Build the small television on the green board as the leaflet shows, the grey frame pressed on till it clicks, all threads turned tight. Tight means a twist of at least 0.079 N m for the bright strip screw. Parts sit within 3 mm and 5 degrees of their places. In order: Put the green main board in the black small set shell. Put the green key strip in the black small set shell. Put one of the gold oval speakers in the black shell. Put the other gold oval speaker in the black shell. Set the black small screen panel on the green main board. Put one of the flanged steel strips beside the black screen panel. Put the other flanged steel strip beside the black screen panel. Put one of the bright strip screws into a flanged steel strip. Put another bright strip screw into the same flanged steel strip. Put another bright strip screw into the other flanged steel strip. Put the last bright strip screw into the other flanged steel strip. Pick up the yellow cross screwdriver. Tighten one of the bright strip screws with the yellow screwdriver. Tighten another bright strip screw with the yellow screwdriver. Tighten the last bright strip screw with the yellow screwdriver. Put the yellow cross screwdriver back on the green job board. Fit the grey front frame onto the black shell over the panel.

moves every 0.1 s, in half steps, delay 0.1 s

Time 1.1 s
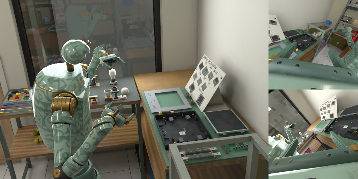C524 R473683602538511592582541461110e401727537 L461676735559523423421498439110e390723768

hold
R498492500e495486491 L498492500e492490503
R498478500e486460480 L498478500e481470508
R496462500e483438474 L496462500e477450509
R496452500500500498500e485428474 L496452500e478442512
R500454500e487430476 L500454500e483444510
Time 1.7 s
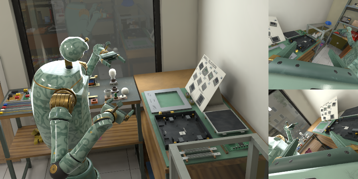C524 R472674602538511592583540461110e398715532 L461667735559523423421498439110e386714770

R502464500e486436482 L502464500e481450506
R502480500500500502500e488452486 L502480500e482466502
Re491476491 L502494500e490484501
hold
R502500500
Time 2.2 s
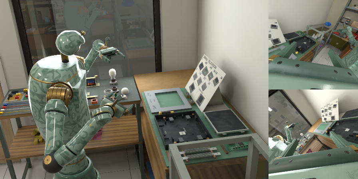C524 R473671602538512592582541461110e396705528 L461664735559523423421497439110e382706771

hold
hold
hold
R502492504504500498500e502498498
R503482508509498495500e508498499
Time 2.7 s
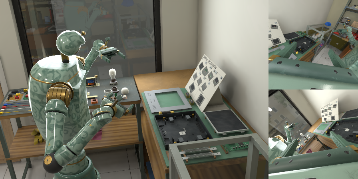C524 R473670603538509592583541462110e396705528 L461664735559523423421498439110e383706771

R504472515513496491500e514498498
R508464519520496488500e518498500
R514456522523496489500e522496499
R518446520529498489500e527494497
R524442519533502490500e530494498
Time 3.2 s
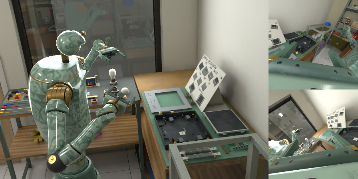C524 R476660608535489593587540472110e402704527 L461664735559523423421498439110e383706771

R533442514535506492500e532494498
R545444509537512496500e534490498
R556454503538518502500e536486498
R569470496535522510500e537484496
R584492492528528519500e537482496
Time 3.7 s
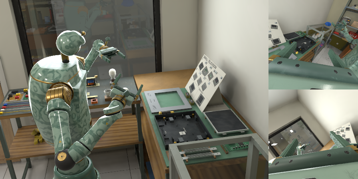C524 R489647610546460580584548476110e412700527 L461664735559523423421498439110e383706771

R592518487519536528500
R597546483510540535500e533476494
R595576479501542540500e533476496
R587606476486542547500e531472496
R574626469476542552500e527466493
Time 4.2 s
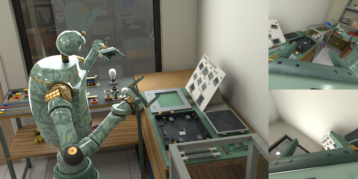C524 R515663605581478554551572453110e421694526 L461664735559523423421498439110e383706771

R553642462467540555500e525464491
R532648453459536556500e523466493
R511650445453530555500e519468492
R491640441449524552500e517468494
R473626436450520550500e515472496
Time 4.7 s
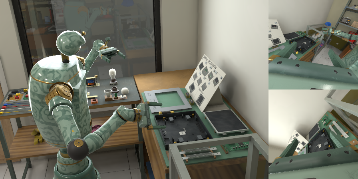C524 R521705590589542519493553416110e426686524 L461664735559523423421498439110e383706771

R464610433452514549500e511474495
R457592435456510545500e509478495
R457574441461506540500e508482497
R460556449468504534500e506486499
R465540460475502527500e504488498
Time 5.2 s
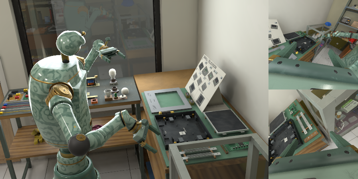C524 R511725575570571493474516405110e428680523 L461664735559523423421498439110e383706771

R473526471482502520500e504492498
R484516482488502513500e504496500
R493506491
R498500498498500500500
hold
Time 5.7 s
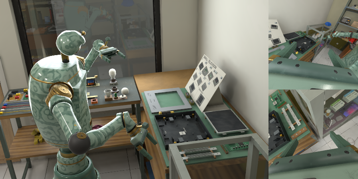C524 R507729570562577485472503404110e428679523 L461664735559523423421498439110e383706771

R500498502500500500500
hold
L500498498
L501496494498504500500
L502492484494508497500
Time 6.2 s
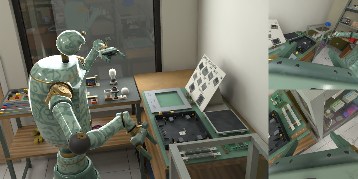C524 R507729571562577485472503404110e429679523 L461663734559522422420497440110e383706771

R500500500 L505486474488512497500e512500503
L504480466484518496500e513498506
L505474460478522495500e519498506
L505470454474524495500e524500505
L506464450470526496500e530500506
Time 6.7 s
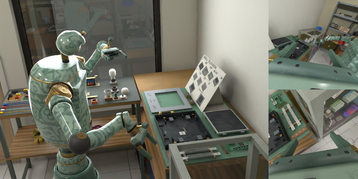C524 R507729571562577485472503404110e429679523 L463658725544506411411492455110e388706773

L508458451466526500500e531496508
L512456453461526503500e533494508
L515456455457526509500e534494506
L523458458454524517500e536492506
L534462464451522524500e536490506
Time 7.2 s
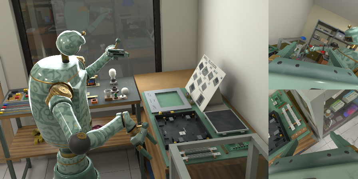C524 R507729571562577485472503404110e429679523 L468645711520469407405472488110e398703775

L548470469452518535500e538488506
L562484471455512543500e536486506
L574502470460506550500e533484508
L586524470469500555500e533480508
L595548465480492554500e533476510
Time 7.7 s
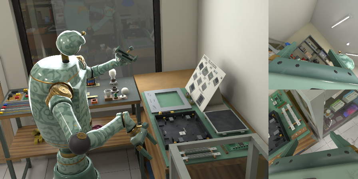C524 R507729571562577485472503404110e429679523 L485644703529448420422438512110e408699777

L593568459496480550500e535470510
L588588456515472544500e533466512
L577604461534466536500e533460514
L564614471551464528500
L546622485564466522500e525454513
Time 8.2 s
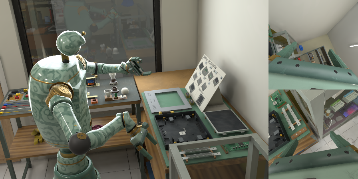C524 R507729571562577485472503404110e429679523 L507668692564478426450415482110e418690780

L530624504570472518500e519454512
L514626520575478517500
L502622536575482517500
L490614549572486519500
L479604558570492520500
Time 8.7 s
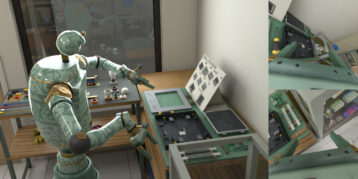C524 R507729571562577485472503404110e429679523 L511701698577534446471442423110e421679783

L472592563564496520500
L468578565558498519500e499472508
L466566562552500520500e501472506
L467552557544502519500e500478504
L468540549536504516500e496486504
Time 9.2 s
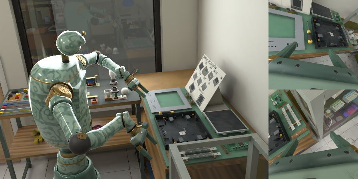C524 R508729570562577485472504404110e429679523 L502723716567570476479488403110e420672785

L473530539529502513500e498490504
L480522530521502509500
L488512517513502506500
L493504507
hold
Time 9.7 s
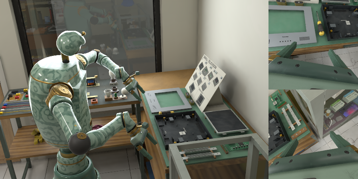C524 R507729571562577485472503404110e429679523 L499727722563576485477500403110e419670786

hold
hold
B501500501
B504501502
B507501505
B510502507
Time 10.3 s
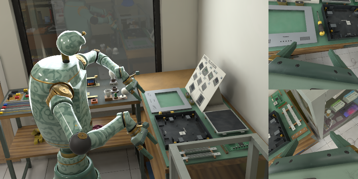C524 R509729572563577485473504404110e431679523 L499727723563576486478500402110e420670786

B514502509
B517503511
B519503513
B522504514
B525504516
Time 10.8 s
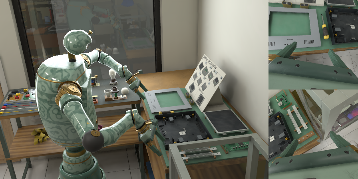C524 R522729579563577488477504403110e446679527 L506727730563576489482500402110e424670789

B526505517
B528505518
B529505519
B530505520
B531505521
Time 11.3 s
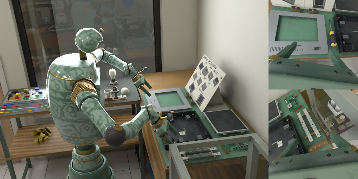C524 R543729592564577492484503401110e470679535 L515727741564576493489500401110e429670795

B531506521
B531506520
B530505519
B529505519
B528505519
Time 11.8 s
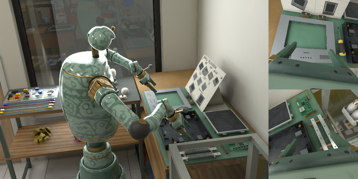C524 R563729607564577497492503400110e495679545 L525727754564577498497500400110e435670801

B526505518
B524504516
B522504514
B520503513
B517503511
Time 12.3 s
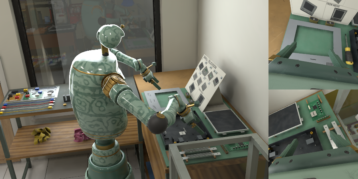C524 R580729621564577501498503400110e515679554 L532727765564577502503500400110e438670806

B513502509
B510502507
B507501505
B504501502
hold
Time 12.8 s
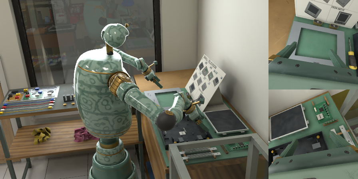C524 R584729626564577503500503400110e522679558 L534727769564577503505500400110e440670808

hold
hold
hold
hold
E492500
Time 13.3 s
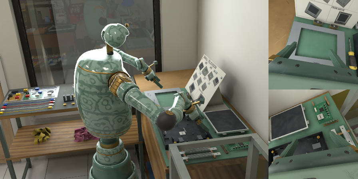C524 R584729626564577503500503400110e522679558 L534727769564576503505500400110e440670808

E469500
E443500
E427500
E433500
E456500
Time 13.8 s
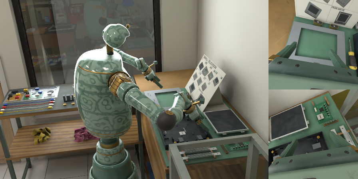C524 R584729626564577503500503400110e522679558 L534727769564576503505500400110e440670808

hold
hold
hold
hold
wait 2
R508500496500510500460
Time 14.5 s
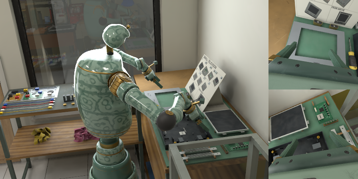C524 R584729626564577503500503400110e522679558 L534727769564576503505500400110e440670808

R518504493502522500460
R529506490502534502460
R535508486502542502481
R539510486502546502500
R539510486502548502500
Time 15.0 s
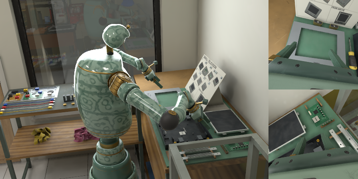C524 R591731623562577486472505404052e528683567 L534727769564577503505500400110e440670808

R539508486502548502500
R537508486502548502500
R537508486502548502500
R537510486502548502500
R535512486502548502500
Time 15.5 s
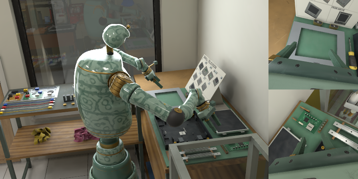C524 R603734619546580461429506430052e536687581 L534727769564576503505500400110e440670808

R535512488502548500500
R535516488502548500500
R535520490502548502500
R535522490502546502500
R533524492502544500500
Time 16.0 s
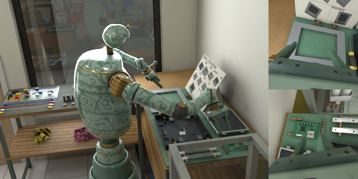C524 R612739616523581446405506468052e543687601 L534727769564577503505500400110e440670808

R524520493502536500500
R516514497502524500500
R510508499
R504502498500502498500
R500500498
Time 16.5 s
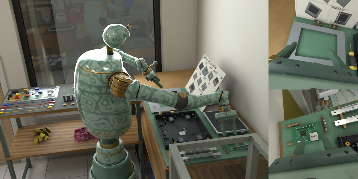C524 R616742615512582444401506488052e545685616 L534727769564576503505500400110e440670808

hold
R500502498
R502514492
R505528484498500498500
R505536484
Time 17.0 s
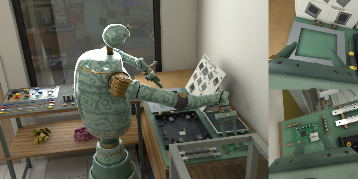C524 R617744614512582444401506488052e545685617 L534727769564576503505500400110e440670808

R503534490498498498500
R502528494
R500522498
R500510498
R500502500
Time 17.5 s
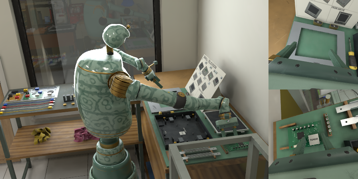C524 R617752612513581443401507487052e544687622 L534727769564576503505500400110e440670808

hold
hold
R500500500500500500474
hold
hold
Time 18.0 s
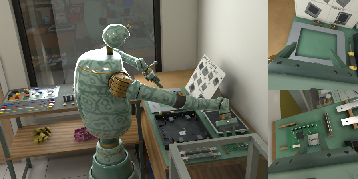C524 R618753612513581443401507487033e544687623 L534727769564576503505500400110e440670808

hold
hold
R498498500500500500490
hold
hold
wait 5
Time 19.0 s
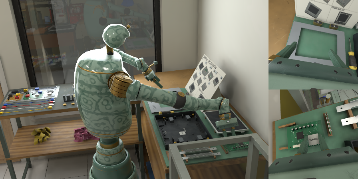C524 R618752612513581443401507487033e544687622 L534727769564576503505500400110e440670808

R500478500
R498458502
R486444505500492500500
R471438512500482502500e495502408
R453454519500470502500e485508405
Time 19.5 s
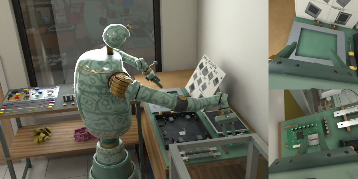C524 R615742613517581444402507480033e544687607 L534727769564576503505500400110e440670808

R434480530498458504500e475518410
R420498538498450504500e468520418
R414502541498444504500
R411500545498442504500
R411502547498440504500
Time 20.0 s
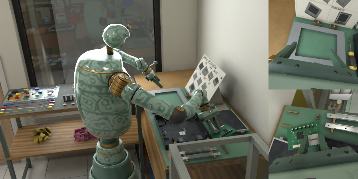C524 R594739624540580456422505437033e536691585 L534727769564576503505500400110e440670808

R411502549498438504500
R413502551498436504500
R413502553498434504500
R413502557498432502500
R417500557498434502500
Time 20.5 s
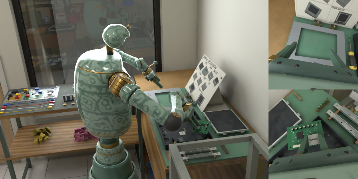C524 R571740637557581484472501404033e530693575 L534727769564576503505500400110e440670808

R423502554496440502500
R439508545498450502500
R460520532500466500500
R477530517500480500500
R490534507
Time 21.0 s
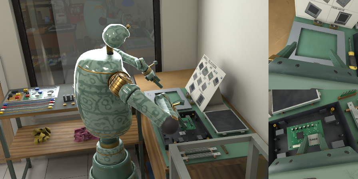C524 R557744647559581505511498401033e527695573 L534727769564576503505500400110e440670808

R496526502
R498512500
hold
hold
R500510500
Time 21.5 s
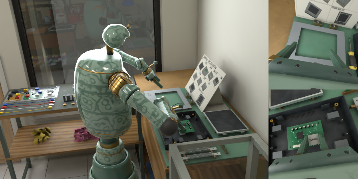C524 R557748648559581505511498401033e526696573 L534727769564576503505500400110e440670808

R502522500500500498500
R502520500
R498514500
R498512500
R500510500
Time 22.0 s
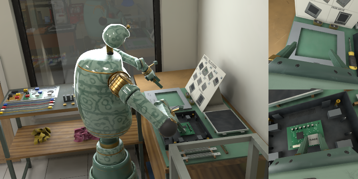C524 R557752648559580505512498401033e525698573 L534727769564576503505500400110e440670808

R500506500
hold
hold
R498502500502500500515
hold
hold
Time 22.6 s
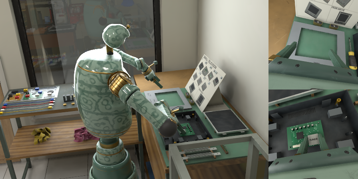C524 R557753648559580505511498401048e525698573 L534727769564576503505500400110e440670808

R500502500
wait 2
R500492500
R500472500
R504454500
R514444505500498500500
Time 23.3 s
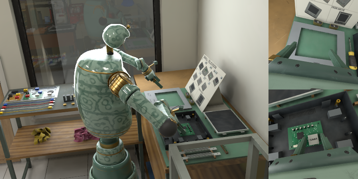C524 R557749648559580506512498401048e526696573 L534727769564576503505500400110e440670808

R537452512500494498500
R569468522500492496500
R591482527500490494522
R601484530502488494500
R600484532502488492500
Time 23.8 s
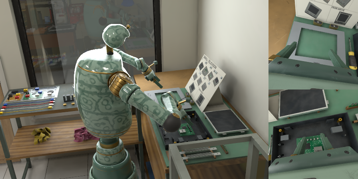C524 R573740653561579510518498402069e532691577 L534727769564576503505500400110e440670808

R600484532502488492500
R600484532502488492500
R600484532504488494500
R601484530502488494500
R601484530502488492500
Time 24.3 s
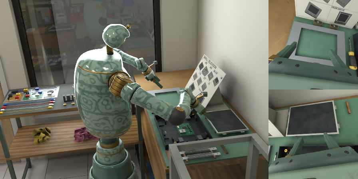C524 R601736662563575518528499404070e539688587 L534727769564576503505500400110e440670808

R598484531502488492500
R597486529502488492500
R585486525502490492500
R563488520502494494500
R537492512502496496500
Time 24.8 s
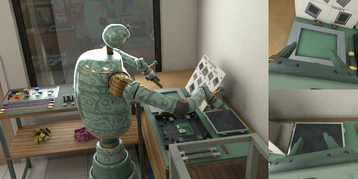C524 R627731670565571526538499408070e544684601 L534727769564577503505500400110e440670808

R516496505
hold
hold
hold
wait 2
R498502500
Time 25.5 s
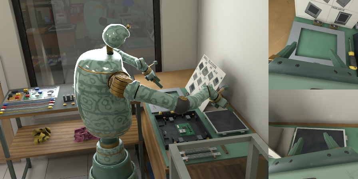C524 R629731670566570527539499408070e545684603 L534727769564576503505500400110e440670808

hold
hold
hold
B498499496
B492495483
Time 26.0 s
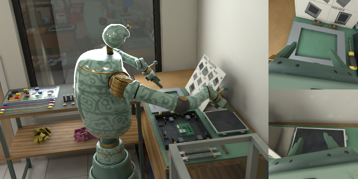C524 R629732670566570527539499408070e544684602 L534727769564577503505500400110e440670808

B485490465
B478485450
B473483441
B472483438
B474484441
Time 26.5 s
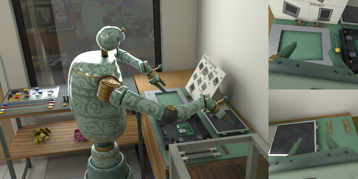C524 R616731624570570514521499402070e520684574 L541727739564577491486500401110e456670796

B478486451
B484490466
B493495484
R501500504498500500500
hold
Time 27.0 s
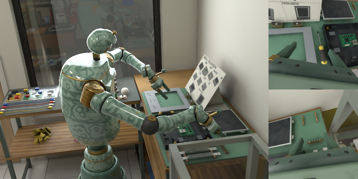C524 R604731600571570506510499401070e504684560 L542727722563576485476500403110e464670787

hold
hold
hold
hold
R502520501500500500510
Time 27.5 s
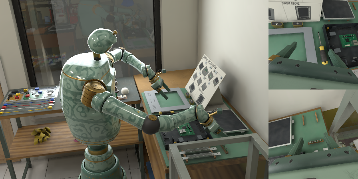C524 R605731600571570506510498401070e504684560 L542727723562576484476500403110e464670788

R504540501
R507554502
R507558504
R505554503
R504542501
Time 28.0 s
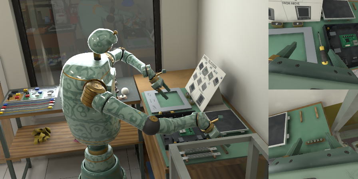C524 R607746601571571506511498401080e504690567 L542727723562577484476500403110e464670788

R500534500
R500524500
R500512500
R498504500
hold
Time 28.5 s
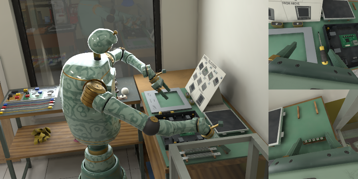C524 R607751601571570506511498401080e504692570 L542727723563576484476500403110e464670788

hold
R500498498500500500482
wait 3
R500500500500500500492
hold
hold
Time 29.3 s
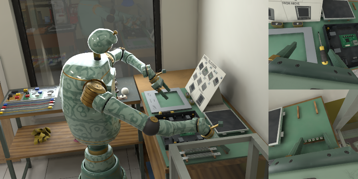C524 R607751601571570506511498401069e504692570 L542727723563576484476500403110e464670788

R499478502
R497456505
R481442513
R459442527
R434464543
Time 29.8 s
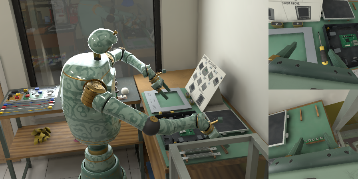C524 R604742603571570506510498401069e503689563 L542727723562576484476500403110e464670788

R418488553
R411498559
R408502562
R408502562
R408500562
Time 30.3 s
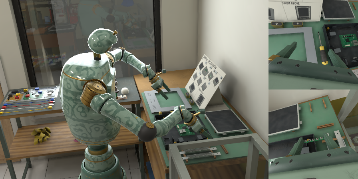C524 R582739618571570506511498401069e498694558 L542727723562577484476500403110e464670788

R410502561
R408502562
R408502562
R408502562
R408502562
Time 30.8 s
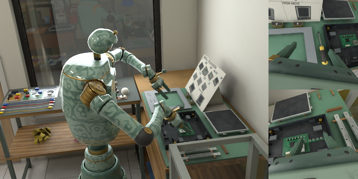C524 R555739636571570506511498401069e494703563 L542727723562577484476500403110e464670788

R410500561
R410500561
R415502556
R434512543
R458522529
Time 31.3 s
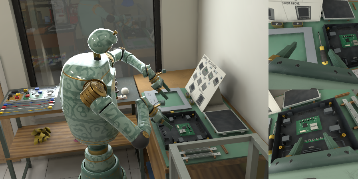C524 R532741651571570506511498401069e489715576 L542727723563576484476500403110e464670788

R479532513
R493532504
R498520500
R500506498
hold
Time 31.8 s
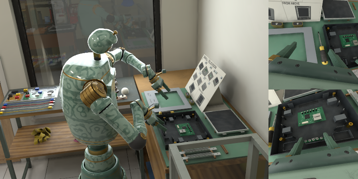C524 R529747653571570506511498401069e487717578 L542727723563576484476500403110e464670788

R500500500
hold
R500506500
R500512498
R500514498
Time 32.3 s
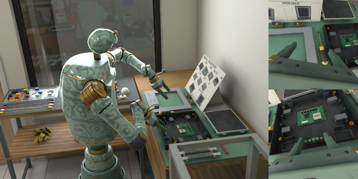C524 R529748652571570506511498401069e487717577 L542727723563576484476500403110e464670788

R500514498
R500512500
R500510500
R500506500
hold
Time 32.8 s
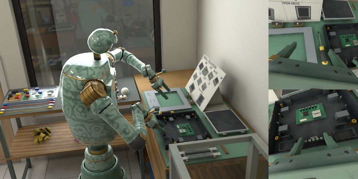C524 R529751652571570506511498401069e487717577 L542727723563576484476500403110e464670788

hold
R500502500500500502512 L512502516500498500462
L528506532500496498500
L545508551499494496500
R500496498 L555512565499492496500
R500478500 L561512574499490496500
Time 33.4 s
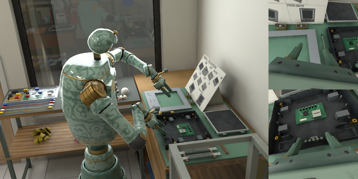C524 R530751652571570506511498401081e487717577 L550729731564576486479500402072e463670788

R500458498 L564512575499490494500
R502446481500498500500e509488485 L564512575499490494500
R506442459500498502500e509480463 L564514575499490496500
R512450431499498502500e503472435 L564514575499490496500
R514462408499498504500e497460410 L563518573499490494500
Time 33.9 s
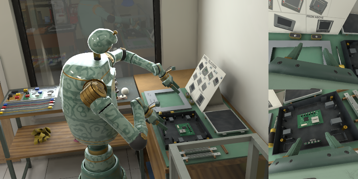C524 R531738644570571507512498401081e488713569 L569734753568573492489499401072e468672786

R516472397499498504500 L561524572499490494500
R515476395499496504500 L555530567499490496500
R515478395499496504500 L543528551501492498500
R515476395499498504500 L527522533501494498500
R516478397499498506500 L512512516
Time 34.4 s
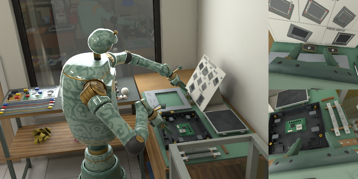C524 R535732618567574509515498401081e481697541 L582740768571571496496499400072e475677782

R515478402499496504500
R512482421499498502500 L500500500
R509486444499498502500
R505494472
R502498491
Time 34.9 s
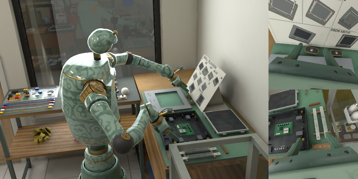C524 R538727597564576510518498402081e471684527 L583741769571570497497499400072e476678781

hold
hold
R498500500 L506516499
L512532499500502500500
L512538499
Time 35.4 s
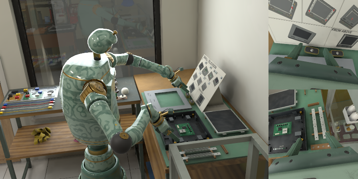C524 R538727597564577510517498402081e471684527 L585746769571570496496499400072e478679779

L510534500
L506530499
L500524500
L500512500
hold
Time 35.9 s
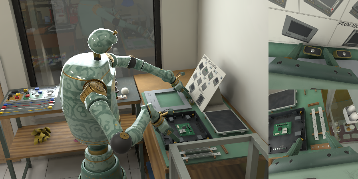C524 R538727597564577510517498402081e471684527 L586752769571570496496499400072e481683777

hold
L498498500502500500480
hold
hold
L500500500
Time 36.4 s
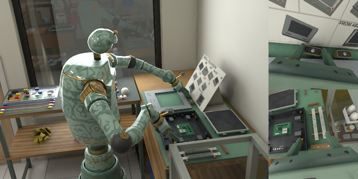C524 R538727597564577510517498402081e471684527 L586752769571570497496499400059e481683777

hold
L500500500500500500492
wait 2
L500480500
L497460497
L488442484
L477438466
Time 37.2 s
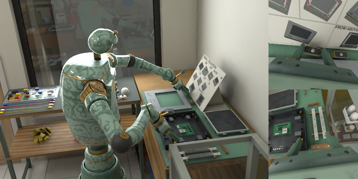C524 R539727597564577510517498402081e471684527 L584743767571570497496500400059e478680779

L461458444500498500500
L450484424500496500500
L446498414498496500500
L444500413498496500500
L444500413500496500500
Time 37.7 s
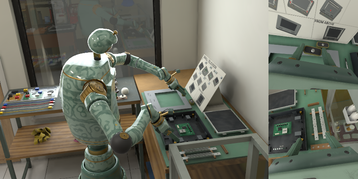C524 R539727597564577510517498402081e471684527 L572739748571570499499499400059e472679783

L443502411
L444502413500498500500
L444500413499496502500
L444500413499496502500
L444500413500496500500
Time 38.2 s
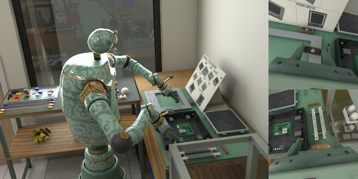C524 R538727597564577510517498402081e471684527 L556739724571571501503498400059e473685780

L444500413500496500500
L444500415
L444502415500496502500e530548454
L444500413
L444498413502496500500
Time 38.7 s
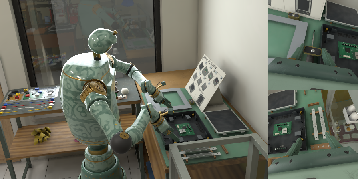C524 R538727597564577510517498402081e471684527 L541739701571571503506498400059e480698769

L444500415
L445500417500496500500
L448502422
L460512440
L474524463502498500500
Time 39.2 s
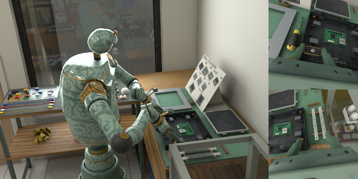C524 R538727597564577510517498402081e471684527 L527740680570571505509498400059e482715748

L488530484
L497530497
L500518500
L500506500
hold
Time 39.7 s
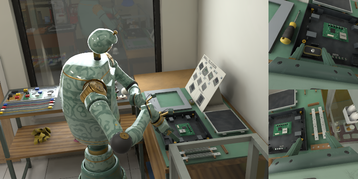C524 R538727597564577510517498402081e471684527 L526746678571571506510498401059e481717746

hold
L498508500498500500500
L498514500
L500514502
L500514502
L498512500
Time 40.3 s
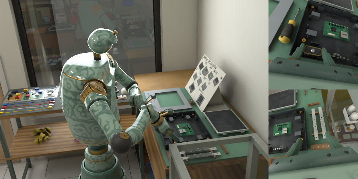C524 R538727597564577510517498402081e471684527 L526749678570571506510498401059e481717747

L498510500
L500506500
hold
hold
L500502500498498500512
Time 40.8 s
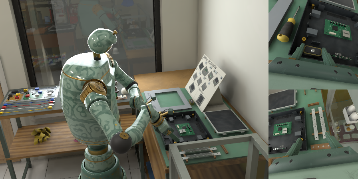C524 R538727597564577510517498402081e471684527 L526750678570571506510498401059e481717747

hold
L500500500500500500500
hold
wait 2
L500496500
L500478500
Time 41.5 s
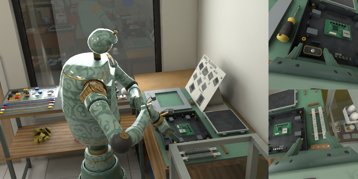C524 R538727597564577510517498402081e471684527 L526750678570571506511497401071e481717747

L500460502
L507444511
L520438522
L539444542e521462536
L556458560
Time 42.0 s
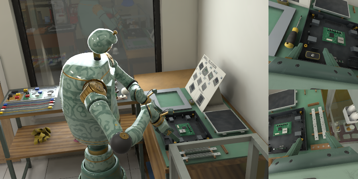C524 R538727597564577510517498402081e471684527 L531737683570571506511497401071e483713751

L565476573
L570492575
L570498577
L570498577500502498500
L570498577
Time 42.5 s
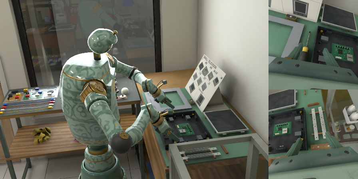C524 R538727597564577510517498402081e471684527 L549734703571571506510498401071e483697768

L570500577
L570498577
L570498577
L568502576
L568506574
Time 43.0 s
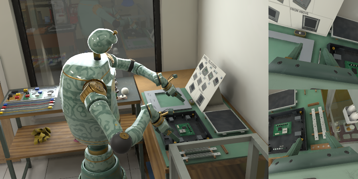C524 R538727597564577510517498402081e471684527 L569735724571570505509498400071e481688774

L568516574
L562524569
L545528551
L529524534
L514514515
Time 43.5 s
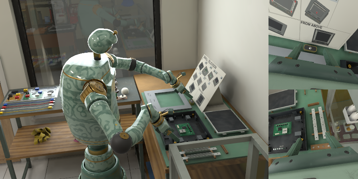C524 R538727597564577510517498402081e471684527 L584740741571570505509498400071e483687773

L503506503
hold
hold
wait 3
L499500496
hold
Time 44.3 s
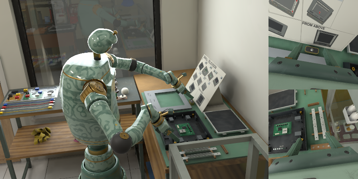C524 R538727597564577510517498402081e471684527 L584741741571570505509498400071e483687773

hold
L498498500
hold
L502508501
L511524502501502498500
L515536502
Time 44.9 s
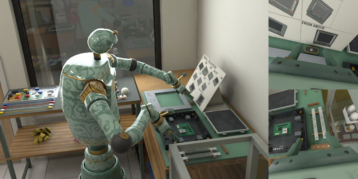C524 R538727597564577510517498402081e471684527 L585742740571570505509498400071e484688772

L513536501
L506530501
L502526500
L500518500
hold
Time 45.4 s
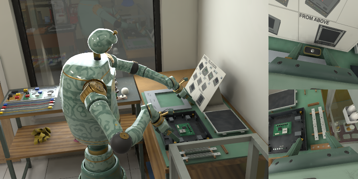C524 R538727597564577510517498402081e471684527 L588752741572570505508499400071e485692769

hold
L500498500500500500481
hold
hold
hold
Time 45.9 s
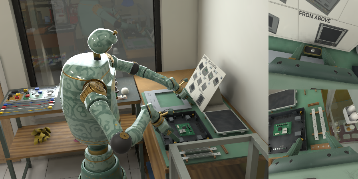C524 R538727597564577510517498402081e471684527 L588752741572570505508499400059e485692769

L498498500500500500492
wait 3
L500500500
L500488500
L498468499
L493450489
L485438471
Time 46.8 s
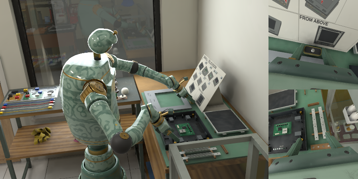C524 R539727597564577510517498402081e471684527 L587746740572570505508499400059e485690770

L472448445
L460474421
L454494406
L451502403
L451502401
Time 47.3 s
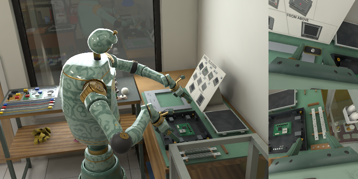C524 R539727597564577510517498402081e471684527 L576739719572570505509499400059e486692768

L453500400
L453500402
L451500403
L451500403
L451500403
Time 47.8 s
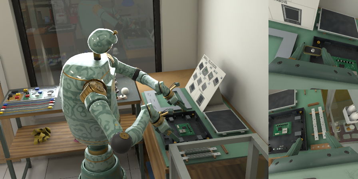C524 R538727597564577510517498402081e471684527 L563739692572569505509498400059e491702755

L454500404
L451500403
L451498403
L451500403
L452500405
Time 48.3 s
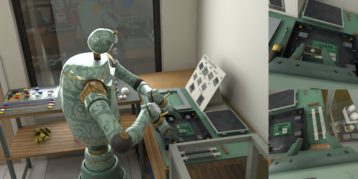C524 R538727597564577510517498402081e471684527 L551738666572569505509498400059e493713733

L452500405
L451500403
L451500403
L452498405
L452498407
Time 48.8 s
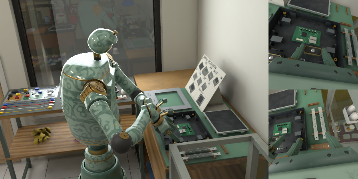C524 R538727597564577510517498402081e471684527 L537738637572569505509498400059e488720707

L460504419e485496423
L471518441
L483528465
L492532485
L498526499
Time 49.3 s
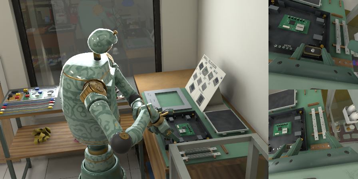C524 R538727597564577510517498402081e471684527 L531743625572569505509498400059e486719694

hold
hold
L500500500
hold
hold
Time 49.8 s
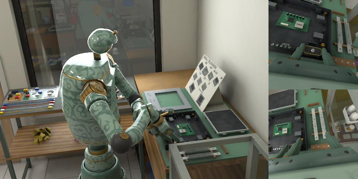C524 R538727597564577510517498402081e471684527 L531745625572569505509498400059e486719695

L500506500500498500500
L500514500500498502500
L500516500
L500514502
L500512502
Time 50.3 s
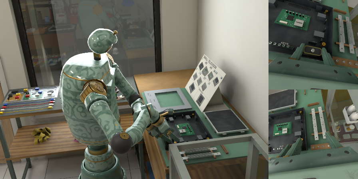C524 R538727597564577510517498402081e471684527 L532749625571570506510498401059e486719695

L498510500
hold
hold
R518500508502502500489 L498504500500500502512
R540502519504502499500
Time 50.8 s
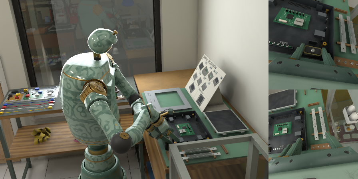C524 R540727598564576510517499401075e472685528 L531750625572570506510498401068e486719695

R565504529505502497500
R583502537507502494500 L500496500
R591502542507504494500 L500480500
R593502543507504496500 L500462502
R593502543507502494500 L512452514
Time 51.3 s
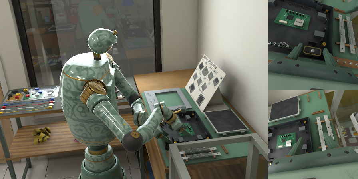C524 R564728609566574513514505401070e486691540 L532745626571570506510498401071e486719695

R593502543509502494500 L526454531498498499500
R593504543509504494500 L545462549
R593504543507504494500 L561468563497498497500
R593502543507502494500 L567470570495498497500e539480567
R593502543509502494500 L565472573496498499500e538476569
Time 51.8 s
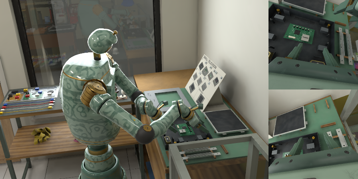C524 R587730619570570516512510401070e499693558 L544736639572569505511495401071e492717707

R592502541509504494500 L565472571496496499500e533474566
R588502540507504494500 L567472570
R568502533505502495500 L567472572498498499500
R545500522503502495500 L565472573495498497500
R523498509 L565470571495498497500
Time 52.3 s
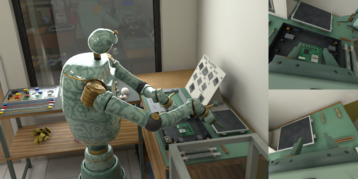C524 R608730629573566518510515402070e508690578 L564728661573568504513491401071e500709724

L564470569496498499500
L565472571498496499500
L565472571497496497500
L562472569495498497500
L559472566496498499500
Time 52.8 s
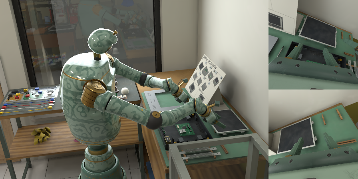C524 R608730629573566518510515402070e508689579 L582721680574567503516488402071e503699738

L548478552498498499500
L531486536
L515492519
L503496505
hold
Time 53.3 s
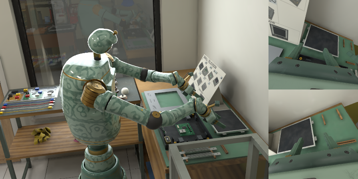C524 R608730629573566518510515402070e508689579 L588718687574567504516487402071e504695742

hold
B501501500
B504504500
B509508500
L500500502498500500500 B514512500
L502502501 B517515501
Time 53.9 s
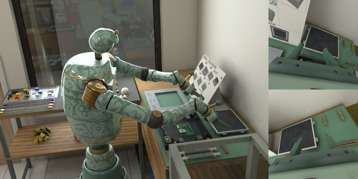C524 R613730633573566518510515402070e512689582 L593718690574567503516486402071e507696745

B519517501
B520517501
B520517500
B518516500
B516514500
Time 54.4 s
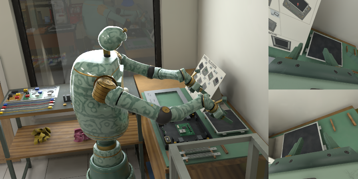C524 R623731641573566518511515402070e523689591 L603719699574567503517486402071e518696754

B512510501
B507506501
hold
hold
hold
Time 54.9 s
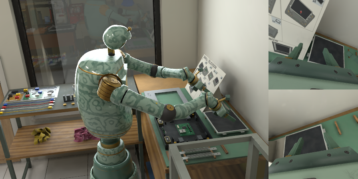C524 R626730645573566518511515402070e526689594 L606718702574567503517486402071e521696757

hold
hold
hold
hold
R494518501500500500530 L500508484500498500529
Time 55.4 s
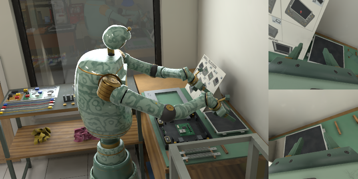C524 R626731645573566518511515402070e526689594 L606719702574567504517486402074e521696757

R492536502 L504518464500496498500
R492544502 L506528441498494499500
R492538502 L509536426498494499500
R493522504 L517546424497492497500
L526552438497490497500
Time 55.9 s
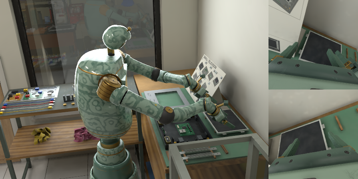C524 R625740645573566518511515402100e525694596 L609727686575566506522484404100e524699741

L542552478497490497500
L553548514497490497500
L546536530497494497500
L533522527498496499500
L516510517
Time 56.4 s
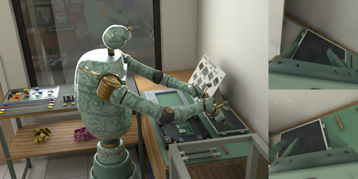C524 R624740645573566518511515402100e525693596 L621739687575565511529482406100e527697732

hold
L500498502500500498500
hold
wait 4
L499498502
hold
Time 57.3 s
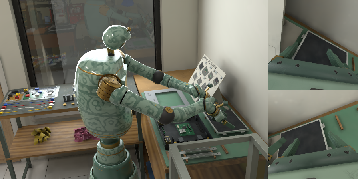C524 R624740645573566518511515402100e525693596 L621739688576564510529481406100e527697732

hold
hold
R505516497 L505514503
R513530495 L512528507
R516534496 L514534509
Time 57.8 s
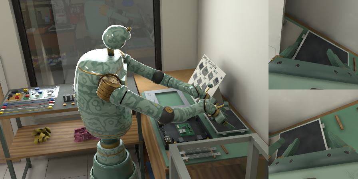C524 R626743645573566518511515402100e525694598 L623742689576565510529481406100e527697731

R514532499 L512530507
R508526500 L507526502
R504520501 L502520501
R501512504 L499512494500506500500
R498504509 L497504488500510500500
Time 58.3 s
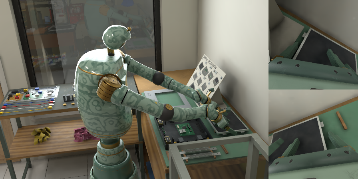C524 R628750645573566518511515402100e525694605 L625749689576564509527482406100e526698727

R497498511 L495500487500514500500
R497498511 L494498483500516500500
L493498481498516500500
R499500502502502500500 L493498481498514500500
L495498481500514500500
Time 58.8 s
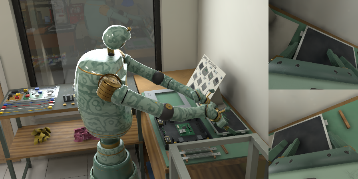C524 R628750646573566518510515402100e525694606 L623749685576565499513482402101e526698731

L495498481498512500500
L496496484498508500500
R498496511502498500500
L499496488
L499496488496502499500
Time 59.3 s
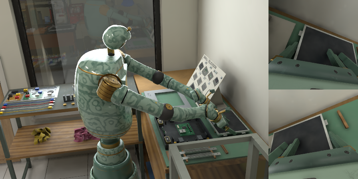C524 R628750646573566517510515402101e525694606 L623749684576565496510484402101e526698732

hold
hold
R497480511 L497480488
R497464511 L497464488
R495452512 L495454489
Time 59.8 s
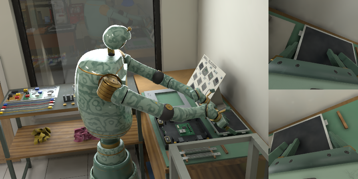C524 R628747645573566517509515402101e525694604 L623746684576565496509483402101e526697733

R488452511 L487454489
R465464508 L466464486
R439478502 L442478481
R420488501 L423486478
R413490498 L414492475
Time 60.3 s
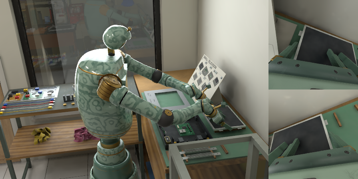C524 R617741644573566516509514401101e521697589 L612740683576565496510483402101e523700742

R409494499 L410494476
R409496499 L410496476
R410496501 L412496476
R410496501 L410496476
R410496501 L410496476e473526508
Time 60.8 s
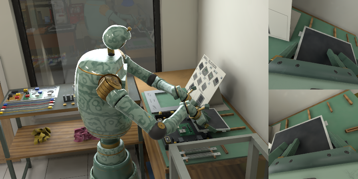C524 R594741640574566516509514401101e510704574 L588739679576565496510482402101e515709748

R409496499 L410496476
R409496499 L412496476
R409496499 L412496476
R414498500 L416496477
R424500502 L425500479
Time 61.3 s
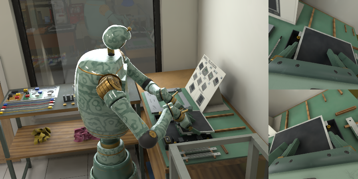C524 R570741637574566516509514401101e498707563 L565739676576565496510482402102e506718748

R450510506 L451510483
R476518510 L478516487
R491514513 L493512489
hold
hold
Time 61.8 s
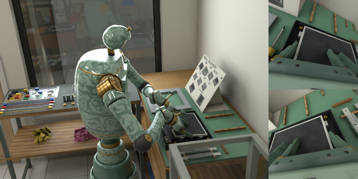C524 R564745636574566516509514401101e494708561 L558743675576565496510482402102e502720747

hold
hold
R493500512504496493500 L495500489498502490500
R491504513504498485500 L495506489498502484500
R491506513505498488500 L495508489497502486500
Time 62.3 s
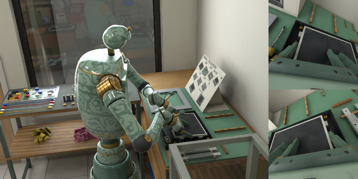C524 R564746636577561516510514401101e491710561 L558744675579561497509482402102e501721748

R495510514505496495500 L496510491
R497510513 L498510490
R495508514504498499500 L498508490
R495504512 L498504490
hold
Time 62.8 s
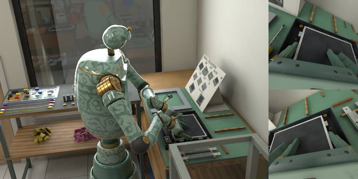C524 R564749636579559517511514401101e490711561 L558747675581559497509482402102e501721748

hold
R496498507 L497498495
R498498500 L496498501
R497498497 L495498505
R498496492 L496496509
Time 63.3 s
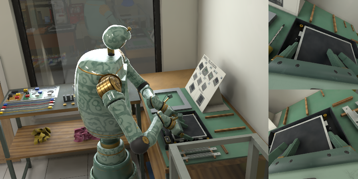C524 R563749635578559518512515402100e490710560 L557747675581559495508481402100e500721750

R500486490 L500486510
R502474491 L500472508
R501464494 L499458506
R500458492 L499452513500502500500
R502468467497500503500 L502458543503508503500
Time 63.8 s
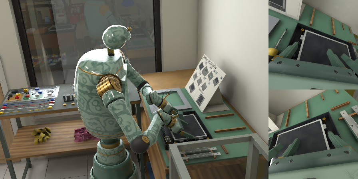C524 R564741633578559519512516402100e490707557 L557739678581559494507480402100e501720752

R504482439491500506500 L504470575508512506500e506456583
R505494419490500509500 L502476594510514508500
R507502408488500509460 L502480600509516510480
R507504402488500509460 L502480600509516510500
R505506402488500509460 L502480602511516510500
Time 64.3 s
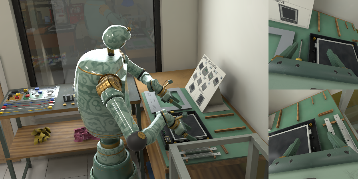C524 R565740611574566513511507401063e485693544 L557732702575566488495488401080e498703779

R506506404488500509460 L502480602511518512500
R505506410490500509460 L502480602509518512500
R505504429492500508486 L502480600509516510500
R503502452493500506500 L503480596508514508500
R500500475 L502484578508512506500
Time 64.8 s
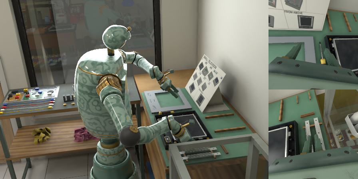C524 R567741589568573506510499401011e480683537 L558727732565574484479497402080e484678800

L501488553505508505500
L501494529503504503500
hold
hold
hold
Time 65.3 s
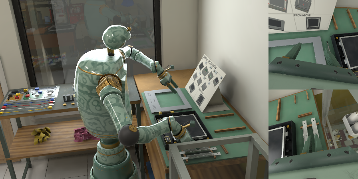C524 R567741589568573506510499401011e479682537 L558726737563576483476499403080e479672803

hold
hold
L498502499
hold
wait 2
R506518501
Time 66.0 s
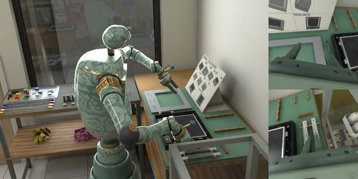C524 R567741589568573506510499401011e479682537 L558727737563576483476499403080e479672803

R513534501
R513538501
R509534502
R504528501
R502522500
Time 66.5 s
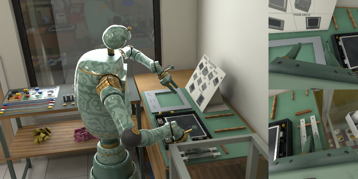C524 R570750589568573506510499401011e482687540 L558727737563576483476499403080e479672803

R500514500
hold
hold
R498502500500500502489
hold
hold
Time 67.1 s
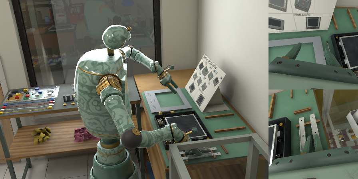C524 R570752589568573506510499401000e482688540 L558727737563576483476499403080e479672803

hold
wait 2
R498480500
R498460507
R497450530 L500498500
R494454559
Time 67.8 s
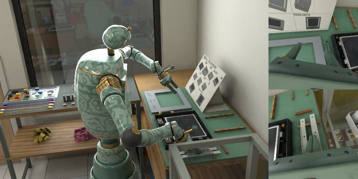C524 R569745592568573506510499401000e482686540 L558727737563576483476499403080e479672803

R490472587
R489490601
R489498608
R487498610
R485500610
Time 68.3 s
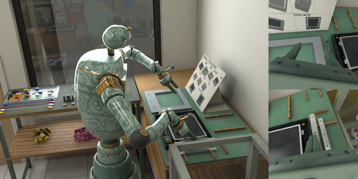C524 R567742616568573506510499401000e494698553 L558727737563576483476499403080e479672803

R485500609
R487498608
R487498608
R487498608
R487500608
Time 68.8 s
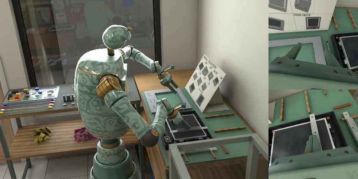C524 R563742646568573506510498401000e505711577 L558727737563576483476499403080e479672803

R487498608
R487498608
R485498609
R485498607
R486498604
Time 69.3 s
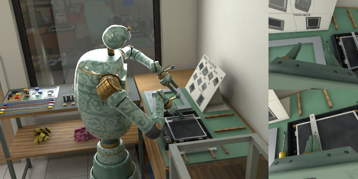C524 R560742676568573506511498401000e508716606 L558727737563576483476499403080e479672803

R488502595
R491512566
R495518532
R498514511
hold
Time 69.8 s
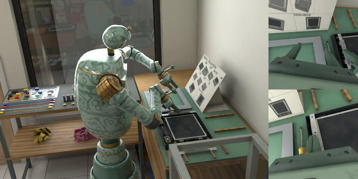C524 R557745694569573506511498401000e508715620 L558727737563576483476499403080e479672803

hold
hold
R500506498
R498512499500500498500
R498512499
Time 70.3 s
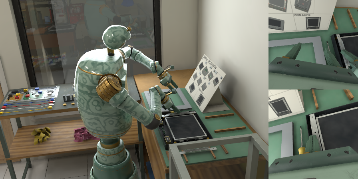C524 R557747694569572506511498401000e508715620 L558727737563576483476499403080e479672803

R498510499
R500508498
R500508500
R500504500
hold
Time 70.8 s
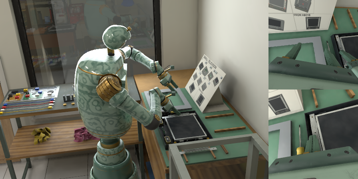C524 R557749694569572506511498401000e508715620 L558727737563576483476499403080e479672803

hold
R500500500500500500510
R500500500500500500509
hold
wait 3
R500488498
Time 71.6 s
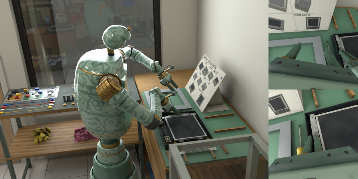C524 R557749694569572506511498401008e508715620 L558727737563576483476499403080e479672803

R499470494
R502464473
R504476439
R507488410
R506494398
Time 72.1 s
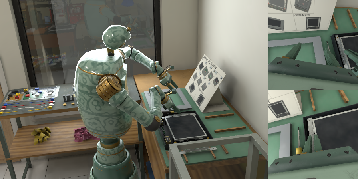C524 R558743685569572506511498401008e508717609 L558727737563576483476498403080e479672803

R507496393500500500505
R509498393
R509498393
R509498393
R507500393500500500505
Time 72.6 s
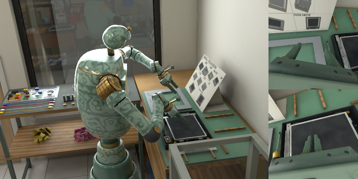C524 R560742656569572507511499401013e504713580 L558727737563576483476498403080e479672803

R507498393
R507498393
R507498393
R509498393
R509498393498502500503
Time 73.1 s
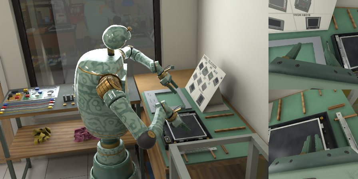C524 R563741627569572507511499401013e494700554 L558727737563576483476498403080e479672803

R508498395
R508498395500500500494
R507498408
R504498431
R502498458
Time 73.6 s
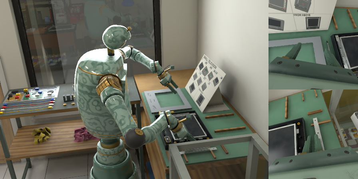C524 R565741598569572506511499401010e483687540 L558727737563576483476499403080e479672803

hold
R500500498
hold
hold
R506518501
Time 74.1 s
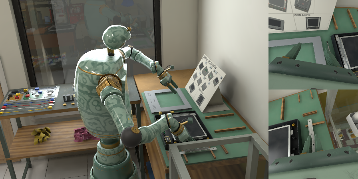C524 R565741596569573506510499401010e482686539 L558727737563576483476499403080e479672803

R513534501
R513540503498500500500
R509536502
R504530501
R502524500
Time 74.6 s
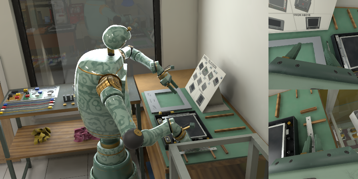C524 R568750596568573506511498401010e484691542 L558727737563576483476499403080e479672803

R500514500
hold
R498502500500500502500
R498502500500500502490
hold
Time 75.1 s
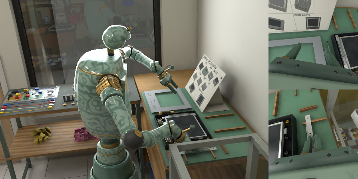C524 R568752597568573506511498401002e484691543 L558727737563576483476499403080e479672803

hold
hold
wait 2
R500480500
R498460507
R495450532
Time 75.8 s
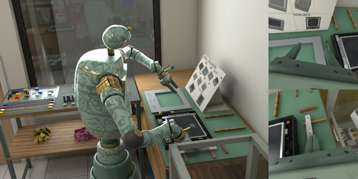C524 R568748597568573506511498401000e484690542 L558727737563576483476499403080e479672803

R492456560
R489472581
R488492587
R491510566
R494520536502500500500
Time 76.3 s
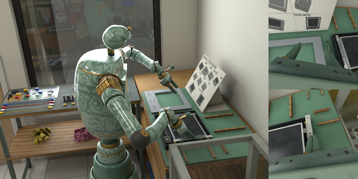C524 R566743616568573506510498401000e492697550 L558727737563576483476499403080e479672803

R496516515
hold
hold
hold
R500504498
R501510498
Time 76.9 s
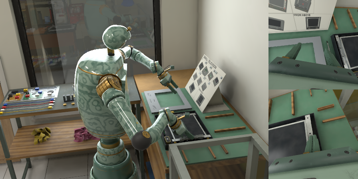C524 R565746618568573506510499401000e492699552 L558727737563576483476499403080e479672803

R500512498502500500500
R500508498
R498508500
R498508500
hold
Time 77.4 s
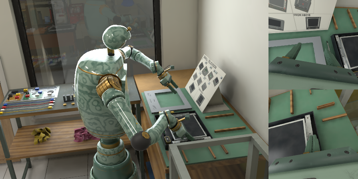C524 R565749618568573507511500401000e491700552 L558727737563576483476499403080e479672803

hold
R500500500500500500510
R500500500500500500509
hold
hold
hold
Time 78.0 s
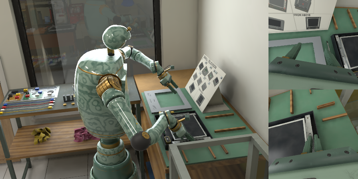C524 R565749618568573507511500401008e491700552 L558727737563576483476499403080e479672803

hold
R500496500
R500480498
R498462492
R490448476499498502500
R481440457499496502500
R475436440499494502500
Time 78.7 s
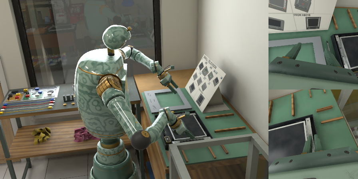C524 R564740614567573507511499401008e489693546 L558727737563576483476498403080e479672803

R473434432499494504540
R473434430499494504540
R473438432499494504540
R479450447499494504521
R485466464
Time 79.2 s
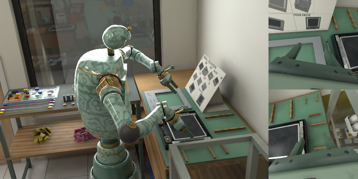C524 R556722595564576510517499402069e476673534 L558727737563576483476499403080e479672803

R493482481
hold
hold
hold
R500494500 L500494500
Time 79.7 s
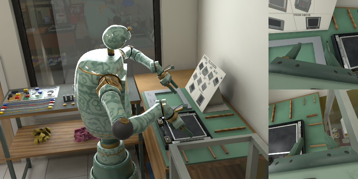C524 R556719593564576511518499402069e473671532 L558727737563576483476499403080e479672803

R500478500e496486501 L498478500e496486499
R500462498e495474503 L498462500e491472498
R498452499e493468504 L498452500e493466498
R498454500e495470503 L498454500e493468498
R500462500e495472505 L500462502e493470498
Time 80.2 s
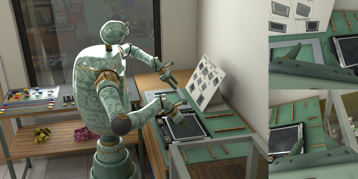C524 R556708592564576511518499402069e472664533 L558716737563576483476499403080e478665802

R500476500e497480505 L500478500e497480497
R500492500 Le499494496
hold
hold
hold
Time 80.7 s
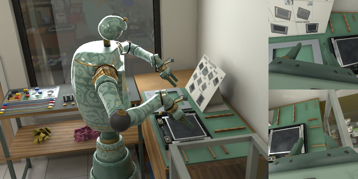C524 R556707593564576511518499402069e472662534 L558714737563576483476499403080e477663802

hold
L500498500 B500502500
B499510500
B497521499
B495532498
B494538498
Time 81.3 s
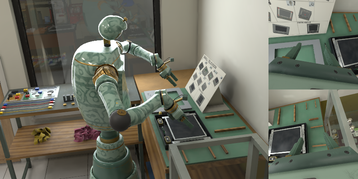C524 R555707598564576511518499402069e470662542 L558714742563576483476499403080e477663810

B494539499
R500500500 B495535499
B497528499
B498516499
hold
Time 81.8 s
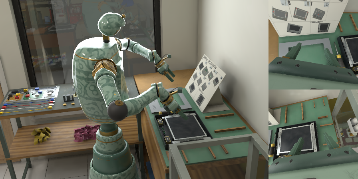C524 R552707617564576510517498401069e468662558 L556714761563576483475498403080e475663826

hold
hold
hold
hold
hold
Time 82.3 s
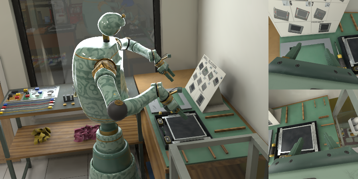C524 R552707617564576510517499401069e468662558 L556714761563576483475499403080e475663826

hold
R487516491499500504460
R473536484498502509460
R458558473499504511460
R448574465499504515484
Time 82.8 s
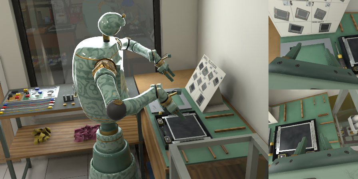C524 R549712614561579509516499401029e464660557 L556714761563576483475499403080e475663826

R443582461498504517500
R441582461497504519500
R441580463497504519500
R444576465498504517500
R456562472499504513500
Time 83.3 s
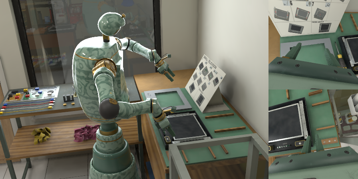C524 R532737602546589505512499401015e458658556 L556714761563576483475499403080e475663826

R468542481498502509500
R484520492
R495506497
hold
hold
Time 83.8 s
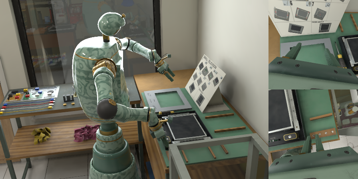C524 R528742600543590503511498401015e457658556 L556714760563576483475499403080e475663826

hold
hold
R500498500
hold
R500498500
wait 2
R504518501500502502500
R511536503
R511540503
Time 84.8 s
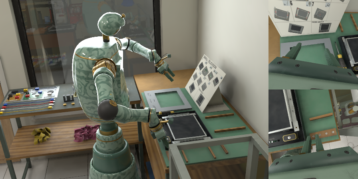C524 R529746600542591503511499401015e458662556 L555714760563576483475499403080e475663826

R507536502
R502530501
R500522500
R500512500
hold
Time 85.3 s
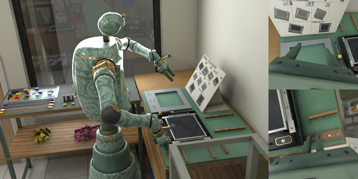C524 R530753600542591503511499401015e460667558 L556714760563576483475499403080e475663826

hold
R500498500500500500485
hold
hold
hold
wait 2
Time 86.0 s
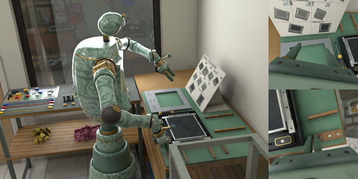C524 R530753600542591503511499401008e460667558 L556714760563576483475499403080e475663826

R500480502
R500458508500502500500
R502444533500504500500
R503446561500508500500
R505466585500510502500
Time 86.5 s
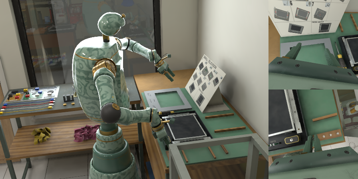C524 R531743608542591502507499400008e461666558 L555714760563576483475499403080e475663826

R506488598500510500500
R505500604498512500500
R506500606498512500500
R506498606500512500500
R506500606500512500500
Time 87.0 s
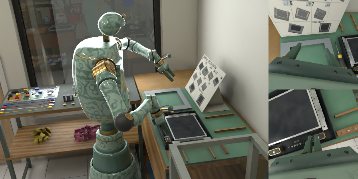C524 R532742636542591497496498400008e477688573 L556714760563576483475499403080e475663826

R505500604498512500500
R503500604498512499500
R503498604500512498500
R503498604500512500500
R505498604500512500500
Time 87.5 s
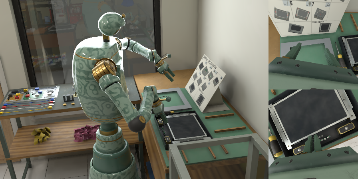C524 R533742667541591491484497401008e490704601 L556714760563576483475499403080e475663826

R505500604500512500500
R503502596500510500500
R502506582500508500500
R500516551
R501524522501502498500
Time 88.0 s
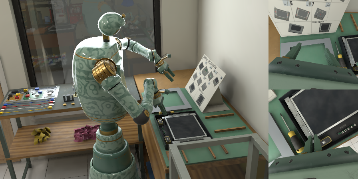C524 R534744688540591487477497403008e494709626 L556714761563576483475499403080e475663826

R499518504
hold
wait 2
R500500500
hold
R498500500
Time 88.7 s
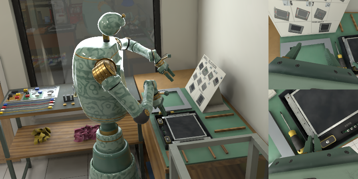C524 R534746688541590488476498403008e494709626 L556714760563576483475499403080e475663826

R498504500
R498508500
R498510499
R500506498
R500506498
R500506498499500502500
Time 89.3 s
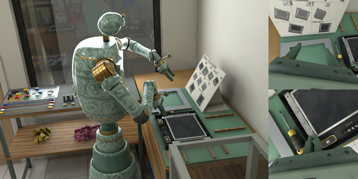C524 R534747688542590488476498403008e494709626 L555714761563576483475499403080e475663826

hold
hold
R500502498
R500496498
R498496499
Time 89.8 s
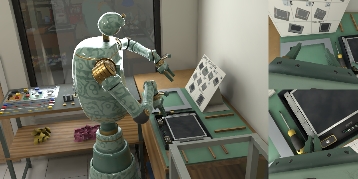C524 R534747688541590487476497403008e494709626 L556714761563576483475499403080e475663826

hold
R498504500
R498508500
hold
hold
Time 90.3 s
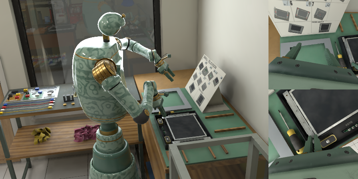C524 R534748688541590487476497403008e494709626 L556714760563576483475499403080e475663826

hold
R500502500
R500504500
hold
hold
R500502500500500500510
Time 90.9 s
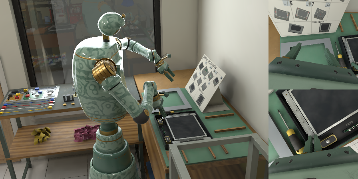C524 R534749688541590487476497403008e494709626 L555714760563576483475499403080e475663826

R500502500500500500506
hold
hold
R500496498
R500482494
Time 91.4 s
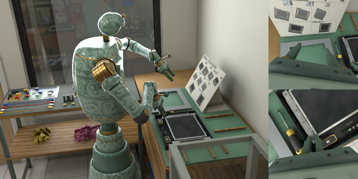C524 R534749688541590487476497403014e494709626 L556714761563576483475499403080e475663826

R500468482500498500500
R496474451500494500500
R494488419500492500500
R494496402502490500500
R495498398500488500500
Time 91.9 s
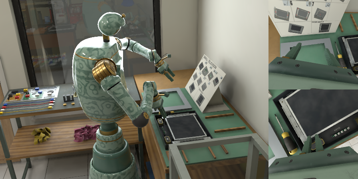C524 R533744670542591491483498401014e492707609 L556714760563576483475498403080e475663826

R495498398500490500500
R493498399500490500500
R493498399500490500500
R493498399500490500500
R493498399500490500500
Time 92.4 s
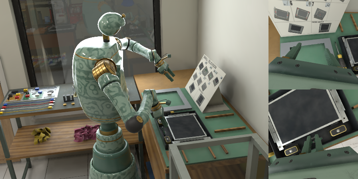C524 R532743645542591495492498400014e482694580 L556714760563576483475498403080e475663826

R493498399500488500500
R493498399500488500500
R493498399500490500500
R493498399500490500500
R493498399500490500500
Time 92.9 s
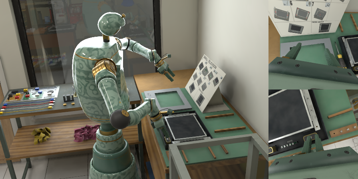C524 R530743614542591500503498400014e466672561 L556714760563576483475499403080e475663826

R494498401500490500500
R493498405502490500500
R496498425502492500500
R498498449500494500500
R498498474
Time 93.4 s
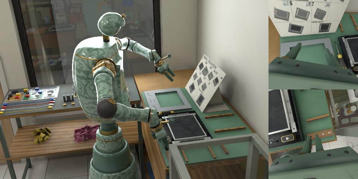C524 R529742594542591503511499401014e456656555 L555714760563576483475499403080e475663826

hold
R500500500
hold
hold
hold
R504518501
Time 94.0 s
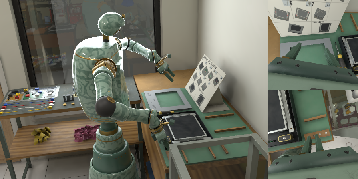C524 R529742593542591503511498401014e456655555 L556714760563576483475499403080e475663826

R511536501
R511540503
R507536502
R502530501
R500524500
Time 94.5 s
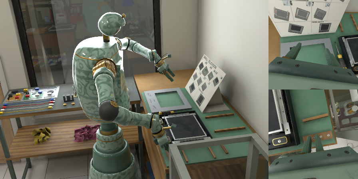C524 R531751594542591503511499401014e459662557 L556714760563576483475499403080e475663826

R500512500
R500504500
hold
hold
R500498500500500500486
hold
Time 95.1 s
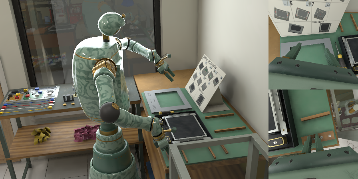C524 R531754594542591503511498401008e459664557 L556714760563576483475499403080e475663826

hold
hold
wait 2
R500480502
R504458509
R516446531500496500500
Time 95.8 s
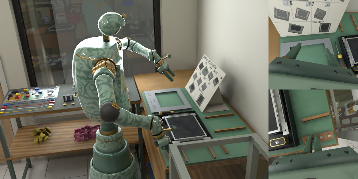C524 R532749595542591503511498401008e459661556 L556714760563576483475499403080e475663826

R528446553500492500500
R539466575500488500500
R545488590500486500500
R548498595500486500500
R548500595502486500500
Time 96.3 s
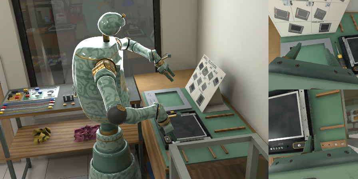C524 R542742615541591507521498402008e470672562 L556714760563576483475499403080e475663826

R548498595502486500500
R547498598500486500500
R547498598500484500500
R546498596500484498500
R548498593500486498500
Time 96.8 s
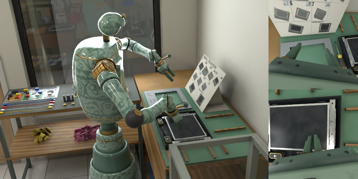C524 R555742642539591513535499406008e489685578 L556714760563576483475499403080e475663826

R546500596502486500500
R546500596502486500500
R546498594500486500500
R546498594500486500500
R546498596501486498500
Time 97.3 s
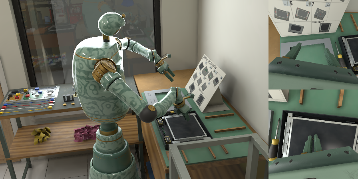C524 R568742668536591518547499412008e505689599 L556714760563576483475499403080e475663826

R546498596501486498500
R545498592502486500500
R544502584502488500500
R536508571500490498500
R521516544500492498500
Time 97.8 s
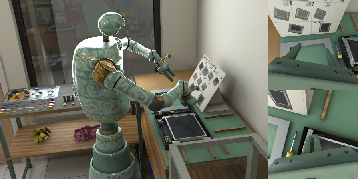C524 R580743693534591523559499419008e515687624 L556714761563576483475499403080e475663826

R509524518
R503518503
hold
R500502498
hold
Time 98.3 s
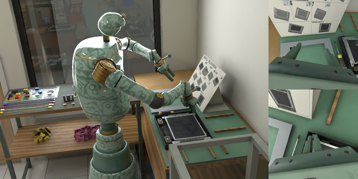C524 R581746694534591524559499419008e515688627 L556714760563576483475499403080e475663826

hold
R500502500
R500504500502500500500
R498508500
R498508499
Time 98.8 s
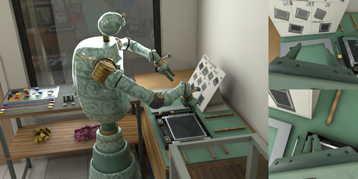C524 R581747694534591524559499419008e514688627 L556714761563576483475499403080e475663826

R500506498
hold
hold
R500502498
R500498498
R498496499
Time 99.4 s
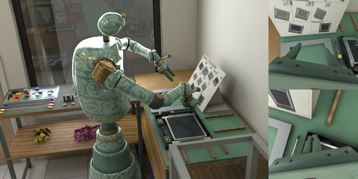C524 R581747694534591524559499419008e514688627 L556714761563576483475499403080e475663826

hold
R498502500
R500508500
hold
hold
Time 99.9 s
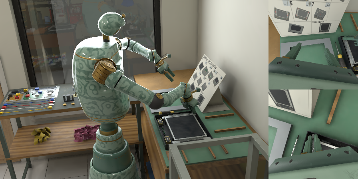C524 R581748694534591524559499419008e514689627 L556714760563576483475499403080e475663826

hold
hold
R500502500
R500504500
hold
hold
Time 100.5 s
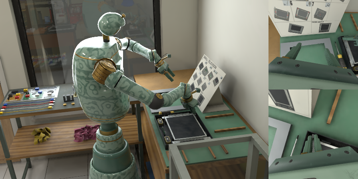C524 R581749694534591524559499419008e514689628 L555714760563576483475499403080e475663826

R500500500500500500510
R500500500500500500506
hold
hold
hold
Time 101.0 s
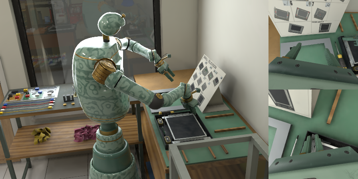C524 R581749694534591524559499419014e514689628 L556714760563576483475499403080e475663826

hold
R497490497
R494474493500502500500
R487470472500504500500
R471480439500508500500
R458492416500512500500
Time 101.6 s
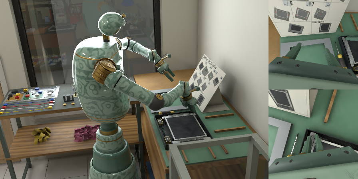C524 R578744688535591523556499417014e513688619 L556714761563576483475498403080e475663826

R454498406500512500500
R454500406500512502500
R454500406500514502500
R452502407498514500500
R454500404498514500500
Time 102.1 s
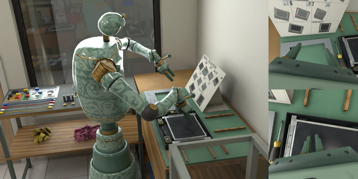C524 R564743660538591518545499410014e502689594 L556714760563576483475498403080e475663826

R454500404500514500500
R454500406500512502500
R454500406500512502500
R454500406498514500500
R454500406498514500500
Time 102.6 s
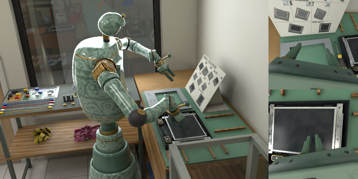C524 R553743636540591514534499406014e486682574 L556714760563576483475498403080e475663826

R454498406500512500500
R454498406500512500500
R452500407500514500500
R454500406500514500500
R454498406500512500500
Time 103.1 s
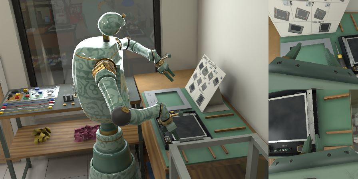C524 R539743608542590508521499402014e468669560 L556714760563576483475499403080e475663826

R455498408500512502500
R455500410499512502500
R462500421498512500500
R470498439500508500500
R481498464500506500500
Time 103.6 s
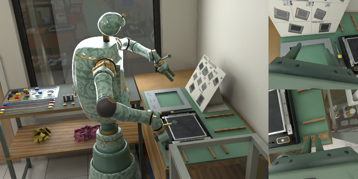C524 R530742589542591504512499401014e455654555 L555714760563576483475499403080e475663826

R492500485
hold
hold
hold
R504518501
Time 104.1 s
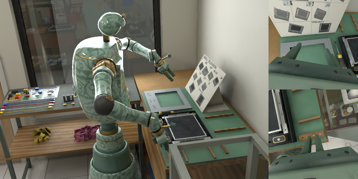C524 R529743587542591504511499401014e454652555 L556714760563576483475499403080e475663826

R511534501
R513538501
R509534502
R504530501
R500522502
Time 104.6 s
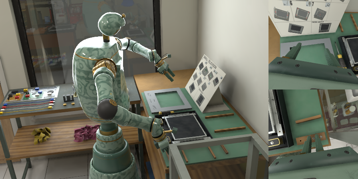C524 R532752587542591504511499401014e458660556 L556714760563576483475499403080e475663826

R500512500
hold
hold
R500498500500498500486
hold
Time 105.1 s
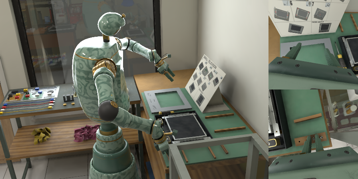C524 R532753587542591504511499401012e458661556 L556714760563576483475499403080e475663826

hold
hold
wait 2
R502478501
R507456504500502500500
R530446519500508500500
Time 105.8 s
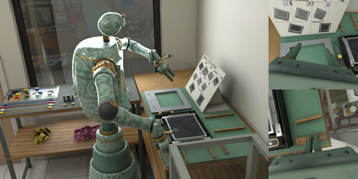C524 R532749588542591504511499401007e457659556 L556714760563576483475499403080e475663826

R556448534500514500500
R575468545500520500500
R587490553502524500500
R592498555502524500500
R592498555500524500500
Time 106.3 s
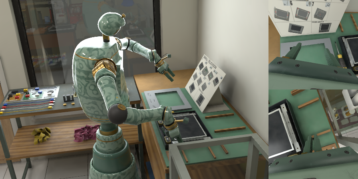C524 R553742600542591497492500400007e472671562 L556714760563576483475499403080e475663826

R592498555500524498500
R592500555500526498500
R590500556500526498500
R588500554500524498500
R582502550501522498500
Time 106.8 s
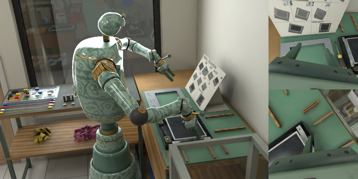C524 R577742615541591487469500405007e495683582 L556714760563576483475499403080e475663826

R570506542502520500500
R546518528500512498500
R521526511500506498500
R504520501
hold
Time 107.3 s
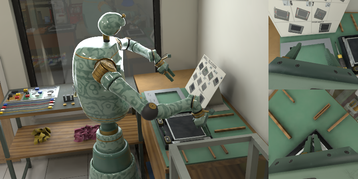C524 R588746622540590484460501409007e505686595 L556714760563576483475499403080e475663826

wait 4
R498500500
hold
hold
hold
R500502498
R500504498
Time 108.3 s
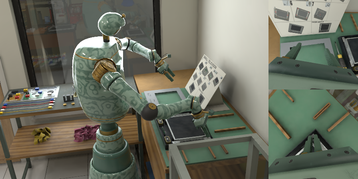C524 R588746622540590484460501408007e504686595 L556714760563576483475499403080e475663826

R500506500
R500508500
hold
hold
hold
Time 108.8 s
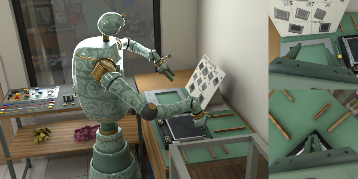C524 R588747622540590484460501408007e504686595 L555714761563576483475499403080e475663826

R500502500
R500498500
hold
R500498502
R500502502
R500506500
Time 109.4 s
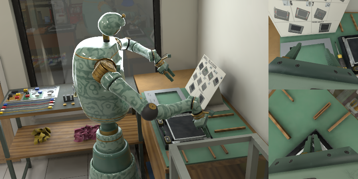C524 R589747622540590484460501408007e505686595 L556714760563576483475499403080e475663826

hold
hold
hold
hold
R500502500
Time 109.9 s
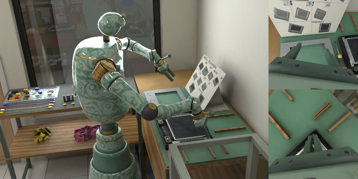C524 R588748622540590484460501408007e504687595 L556714761563576483475499403080e475663826

R500504500
hold
hold
hold
hold
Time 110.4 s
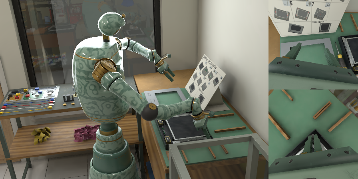C524 R589748622540590484460501408007e504687596 L556714760563576483475499403080e475663826

R498500500500500500510
R498500500500500500506
hold
R500500498
hold
hold
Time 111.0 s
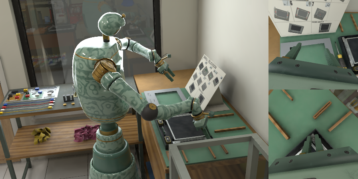C524 R588748622540590484460501408013e504687596 L556714760563576483475499403080e475663826

R498490499
R493472496
R475468482500498500500
R448480464498494500500
R425492448498494500500
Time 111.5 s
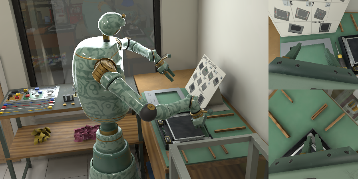C524 R583743618540590484462501408013e500685588 L556714761563576483475498403080e475663826

R418496442500494500500
R416498443500492500500
R416498443499492502500
R415498441499492502500
R413498441500492502500
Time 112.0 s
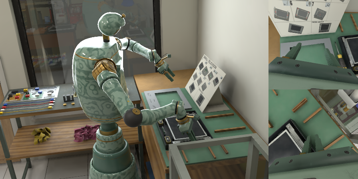C524 R560743602541590486468500405013e480678568 L556714761563576483475498403080e475663826

R413500441500494502500
R415500441499494502500
R416498443498492500500
R418498444500492500500
R428498452500494502500
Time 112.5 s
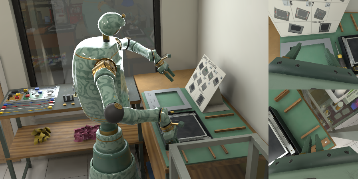C524 R536742584542590488475499403013e460661557 L555714760563576483475499403080e475663826

R448498464
R470498479500498500500
R487500491
hold
R498500500
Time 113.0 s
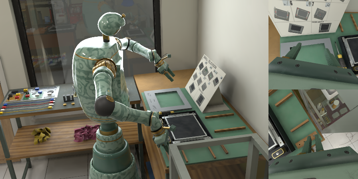C524 R530742580542590489476499403013e455654555 L556714760563576483475499403080e475663826

hold
R502510500
R508526498
R512538497
R510538498
R505534497
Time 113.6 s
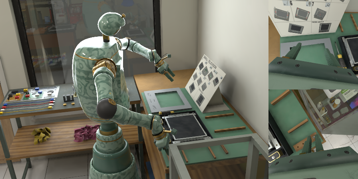C524 R532749580541590489476499403013e457659556 L556714760563576483475499403080e475663826

R502528500
R500518500
hold
R500500500499500502500
R500498500
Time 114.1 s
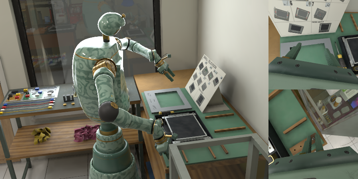C524 R532753580541591488476498403013e458662557 L556714760563576483475499403080e475663826

R500498500500500500486
hold
hold
hold
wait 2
R500480502500498500500
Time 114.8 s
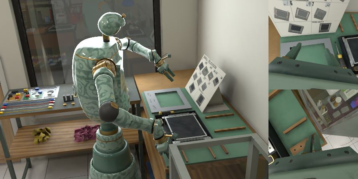C524 R532753580541591488476498403007e458662557 L556714760563576483475499403080e475663826

R501460506500494500500
R506446525498484500500
R510446547498470500500
R515466562498460500500
R517488570498454500500
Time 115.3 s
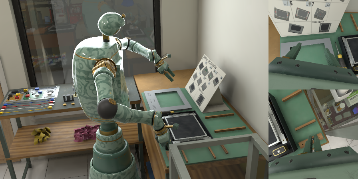C524 R534742589542591496497497400007e458658556 L555714761563576483475499403080e475663826

R518498574498450499500
R517500576498450499500
R517500576498452499500
R516500572498452499500
R514504566498456500500
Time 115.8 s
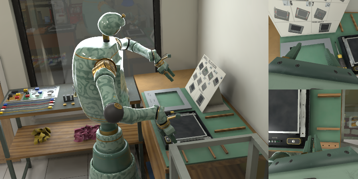C524 R540742611540591514546493411007e465667559 L556714760563576483475499403080e475663826

R512508557498462500500
R509518535500476500500
R502524516500490500500
R499518504500496500500
hold
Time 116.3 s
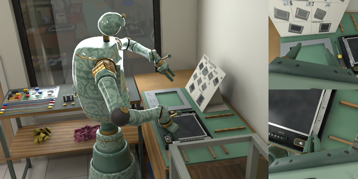C524 R541747618536591519559493420007e470672562 L556714760563576483475499403080e475663826

hold
hold
R500500500500502498500
R500502500
R500506500
R500508500
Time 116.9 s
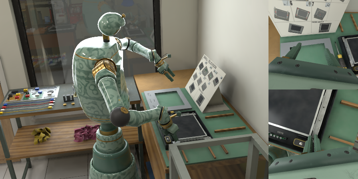C524 R541747618537591519559493419007e470673562 L555714760563576483475499403080e475663826

hold
hold
R500500498
hold
hold
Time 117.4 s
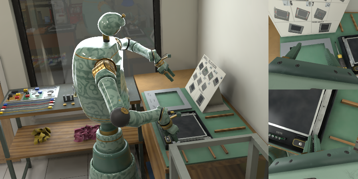C524 R541748618537591519559493419007e470673562 L556714760563576483475499403080e475663826

R500502500
R500504500
hold
hold
hold
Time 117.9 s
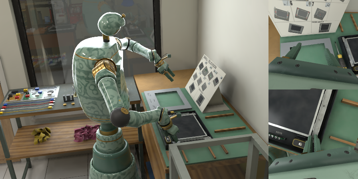C524 R541749618537591519559493419007e470674562 L555714761563576483475499403080e475663826

hold
hold
hold
hold
hold
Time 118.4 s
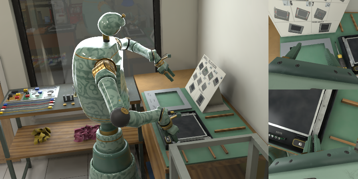C524 R541749618537591519559493419007e470674562 L556714760563576483475499403080e475663826

R500500500500500498510 L496508483501498504460
R500500500500500498506 L491520463500494508460
L485532440501490512460
R498498500 L481540424501486514490
R498490500 L479544415502484516500
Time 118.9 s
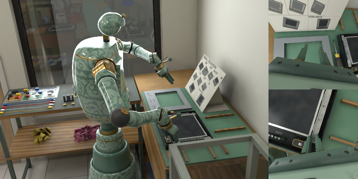C524 R541749618538591519559492419013e470674562 L553720749558581487482497402037e484674819

R500480500 L477544415502484518500
R500476500 L477544415502484518500
R500478500 L476544413502486516500
R500486500 L476544413502486516500
L476544413502484518500
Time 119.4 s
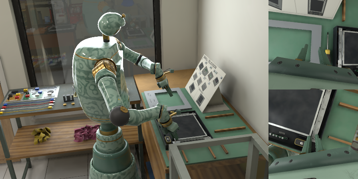C524 R541744618538591519559492419013e469671561 L546734723544590497499497400037e499691796

L479544415500484518500
L480540420500486516500
R498500500 L482532436501490512500
L485522456500494508500
L493510479
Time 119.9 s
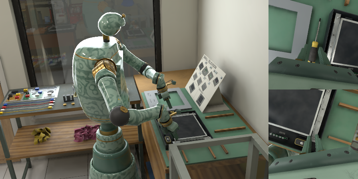C524 R541744618538591519559492419013e469671561 L542743706532595502509499400037e505699776

hold
L500498500500500500500
hold
hold
L498500500
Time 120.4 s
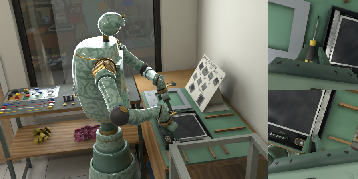C524 R541744618538591519559492419013e469671561 L542743705532595502509499400037e506699775

hold
L499500502
hold
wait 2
L504518501
L507534502
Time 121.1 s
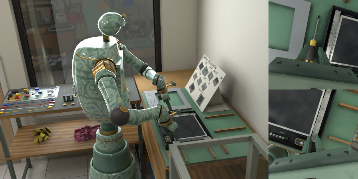C524 R541744618538591519559492419013e469671561 L543744706532595502509499400037e505699775

L507540502500498500500
L505536503
L502530501
L502522500
L500512500
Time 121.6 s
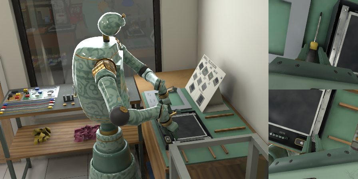C524 R541744618538591519559492419013e469671561 L544753706532595502510499401037e503701774

hold
hold
L498498500500500500463
hold
hold
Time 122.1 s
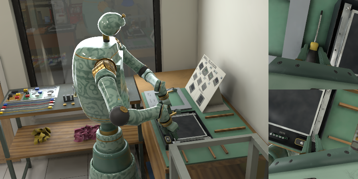C524 R541744618538591519559492419013e469671561 L544754706532595502510499401028e503702774

L500500500
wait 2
R503490522505500497540 L500480500
R507480546509500494540 L500458500
R509468570514502490530 L506444500499496502500e512490497
R514458589517502485500 L515438501500490508500
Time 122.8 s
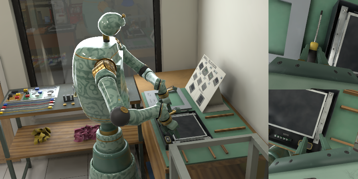C524 R542741624541588523558494419055e471673563 L544748706532595502510498401028e505700775

R514454599519502485500 L529438501499480519500
R514454599519502485500 L548442502499470527500
R514454599521500485500 L558446502498464532500
R514454599520500483500 L560448502498460533500
R514454599520502483500 L558448502498460533500
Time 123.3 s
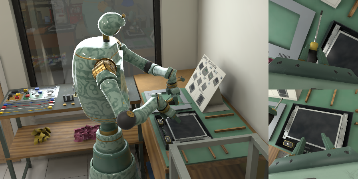C524 R546729651553576537557501418055e479684571 L555733707509599506535502406028e517688766

R514452599521502485500 L556450501498462532500
R514452599519502485500 L543460500498470525500
R512452598518502483500 L529472499498480517500
R512452598520500483500 L515484501498490509500
R511454592519500485500
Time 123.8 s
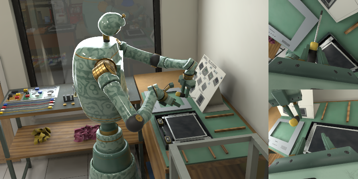C524 R550717679564560549556507418055e487697588 L567723707483599503557512419028e525676757

R510464572516502488500
R506474550510502491500
R500486527505500495500
hold
hold
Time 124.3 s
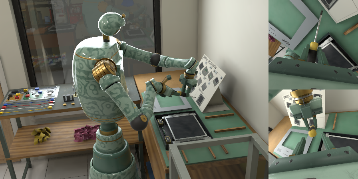C524 R551709693569549554557511418055e490702598 L567722707483599503557512419028e525676757

R500500498
R500500500
R508506508
R518514516
R524518521
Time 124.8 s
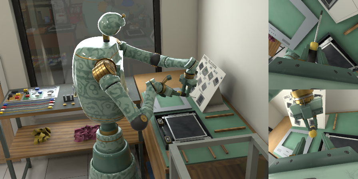C524 R553711694568549554557511418055e491702600 L567723707483599503557512419028e525676757

R527518524500498500500
R529520524
R529520524
R529520524
R527520524
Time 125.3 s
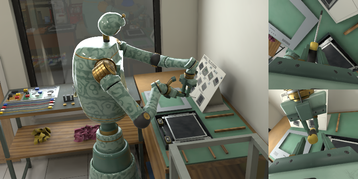C524 R561716701568549555557511419055e495703606 L567723707483599503557512419028e525676757

R524518523
R519514518
R511506510
R502502501
R498498499502498500500
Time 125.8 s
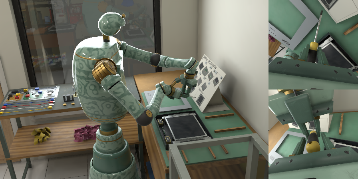C524 R566720706568549554557511419055e498703611 L567723707483599503557512419028e525676757

R498498499502498500460
R498498500500500500460
R500500500500500500460
R500500500500500500490
R500500500500502500490
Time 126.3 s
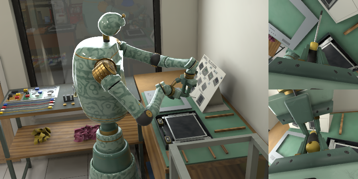C524 R566720705567549556558511419033e498703610 L568723707483599503558512419028e525676757

R500500500500502500490
hold
hold
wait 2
L498498500500498500524
hold
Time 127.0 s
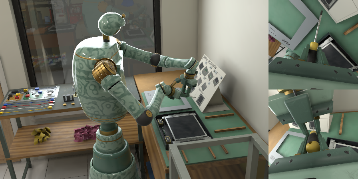C524 R566720705568549555558511419033e497703610 L567723707483599503558512419050e525676757

R500498500500500500500 L500498500500500500500
hold
hold
hold
L500490500
L504470499
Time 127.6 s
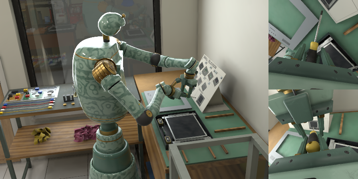C524 R566720705568549555558511419033e498703610 L568722707483599503558512419052e525675757

L508448500
L512432505501502498500
R493498498494496501500e501498498 L506446523501512487500
R484496496487490505500 L495486553500524475500
R471490493478482510500 L485516574501532469528e464556589
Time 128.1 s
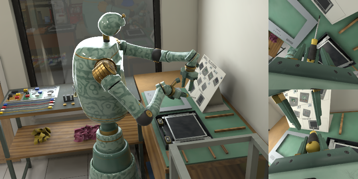C524 R565720705565552555560509421033e499701610 L569710713493600505551508414052e526670765

R460490487467472515500 L482526579502534467500
R452486481461466518500 L482528577502536467500
R449486478459464518500 L481528575502536467500
R449484478457462519500 L481526575502534467500
R449484476455462519500 L482526577502534465500
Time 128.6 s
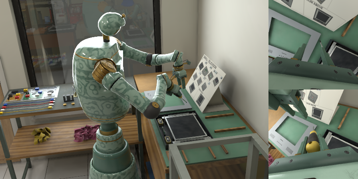C524 R553716700539579547581495441033e511684605 L564718733527596502521497402061e509688788

R448484474455464519500 L481524575502534465500
R450482473455464519500 L481524573502534467500
R450480473456464521500 L483522572502534467500
R450480473458464521500 L483522572502534465500
R454480474459466518500 L484518560501530469500
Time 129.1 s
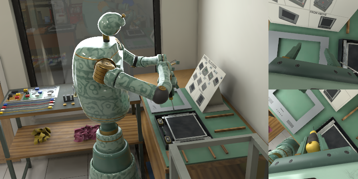C524 R541712693514596523595493471033e522665611 L560724751553585492491496400080e480690812

R461482475463470515500 L486512543501524477500
R470492481472478511500 L492506525501516485500e458476529
R483508490485488508500
R493514496495494503500 L500500502
hold
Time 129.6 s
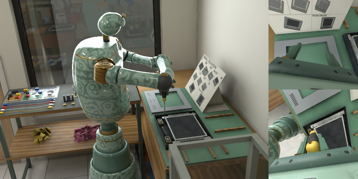C524 R533711688501600500600499491033e525658617 L557726759563576483475499403080e470684819

hold
R498500500
hold
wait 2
L500498498
hold
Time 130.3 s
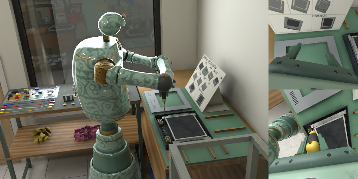C524 R533712688501600499600499492033e525658617 L557726760563576483476499403080e470684819

hold
hold
R498500500
R498504500
R498508500
R498510500500508500500e498512500
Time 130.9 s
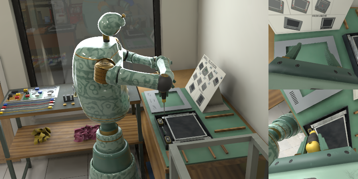C524 R533713688501600500600499492033e525659617 L557726759563576483475499403080e470684819

R500506500500550500500e500498502
R500506500498594500500
R502506500498614500500
R502504500498618500500
R502504500498620500500
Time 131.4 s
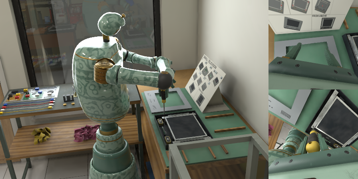C524 R533713689501600500555499416033e526653617 L557726759563576483475499403080e470684819

R500504498498620500500
R500504498498618500500
R500504498498618500500
R500504498498620500500
R500504498498620500500
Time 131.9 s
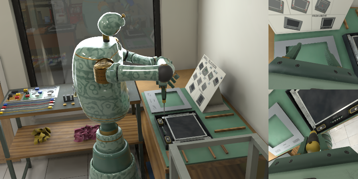C524 R533713688501600500449500414033e526643619 L557726759563576483475499403080e470684819

R500504498498620500500
R500504498498620500500
R500504498498618500500
R500504498498618500500
R500504498498620500500
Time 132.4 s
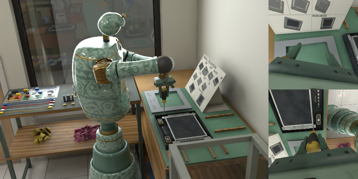C524 R533713688501600499400501508033e526633622 L557726759563576483476499403080e470684819

R500504498500620500500
R500504498500620500500
R500504498498618500500
R500504500498618500500
R498504499498620500500
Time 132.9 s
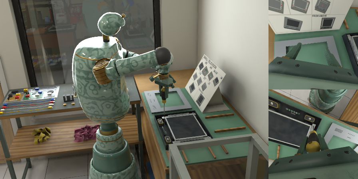C524 R533713688501600499453501588033e524623627 L557726759563576483476499403080e470684819

R498504499498620499500
R498504499498612499500
R500504498498570500500
hold
R500504498500504500500
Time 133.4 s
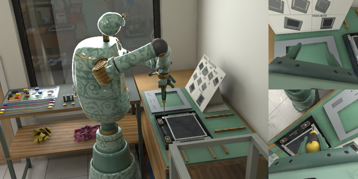C524 R533713688501600499526500597033e522616632 L557726760563576483476499403080e470684819

hold
hold
R500496498498494499500
R500488498500480500500
R500488498500442500500
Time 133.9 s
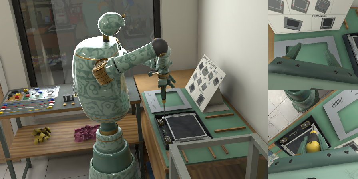C524 R533712688501600500520500598033e522615631 L557726760563576483476499403080e470684819

R500496498500406500500
R502500500500390500500
R502500500500388500500
R500498500502388500500
R500498500502388500500
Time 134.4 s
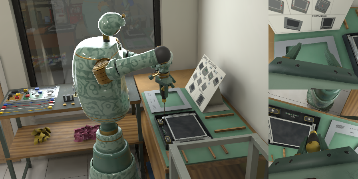C524 R533711688501600500422501563033e525626624 L557726759563576483475499403080e470684819

R500500500500386500500
R500500500500386500500
R500500502502388500500
R500500502502388500500
R498500500500386498500
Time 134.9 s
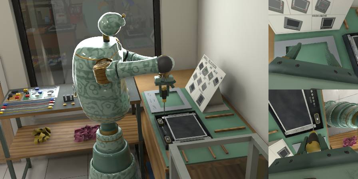C524 R534712688501600499407500462033e526637620 L557726759563576483475499403080e470684819

R499498502500386498500
R499498502500386500500
R498500500500388500500
R498500500502388500500
R498500500502386500500
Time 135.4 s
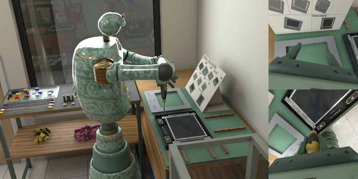C524 R533712689501600499478499402033e526646618 L557726759563576483475499403080e470684819

R496500501500386500500
R496500501500388500500
R498498500500388500500
R498498499502386500500
R498500499502386500500
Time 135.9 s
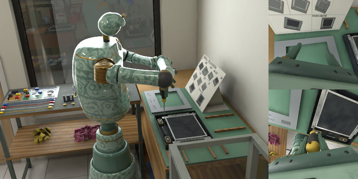C524 R533712689501600499575499434033e526655617 L557726759563576483475499403080e470684819

R498500499500396500500
R498498500500436500500
R498498500500476500500
hold
hold
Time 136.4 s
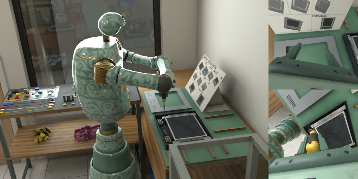C524 R533712688501600499598499480033e525659617 L557726759563576483475499403080e470684819

R498502500
R499506502
R499508502
R500510500500508500500
R500508500500548500500
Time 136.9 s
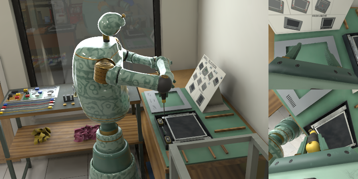C524 R533713689501600499597499477033e525660618 L557726759563576483475499403080e470684819

R500504500500590500500
R500504500500610500500
R502504500500616500500e504476501
R502504500500616500500
R500506500500616500500
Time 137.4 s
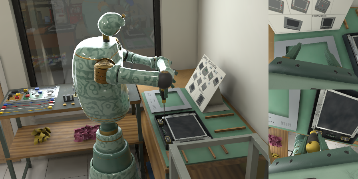C524 R533713689501600499536499407033e526653618 L557726759563576483475499403080e470684819

R500504500500616500500
R500504500500616500500
R502506500500616502500
R502506500500616502500
R500506500500616500500
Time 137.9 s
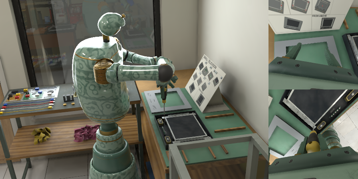C524 R534713689501600499435500424033e527643619 L557726759563576483475499403080e470684819

R500506498500616500500
R500506498500616500500
R500504498500616500500
R498504500500616500500
R500504500498616500500
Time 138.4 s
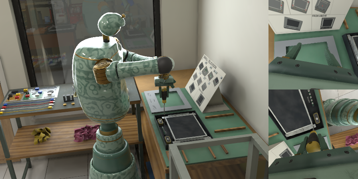C524 R534713688501600499402501522033e526634622 L557726759563576483476499403080e470684819

R500504500500616500500
R498504499500616500500
R498504499500616500500
R498504499500616500500
R498504500498616500500
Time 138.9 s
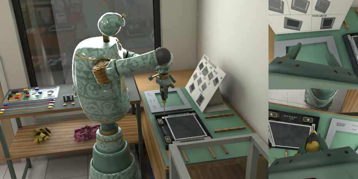C524 R533713688501600500484501599033e524623626 L557726759563576483476499403080e470684819

R498504500498608500500
R498496500500562500500
R498490499500506500500
R498490499500448500500
R500494498502408500500
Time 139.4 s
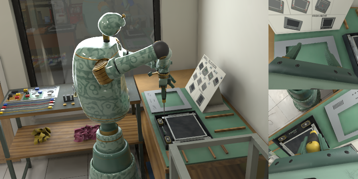C524 R533712688501600499504501600033e523619628 L557726759563576483476499403080e470684819

R502498500502390500500
R502500500500388500500
R500500500500388500500
R500500500502388500500
R500500500502386500500
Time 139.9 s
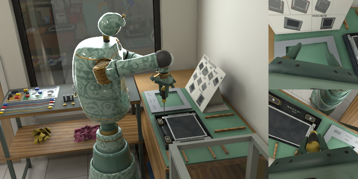C524 R533712688501600500415501553033e526631622 L557726760563576483475499403080e470684819

R500500500500386498500
R500498502500386498500
R500498502500386500500
R500500500500388500500
R498500500502388500500
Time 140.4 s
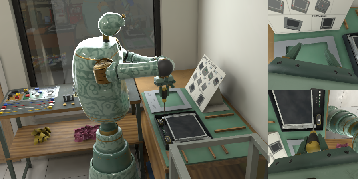C524 R534712688501600499413500451033e527641619 L557726759563576483475499403080e470684819

R499500502502386500500
R499500502500386500500
R498500500500388500500
R496498501502388500500
R496498501502386500500
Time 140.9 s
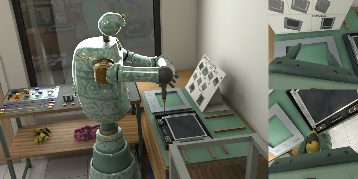C524 R533712689501600499501499400033e526650618 L557726759563576483475499403080e470684819

R498500500501386498500
R498500500500388498500
R498498499500388500500
R498498499500386500500
R498500499502394500500
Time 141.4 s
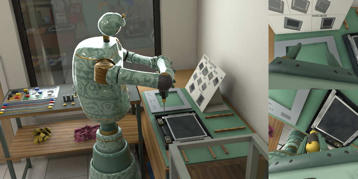C524 R533712689501600499593499462033e525659617 L557726759563576483475499403080e470684819

R498500500500434500500
R498500500500478500500
hold
hold
R500500498
R500502498
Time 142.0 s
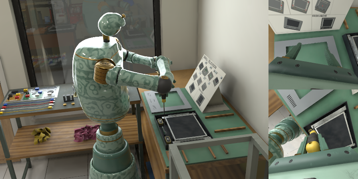C524 R533712689501600499598499480033e525661617 L557726759563576483475499403080e470684819

R498506499
R498510499500508500500e496514501
R500508500500548500500
R500504500500590500500
R500504500500610500500
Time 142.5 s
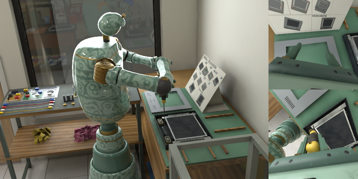C524 R533714689501600499586499448032e525660617 L557726759563576483475499403080e470684819

R500504502500616500500
R502504500498616500500
R502504500500616500500
R502504500500616500500
R502504500498616500500
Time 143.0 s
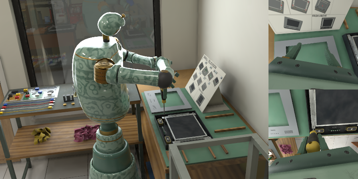C524 R533714689501600500506500400032e526651618 L557726759563576483475499403080e470684819

R502504500498616500500e503474503
R500504500498616500500
R500504498500616500500
R500504498500616500500
R500504498498616500500
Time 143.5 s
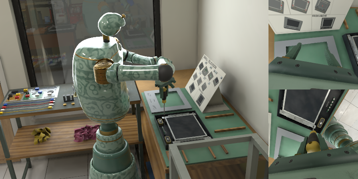C524 R533714688501600500409501458032e527642619 L557726759563576483475499403080e470684819

R500504498498616500500
R500504498498616500500
R500504498498616500500
R500504498500616500500
R500504498500616500500
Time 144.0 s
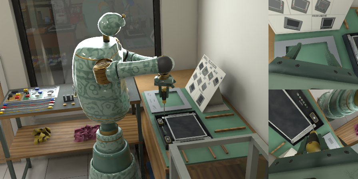C524 R534713688501600500420501560032e526632622 L557726759563576483476499403080e470684819

R498504499498616500500
R498504499498616500500
R498504499498616500500
R498502499498606500500
R498496499500562500500
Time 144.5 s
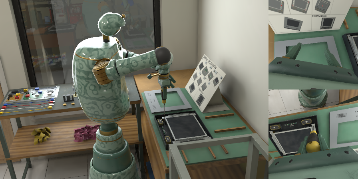C524 R533713688501600500504500600032e524622627 L557726759563576483476499403080e470684819

R498488499500506500500
R500488500500448500500
R500494500500406500500
R500498500500390500500
R502500500500388500500
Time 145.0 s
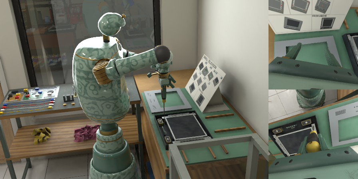C524 R533712688501600499473501596032e525626624 L557726759563576483475499403080e470684819

R502500500500386500500
R500500500502386500500
R500500500502388500500
R500500502500388500500
R499498502500386500500
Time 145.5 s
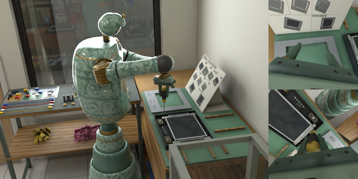C524 R534712688501600499401501512032e526637620 L557726759563576483475499403080e470684819

R499498502502386500500
R498500500502388500500
R498500500501386498500
R498500500500386498500
R498500500500388500500
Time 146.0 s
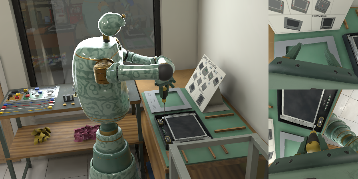C524 R533712688501600499434500425032e527646618 L557726759563576483475499403080e470684819

R498500500500388500500
R498498500502386500500
R496498501502386500500
R498500500500386500500
R498500500500388500500
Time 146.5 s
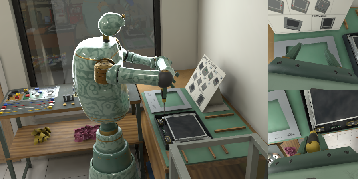C524 R533712689501600499544499410032e526655618 L557726759563576483475499403080e470684819

R498498499502388500500e491540498
R498498499502386500500
R498500499500394498500
R498500500500434498500
hold
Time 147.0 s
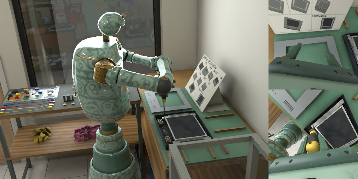C524 R532712688501600499598499478032e524664618 L557726759563576483475499403080e470684819

hold
hold
R498502499
R498506499
R498510500
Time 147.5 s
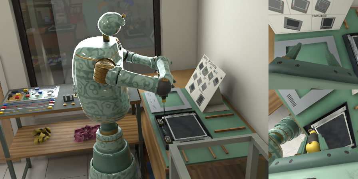C524 R532713688501600499598499482032e524664617 L557726759563576483475499403080e470684819

R498510500500508500500
R498506500500548502500
R500504500500590502500
R500504500500610502500
R500504500500616502500e506476500
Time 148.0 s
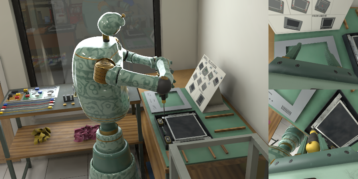C524 R533714689501600499574499433032e525660617 L557726759563576483475499403080e470684819

R500504500498616500500
R500504500498616500500
R500504500500616502500
R500504500500616500500
R500504500498616500500
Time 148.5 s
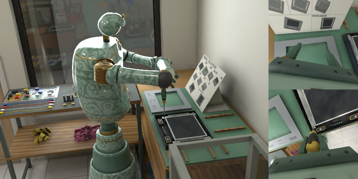C524 R533714689502600499465500406032e526651618 L557726759563576483475499403080e470684819

R500504500499616502500e501478506
R500504498500616502500
R500504498500616500500
R500504498500616500500
R500504498500616502500
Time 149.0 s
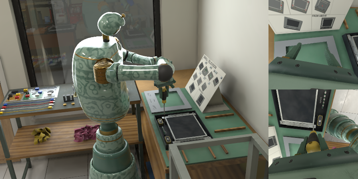C524 R533714689501600499401501487032e527643619 L557726759563576483475499403080e470684819

R500504498500616502500
R498504499498616500500
R498504499498616500500
R498504499498616500500
R500504498500616502500
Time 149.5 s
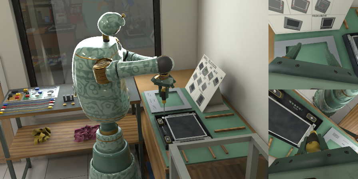C524 R533714688501600499441502581032e526633622 L557726759563576483476499403080e470684819

R498504499500616502500
R498504499498616500500
R498504499498606500500
R498496499500562500500
R498490499500506500500
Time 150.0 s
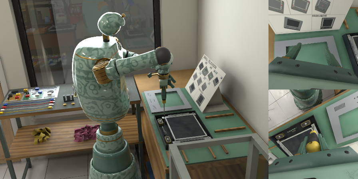C524 R533714688502600499517500598032e525624626 L557726760563576483476499403080e470684819

R498490499500448502500
R500494500500408500500
R502498500500390500500
R500500500500388500500
R500500500502388500500
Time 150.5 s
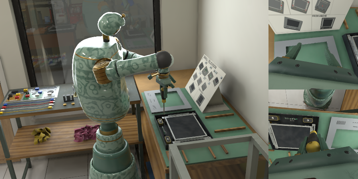C524 R533712688501600499442501581032e526631622 L557726759563576483475499403080e470684819

R500498502502386500500
R500498502500386500500
R500500500500386500500
R500500500502386500500
R500498502502388500500
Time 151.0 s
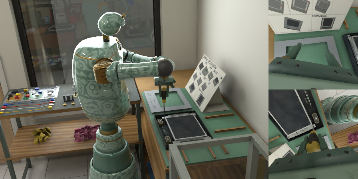C524 R533713688500600499401500487032e526641619 L557726759563576483475499403080e470684819

R499498502500388498500
R498500500500386498500
R498500500502386500500
R498500500502386500500e497542495
R498500500500388500500
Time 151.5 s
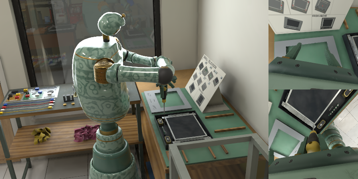C524 R533713689501600499463500407032e526651618 L557726759563576483475499403080e470684819

R496500501500388500500
R496498501502386500500
R498498500502386500500
R498500499500388498500
R498500499500388498500
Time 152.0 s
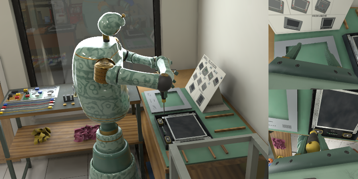C524 R532713689501600499571498430032e525659618 L557726759563576483475499403080e470684819

R498498499502386500500e492540500
R498498499502394500500
R498500499500434500500
hold
hold
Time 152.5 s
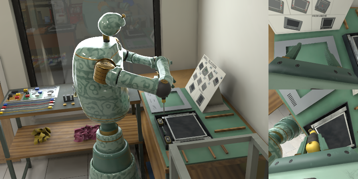C524 R532713688501600499599499484032e523666618 L557726759563576483476499403080e470684819

R500500500500500500500
hold
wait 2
R500502500
R500506500
R500510500500508500500
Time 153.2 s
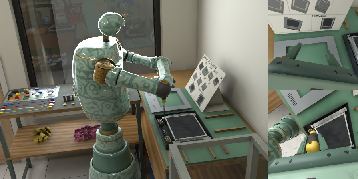C524 R532714688501600499599499485032e523667618 L557726759563576483475499403080e470684819

R498506500500548500500
R499502502500590500500
R500502502500610500500e506476499
R500502502500614502500
R500502500500616500500
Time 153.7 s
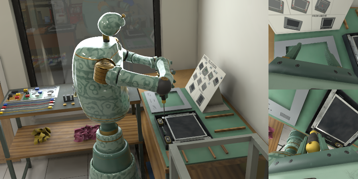C524 R533714689501600499550499414032e525661618 L557726759563576483475499403080e470684819

R500502500500616500500
R500502500500614500500
R502502500500614500500
R502502500500614500500
R502502500500614500500e503476503
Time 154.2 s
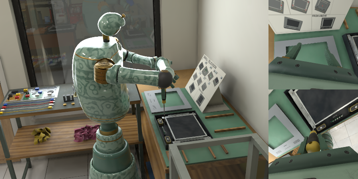C524 R533714689501600499457500410032e526651618 L557726759563576483476499403080e470684819

R500502500500614500500
R500502500500614500500
R500502500500614500500
R502502500500614500500
R501502498500614500500
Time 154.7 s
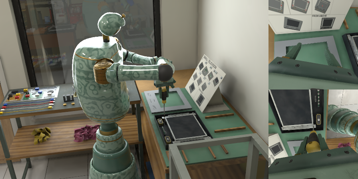C524 R533714689501600499400501496032e527643619 L557726759563576483476499403080e470684819

R500502498500614500500
R500502498500614500500
R500502500498614500500
R500502500498614500500
R498502499500616500500
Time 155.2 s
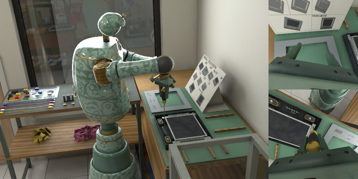C524 R534714688501600499459501591032e526633622 L557726759563576483476499403080e470684819

R498502499500616500500
R498502499500606500500e496472516
R498494500500560500500
R498488500500504500500
R500488500500450500500
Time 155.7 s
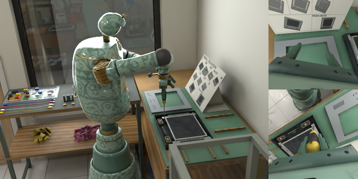C524 R533713688501600500513500599032e525626624 L557726760563576483476499403080e470684819

R500494498500414500500
R500498500500398500500
R500500500500396500500
R500500502500396500500
R500498502502396500500
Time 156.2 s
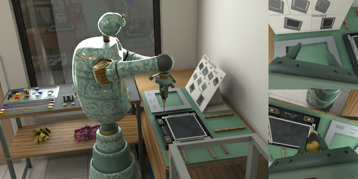C524 R533712688501600499423501564032e526635621 L557726759563576483475499403080e470684819

R500498500502398500500
R500500500500398500500
R498500500500396498500
R498500500501396498500
R498500500502396500500
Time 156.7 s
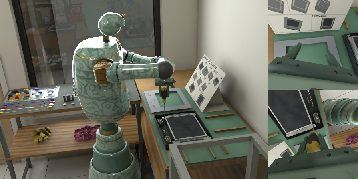C524 R533713689501600499402501482032e527643619 L557726760563576483475499403080e470684819

R500498500500396500500
R500498502500396500500
R499500502500396500500e498538499
R496500501500396498500
R498500499501404498500
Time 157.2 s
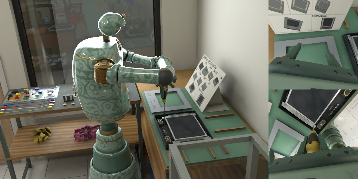C524 R533713689501600499461499408032e526653618 L557726759563576483475499403080e470684819

R498498500502440500500
hold
hold
hold
R498508499
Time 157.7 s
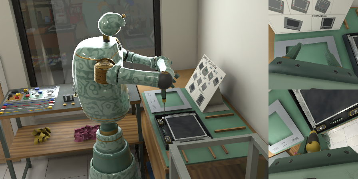C524 R533713689501600500486500401032e526655617 L557726759563576483475499403080e470684819

R498516499500508500500
R500512498500546500500
R500504500500586500500
R500504500498606500500
R502504500498612500500
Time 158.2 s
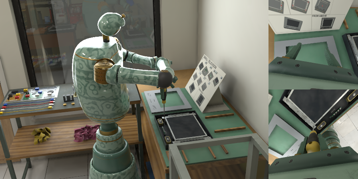C524 R533714689501600499438500422032e526651618 L557726759563576483475499403080e470684819

R501504498500612500500e501480504
R501504498500612500500
R500504498500612500500
R500504498498612500500
R500504498498612500500
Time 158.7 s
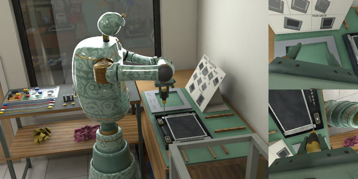C524 R533714689501600499401501515032e527643619 L557726759563576483475499403080e470684819

R499504496500604500500
R499504496500566500500
hold
hold
hold
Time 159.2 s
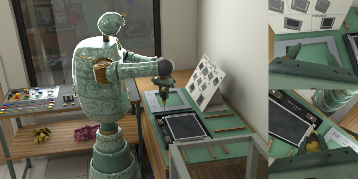C524 R533714688501600500420501560032e526639620 L557726759563576483476499403080e470684819

R500504498498530500500
R500504498498560500500
R500504498498570500500
R500504498498568500500
R500504498500544500500
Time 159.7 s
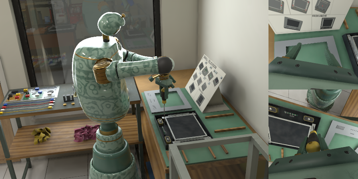C524 R534714688501600499454501589032e526635621 L557726759563576483476499403080e470684819

R500504498500518500500
hold
hold
R500496498500498500500
R500486498500492500500
R504474499498486500500
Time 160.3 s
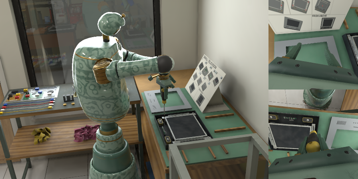C524 R534713688501600500457501590032e526634621 L557726759563576483475499403080e470684819

R509472502500480500500
R515482502500464500500
R524492504500446500500
R534498506500428500500
R541498506500414498500
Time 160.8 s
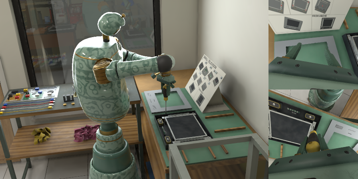C524 R539709689500600499424501565032e526636621 L557726759563576483476499403080e470684819

R545498505500404498500
R547498507500398500500
R547498507500396500500
R547496507502394500500
R547496507501394498500
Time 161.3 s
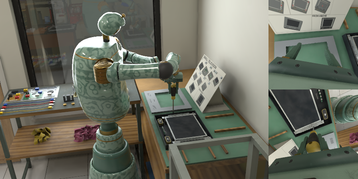C524 R552708691500600498403500475032e527646624 L557726759563576483476499403080e470684819

R547498507501396498500
R547498507500396498500
R547498505500396500500
R547500505500396500500
R547500505501396498500
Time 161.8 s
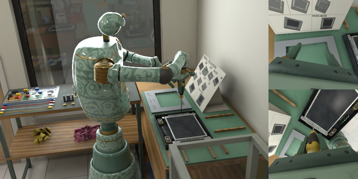C524 R563708692500600498458498409032e527655632 L557726759563576483476499403080e470684819

R547498505501396498500
R546498503501398498500
R540498504500410500500
R536498503500422498500
R528498503501438498500
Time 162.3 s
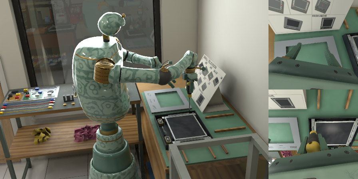C524 R575708693500600498545498411032e526658642 L557726759563576483476499403080e470684819

R519500503501456498500
R511510501500476498500
R504518501500490500500
R502512500500496500500
R500502500
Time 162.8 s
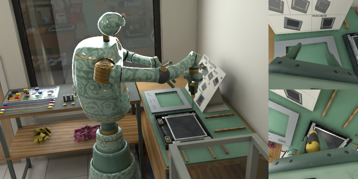C524 R579711693500600498569499428032e525660646 L557726759563576483476499403080e470684819

hold
hold
R498502500
R499504502
R499508502
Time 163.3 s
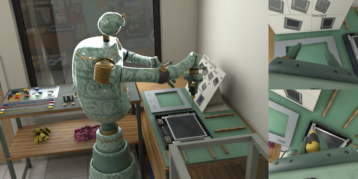C524 R579712694501600498569498428032e525660646 L557726759563576483475499403080e470684819

R500510500500508500500
R500508500500550500500
R500506500500594500500
R500506502500614500500
R500504502500618500500
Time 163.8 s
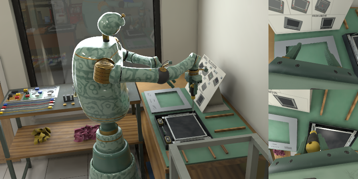C524 R579713694501600498529498404032e525660647 L557726759563576483476499403080e470684819

R500504500500618500500e504490499
R500504500500618500500
R502504500500618500500
R502504500500618500500
R502504500500618500500
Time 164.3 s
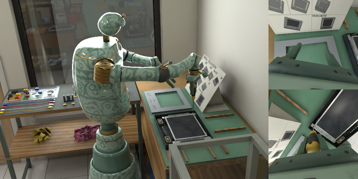C524 R580713694501600498428499431032e525657647 L557726759563576483476499403080e470684819

R500504500500618500500
R500504498500618500500e503488497
R500504498500618500500
R500504498500618500500
R500504498500620500500
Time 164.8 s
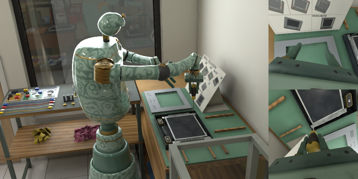C524 R580713694501600498410501544032e526655647 L557726759563576483475499403080e470684819

R500504498500620500500
R500504498500618500500
R500504498500618500500
R498504499500618498500e502486493
R498504499500618498500
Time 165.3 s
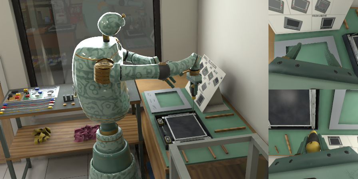C524 R580713693501600498499502600032e526652646 L557726759563576483475499403080e470684819

R498504499500618500500
R498504499500620500500
R498504499498612500500
R498504499500568500500
R498504499500524500500
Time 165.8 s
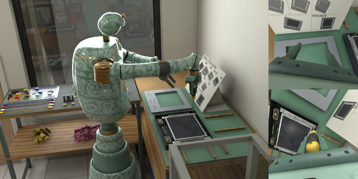C524 R580713693501600498579500561032e527649645 L557726759563576483476499403080e470684819

hold
hold
R500496500498494500500
R500490500498480500500
R500488498500444500500e502494500
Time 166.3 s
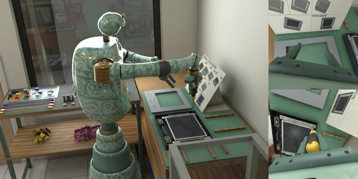C524 R580712693501600498580501560032e526649646 L557726759563576483476499403080e470684819

R500492498500406500500e502500500
R500498498500390502500e498510499
R500500500500388502500
R502498501500388500500
R500498502500386500500
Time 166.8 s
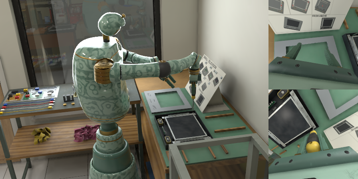C524 R580711693501600498492502600032e526651646 L557726759563576483475499403080e470684819

R500500500500386500500
R500498500500388500500
R500500500500388502500e499506504
R500500502500386502500
R500498502500386500500
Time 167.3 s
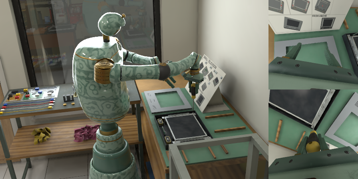C524 R580712693500600498414501550032e526654647 L557726759563576483475499403080e470684819

R499498502500386500500
R497498503500386500500
R497498503502386500500
R498498500500386500500e497504497
R498500500500388500500
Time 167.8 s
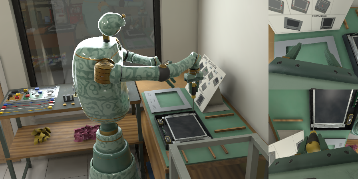C524 R580711694501600498415500448032e526657647 L557726759563576483475499403080e470684819

R498498500500388500500
R496500501500386500500
R498500499500386500500
R498500499500388502500
R498498499500388502500e500502498
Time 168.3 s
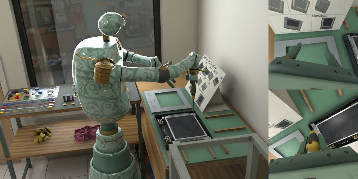C524 R580712694501600498505498400032e525660647 L557726759563576483475499403080e470684819

R496498501500394500500
R498498499500432500500
hold
hold
R500498500500500500500
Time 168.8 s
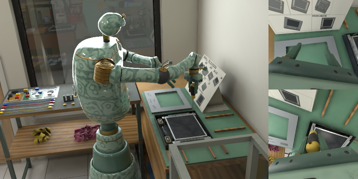C524 R579712694501600498561498421032e525660647 L557726759563576483475499403080e470684819

hold
hold
R498506500
R498514500500508500500
R499512502500548500500
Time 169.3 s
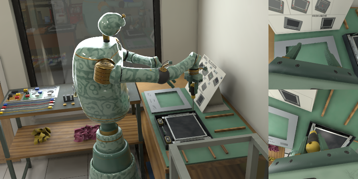C524 R579713694501600498561498421032e525661647 L557726759563576483475499403080e470684819

R500504502500590500500
R500504502502612500500
R500504500502616500500
R502504500500616500500
R502504501500616500500e500488502
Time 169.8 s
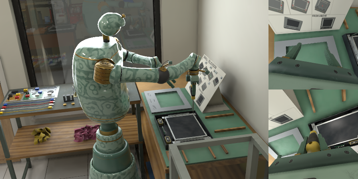C524 R580713694501600498468498405032e525659648 L557726759563576483475499403080e470684819

R502504500500618498500
R502504500500618498500
R501504498502616500500
R501504498502616500500
R501504498500618500500
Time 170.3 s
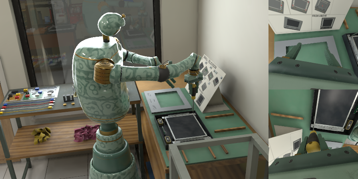C524 R580713694501600498401500484032e525657647 L557726759563576483475499403080e470684819

R500504498500616500500
R500504498500616498500e503488495
R500504498500616500500
R500504498500618500500 L500500498
R500504498500616500500
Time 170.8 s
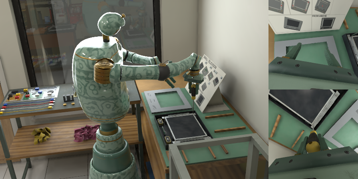C524 R580713694501600498440502580032e526654647 L557726759563576483476499403080e470684819

R498504499500616500500
R497504497500616498500
R498504499500616498500e502488493
R498504499500616500500
R498504499500618500500
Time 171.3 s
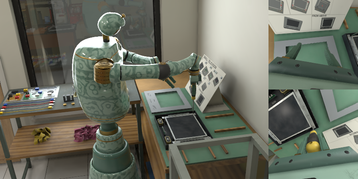C524 R580713693501600498543502590032e526652646 L557726759563576483475499403080e470684819

R498504499500608500500
R498496499500562500500
R498490499500506500500
R500488500500448500500
R500492500500406500500
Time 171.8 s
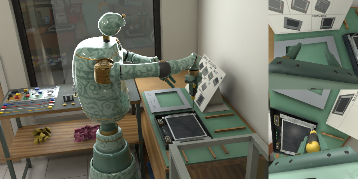C524 R580712693501600498569501573032e527650645 L557726759563576483475499403080e470684819

R500498500500390502500e497506503
R502500500500388502500
R502500500500388500500
R500500500500386500500
R500498500500386500500
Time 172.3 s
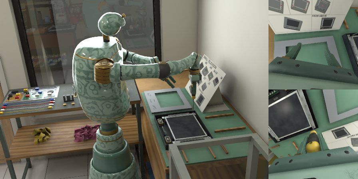C524 R580712693501600498481502598032e526653646 L557726759563576483475499403080e470684819

R500498502500388500500
R500498502500388500500
R499500502500386502500e497504505
R499500502500386500500
R499498502500386500500
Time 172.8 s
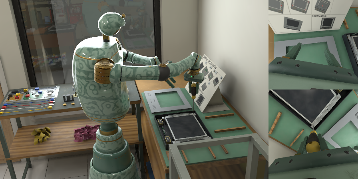C524 R580712694501600498405501531032e526656647 L557726759563576483475499403080e470684819

R498498500500386500500
R496498501500388500500
R498500500500388500500
R498500500500386500500
R496498501500386500500e501502498
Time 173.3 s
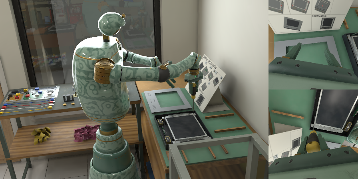C524 R580712694501600498435499424032e525659647 L557726759563576483475499403080e470684819

R496498501500386500500
R498498499500386500500
R498500499500386502500
R498498499500388502500
R498498499500396500500
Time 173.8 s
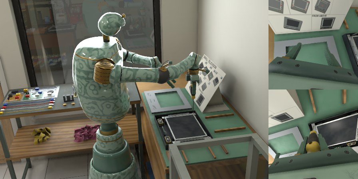C524 R579712694500600498536498407032e525660647 L557726759563576483475499403080e470684819

R498498499500434500500
R498500500500476500500
hold
R500498500
R500498498
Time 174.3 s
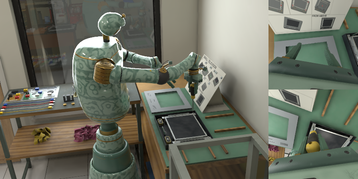C524 R579712694501600498561498421032e525661647 L557726759563576483475499403080e470684819

R500506498
R500512498500508500500
R500508500500546500500
R500504500500590500500e501492498
R500504502500612500500
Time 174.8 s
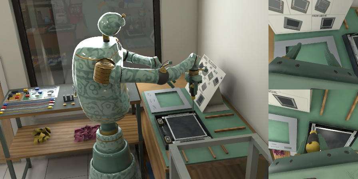C524 R579713694501600498521498402032e525661647 L557726759563576483475499403080e470684819

R500504500500616500500
R500504502500616498500
R502504500500616498500
R502504500502616500500
R502504500502616500500
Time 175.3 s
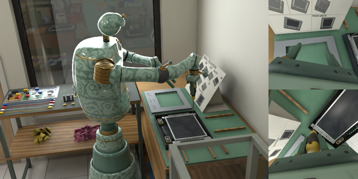C524 R580713694501600498431499427032e525659648 L557726759563576483475499403080e470684819

R502504500500618500500e500488498
R502504500500618498500
R501504498500616498500
R501504498500616498500
R501504496502616500500
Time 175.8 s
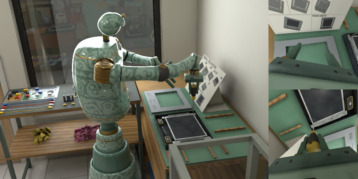C524 R580713694501600498404501527032e525657648 L557726759563576483476499403080e470684819

R501502496500616498500
R500502498500616498500
R500504498500618498500e503488495
R499504496500616500500
R499504496500616500500
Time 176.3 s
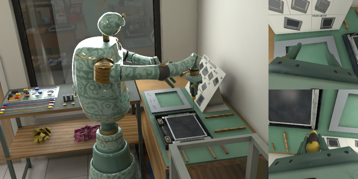C524 R580713693501600498479502598032e526654647 L557726759563576483475499403080e470684819

R498504499500616498500
R498504499500616498500
R498504499500616500500
R498502499500606500500e504486499
R498496499500560500500
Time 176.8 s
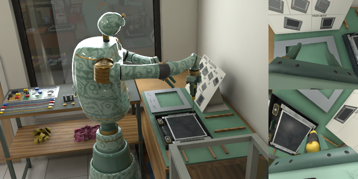C524 R580713693501600498575501566032e526652646 L557726759563576483475499403080e470684819

R500488498500506500500
R500488500500448500500
R500494500500406500500
R500498500500390500500
R502498500500388500500
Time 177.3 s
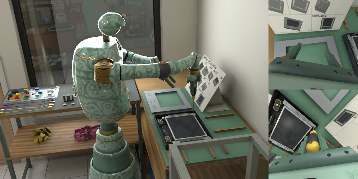C524 R580712693501600498533501595032e526652645 L557726759563576483475499403080e470684819

R502498500500388500500
R500500500500386500500
R500498502500386500500e500502506
R500498502500388500500
R499498502500388500500
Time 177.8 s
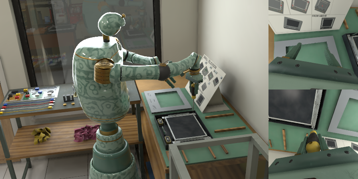C524 R581712693501600498426502567032e526655646 L557726759563576483475499403080e470684819

R499500502500386500500
R499500502500386500500
R499498502500386500500
R497498503500386500500
R496498501500386500500
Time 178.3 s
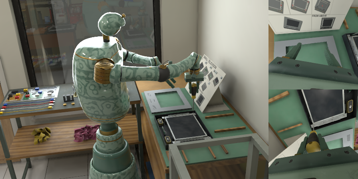C524 R580712694501600498406500467032e525658647 L557726759563576483475499403080e470684819

R498500500500386500500
R498500500500388500500e500502500
R498498500500388500500
R498498499500386500500
R496500499500386500500
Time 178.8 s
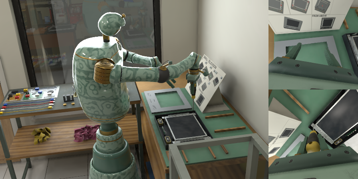C524 R580712694501600498484498401032e525659647 L557726759563576483475499403080e470684819

R498498499500388500500
R497498497500388500500
R498498499500394500500
R498498499500434500500
R498500500500476502500
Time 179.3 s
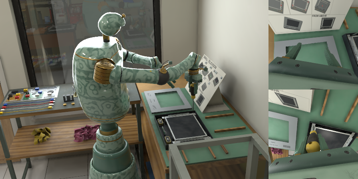C524 R579712694501600498561498421032e525662647 L557726759563576483475499403080e470684819

hold
hold
R500506498
R500512498500508498500
R500510500500548498500e501498498
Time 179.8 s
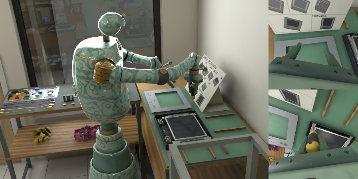C524 R579713694501600498560498420032e524663647 L557726759563576483475499403080e470684819

R500504502500590500500e502490500
R502504501500612500500
R502504501500616500500
R502504501500616498500
R500504500500616498500
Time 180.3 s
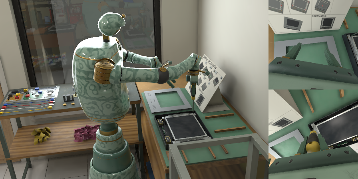C524 R580713694501600498458498409032e525660648 L557726759563576483475499403080e470684819

R502504500501616498500
R504504499502616500500
R504504499500616500500
R502504500500616498500e501490498
R501504498500616498500
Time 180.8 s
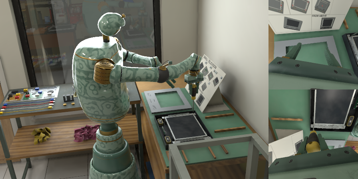C524 R580713694500600498401500484032e525658648 L557726759563576483476499403080e470684819

R501504498500616498500
R501504498500616498500
R501504496500616498500
R501504496500616498500
R501504496500616498500e502490491
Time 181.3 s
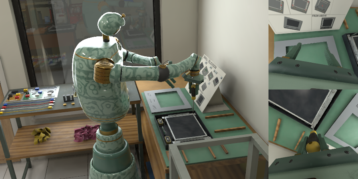C524 R580713694500600498440502580032e525657647 L557726759563576483475499403080e470684819

R499504496500616498500
R499504496500616498500
R500504498500616498500
R498504499500616500500
R498504499500616498500
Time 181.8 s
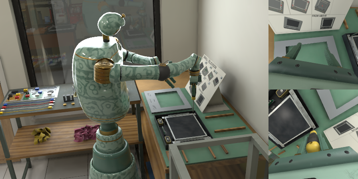C524 R580713693501600498552501585032e526654646 L557726759563576483475499403080e470684819

R498502499500608498500e505486497
R500496498500562500500
R500488498500504500500
R500488500500446500500
R500494500500408500500
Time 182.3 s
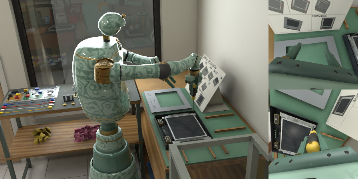C524 R580712693501600499568500573032e526652645 L557726759563576483475499403080e470684819

R500498500500390500500
R502498501500388500500
R502498501500388500500
R500498502500386500500
R500500500500386500500
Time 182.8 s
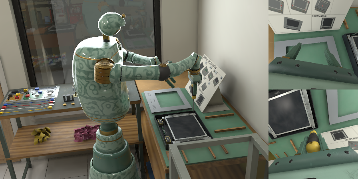C524 R580712693501600499470502595032e526656646 L557726759563576483475499403080e470684819

R500500500500386500500e499502504
R499500502500386500500
R499498504500388500500
R499498502500388500500
R498498500500386500500
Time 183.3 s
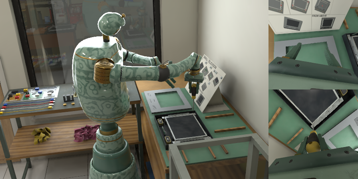C524 R580712694501600498402501520032e525657648 L557726759563576483475499403080e470684819

R498498500500386500500
R497500503500386500500
R496500501500386500500
R498498500500388500500e499502496
R498498499500388500500
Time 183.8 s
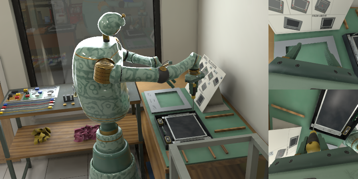C524 R580712694501600498436499424032e525659648 L557726759563576483475499403080e470684819

R498498499500386500500
R498498499500386500500
R496500499500386500500
R496500499500386500500
R498498499500394500500
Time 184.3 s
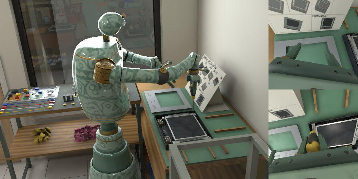C524 R579712694501600498537498407032e524662647 L557726759563576483475499403080e470684819

R500498498500434502500
hold
hold
hold
R498508499
R498514499500506500500
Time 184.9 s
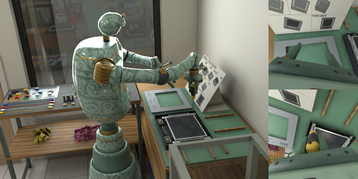C524 R579713694500600498562498421032e524663648 L557726759563576483475499403080e470684819

R498510500500546500500
R500504502500592498500e501492498
R500504502500612500500
R502504501500616500500
R502504501500616500500
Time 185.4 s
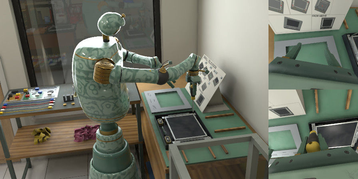C524 R579714694500600498489498401032e524661648 L557726759563576483475499403080e470684819

R502504500500616498500
R502504500500618498500
R502504500500618498500
R502504500500616500500e502492500
R503504497500616500500
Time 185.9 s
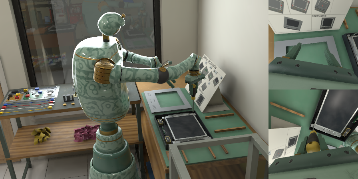C524 R580714694501600498407500463032e525660648 L557726759563576483475499403080e470684819

R501504498500618498500
R501504498500618498500
R501504496500616498500
R501504496500616500500e502492493
R499504496500616500500
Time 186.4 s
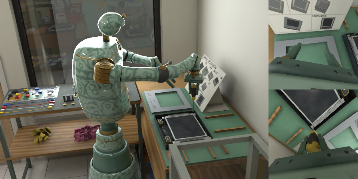C524 R580714694501600498417502556032e525658648 L557726759563576483475499403080e470684819

R499504496500618498500
R499504496500618498500
R499504496500616500500
R498504499500616500500
R498504499498616500500e500488498
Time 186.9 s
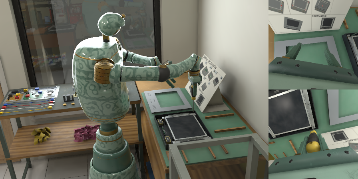C524 R580714693501600499522501598032e526656646 L557726759563576483475499403080e470684819

R498504499500616500500
R498504499500608500500
R498496499500562500500
R498490499500508500500
R500488500500454500500
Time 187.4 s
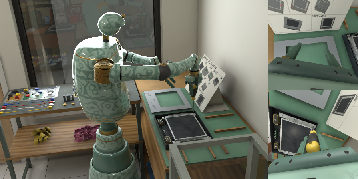C524 R580713693501600499578500563032e526654645 L557726759563576483475499403080e470684819

R500492500500414500500
R500498500500398500500
R502500501500396500500
R500500502498396500500
R500498502500398500500e499502504
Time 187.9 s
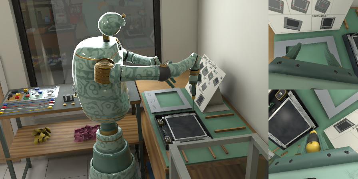C524 R580712693501600498509501600032e526656646 L557726759563576483475499403080e470684819

R500498500500398500500
R500498500500396500500
R500498502500396500500
R499500502500396500500
R499500502500396500500
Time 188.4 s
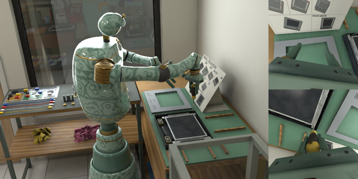C524 R581712693501600498423502563032e525658647 L557726759563576483475499403080e470684819

R499498502500396500500
R499498502500396500500
R499500502500396500500e499500502
R496500501500396500500
R496498501500404500500
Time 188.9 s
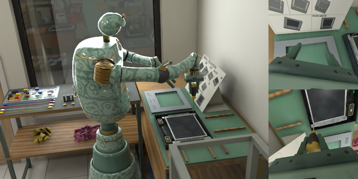C524 R580712694501600498404500470032e525659648 L557726759563576483475499403080e470684819

R498498499500440500500
R500498500500478500500
hold
hold
R498506499
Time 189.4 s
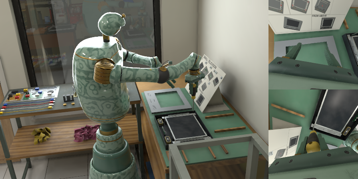C524 R580712694501600498422500438032e525660648 L557726759563576483475499403080e470684819

R498512499500508500500
R500510498500544500500
R500504500500586500500
R501504498500606500500
R501504498500608500500
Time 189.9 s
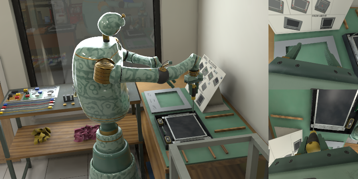C524 R580714694501600498403500476032e525660648 L557726759563576483475499403080e470684819

R501504498500610500500
R500504498500610500500e503490495
R499504496500610498500
R499504496500610500500
R499504496500610500500
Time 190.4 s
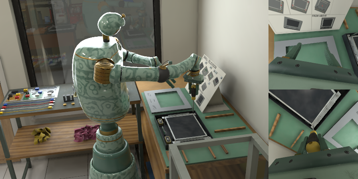C524 R580714694501600498429502570032e525658647 L557726759563576483475499403080e470684819

R497504497500602500500
R498504499500564500500
R500504498500524500500
hold
hold
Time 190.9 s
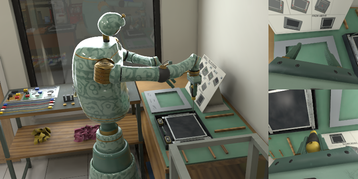C524 R580714693501600499479502598032e526657646 L557726759563576483475499403080e470684819

R500502498498532500500
R498502499498560500500
R498502499500570500500
R497502497500568500500
R500502498500544500500
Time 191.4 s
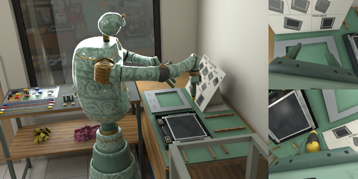C524 R580714693501600498519501598032e526657645 L557726759563576483475499403080e470684819

R500502498
hold
hold
R500494498500498500500
R500484498500492500500
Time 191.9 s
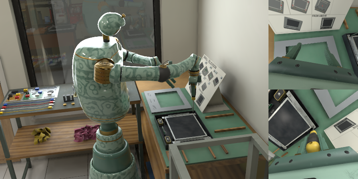C524 R580714693501600499530501595032e526656645 L557726759563576483475499403080e470684819

R499474494498486500500
R500472490498480500500
R501480479500464500500
R504492466500446502500e502498468
R504498451500426502500e502506456
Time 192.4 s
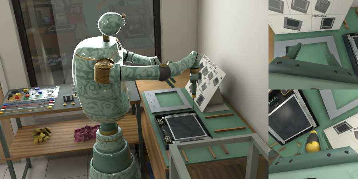C524 R580709690501600498507502600032e527655640 L557726759563576483475499403080e470684819

R506498443500410500500e502508450
R505498439500402500500
R507496436500398500500
R506498435500396502500
R506498435500396502500
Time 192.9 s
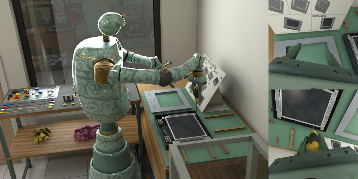C524 R582708674501600499428502569032e526658626 L557726759563576483475499403080e470684819

R506496435500396500500
R504496435500396500500
R504498435500396500500
R504500435500394500500
R504498435500394500500
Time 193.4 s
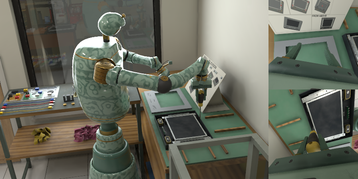C524 R584708656500600499402500478032e524662615 L557726759563576483475499403080e470684819

R504498433500396500500
R504498433500396498500
R504500435500396498500
R504500435500396500500
R503500435500398500500
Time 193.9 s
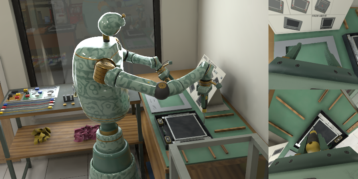C524 R586708636500600499474499403032e520666607 L557726759563576483475499403080e470684819

R502498442500408500500
R504498450500422500500
R503500462500440500500
R501502473500456500500
R500510484500474498500
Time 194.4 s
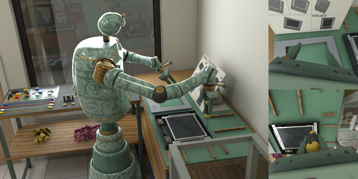C524 R586708624500600499536499407032e518668603 L557726759563576483475499403080e470684819

R499518494500488498500
R498514499
R500504500
hold
hold
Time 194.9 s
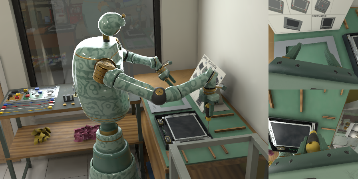C524 R586711623500600499544499410032e518669603 L557726759563576483475499403080e470684819

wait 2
R498506500
R498514500500508500500
R498512500500548500500
R500504502500594502500
R500504502500614502500
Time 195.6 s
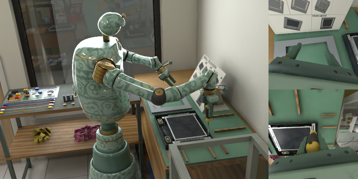C524 R587713623501600499510499401032e518669603 L557726759563576483475499403080e470684819

R500504502500618502500
R500504500500618500500
R500504500500618500500
R502504500500620502500
R502504500500620502500
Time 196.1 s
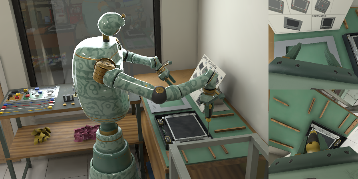C524 R587713623500600499415500447032e518667603 L557726759563576483475499403080e470684819

R502504500500618500500
R500504498500618500500
R500504498500618500500
R501504498500618502500
R499504496500620502500
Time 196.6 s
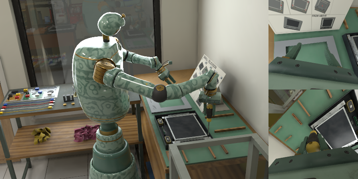C524 R588713623500600499421500561032e519665602 L557726759563576483475499403080e470684819

R497504497500620500500
R497504497500618500500
R497504497500618500500
R497504497500620502500
R498504499500620502500
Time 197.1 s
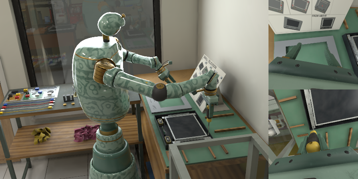C524 R588713622500600499508501600032e519662600 L557726759563576483475499403080e470684819

R496504499498618500500
R496504499500618500500
R496504499500620500500
R496504499500612502500
R496504499500570502500
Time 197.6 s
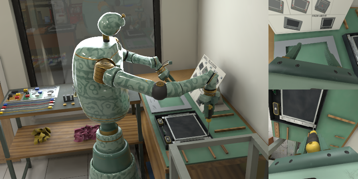C524 R587713622500600499592500539032e518660598 L557726759563576483475499403080e470684819

hold
hold
hold
R498496500499494502500
R498488500498480500500
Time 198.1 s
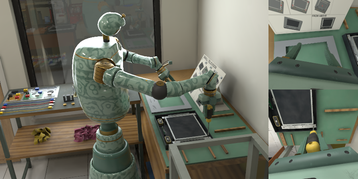C524 R587712622500600499595500532032e518660598 L557726759563576483476499403080e470684819

R500488498500444500500
R502494500502408501500
R502498500500390502500
R502498501500386500500
R500498500500388498500
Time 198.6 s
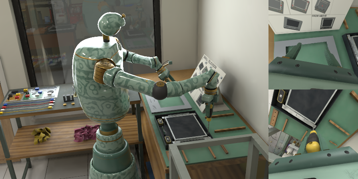C524 R587711622500600499543501590032e519661600 L557726759563576483475499403080e470684819

R500500500500388498500
R500500502500386500500
R503498503500386500500
R501498504500388500500
R499498502500388500500
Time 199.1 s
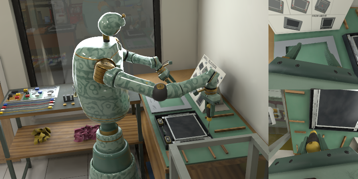C524 R588711623500600499434501575032e519664602 L557726759563576483475499403080e470684819

R498498500500386500500
R499500502500386500500
R499500502500386500500
R499498502500386500500
R497498503500388500500
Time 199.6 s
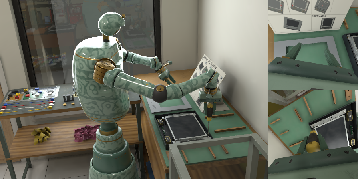C524 R588711623500600499403499477032e519666603 L557726759563576483475499403080e470684819

R496500501500388500500
R496500501502386500500
R496498501502386500500
R496498499500386498500
R498498499500386498500
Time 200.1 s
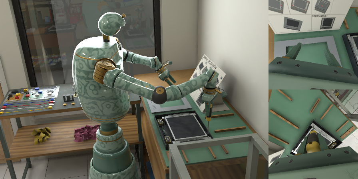C524 R587712623500600499473499404032e518669603 L557726759563576483475499403080e470684819

R497498497500386500500
R498498499500396500500
R498500500500434500500
hold
hold
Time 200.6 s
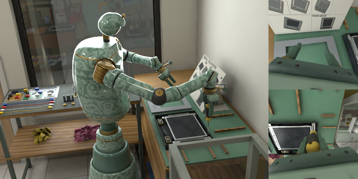C524 R586711623500600499534499406032e518671604 L557726759563576483475499403080e470684819

R498498500500500500500
R498500500
R498508499
R500514500500508500500
R500510502500548500500
R500504502500590500500
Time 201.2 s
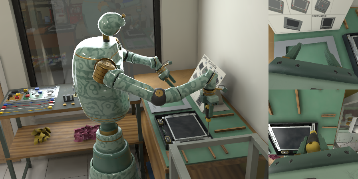C524 R586713623500600498510498401032e518671604 L557726759563576483475499403080e470684819

R500504502500612500500
R502504501500616502500
R502504501500616500500
R502504500500616500500
R502504500502616500500
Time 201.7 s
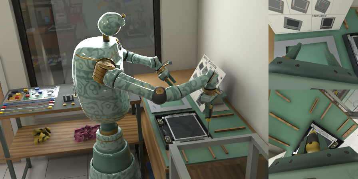C524 R587713623500600498424499435032e518669604 L557726759563576483475499403080e470684819

R501504498502616500500
R501504498500616500500
R501504498500616500500
R501504498500616500500e502486493
R501504496500616500500
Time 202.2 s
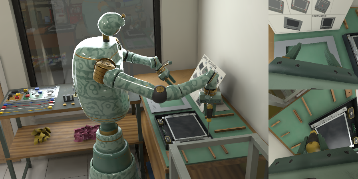C524 R588713623500600499407501536032e519666603 L557726759563576483475499403080e470684819

R499504496500618500500
R499504496500618500500
R499504496500616500500
R497504497500616500500
R497504497500616500500
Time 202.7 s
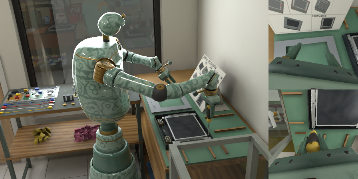C524 R588713622500600499499501600032e519664601 L557726759563576483475499403080e470684819

R497504497500616500500
R496504499500616500500
R496504499500616500500
R496504499500618500500
R496502499500608502500
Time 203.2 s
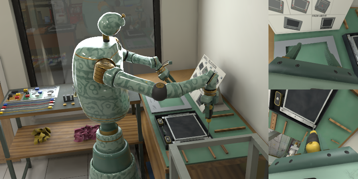C524 R587713622501600499582500557032e518661599 L557726759563576483475499403080e470684819

R498496499500562502500
R498490500500506500500
R500488500500448500500
R502492500500406500500
R502498500500390500500
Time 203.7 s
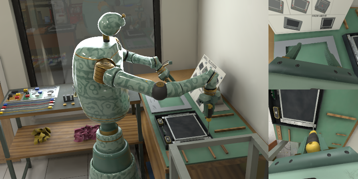C524 R587712622500600499576501565032e519661599 L557726759563576483475499403080e470684819

R502500500500388500500
R502498501500388500500
R502498501500386500500
R500498502500386500500
R499500504500388500500
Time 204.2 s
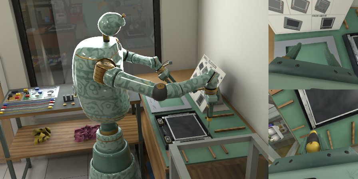C524 R588712622500600499480501598032e519664601 L557726759563576483475499403080e470684819

R500498502500388500500
R500498502500386500500
R499498502500386500500
R497500505500386500500
R497500503500386500500
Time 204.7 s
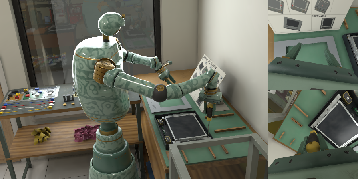C524 R588712623500600499402500519032e519666603 L557726759563576483475499403080e470684819

R497498503502386500500
R496498501502386500500
R496498501500388498500
R498498500500388498500
R496500499500386500500
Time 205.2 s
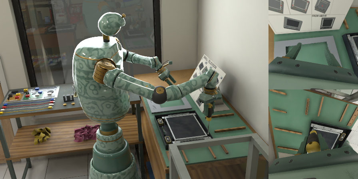C524 R587712623500600499436499423032e518669604 L557726759563576483475499403080e470684819

R496500499500386500500
R496498499500388500500
R498498499500388500500
R498500499500394500500
R498498499500432500500
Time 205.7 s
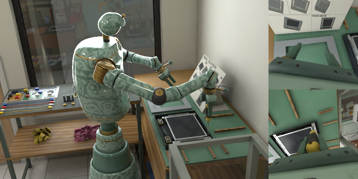C524 R586712623500600498531499405032e518671604 L557726759563576483475499403080e470684819

hold
hold
hold
R500508500500500500500
R500514500500508500500
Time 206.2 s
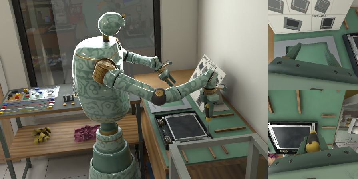C524 R586712623500600499535499406032e518671604 L557726759563576483475499403080e470684819

R500510502500548500500
R500504502500590500500
R500504502500612500500
R502504501500616500500
R502504501500616500500
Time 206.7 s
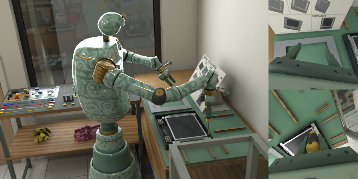C524 R587713623500600499450499414032e518670605 L557726759563576483476499403080e470684819

R502504501500616500500
R502504500500616500500
R502504500500616500500
R502504500500618500500
R501504498500618500500
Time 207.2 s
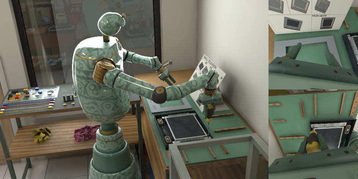C524 R588713623500600498400500504032e519668604 L557726759563576483475499403080e470684819

R501504498500616500500
R501504496500616500500
R499504496500616500500
R499504496500616500500
R497504497500616500500
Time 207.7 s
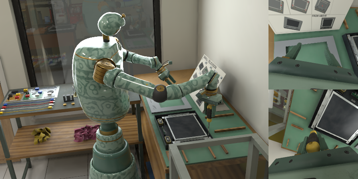C524 R588713623500600498457501590032e519666603 L557726759563576483475499403080e470684819

R497504497500618500500
R497504497502618500500
R497504497500616500500
R496504499500616500500
R496504499500616500500
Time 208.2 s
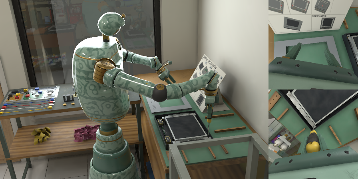C524 R587713622500600498560501580032e519664601 L557726759563576483475499403080e470684819

R496504499500616500500
R496502501500608500500
R496496501500562500500
R498490500502506500500
R500488498502448500500
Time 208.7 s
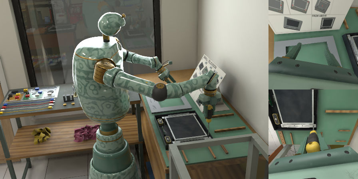C524 R587712622500600499591500542032e518662600 L557726759563576483475499403080e470684819

R501492498500408500500
R502498500500390500500
R502500501500388500500
R502500501500388500500
R503498503500388500500
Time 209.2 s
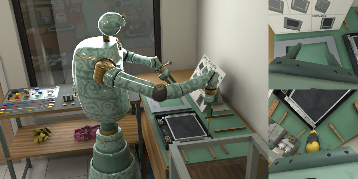C524 R588712622500600499512501599032e519664602 L557726759563576483475499403080e470684819

R501498504500386500500
R501500504500386500500
R499500504500386500500
R499498502500386500500
R499498502500388498500
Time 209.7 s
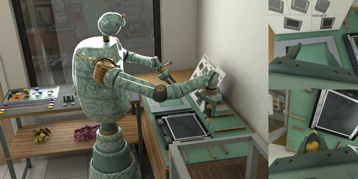C524 R588712623500600499425501566032e519666604 L557726759563576483475499403080e470684819

R499498502500388500500
R497498503500386500500
R497498503502386500500
R496500501500386500500
R496500501500386500500
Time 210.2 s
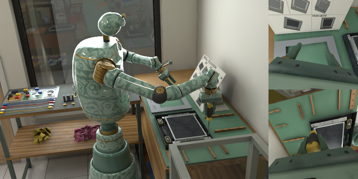C524 R588712623500600499406499465032e519669605 L557726759563576483475499403080e470684819

R494498501500388500500
R496498499500388500500
R495498497500386500500
R496500499502386500500
R497500497502386500500
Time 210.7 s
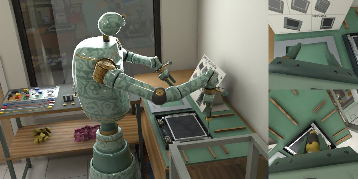C524 R586712623500600499496499400032e518671605 L557726759563576483475499403080e470684819

R497498497500394500500
R498498499500434500500
hold
R500498500
hold
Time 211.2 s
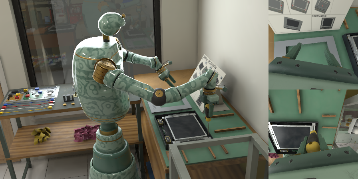C524 R586712623500600499535499406032e518672605 L557726759563576483475499403080e470684819

hold
R500500498
R500502498
R498506499500498500500
R498510499500506500500
R500506500500548500500
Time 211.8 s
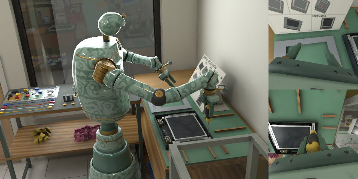C524 R586713623500600499534499406032e517672605 L557726759563576483475499403080e470684819

R501502504500592500500
R501502504500612500500
R503502503500614500500
R502502501500614500500
R502502501500616500500
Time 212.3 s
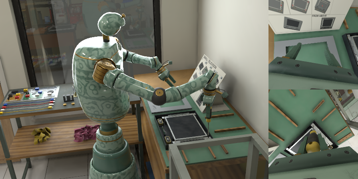C524 R587713623500600499432499427032e518671605 L557726759563576483475499403080e470684819

R504502501500616500500
R504502501500614500500
R504502499500614500500
R503502497500616498500
R501502498500616498500
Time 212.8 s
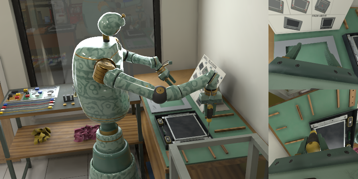C524 R588713623500600499403500526032e519668605 L557726759563576483475499403080e470684819

R501502498500614498500
R501502496500614500500
R501502496500616500500
R499502496500616500500
R499502496498616499500
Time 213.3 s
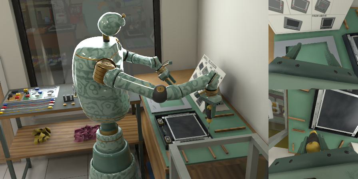C524 R588714622500600499467501595032e519667604 L557726759563576483475499403080e470684819

R497502497498616499500
R497502497500614500500
R497502497500614500500
R498502499500616500500
R496502499498616500500
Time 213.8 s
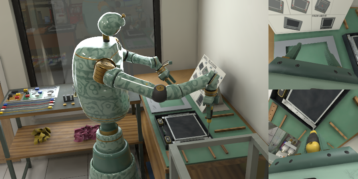C524 R587714622500600499576501565032e519665602 L557726759563576483475499403080e470684819

R496500499498606499500
R498494499500560498500
R500488498500504500500
R502488500500446500500
R502494501500406500500
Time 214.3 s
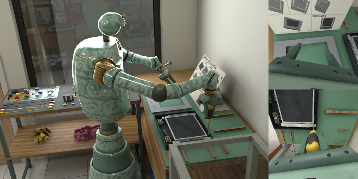C524 R587712621500600499582501557032e518664601 L557726759563576483475499403080e470684819

R502498501500390500500
R504498501500388500500
R502498501500388500500
R501498504500386500500
R501498504500386500500
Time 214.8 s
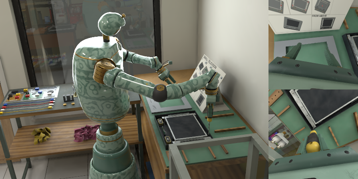C524 R588712622500600499501501600032e519666603 L557726759563576483475499403080e470684819

R501498504500388500500
R499500502500388500500
R499500504502386500500
R497500505500386500500
R497498503500386498500
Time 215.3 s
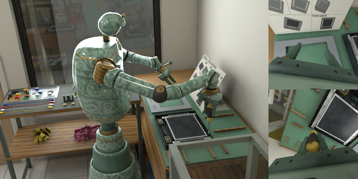C524 R588712623500600499408500539032e519668605 L557726759563576483475499403080e470684819

R497498503500386500500
R496498501500388500500
R496500501500388500500
R496498501500386500500
R494498501500386500500
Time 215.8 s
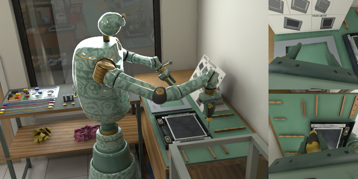C524 R587712624500600498415499447032e519670605 L557726759563576483475499403080e470684819

R494498500502386500500
R495498497502386500500
R497500497500388500500
R497498497500388500500
R497498497500394500500
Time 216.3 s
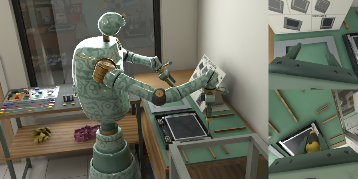C524 R586712623500600499506499400032e518672605 L557726759563576483475499403080e470684819

R498498499500434500500
R498500500500476500500
hold
hold
R500506500
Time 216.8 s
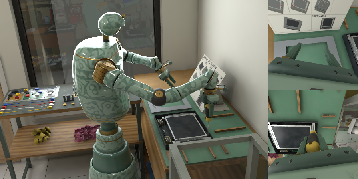C524 R586712623500600499535499406032e518672605 L557726759563576483475499403080e470684819

R498514500500508500500
R499510502500548500500
R501504504500590500500
R503504503500612500500
R503504503500616500500
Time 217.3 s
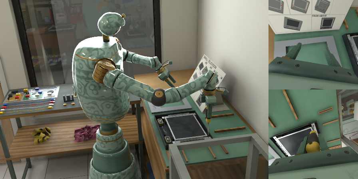C524 R587714623500600498480498402032e518672606 L557726759563576483475499403080e470684819

R502504501500616500500
R502504501502616500500
R504504499502616500500
R504504499500616500500
R504504499500616500500
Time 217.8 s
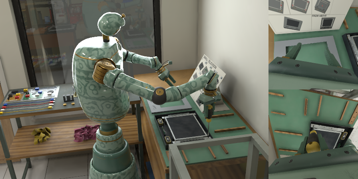C524 R588714623499600499401499483032e519670606 L557726759563576483475499403080e470684819

R504504499500616498500
R501502498500616498500
R501502496500616498500
R501502496500616500500
R501502496500616500500
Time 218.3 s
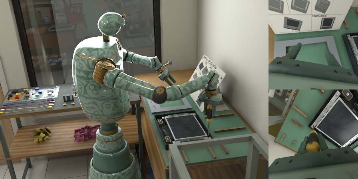C524 R588714623500600499431501572032e519668605 L557726759563576483475499403080e470684819

R499502496500616498500
R499502496500616498500
R499502496500616500500
R497504497500616500500
R495504497500616498500
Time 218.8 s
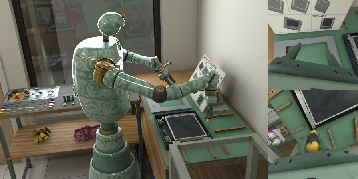C524 R588714622499600499531502595032e519667603 L557726759563576483475499403080e470684819

R495504497500616498500
R496504499500616500500
R498502499500608500500
R498496499500562500500
R500488498500506500500
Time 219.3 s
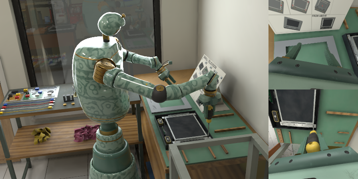C524 R587714622500600499594501534032e518665601 L557726759563576483476499403080e470684819

R501486498500452500500
R502492500500414500500
R502498501500400500500
R502500501500398500500
R502500501500396500500
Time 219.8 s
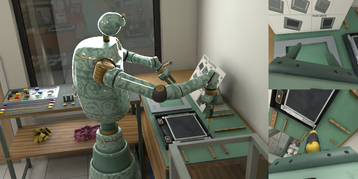C524 R588712622500600499548501588032e519666602 L557726759563576483475499403080e470684819

R503498503500396500500
R501498504500396500500
R501498504500396500500
R499500504500396500500
R499500502500396500500
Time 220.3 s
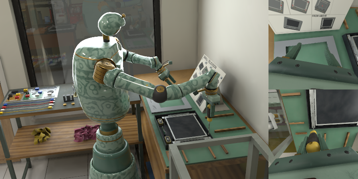C524 R588712623500600499454501589032e519667604 L557726759563576483475499403080e470684819

R499498502500396500500
R499498504500396500500
R497498505500396500500
R497498503500396500500
R496498501500396500500
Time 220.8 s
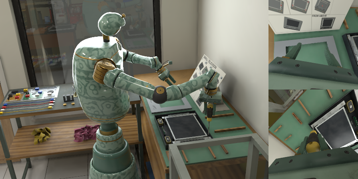C524 R588712624500600498401500511032e519669606 L557726759563576483475499403080e470684819

R496500501500404500500
R496500501500440500500
hold
hold
R500498500500500500500
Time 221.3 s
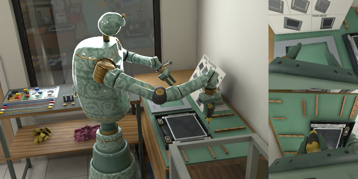C524 R588712624500600498406499465032e519670606 L557726759563576483475499403080e470684819

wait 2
R498506500
R498514500502506500500
R500510498500544500500
R502504500500586500500
R501504498500606500500
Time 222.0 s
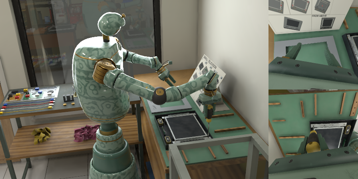C524 R588714624500600498401500487032e519670606 L557726759563576483475499403080e470684819

R501504498500608500500
R501504496500608500500
R501504496500610500500
R499502496500610500500
R499502496500608500500
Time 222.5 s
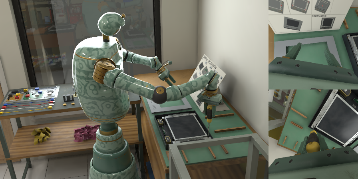C524 R588714623500600498445501584032e519669605 L557726759563576483475499403080e470684819

R497502497500608500500
R497502497500602500500
R498502499500564500500
R500504498500524500500
hold
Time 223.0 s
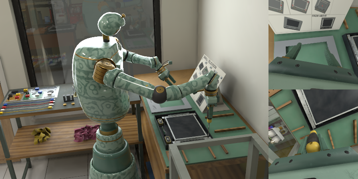C524 R588714622500600498509502600032e519668604 L557726759563576483475499403080e470684819

hold
R500494500500496500500
R498484500500490500500
R496472499500484500500
R492472500502478500500
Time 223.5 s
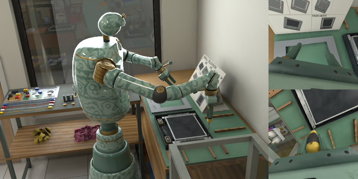C524 R588712622500600499505501600032e519667603 L557726759563576483475499403080e470684819

R484482500500460500500
R477492499500440500500
R468498498500420500500
R463498499500406500500e478526477
R458498498500398500500
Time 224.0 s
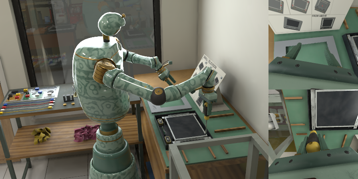C524 R582709622501600499452502588032e515670597 L557726759563576483475499403080e470684819

R458496498500394502500
R458498498500392502500
R458498498500392500500
R459498500500392500500
R458498498500392500500e479504472
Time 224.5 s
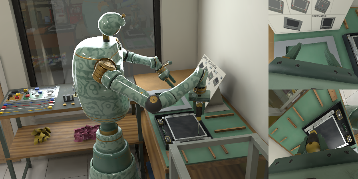C524 R571708621501600499400501506032e508675590 L557726759563576483475499403080e470684819

R458498498500392500500e476500469
R458496498500392500500e476496469
R458498496500392500500e477500473
R457500494500392502500e475500473
R457500494500392502500e473504476
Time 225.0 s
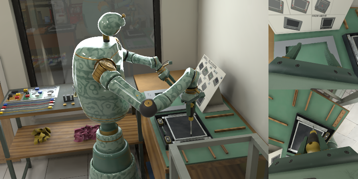C524 R560708621501600499443500418032e501676582 L557726759563576483475499403080e470684819

R459498492500394500500e473502476
R459498492500394500500e473500476
R459498494500392500500e472500478
R459500494500392500500e472498478
R459500492500394500500e472500478
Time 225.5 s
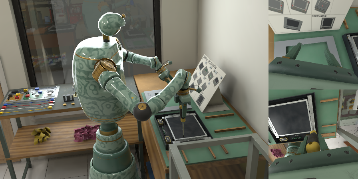C524 R548708618501600499549499413032e493676576 L557726759563576483475499403080e470684819

R463498493500404500500e474498480
R468500494500416500500e478500485
R476500496500434500500e484506492
R483502498500452500500e487510497
R489510499500472500500e490514502
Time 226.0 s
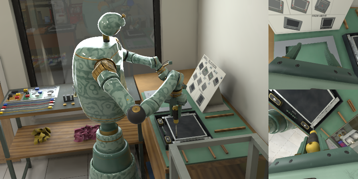C524 R540709617501600499593499463032e488677572 L557726759563576483475499403080e470684819

R496518499500488500500
R498514500
R498504500
hold
hold
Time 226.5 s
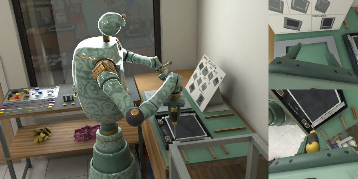C524 R539711617501600499596499472032e486680573 L557726759563576483475499403080e470684819

R500500498
R500504498
R500508498
R500510500500508500500
R499508502500550500500
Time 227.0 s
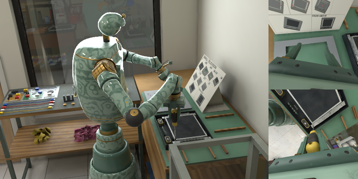C524 R539713617501600500594499465032e486681573 L557726759563576483475499403080e470684819

R497504503500594502500
R499504502500614502500e504478491
R499504504500618502500
R499502504500620502500
R501502504500620502500
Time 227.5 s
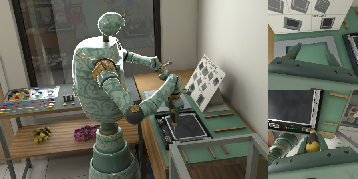C524 R539713618501600500514499401032e487674570 L557726759563576483475499403080e470684819

R503502503500620502500
R503502503500618502500e505484497
R502502501500618500500
R502502501500618500500
R504502499500618500500
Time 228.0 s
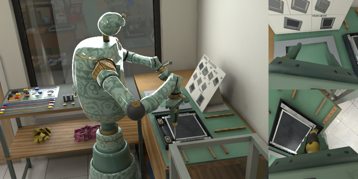C524 R540713618501600499417500444032e488668569 L557726759563576483475499403080e470684819

R504502499500618502500
R503502497500618500500
R503502497500618500500
R503502495500618500500e502492500
R501502496500618500500
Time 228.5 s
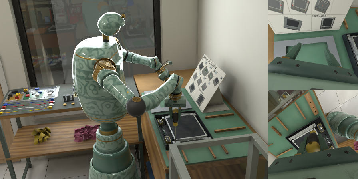C524 R541713618500600500408500540032e489664568 L557726759563576483476499403080e470684819

R501502496498620500500
R499502496498618500500
R499502494500618500500
R499502494500618500500
R497502495500618502500
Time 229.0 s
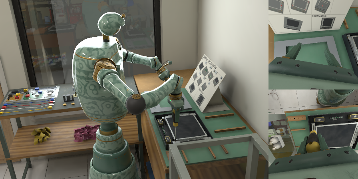C524 R541713617501600500496500600032e489660566 L557726759563576483475499403080e470684819

R497502497499610502500
R498502499498570500500
hold
hold
hold
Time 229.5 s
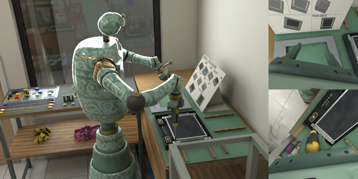C524 R541713616501600500548500588032e489658566 L557726759563576483475499403080e470684819

R500494498500492500500
R500488498500480500500
R500488500498442500500
R503494503500406500500
R503498503500390500500
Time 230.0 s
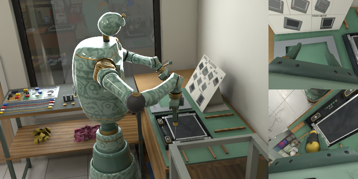C524 R541712616500600500509500600032e489658566 L557726759563576483475499403080e470684819

R501498504500388498500
R499498504500386498500
R499500504500386500500e501522506
R499500504500388500500
R499500502500388500500
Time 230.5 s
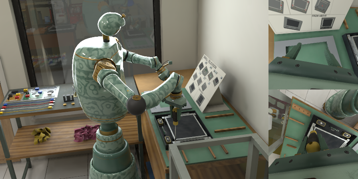C524 R541712618500600500412500547032e489663567 L557726759563576483476499403080e470684819

R497498503500386498500
R497498503500386498500
R497498503500388498500
R496500501500388500500
R494500500500386500500e495524505
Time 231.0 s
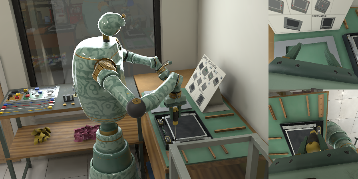C524 R540712618501600499411500454032e489667568 L557726759563576483475499403080e470684819

R494498500500386500500
R496500499500386498500
R498500499500388498500
R498498499500388500500
R497498497500386500500e494526510
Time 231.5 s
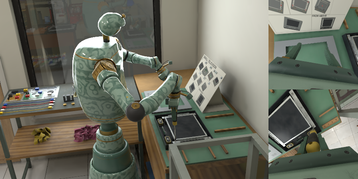C524 R539712618500600499508499400032e488672570 L557726759563576483475499403080e470684819

R497500497500386500500
R497500497500388498500
R499498496500388500500e497528511
R499498496500394500500
R501500498500434500500
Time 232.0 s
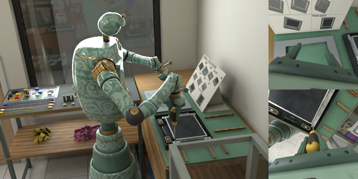C524 R539712617500600500589499454032e486680573 L557726759563576483475499403080e470684819

hold
R498498500500496500500
R498498500
hold
R500500500
R500502500
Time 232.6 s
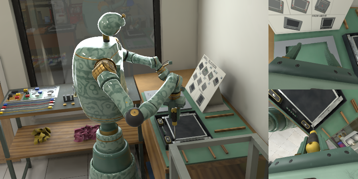C524 R539712617500600499591499458032e486681573 L557726759563576483475499403080e470684819

R500504500
R500508500
R500510500500508500500
R499506502500550500500
R499504502500594500500
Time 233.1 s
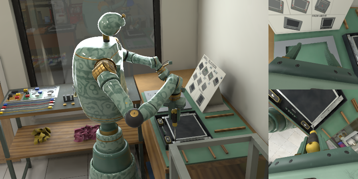C524 R539713617500600500587499451032e486681573 L557726759563576483475499403080e470684819

R499504504500614502500e503478489
R501504504500618502500
R501504504500620502500
R501504504500620500500e504480493
R503504503500620500500
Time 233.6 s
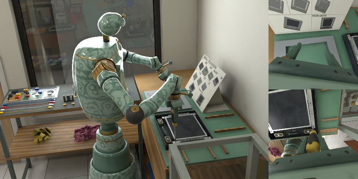C524 R540713618501600499488499401032e487674570 L557726759563576483475499403080e470684819

R502504501500618502500
R504504501500618500500
R504504501500620500500e503486497
R504504499500620500500
R504504499500620500500
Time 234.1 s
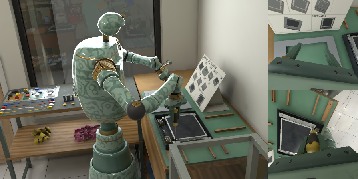C524 R540714618500600499410499457032e489668569 L557726759563576483476499403080e470684819

R503504497500620500500
R503504497500620498500
R501504496500620498500
R501504496500618498500e497492495
R501504496500618500500
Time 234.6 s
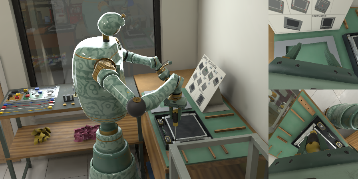C524 R541714617500600499422501563032e489664568 L557726759563576483475499403080e470684819

R501504496500620500500
R499504494500620500500
R499504494500620500500
R497504497498620500500
R497502497498610500500
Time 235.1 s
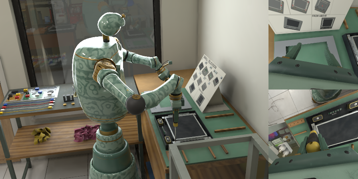C524 R541714616500600500522500597032e489660566 L557726759563576483475499403080e470684819

R497496497498562500500
R500488498500506500500
R502488500498448499500
R502494501500406498500
R503498503500390500500
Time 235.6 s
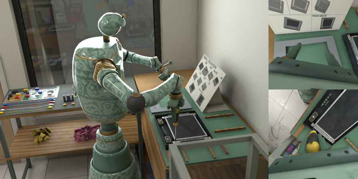C524 R541712616501600499523500597032e489659566 L557726759563576483475499403080e470684819

R501500504500388500500
R501500504500388500500e501522506
R501498504500388500500
R499498504500386498500
R499498504500386498500
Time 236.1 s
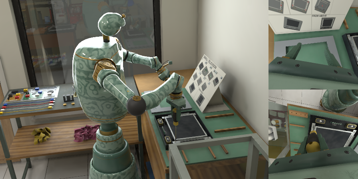C524 R541712617501600500426501567032e489664568 L557726759563576483475499403080e470684819

R497500503500388500500
R497500503500388500500
R496500501500386498500
R496498501500386498500e496524507
R494498501500386500500
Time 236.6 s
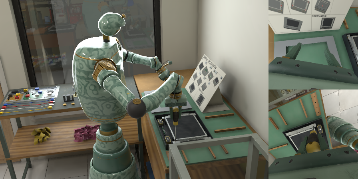C524 R541712618501600499405500467032e489669569 L557726759563576483475499403080e470684819

R494500501500388500500
R496500499500388498500
R496500499500386498500
R496498499500386500500e496526509
R498498499500388500500
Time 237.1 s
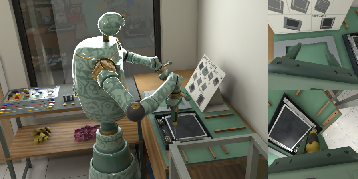C524 R540712618501600499473499404032e487674571 L557726759563576483475499403080e470684819

R497500497500388500500
R497500497500386500500
R499498496500386498500
R499498496500394498500
R500500498500434500500
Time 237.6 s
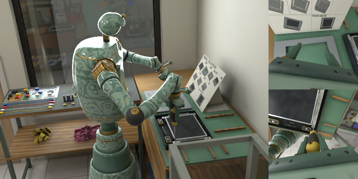C524 R539712617501600499571499429032e486680573 L557726759563576483475499403080e470684819

hold
hold
R500498500500500500500
hold
R498500500
R498506500
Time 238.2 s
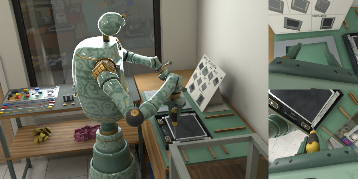C524 R539712617500600499583499445032e486681573 L557726759563576483475499403080e470684819

R498512500500508500500
R499508502500548500500
R499504504500592502500
R501502504500612502500
R501502504500614502500
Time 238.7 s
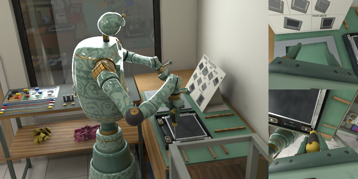C524 R539714618501600499540499408032e487677572 L557726759563576483475499403080e470684819

R501502504500614502500
R500502502500616500500e502484493
R502502501500616500500
R502502501500616500500
R504502501500616500500
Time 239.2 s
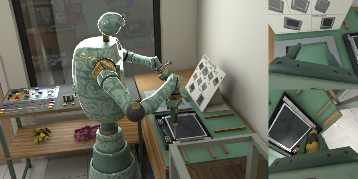C524 R540714618500600499437499422032e488671570 L557726759563576483476499403080e470684819

R504502499500616500500
R503502497502616500500
R503502497500614500500e499490496
R503502497500614500500
R501502498500616500500
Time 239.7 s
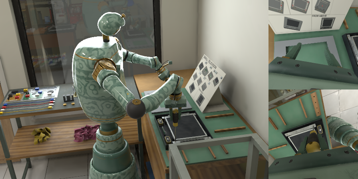C524 R541714618500600500402500520032e489666568 L557726759563576483476499403080e470684819

R501502498500616500500
R501502496498616500500
R501502496500616500500
R499502496500616500500
R497502497498616500500
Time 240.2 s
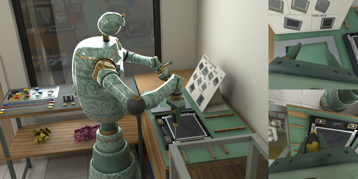C524 R541714617500600500484500599032e489662567 L557726759563576483475499403080e470684819

R497502497498616500500
R497502497500614500500
R497500497500606500500e500498500
R498494499498560500500
R500488498498504500500
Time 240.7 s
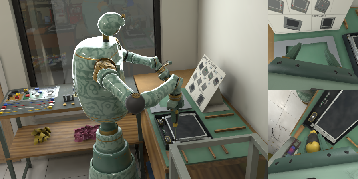C524 R540713616501600499559500581032e488659566 L557726759563576483476499403080e470684819

R500488500500448500500
R502494501500408500500
R503498503500390500500
R503498503500386500500
R500498502500386498500
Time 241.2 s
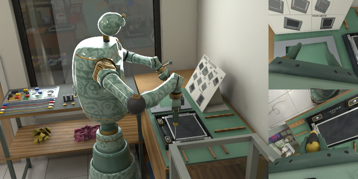C524 R541712617500600499485501599032e489661567 L557726759563576483475499403080e470684819

R499500502500388498500
R499500504500388500500
R499498504500386500500
R499498504500386500500
R499498502500386498500
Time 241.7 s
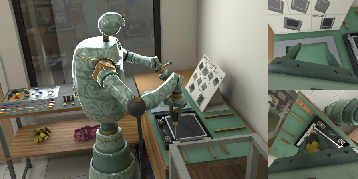C524 R541712618500600499403500524032e489665568 L557726759563576483475499403080e470684819

R496500501500386498500e495524505
R496500501500388500500
R497500503500388500500
R497498503500386498500
R494498500500386498500
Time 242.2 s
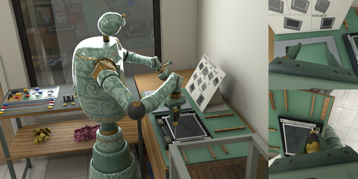C524 R540712618501600499425500434032e488670569 L557726759563576483475499403080e470684819

R495500497500388500500e496524507
R498500499500388500500
R498500499500386500500
R497498497500386500500e494526510
R497498497500388498500
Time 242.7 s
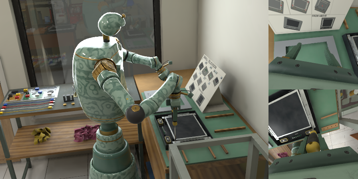C524 R539712618500600499533499405032e487677572 L557726759563576483475499403080e470684819

R498500499500388498500
R498500499500394500500e500512506
R500500498500434500500
R500498498500476500500
hold
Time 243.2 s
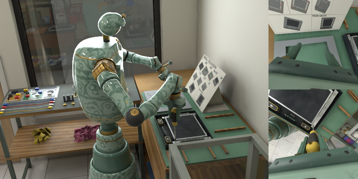C524 R539712617500600499581499442032e486680573 L557726759563576483475499403080e470684819

hold
R500506500
R500512500500508500500
R500510502500548500500
R499504504500592500500
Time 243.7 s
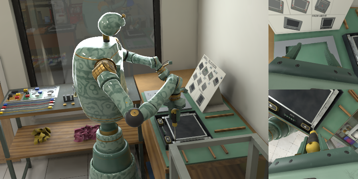C524 R539714617501600499564499424032e486680573 L557726759563576483475499403080e470684819

R499502504500612502500
R501502504500614502500e504478491
R501502504500614502500
R501502504500614502500
R502502501502616500500
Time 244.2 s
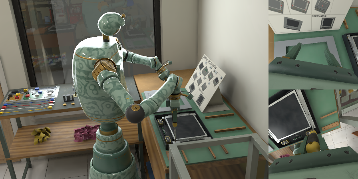C524 R540714618501600499463499407032e488673570 L557726759563576483475499403080e470684819

R502502501502616500500e503486495
R504502501500616502500
R504502501500614500500
R504502499502614500500
R503502497502616500500
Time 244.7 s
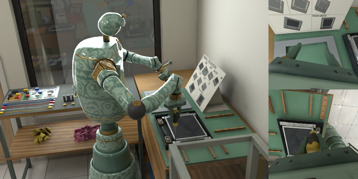C524 R541714618500600499402500479032e489668569 L557726759563576483475499403080e470684819

R503502497500616500500
R503502497500614500500e500490498
R501502498500614498500
R501502496500616498500
R501502496500616500500
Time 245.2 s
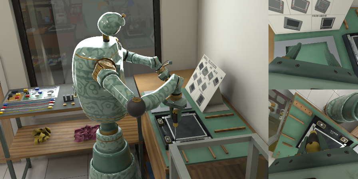C524 R541714617500600500436500577032e489664567 L557726759563576483475499403080e470684819

R501502496498616500500
R499502496498614500500
R497502497500614500500
R497502497500616500500
R498500499498606500500
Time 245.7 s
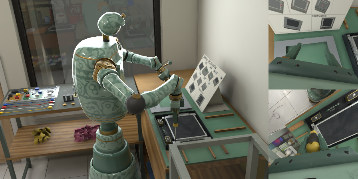C524 R541714616500600500539500592032e489659566 L557726759563576483475499403080e470684819

R498494499498560500500
R500486498500504500500
R500488500500448500500
R502494501500406500500e503518505
R503498503500390498500
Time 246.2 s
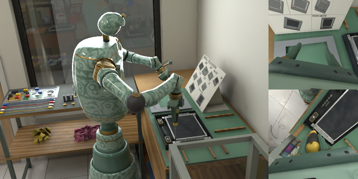C524 R541712616500600500518500598032e489660566 L557726759563576483475499403080e470684819

R503500503500386498500
R500498502500386500500
R500498502500388500500
R499500504500388498500
R499500504500386498500
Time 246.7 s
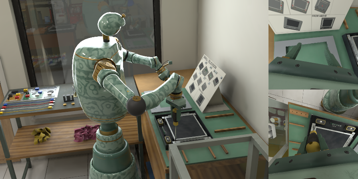C524 R541712617501600499430501571032e489664568 L557726759563576483475499403080e470684819

R499498502500386500500
R497498503500388500500
R497500503500388498500
R497500503500386498500e498524507
R496498501500386500500
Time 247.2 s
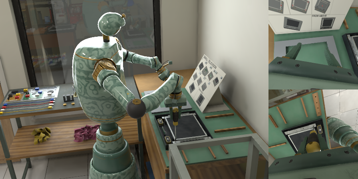C524 R541712618501600499404500473032e489668569 L557726759563576483475499403080e470684819

R496498501500386500500
R496498499500386498500
R496500499500388498500e494526508
R496500499500388500500
R496500499500386500500
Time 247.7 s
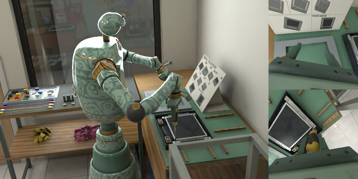C524 R540712618500600499489499401032e488674571 L557726759563576483475499403080e470684819

R497498497500386500500
R497498497500388498500e495528512
R499500496500388498500
R499500496500394500500e497514505
R500500498500434500500
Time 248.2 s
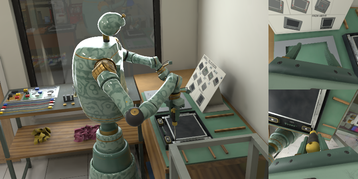C524 R539712617501600499578499437032e486680573 L557726759563576483475499403080e470684819

R500498500500476500500
hold
hold
R498508500
R498514500500508500500
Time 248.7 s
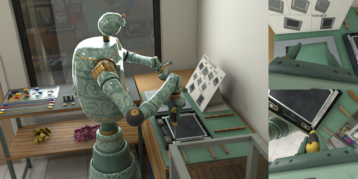C524 R539713617500600499580499441032e486681573 L557726759563576483475499403080e470684819

R498510500500548500500
R499504502500592500500
R499502504500612502500
R501502504500614502500e506478492
R501502504500614502500
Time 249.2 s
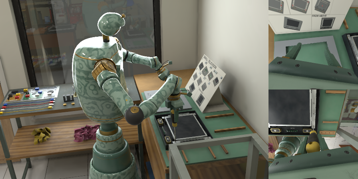C524 R539714618501600499514499401032e487676571 L557726759563576483475499403080e470684819

R501502504502614501500
R502502501502614501500
R502502501502614501500
R504502501500616502500e503488497
R504502501500616500500
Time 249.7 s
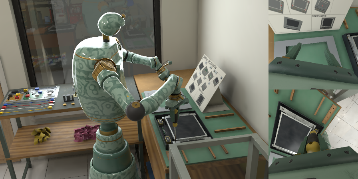C524 R540714618500600499413499450032e488670569 L557726759563576483476499403080e470684819

R502502500500614500500
R501502498502614500500
R503502497500616500500
R503502497500616500500
R501502498500614500500
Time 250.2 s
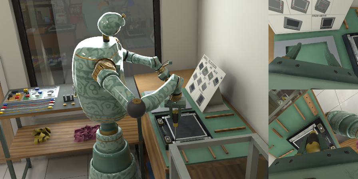C524 R541714617500600499415500553032e489665568 L557726759563576483476499403080e470684819

R501502496500614500500
R499502496500614500500e497494497
R499502496500616500500
R499502496498616500500
R497502497498614500500
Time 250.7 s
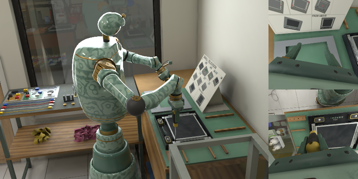C524 R541714617500600500497500600032e489662567 L557726759563576483476499403080e470684819

R497502497500614500500
R497500497500606500500
R498494499498560500500
R500488500498504500500
R502488500498450500500
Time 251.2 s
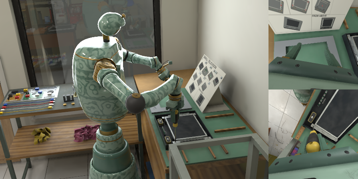C524 R541713616500600499555500583032e489659566 L557726759563576483476499403080e470684819

R502492501500414500500
R502498501500400500500
R502500501500396500500
R500500502500396500500
R499498504500398500500
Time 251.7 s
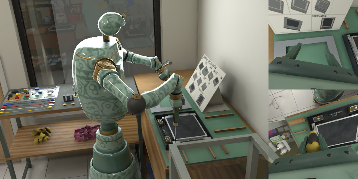C524 R541713617500600499473501596032e489661567 L557726759563576483475499403080e470684819

R499498504500398498500e499520504
R499498504500396498500
R499500502500396500500
R499500502500396500500
R499500502500396500500
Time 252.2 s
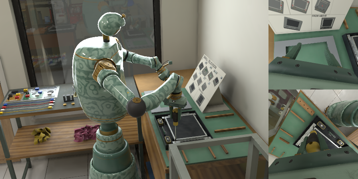C524 R541713618500600499405501532032e489666568 L557726759563576483475499403080e470684819

R499498502500396500500
R496498501500396500500
R496498501500396498500e495522505
R494500501500396498500
R496500501500404500500
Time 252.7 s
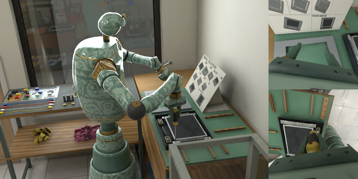C524 R540713618501600499421500439032e488671569 L557726759563576483475499403080e470684819

R498500500500440500500
hold
hold
R498498500500500500500
hold
R498506500
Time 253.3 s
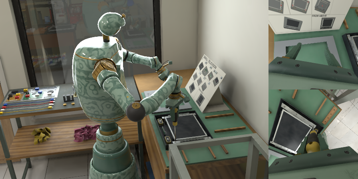C524 R540713618501600499440500420032e488672570 L557726759563576483475499403080e470684819

R498512500500508500500
R500510500500550500500
R502502500502594501500
R504500499502614501500e501488496
R502500500500618502500
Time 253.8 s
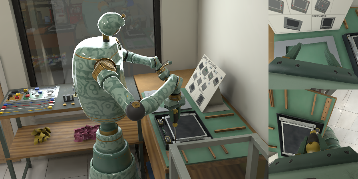C524 R540714618500600499406500466032e488670569 L557726759563576483475499403080e470684819

R502500500500618500500
R501500498500618500500
R501500498500618500500
R501500496500610502500
R500500498500568500500
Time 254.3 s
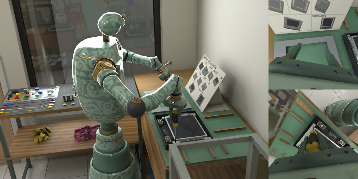C524 R541714617500600499427501568032e489665568 L557726759563576483476499403080e470684819

R500500498500524500500
hold
hold
R500500500500530500500
R500500500500558500500
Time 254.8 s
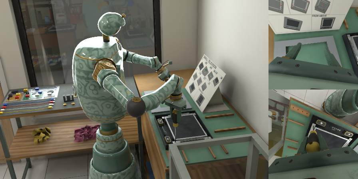C524 R541714617500600500446501584032e489664567 L557726759563576483475499403080e470684819

R500500498500568500500
R500500498500566500500e500500500
R500500498500542500500
R500500500500516500500
hold
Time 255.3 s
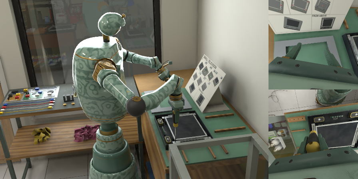C524 R541714617500600499480501598032e489663567 L557726759563576483476499403080e470684819

hold
R500492500500496500500 L504494484500492508466
R500482500500490500500 L510488465500482516500
R502474501500484500500 L515480443499472527500
R503472505500478500500 L519474427499466535500
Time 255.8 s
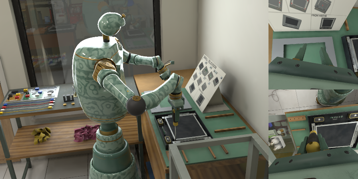C524 R541711617500600499473501596032e489662567 L559724752555583490488496401046e480691811

R506480515500464500500 L521470419499464537500
R510490524500444500500 L521468419499462539500
R513494534500424500500 L519466419501462539500
R514494540502408500500 L519464417501462539500
R516494541502400500500 L517464418499462537500
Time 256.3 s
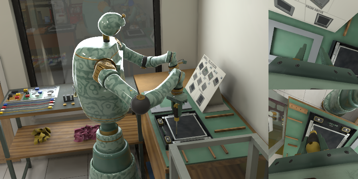C524 R545708626500600500418500557032e496664572 L566714728519598504528499404046e512686784

R517494543500398498500 L517464418499460537500
R515492546500396498500e532528539 L517464418499460537500
R515492546500394500500e534530545 L515464420497464536500
R517494543500394500500 L513472435497470528500
R517492545501394498500 L507480455499478519500
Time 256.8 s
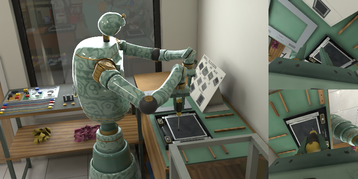C524 R549707636500600499404499472032e505670583 L570707709488599505554511416046e528666760

R515492544501400498500 L503490479499490511500
R515494544499406496500 L500496494
R518504555501420485500
R519512567503436470500
R520520580504448460500
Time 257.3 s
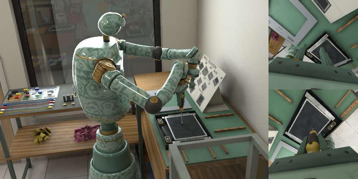C524 R555708653514599502460508409032e509680596 L571705706483599504557513419046e529664756

R522522587507454453500e470598571
R523522591508456451500e456598573
R521520592508458451500e450586564
R521520592508458449500e451564543
R521518594510456448500
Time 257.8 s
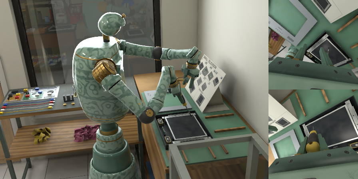C524 R560714675547586520503521402032e499703613 L571705706483599504557513419046e529664756

R519516594510456448500
R517516593510456448500
R514514591508458451500
R511514584508460457500
R505510563508470467500
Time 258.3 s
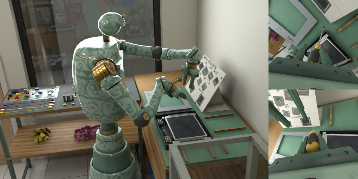C524 R565719702566556550552514416032e494706613 L571705706483599504557513419046e529664756

R504506540507480478500
R501502520503490487500
R500500506501496496500
R498498500
hold
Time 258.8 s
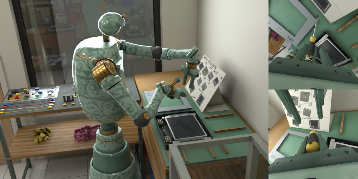C524 R565720706566550556559512420032e494706613 L571705706483599504557513419046e529664756

hold
hold
L496514501
L492530502
L490538502
L490540502498498500500
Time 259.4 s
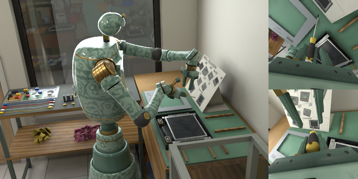C524 R565720706566550556559512420032e494706613 L569712707483599504557513419046e528668756

L488544503e488538501
L488544503
L490538502
L492532502
L494518501
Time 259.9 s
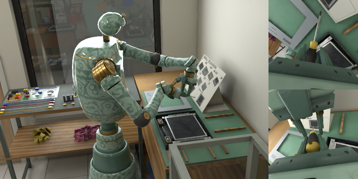C524 R565720706566550556559512420032e494706613 L567722707483599503558512419046e525676757

hold
hold
L500498498500500502460
L500498498500500502460
L500498500500500500471
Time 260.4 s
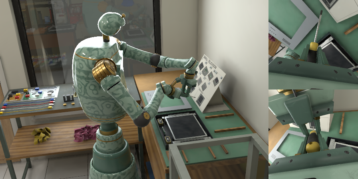C524 R565720706566550556558512420032e494706613 L567722707482598503557513419028e525676757

hold
hold
hold
R498500500500500500520
hold
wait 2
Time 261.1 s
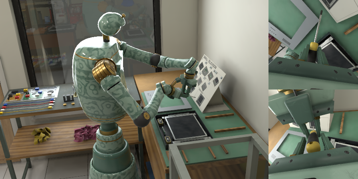C524 R565720706566550556559512420052e494706613 L567722707482598503557513419028e525676757

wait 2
R497496497
R487488489
R472480478e484506477
R458470465e477504465
R452464454e474498453 L496500499500502498500
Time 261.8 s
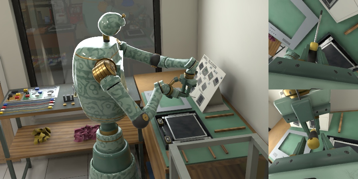C524 R560716701566550556559512420052e491707608 L567723707482598503557513419028e525677757

R459476436497504503500e472492445 L485508499500508492500
R474492420495510505500 L473520500502516485500
R488508408492512508500 L461530501502526477500
R495518398490514511528 L452534499501532473500
R499522395490516511500 L448536498503534470500
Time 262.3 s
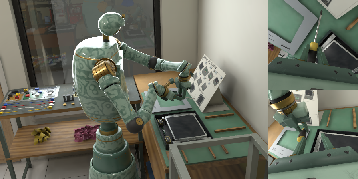C524 R554715679567557547551511415061e484702591 L559728707500600505543505410028e519686764

R499522395490518511500e465472441 L448536498503534470500
R499520397490516511500e464470445 L448536498503534470500
R499522397488516509500 L450536498503532472500
R499520397488516509500 L458544498502528477500
R497520398490516511500 L470552497500522484500
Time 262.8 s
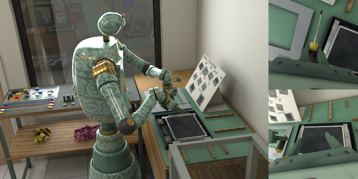C524 R554720650568567531536506407080e474692575 L546739706528596504515499401028e507699772

R497522396490516511500 L483552498500512490500
R499520397490516511500 L494546501
R498520400490516511500 L500526500
R497520404490516509500 L500508500
R498514424491512506500
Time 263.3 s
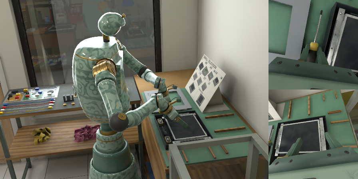C524 R553726623565575515521501402080e466679564 L544749706532595502509498400028e502702774

R500508449493508506500
R498504476
R500502492
hold
hold
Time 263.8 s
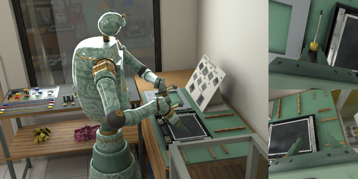C524 R553727615563577510518498402080e465676562 L544748706532595502510498400028e502702774

hold
hold
R499498502
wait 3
L500508500
L498516500
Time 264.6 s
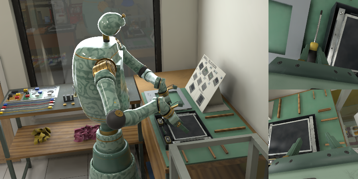C524 R553727616563577510518498402080e465676562 L544750706532595502510499400028e502702774

L499518502
L499518502
L500514500
L500510500
hold
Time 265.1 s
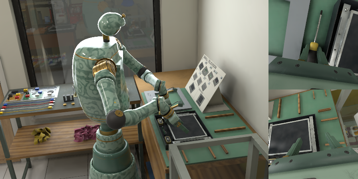C524 R553727616563577510518498402080e465676562 L544754706532595502510499400028e501703774

L498500500
hold
hold
R497502521500502500486 L500498500500500500510
R497504544 L500498500500500500508
R495508571500502498500
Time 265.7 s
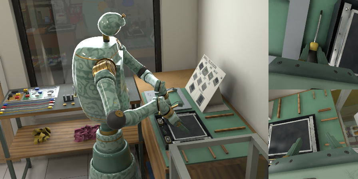C524 R553728619563577510517499401066e467679564 L544754706532595502510498400038e501703774

R494510590e527574551 L498496500
R492512599501502498500e528580563 L498482500
R490512601501502496500e528576571 L500464500
R490512601e528570578 L501450504e506494500
R490512601 L499444513501500498500
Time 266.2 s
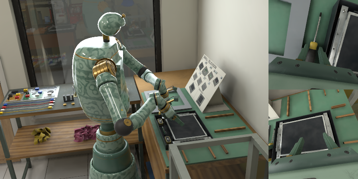C524 R551731644566575509516498401066e474699582 L544748706532595502510498400036e502702774

R490512601501502498500 L496460540500500494500
R490512601 L493478572501500489500
R490510601500502498500 L490492591503500487500
R492510601499502496500 L489496597501500487531
R492512601 L490498599501500485500
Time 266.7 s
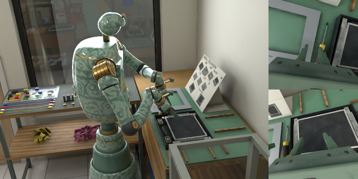C524 R548735674568573508514498401066e480712607 L542741725541591502509498400038e496698793

R490512601501502498500 L490498599502500485500
R490512599501502498500 L490496599502498485500
R490512599 L490496599502498485500
R490512599501500498500 L490498599502500485500
R490512599501502498500 L490498599501500487500
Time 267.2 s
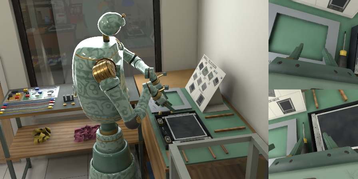C524 R546738699569572507513498401066e482716632 L539740749553585504510498401067e480684816

R491516597501502498500 L490496599501500487500
R492520593 L490494599502500485500
R493518572501500498500 L489496597502500485500
R495514547 L489500597501500485500
R498508523e508492517 L489504596501500485500
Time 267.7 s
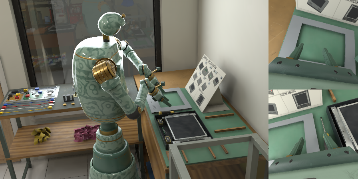C524 R544743722571570507511498401066e483713651 L536740776563577505510498401067e465662829

Re509496502 L489510589501500487500
R500500498500500500500 L493512570501500489500
L495510547502500491500
L498506523
hold
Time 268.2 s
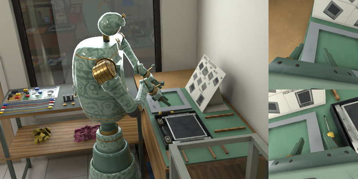C524 R544743724571570507511498401066e484713652 L534743795570571505510498400067e460653831

hold
hold
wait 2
R500500498
hold
hold
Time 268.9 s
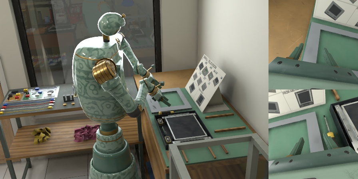C524 R544743724571570507511498401066e484713651 L534743795570571506510498401067e460653831

hold
R506516500 L506516500
R513532501 L513532501
R515538501 L515536502
R510534500 L511534501498500500500
R504528499 L504528501
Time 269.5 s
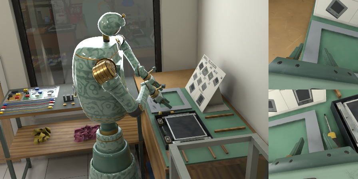C524 R546750724571570506511498401066e486712651 L537750796570571505510498401067e462660830

R502520500 L500520500
R500510500
L500502500
hold
R500500500500500500460 L500498500500500500460
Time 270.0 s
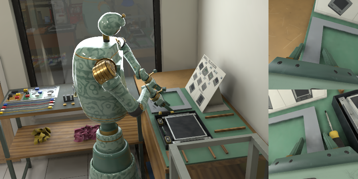C524 R547754724571570507511498401066e486712651 L537754796570571505510497401067e462662829

R500500500500500500460 L500498500500500500460
R500498500500500500460 L500500498500500500460
R498498500500500500490 L500500498500500500490
R498498500500500500490 L500500498500500500490
R498498500500500502490 L500500498500500500490
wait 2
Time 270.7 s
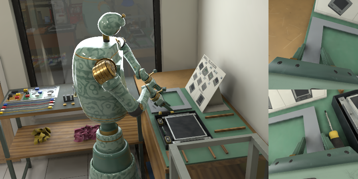C524 R547754724571570506511498401053e486712652 L537753796570571505510497401054e462662829

hold
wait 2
R500478500 L500480498
R500458498 L499458496
R500444484 L502444483
R503442464 L503442462
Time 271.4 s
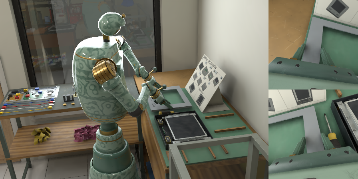C524 R547746722570571506511497401053e486712650 L537746794570571505510497401054e462657830

R508458434 L508458432
R510480409 L512480406
R511494396 L513492396
R511498394 L513496394498502499500
R511498394 L512496392
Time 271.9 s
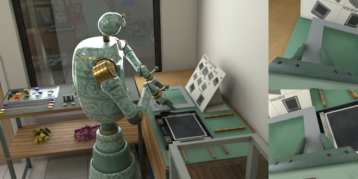C524 R549741699570571507512498401053e485715629 L540740771570571508512499401054e468672825

R510498392 L510496392
R510500392e494480401 L510496392e541580440
R510500392 L510496392e543576432
R513500394 L510494392
R511500394498502499500 L510496392
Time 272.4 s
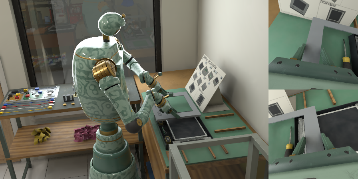C524 R553740670570571508512499401053e482709601 L544739743571570508511500401053e479696807

R510500392 L510496392
R510500392 L508496393
R511500394 L508496393
R511500394 L508494393
R510500392 L510494392
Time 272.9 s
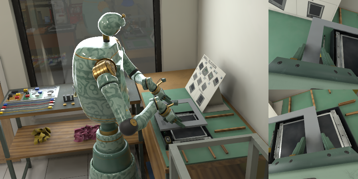C524 R556740642570570509513500401053e476694578 L547738714571570508511500401053e487711779

R511500394 L508496393
R509502405 L507496403
R507504420 L507500420
R504514451 L504510450
R501522479 L501518479
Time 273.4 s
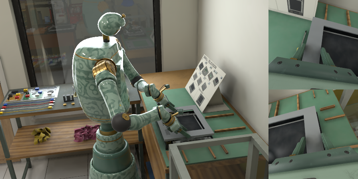C524 R558741619570570509512500401053e470682566 L550739692571570508511500401053e491713757

R500518494 L499514494
R500508498 L498502499496500499500
hold
hold
R500506500496502501500 L495502497494498501500
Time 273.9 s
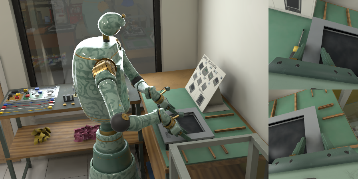C524 R558743618570570508512500401053e469682566 L550741691571570508511500401053e491713757

R502510500497500503500 L493508498
R502514500 L493510498
R500514500 L496510499
R498514499 L498510499
R500514500 L498510499
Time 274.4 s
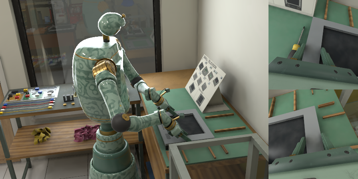C524 R558746618569571508513499401053e470683567 L549744691570571508512499401053e490714756

R502510500
hold
hold
R500508500 L500504498
R500512500 L500508498
R500516500 L498512499
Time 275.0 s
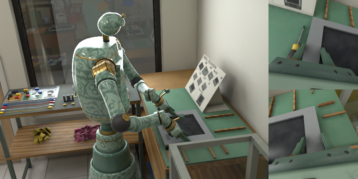C524 R558747618570571508513499401053e470684568 L549745691571570508512499401053e491714756

R500520500 L498514499
R500522500 L500516498
R500524500 L500520498e506496509
R500526500
hold
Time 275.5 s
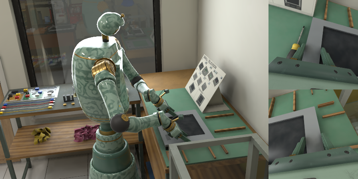C524 R558747618571570508513498401053e469684568 L549745691572569507512498401054e491713757

hold
R500520500 L500514498
R500514500 L500508498
R500508500 L500502498
R500502500 L500496498
R500498500 L500492500
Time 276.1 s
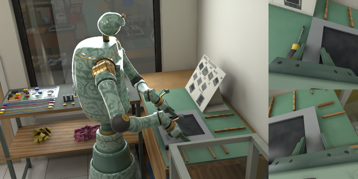C524 R558747618570571507512498401053e470684568 L549745691571570507512498401054e491713757

R500494500 L500488500
R500492500
L498490499
hold
R500494500
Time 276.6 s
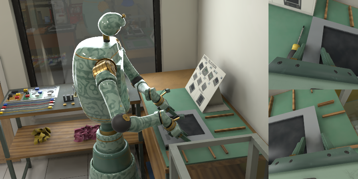C524 R559747618569572508512499401053e470684567 L549744691570571507512498401054e491713757

hold
hold
R498500500 L498498500
R498504500500500498511 L498502500498500499511
R498504500
L496498501
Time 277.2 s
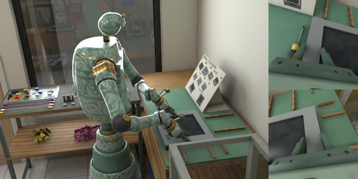C524 R559747618570571508513498401064e470684568 L549745691571571507512497401065e491713757

hold
hold
hold
R498498500 L500498500
R498482500 L500482500
R495460497 L499462502
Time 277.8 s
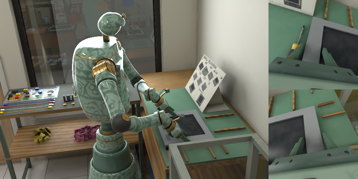C524 R559747618570571508512498401064e470683567 L549744691570571507512497401065e491713757

R483444482 L489448513
R467438467 L480440526
R454436454 L471436540
R448440447 L465436548
R454450456 L469448543
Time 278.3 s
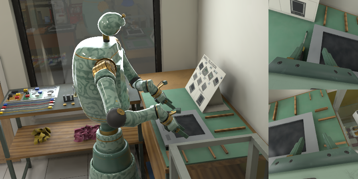C524 R551731610570571507512498401064e461666558 L544729697570571506512497401065e485716760

R468466469 L479464530
R485484483 L491482515
hold
R500500500
hold
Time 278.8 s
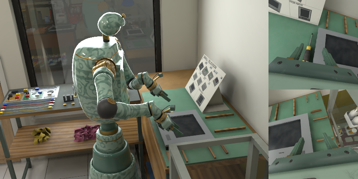C524 R545725604570571507512498401064e457658556 L540722703570571507512497401065e482717761

L498498500
hold
hold
hold
hold
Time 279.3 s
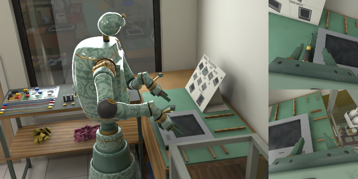C524 R545725604570571507512498401064e457658556 L540722703570571507513497401065e482717761

hold
hold
hold
hold
hold
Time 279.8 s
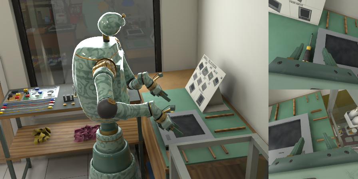C524 R545725604570571507512498401064e457658556 L540722703570571507513497401065e482717761

done
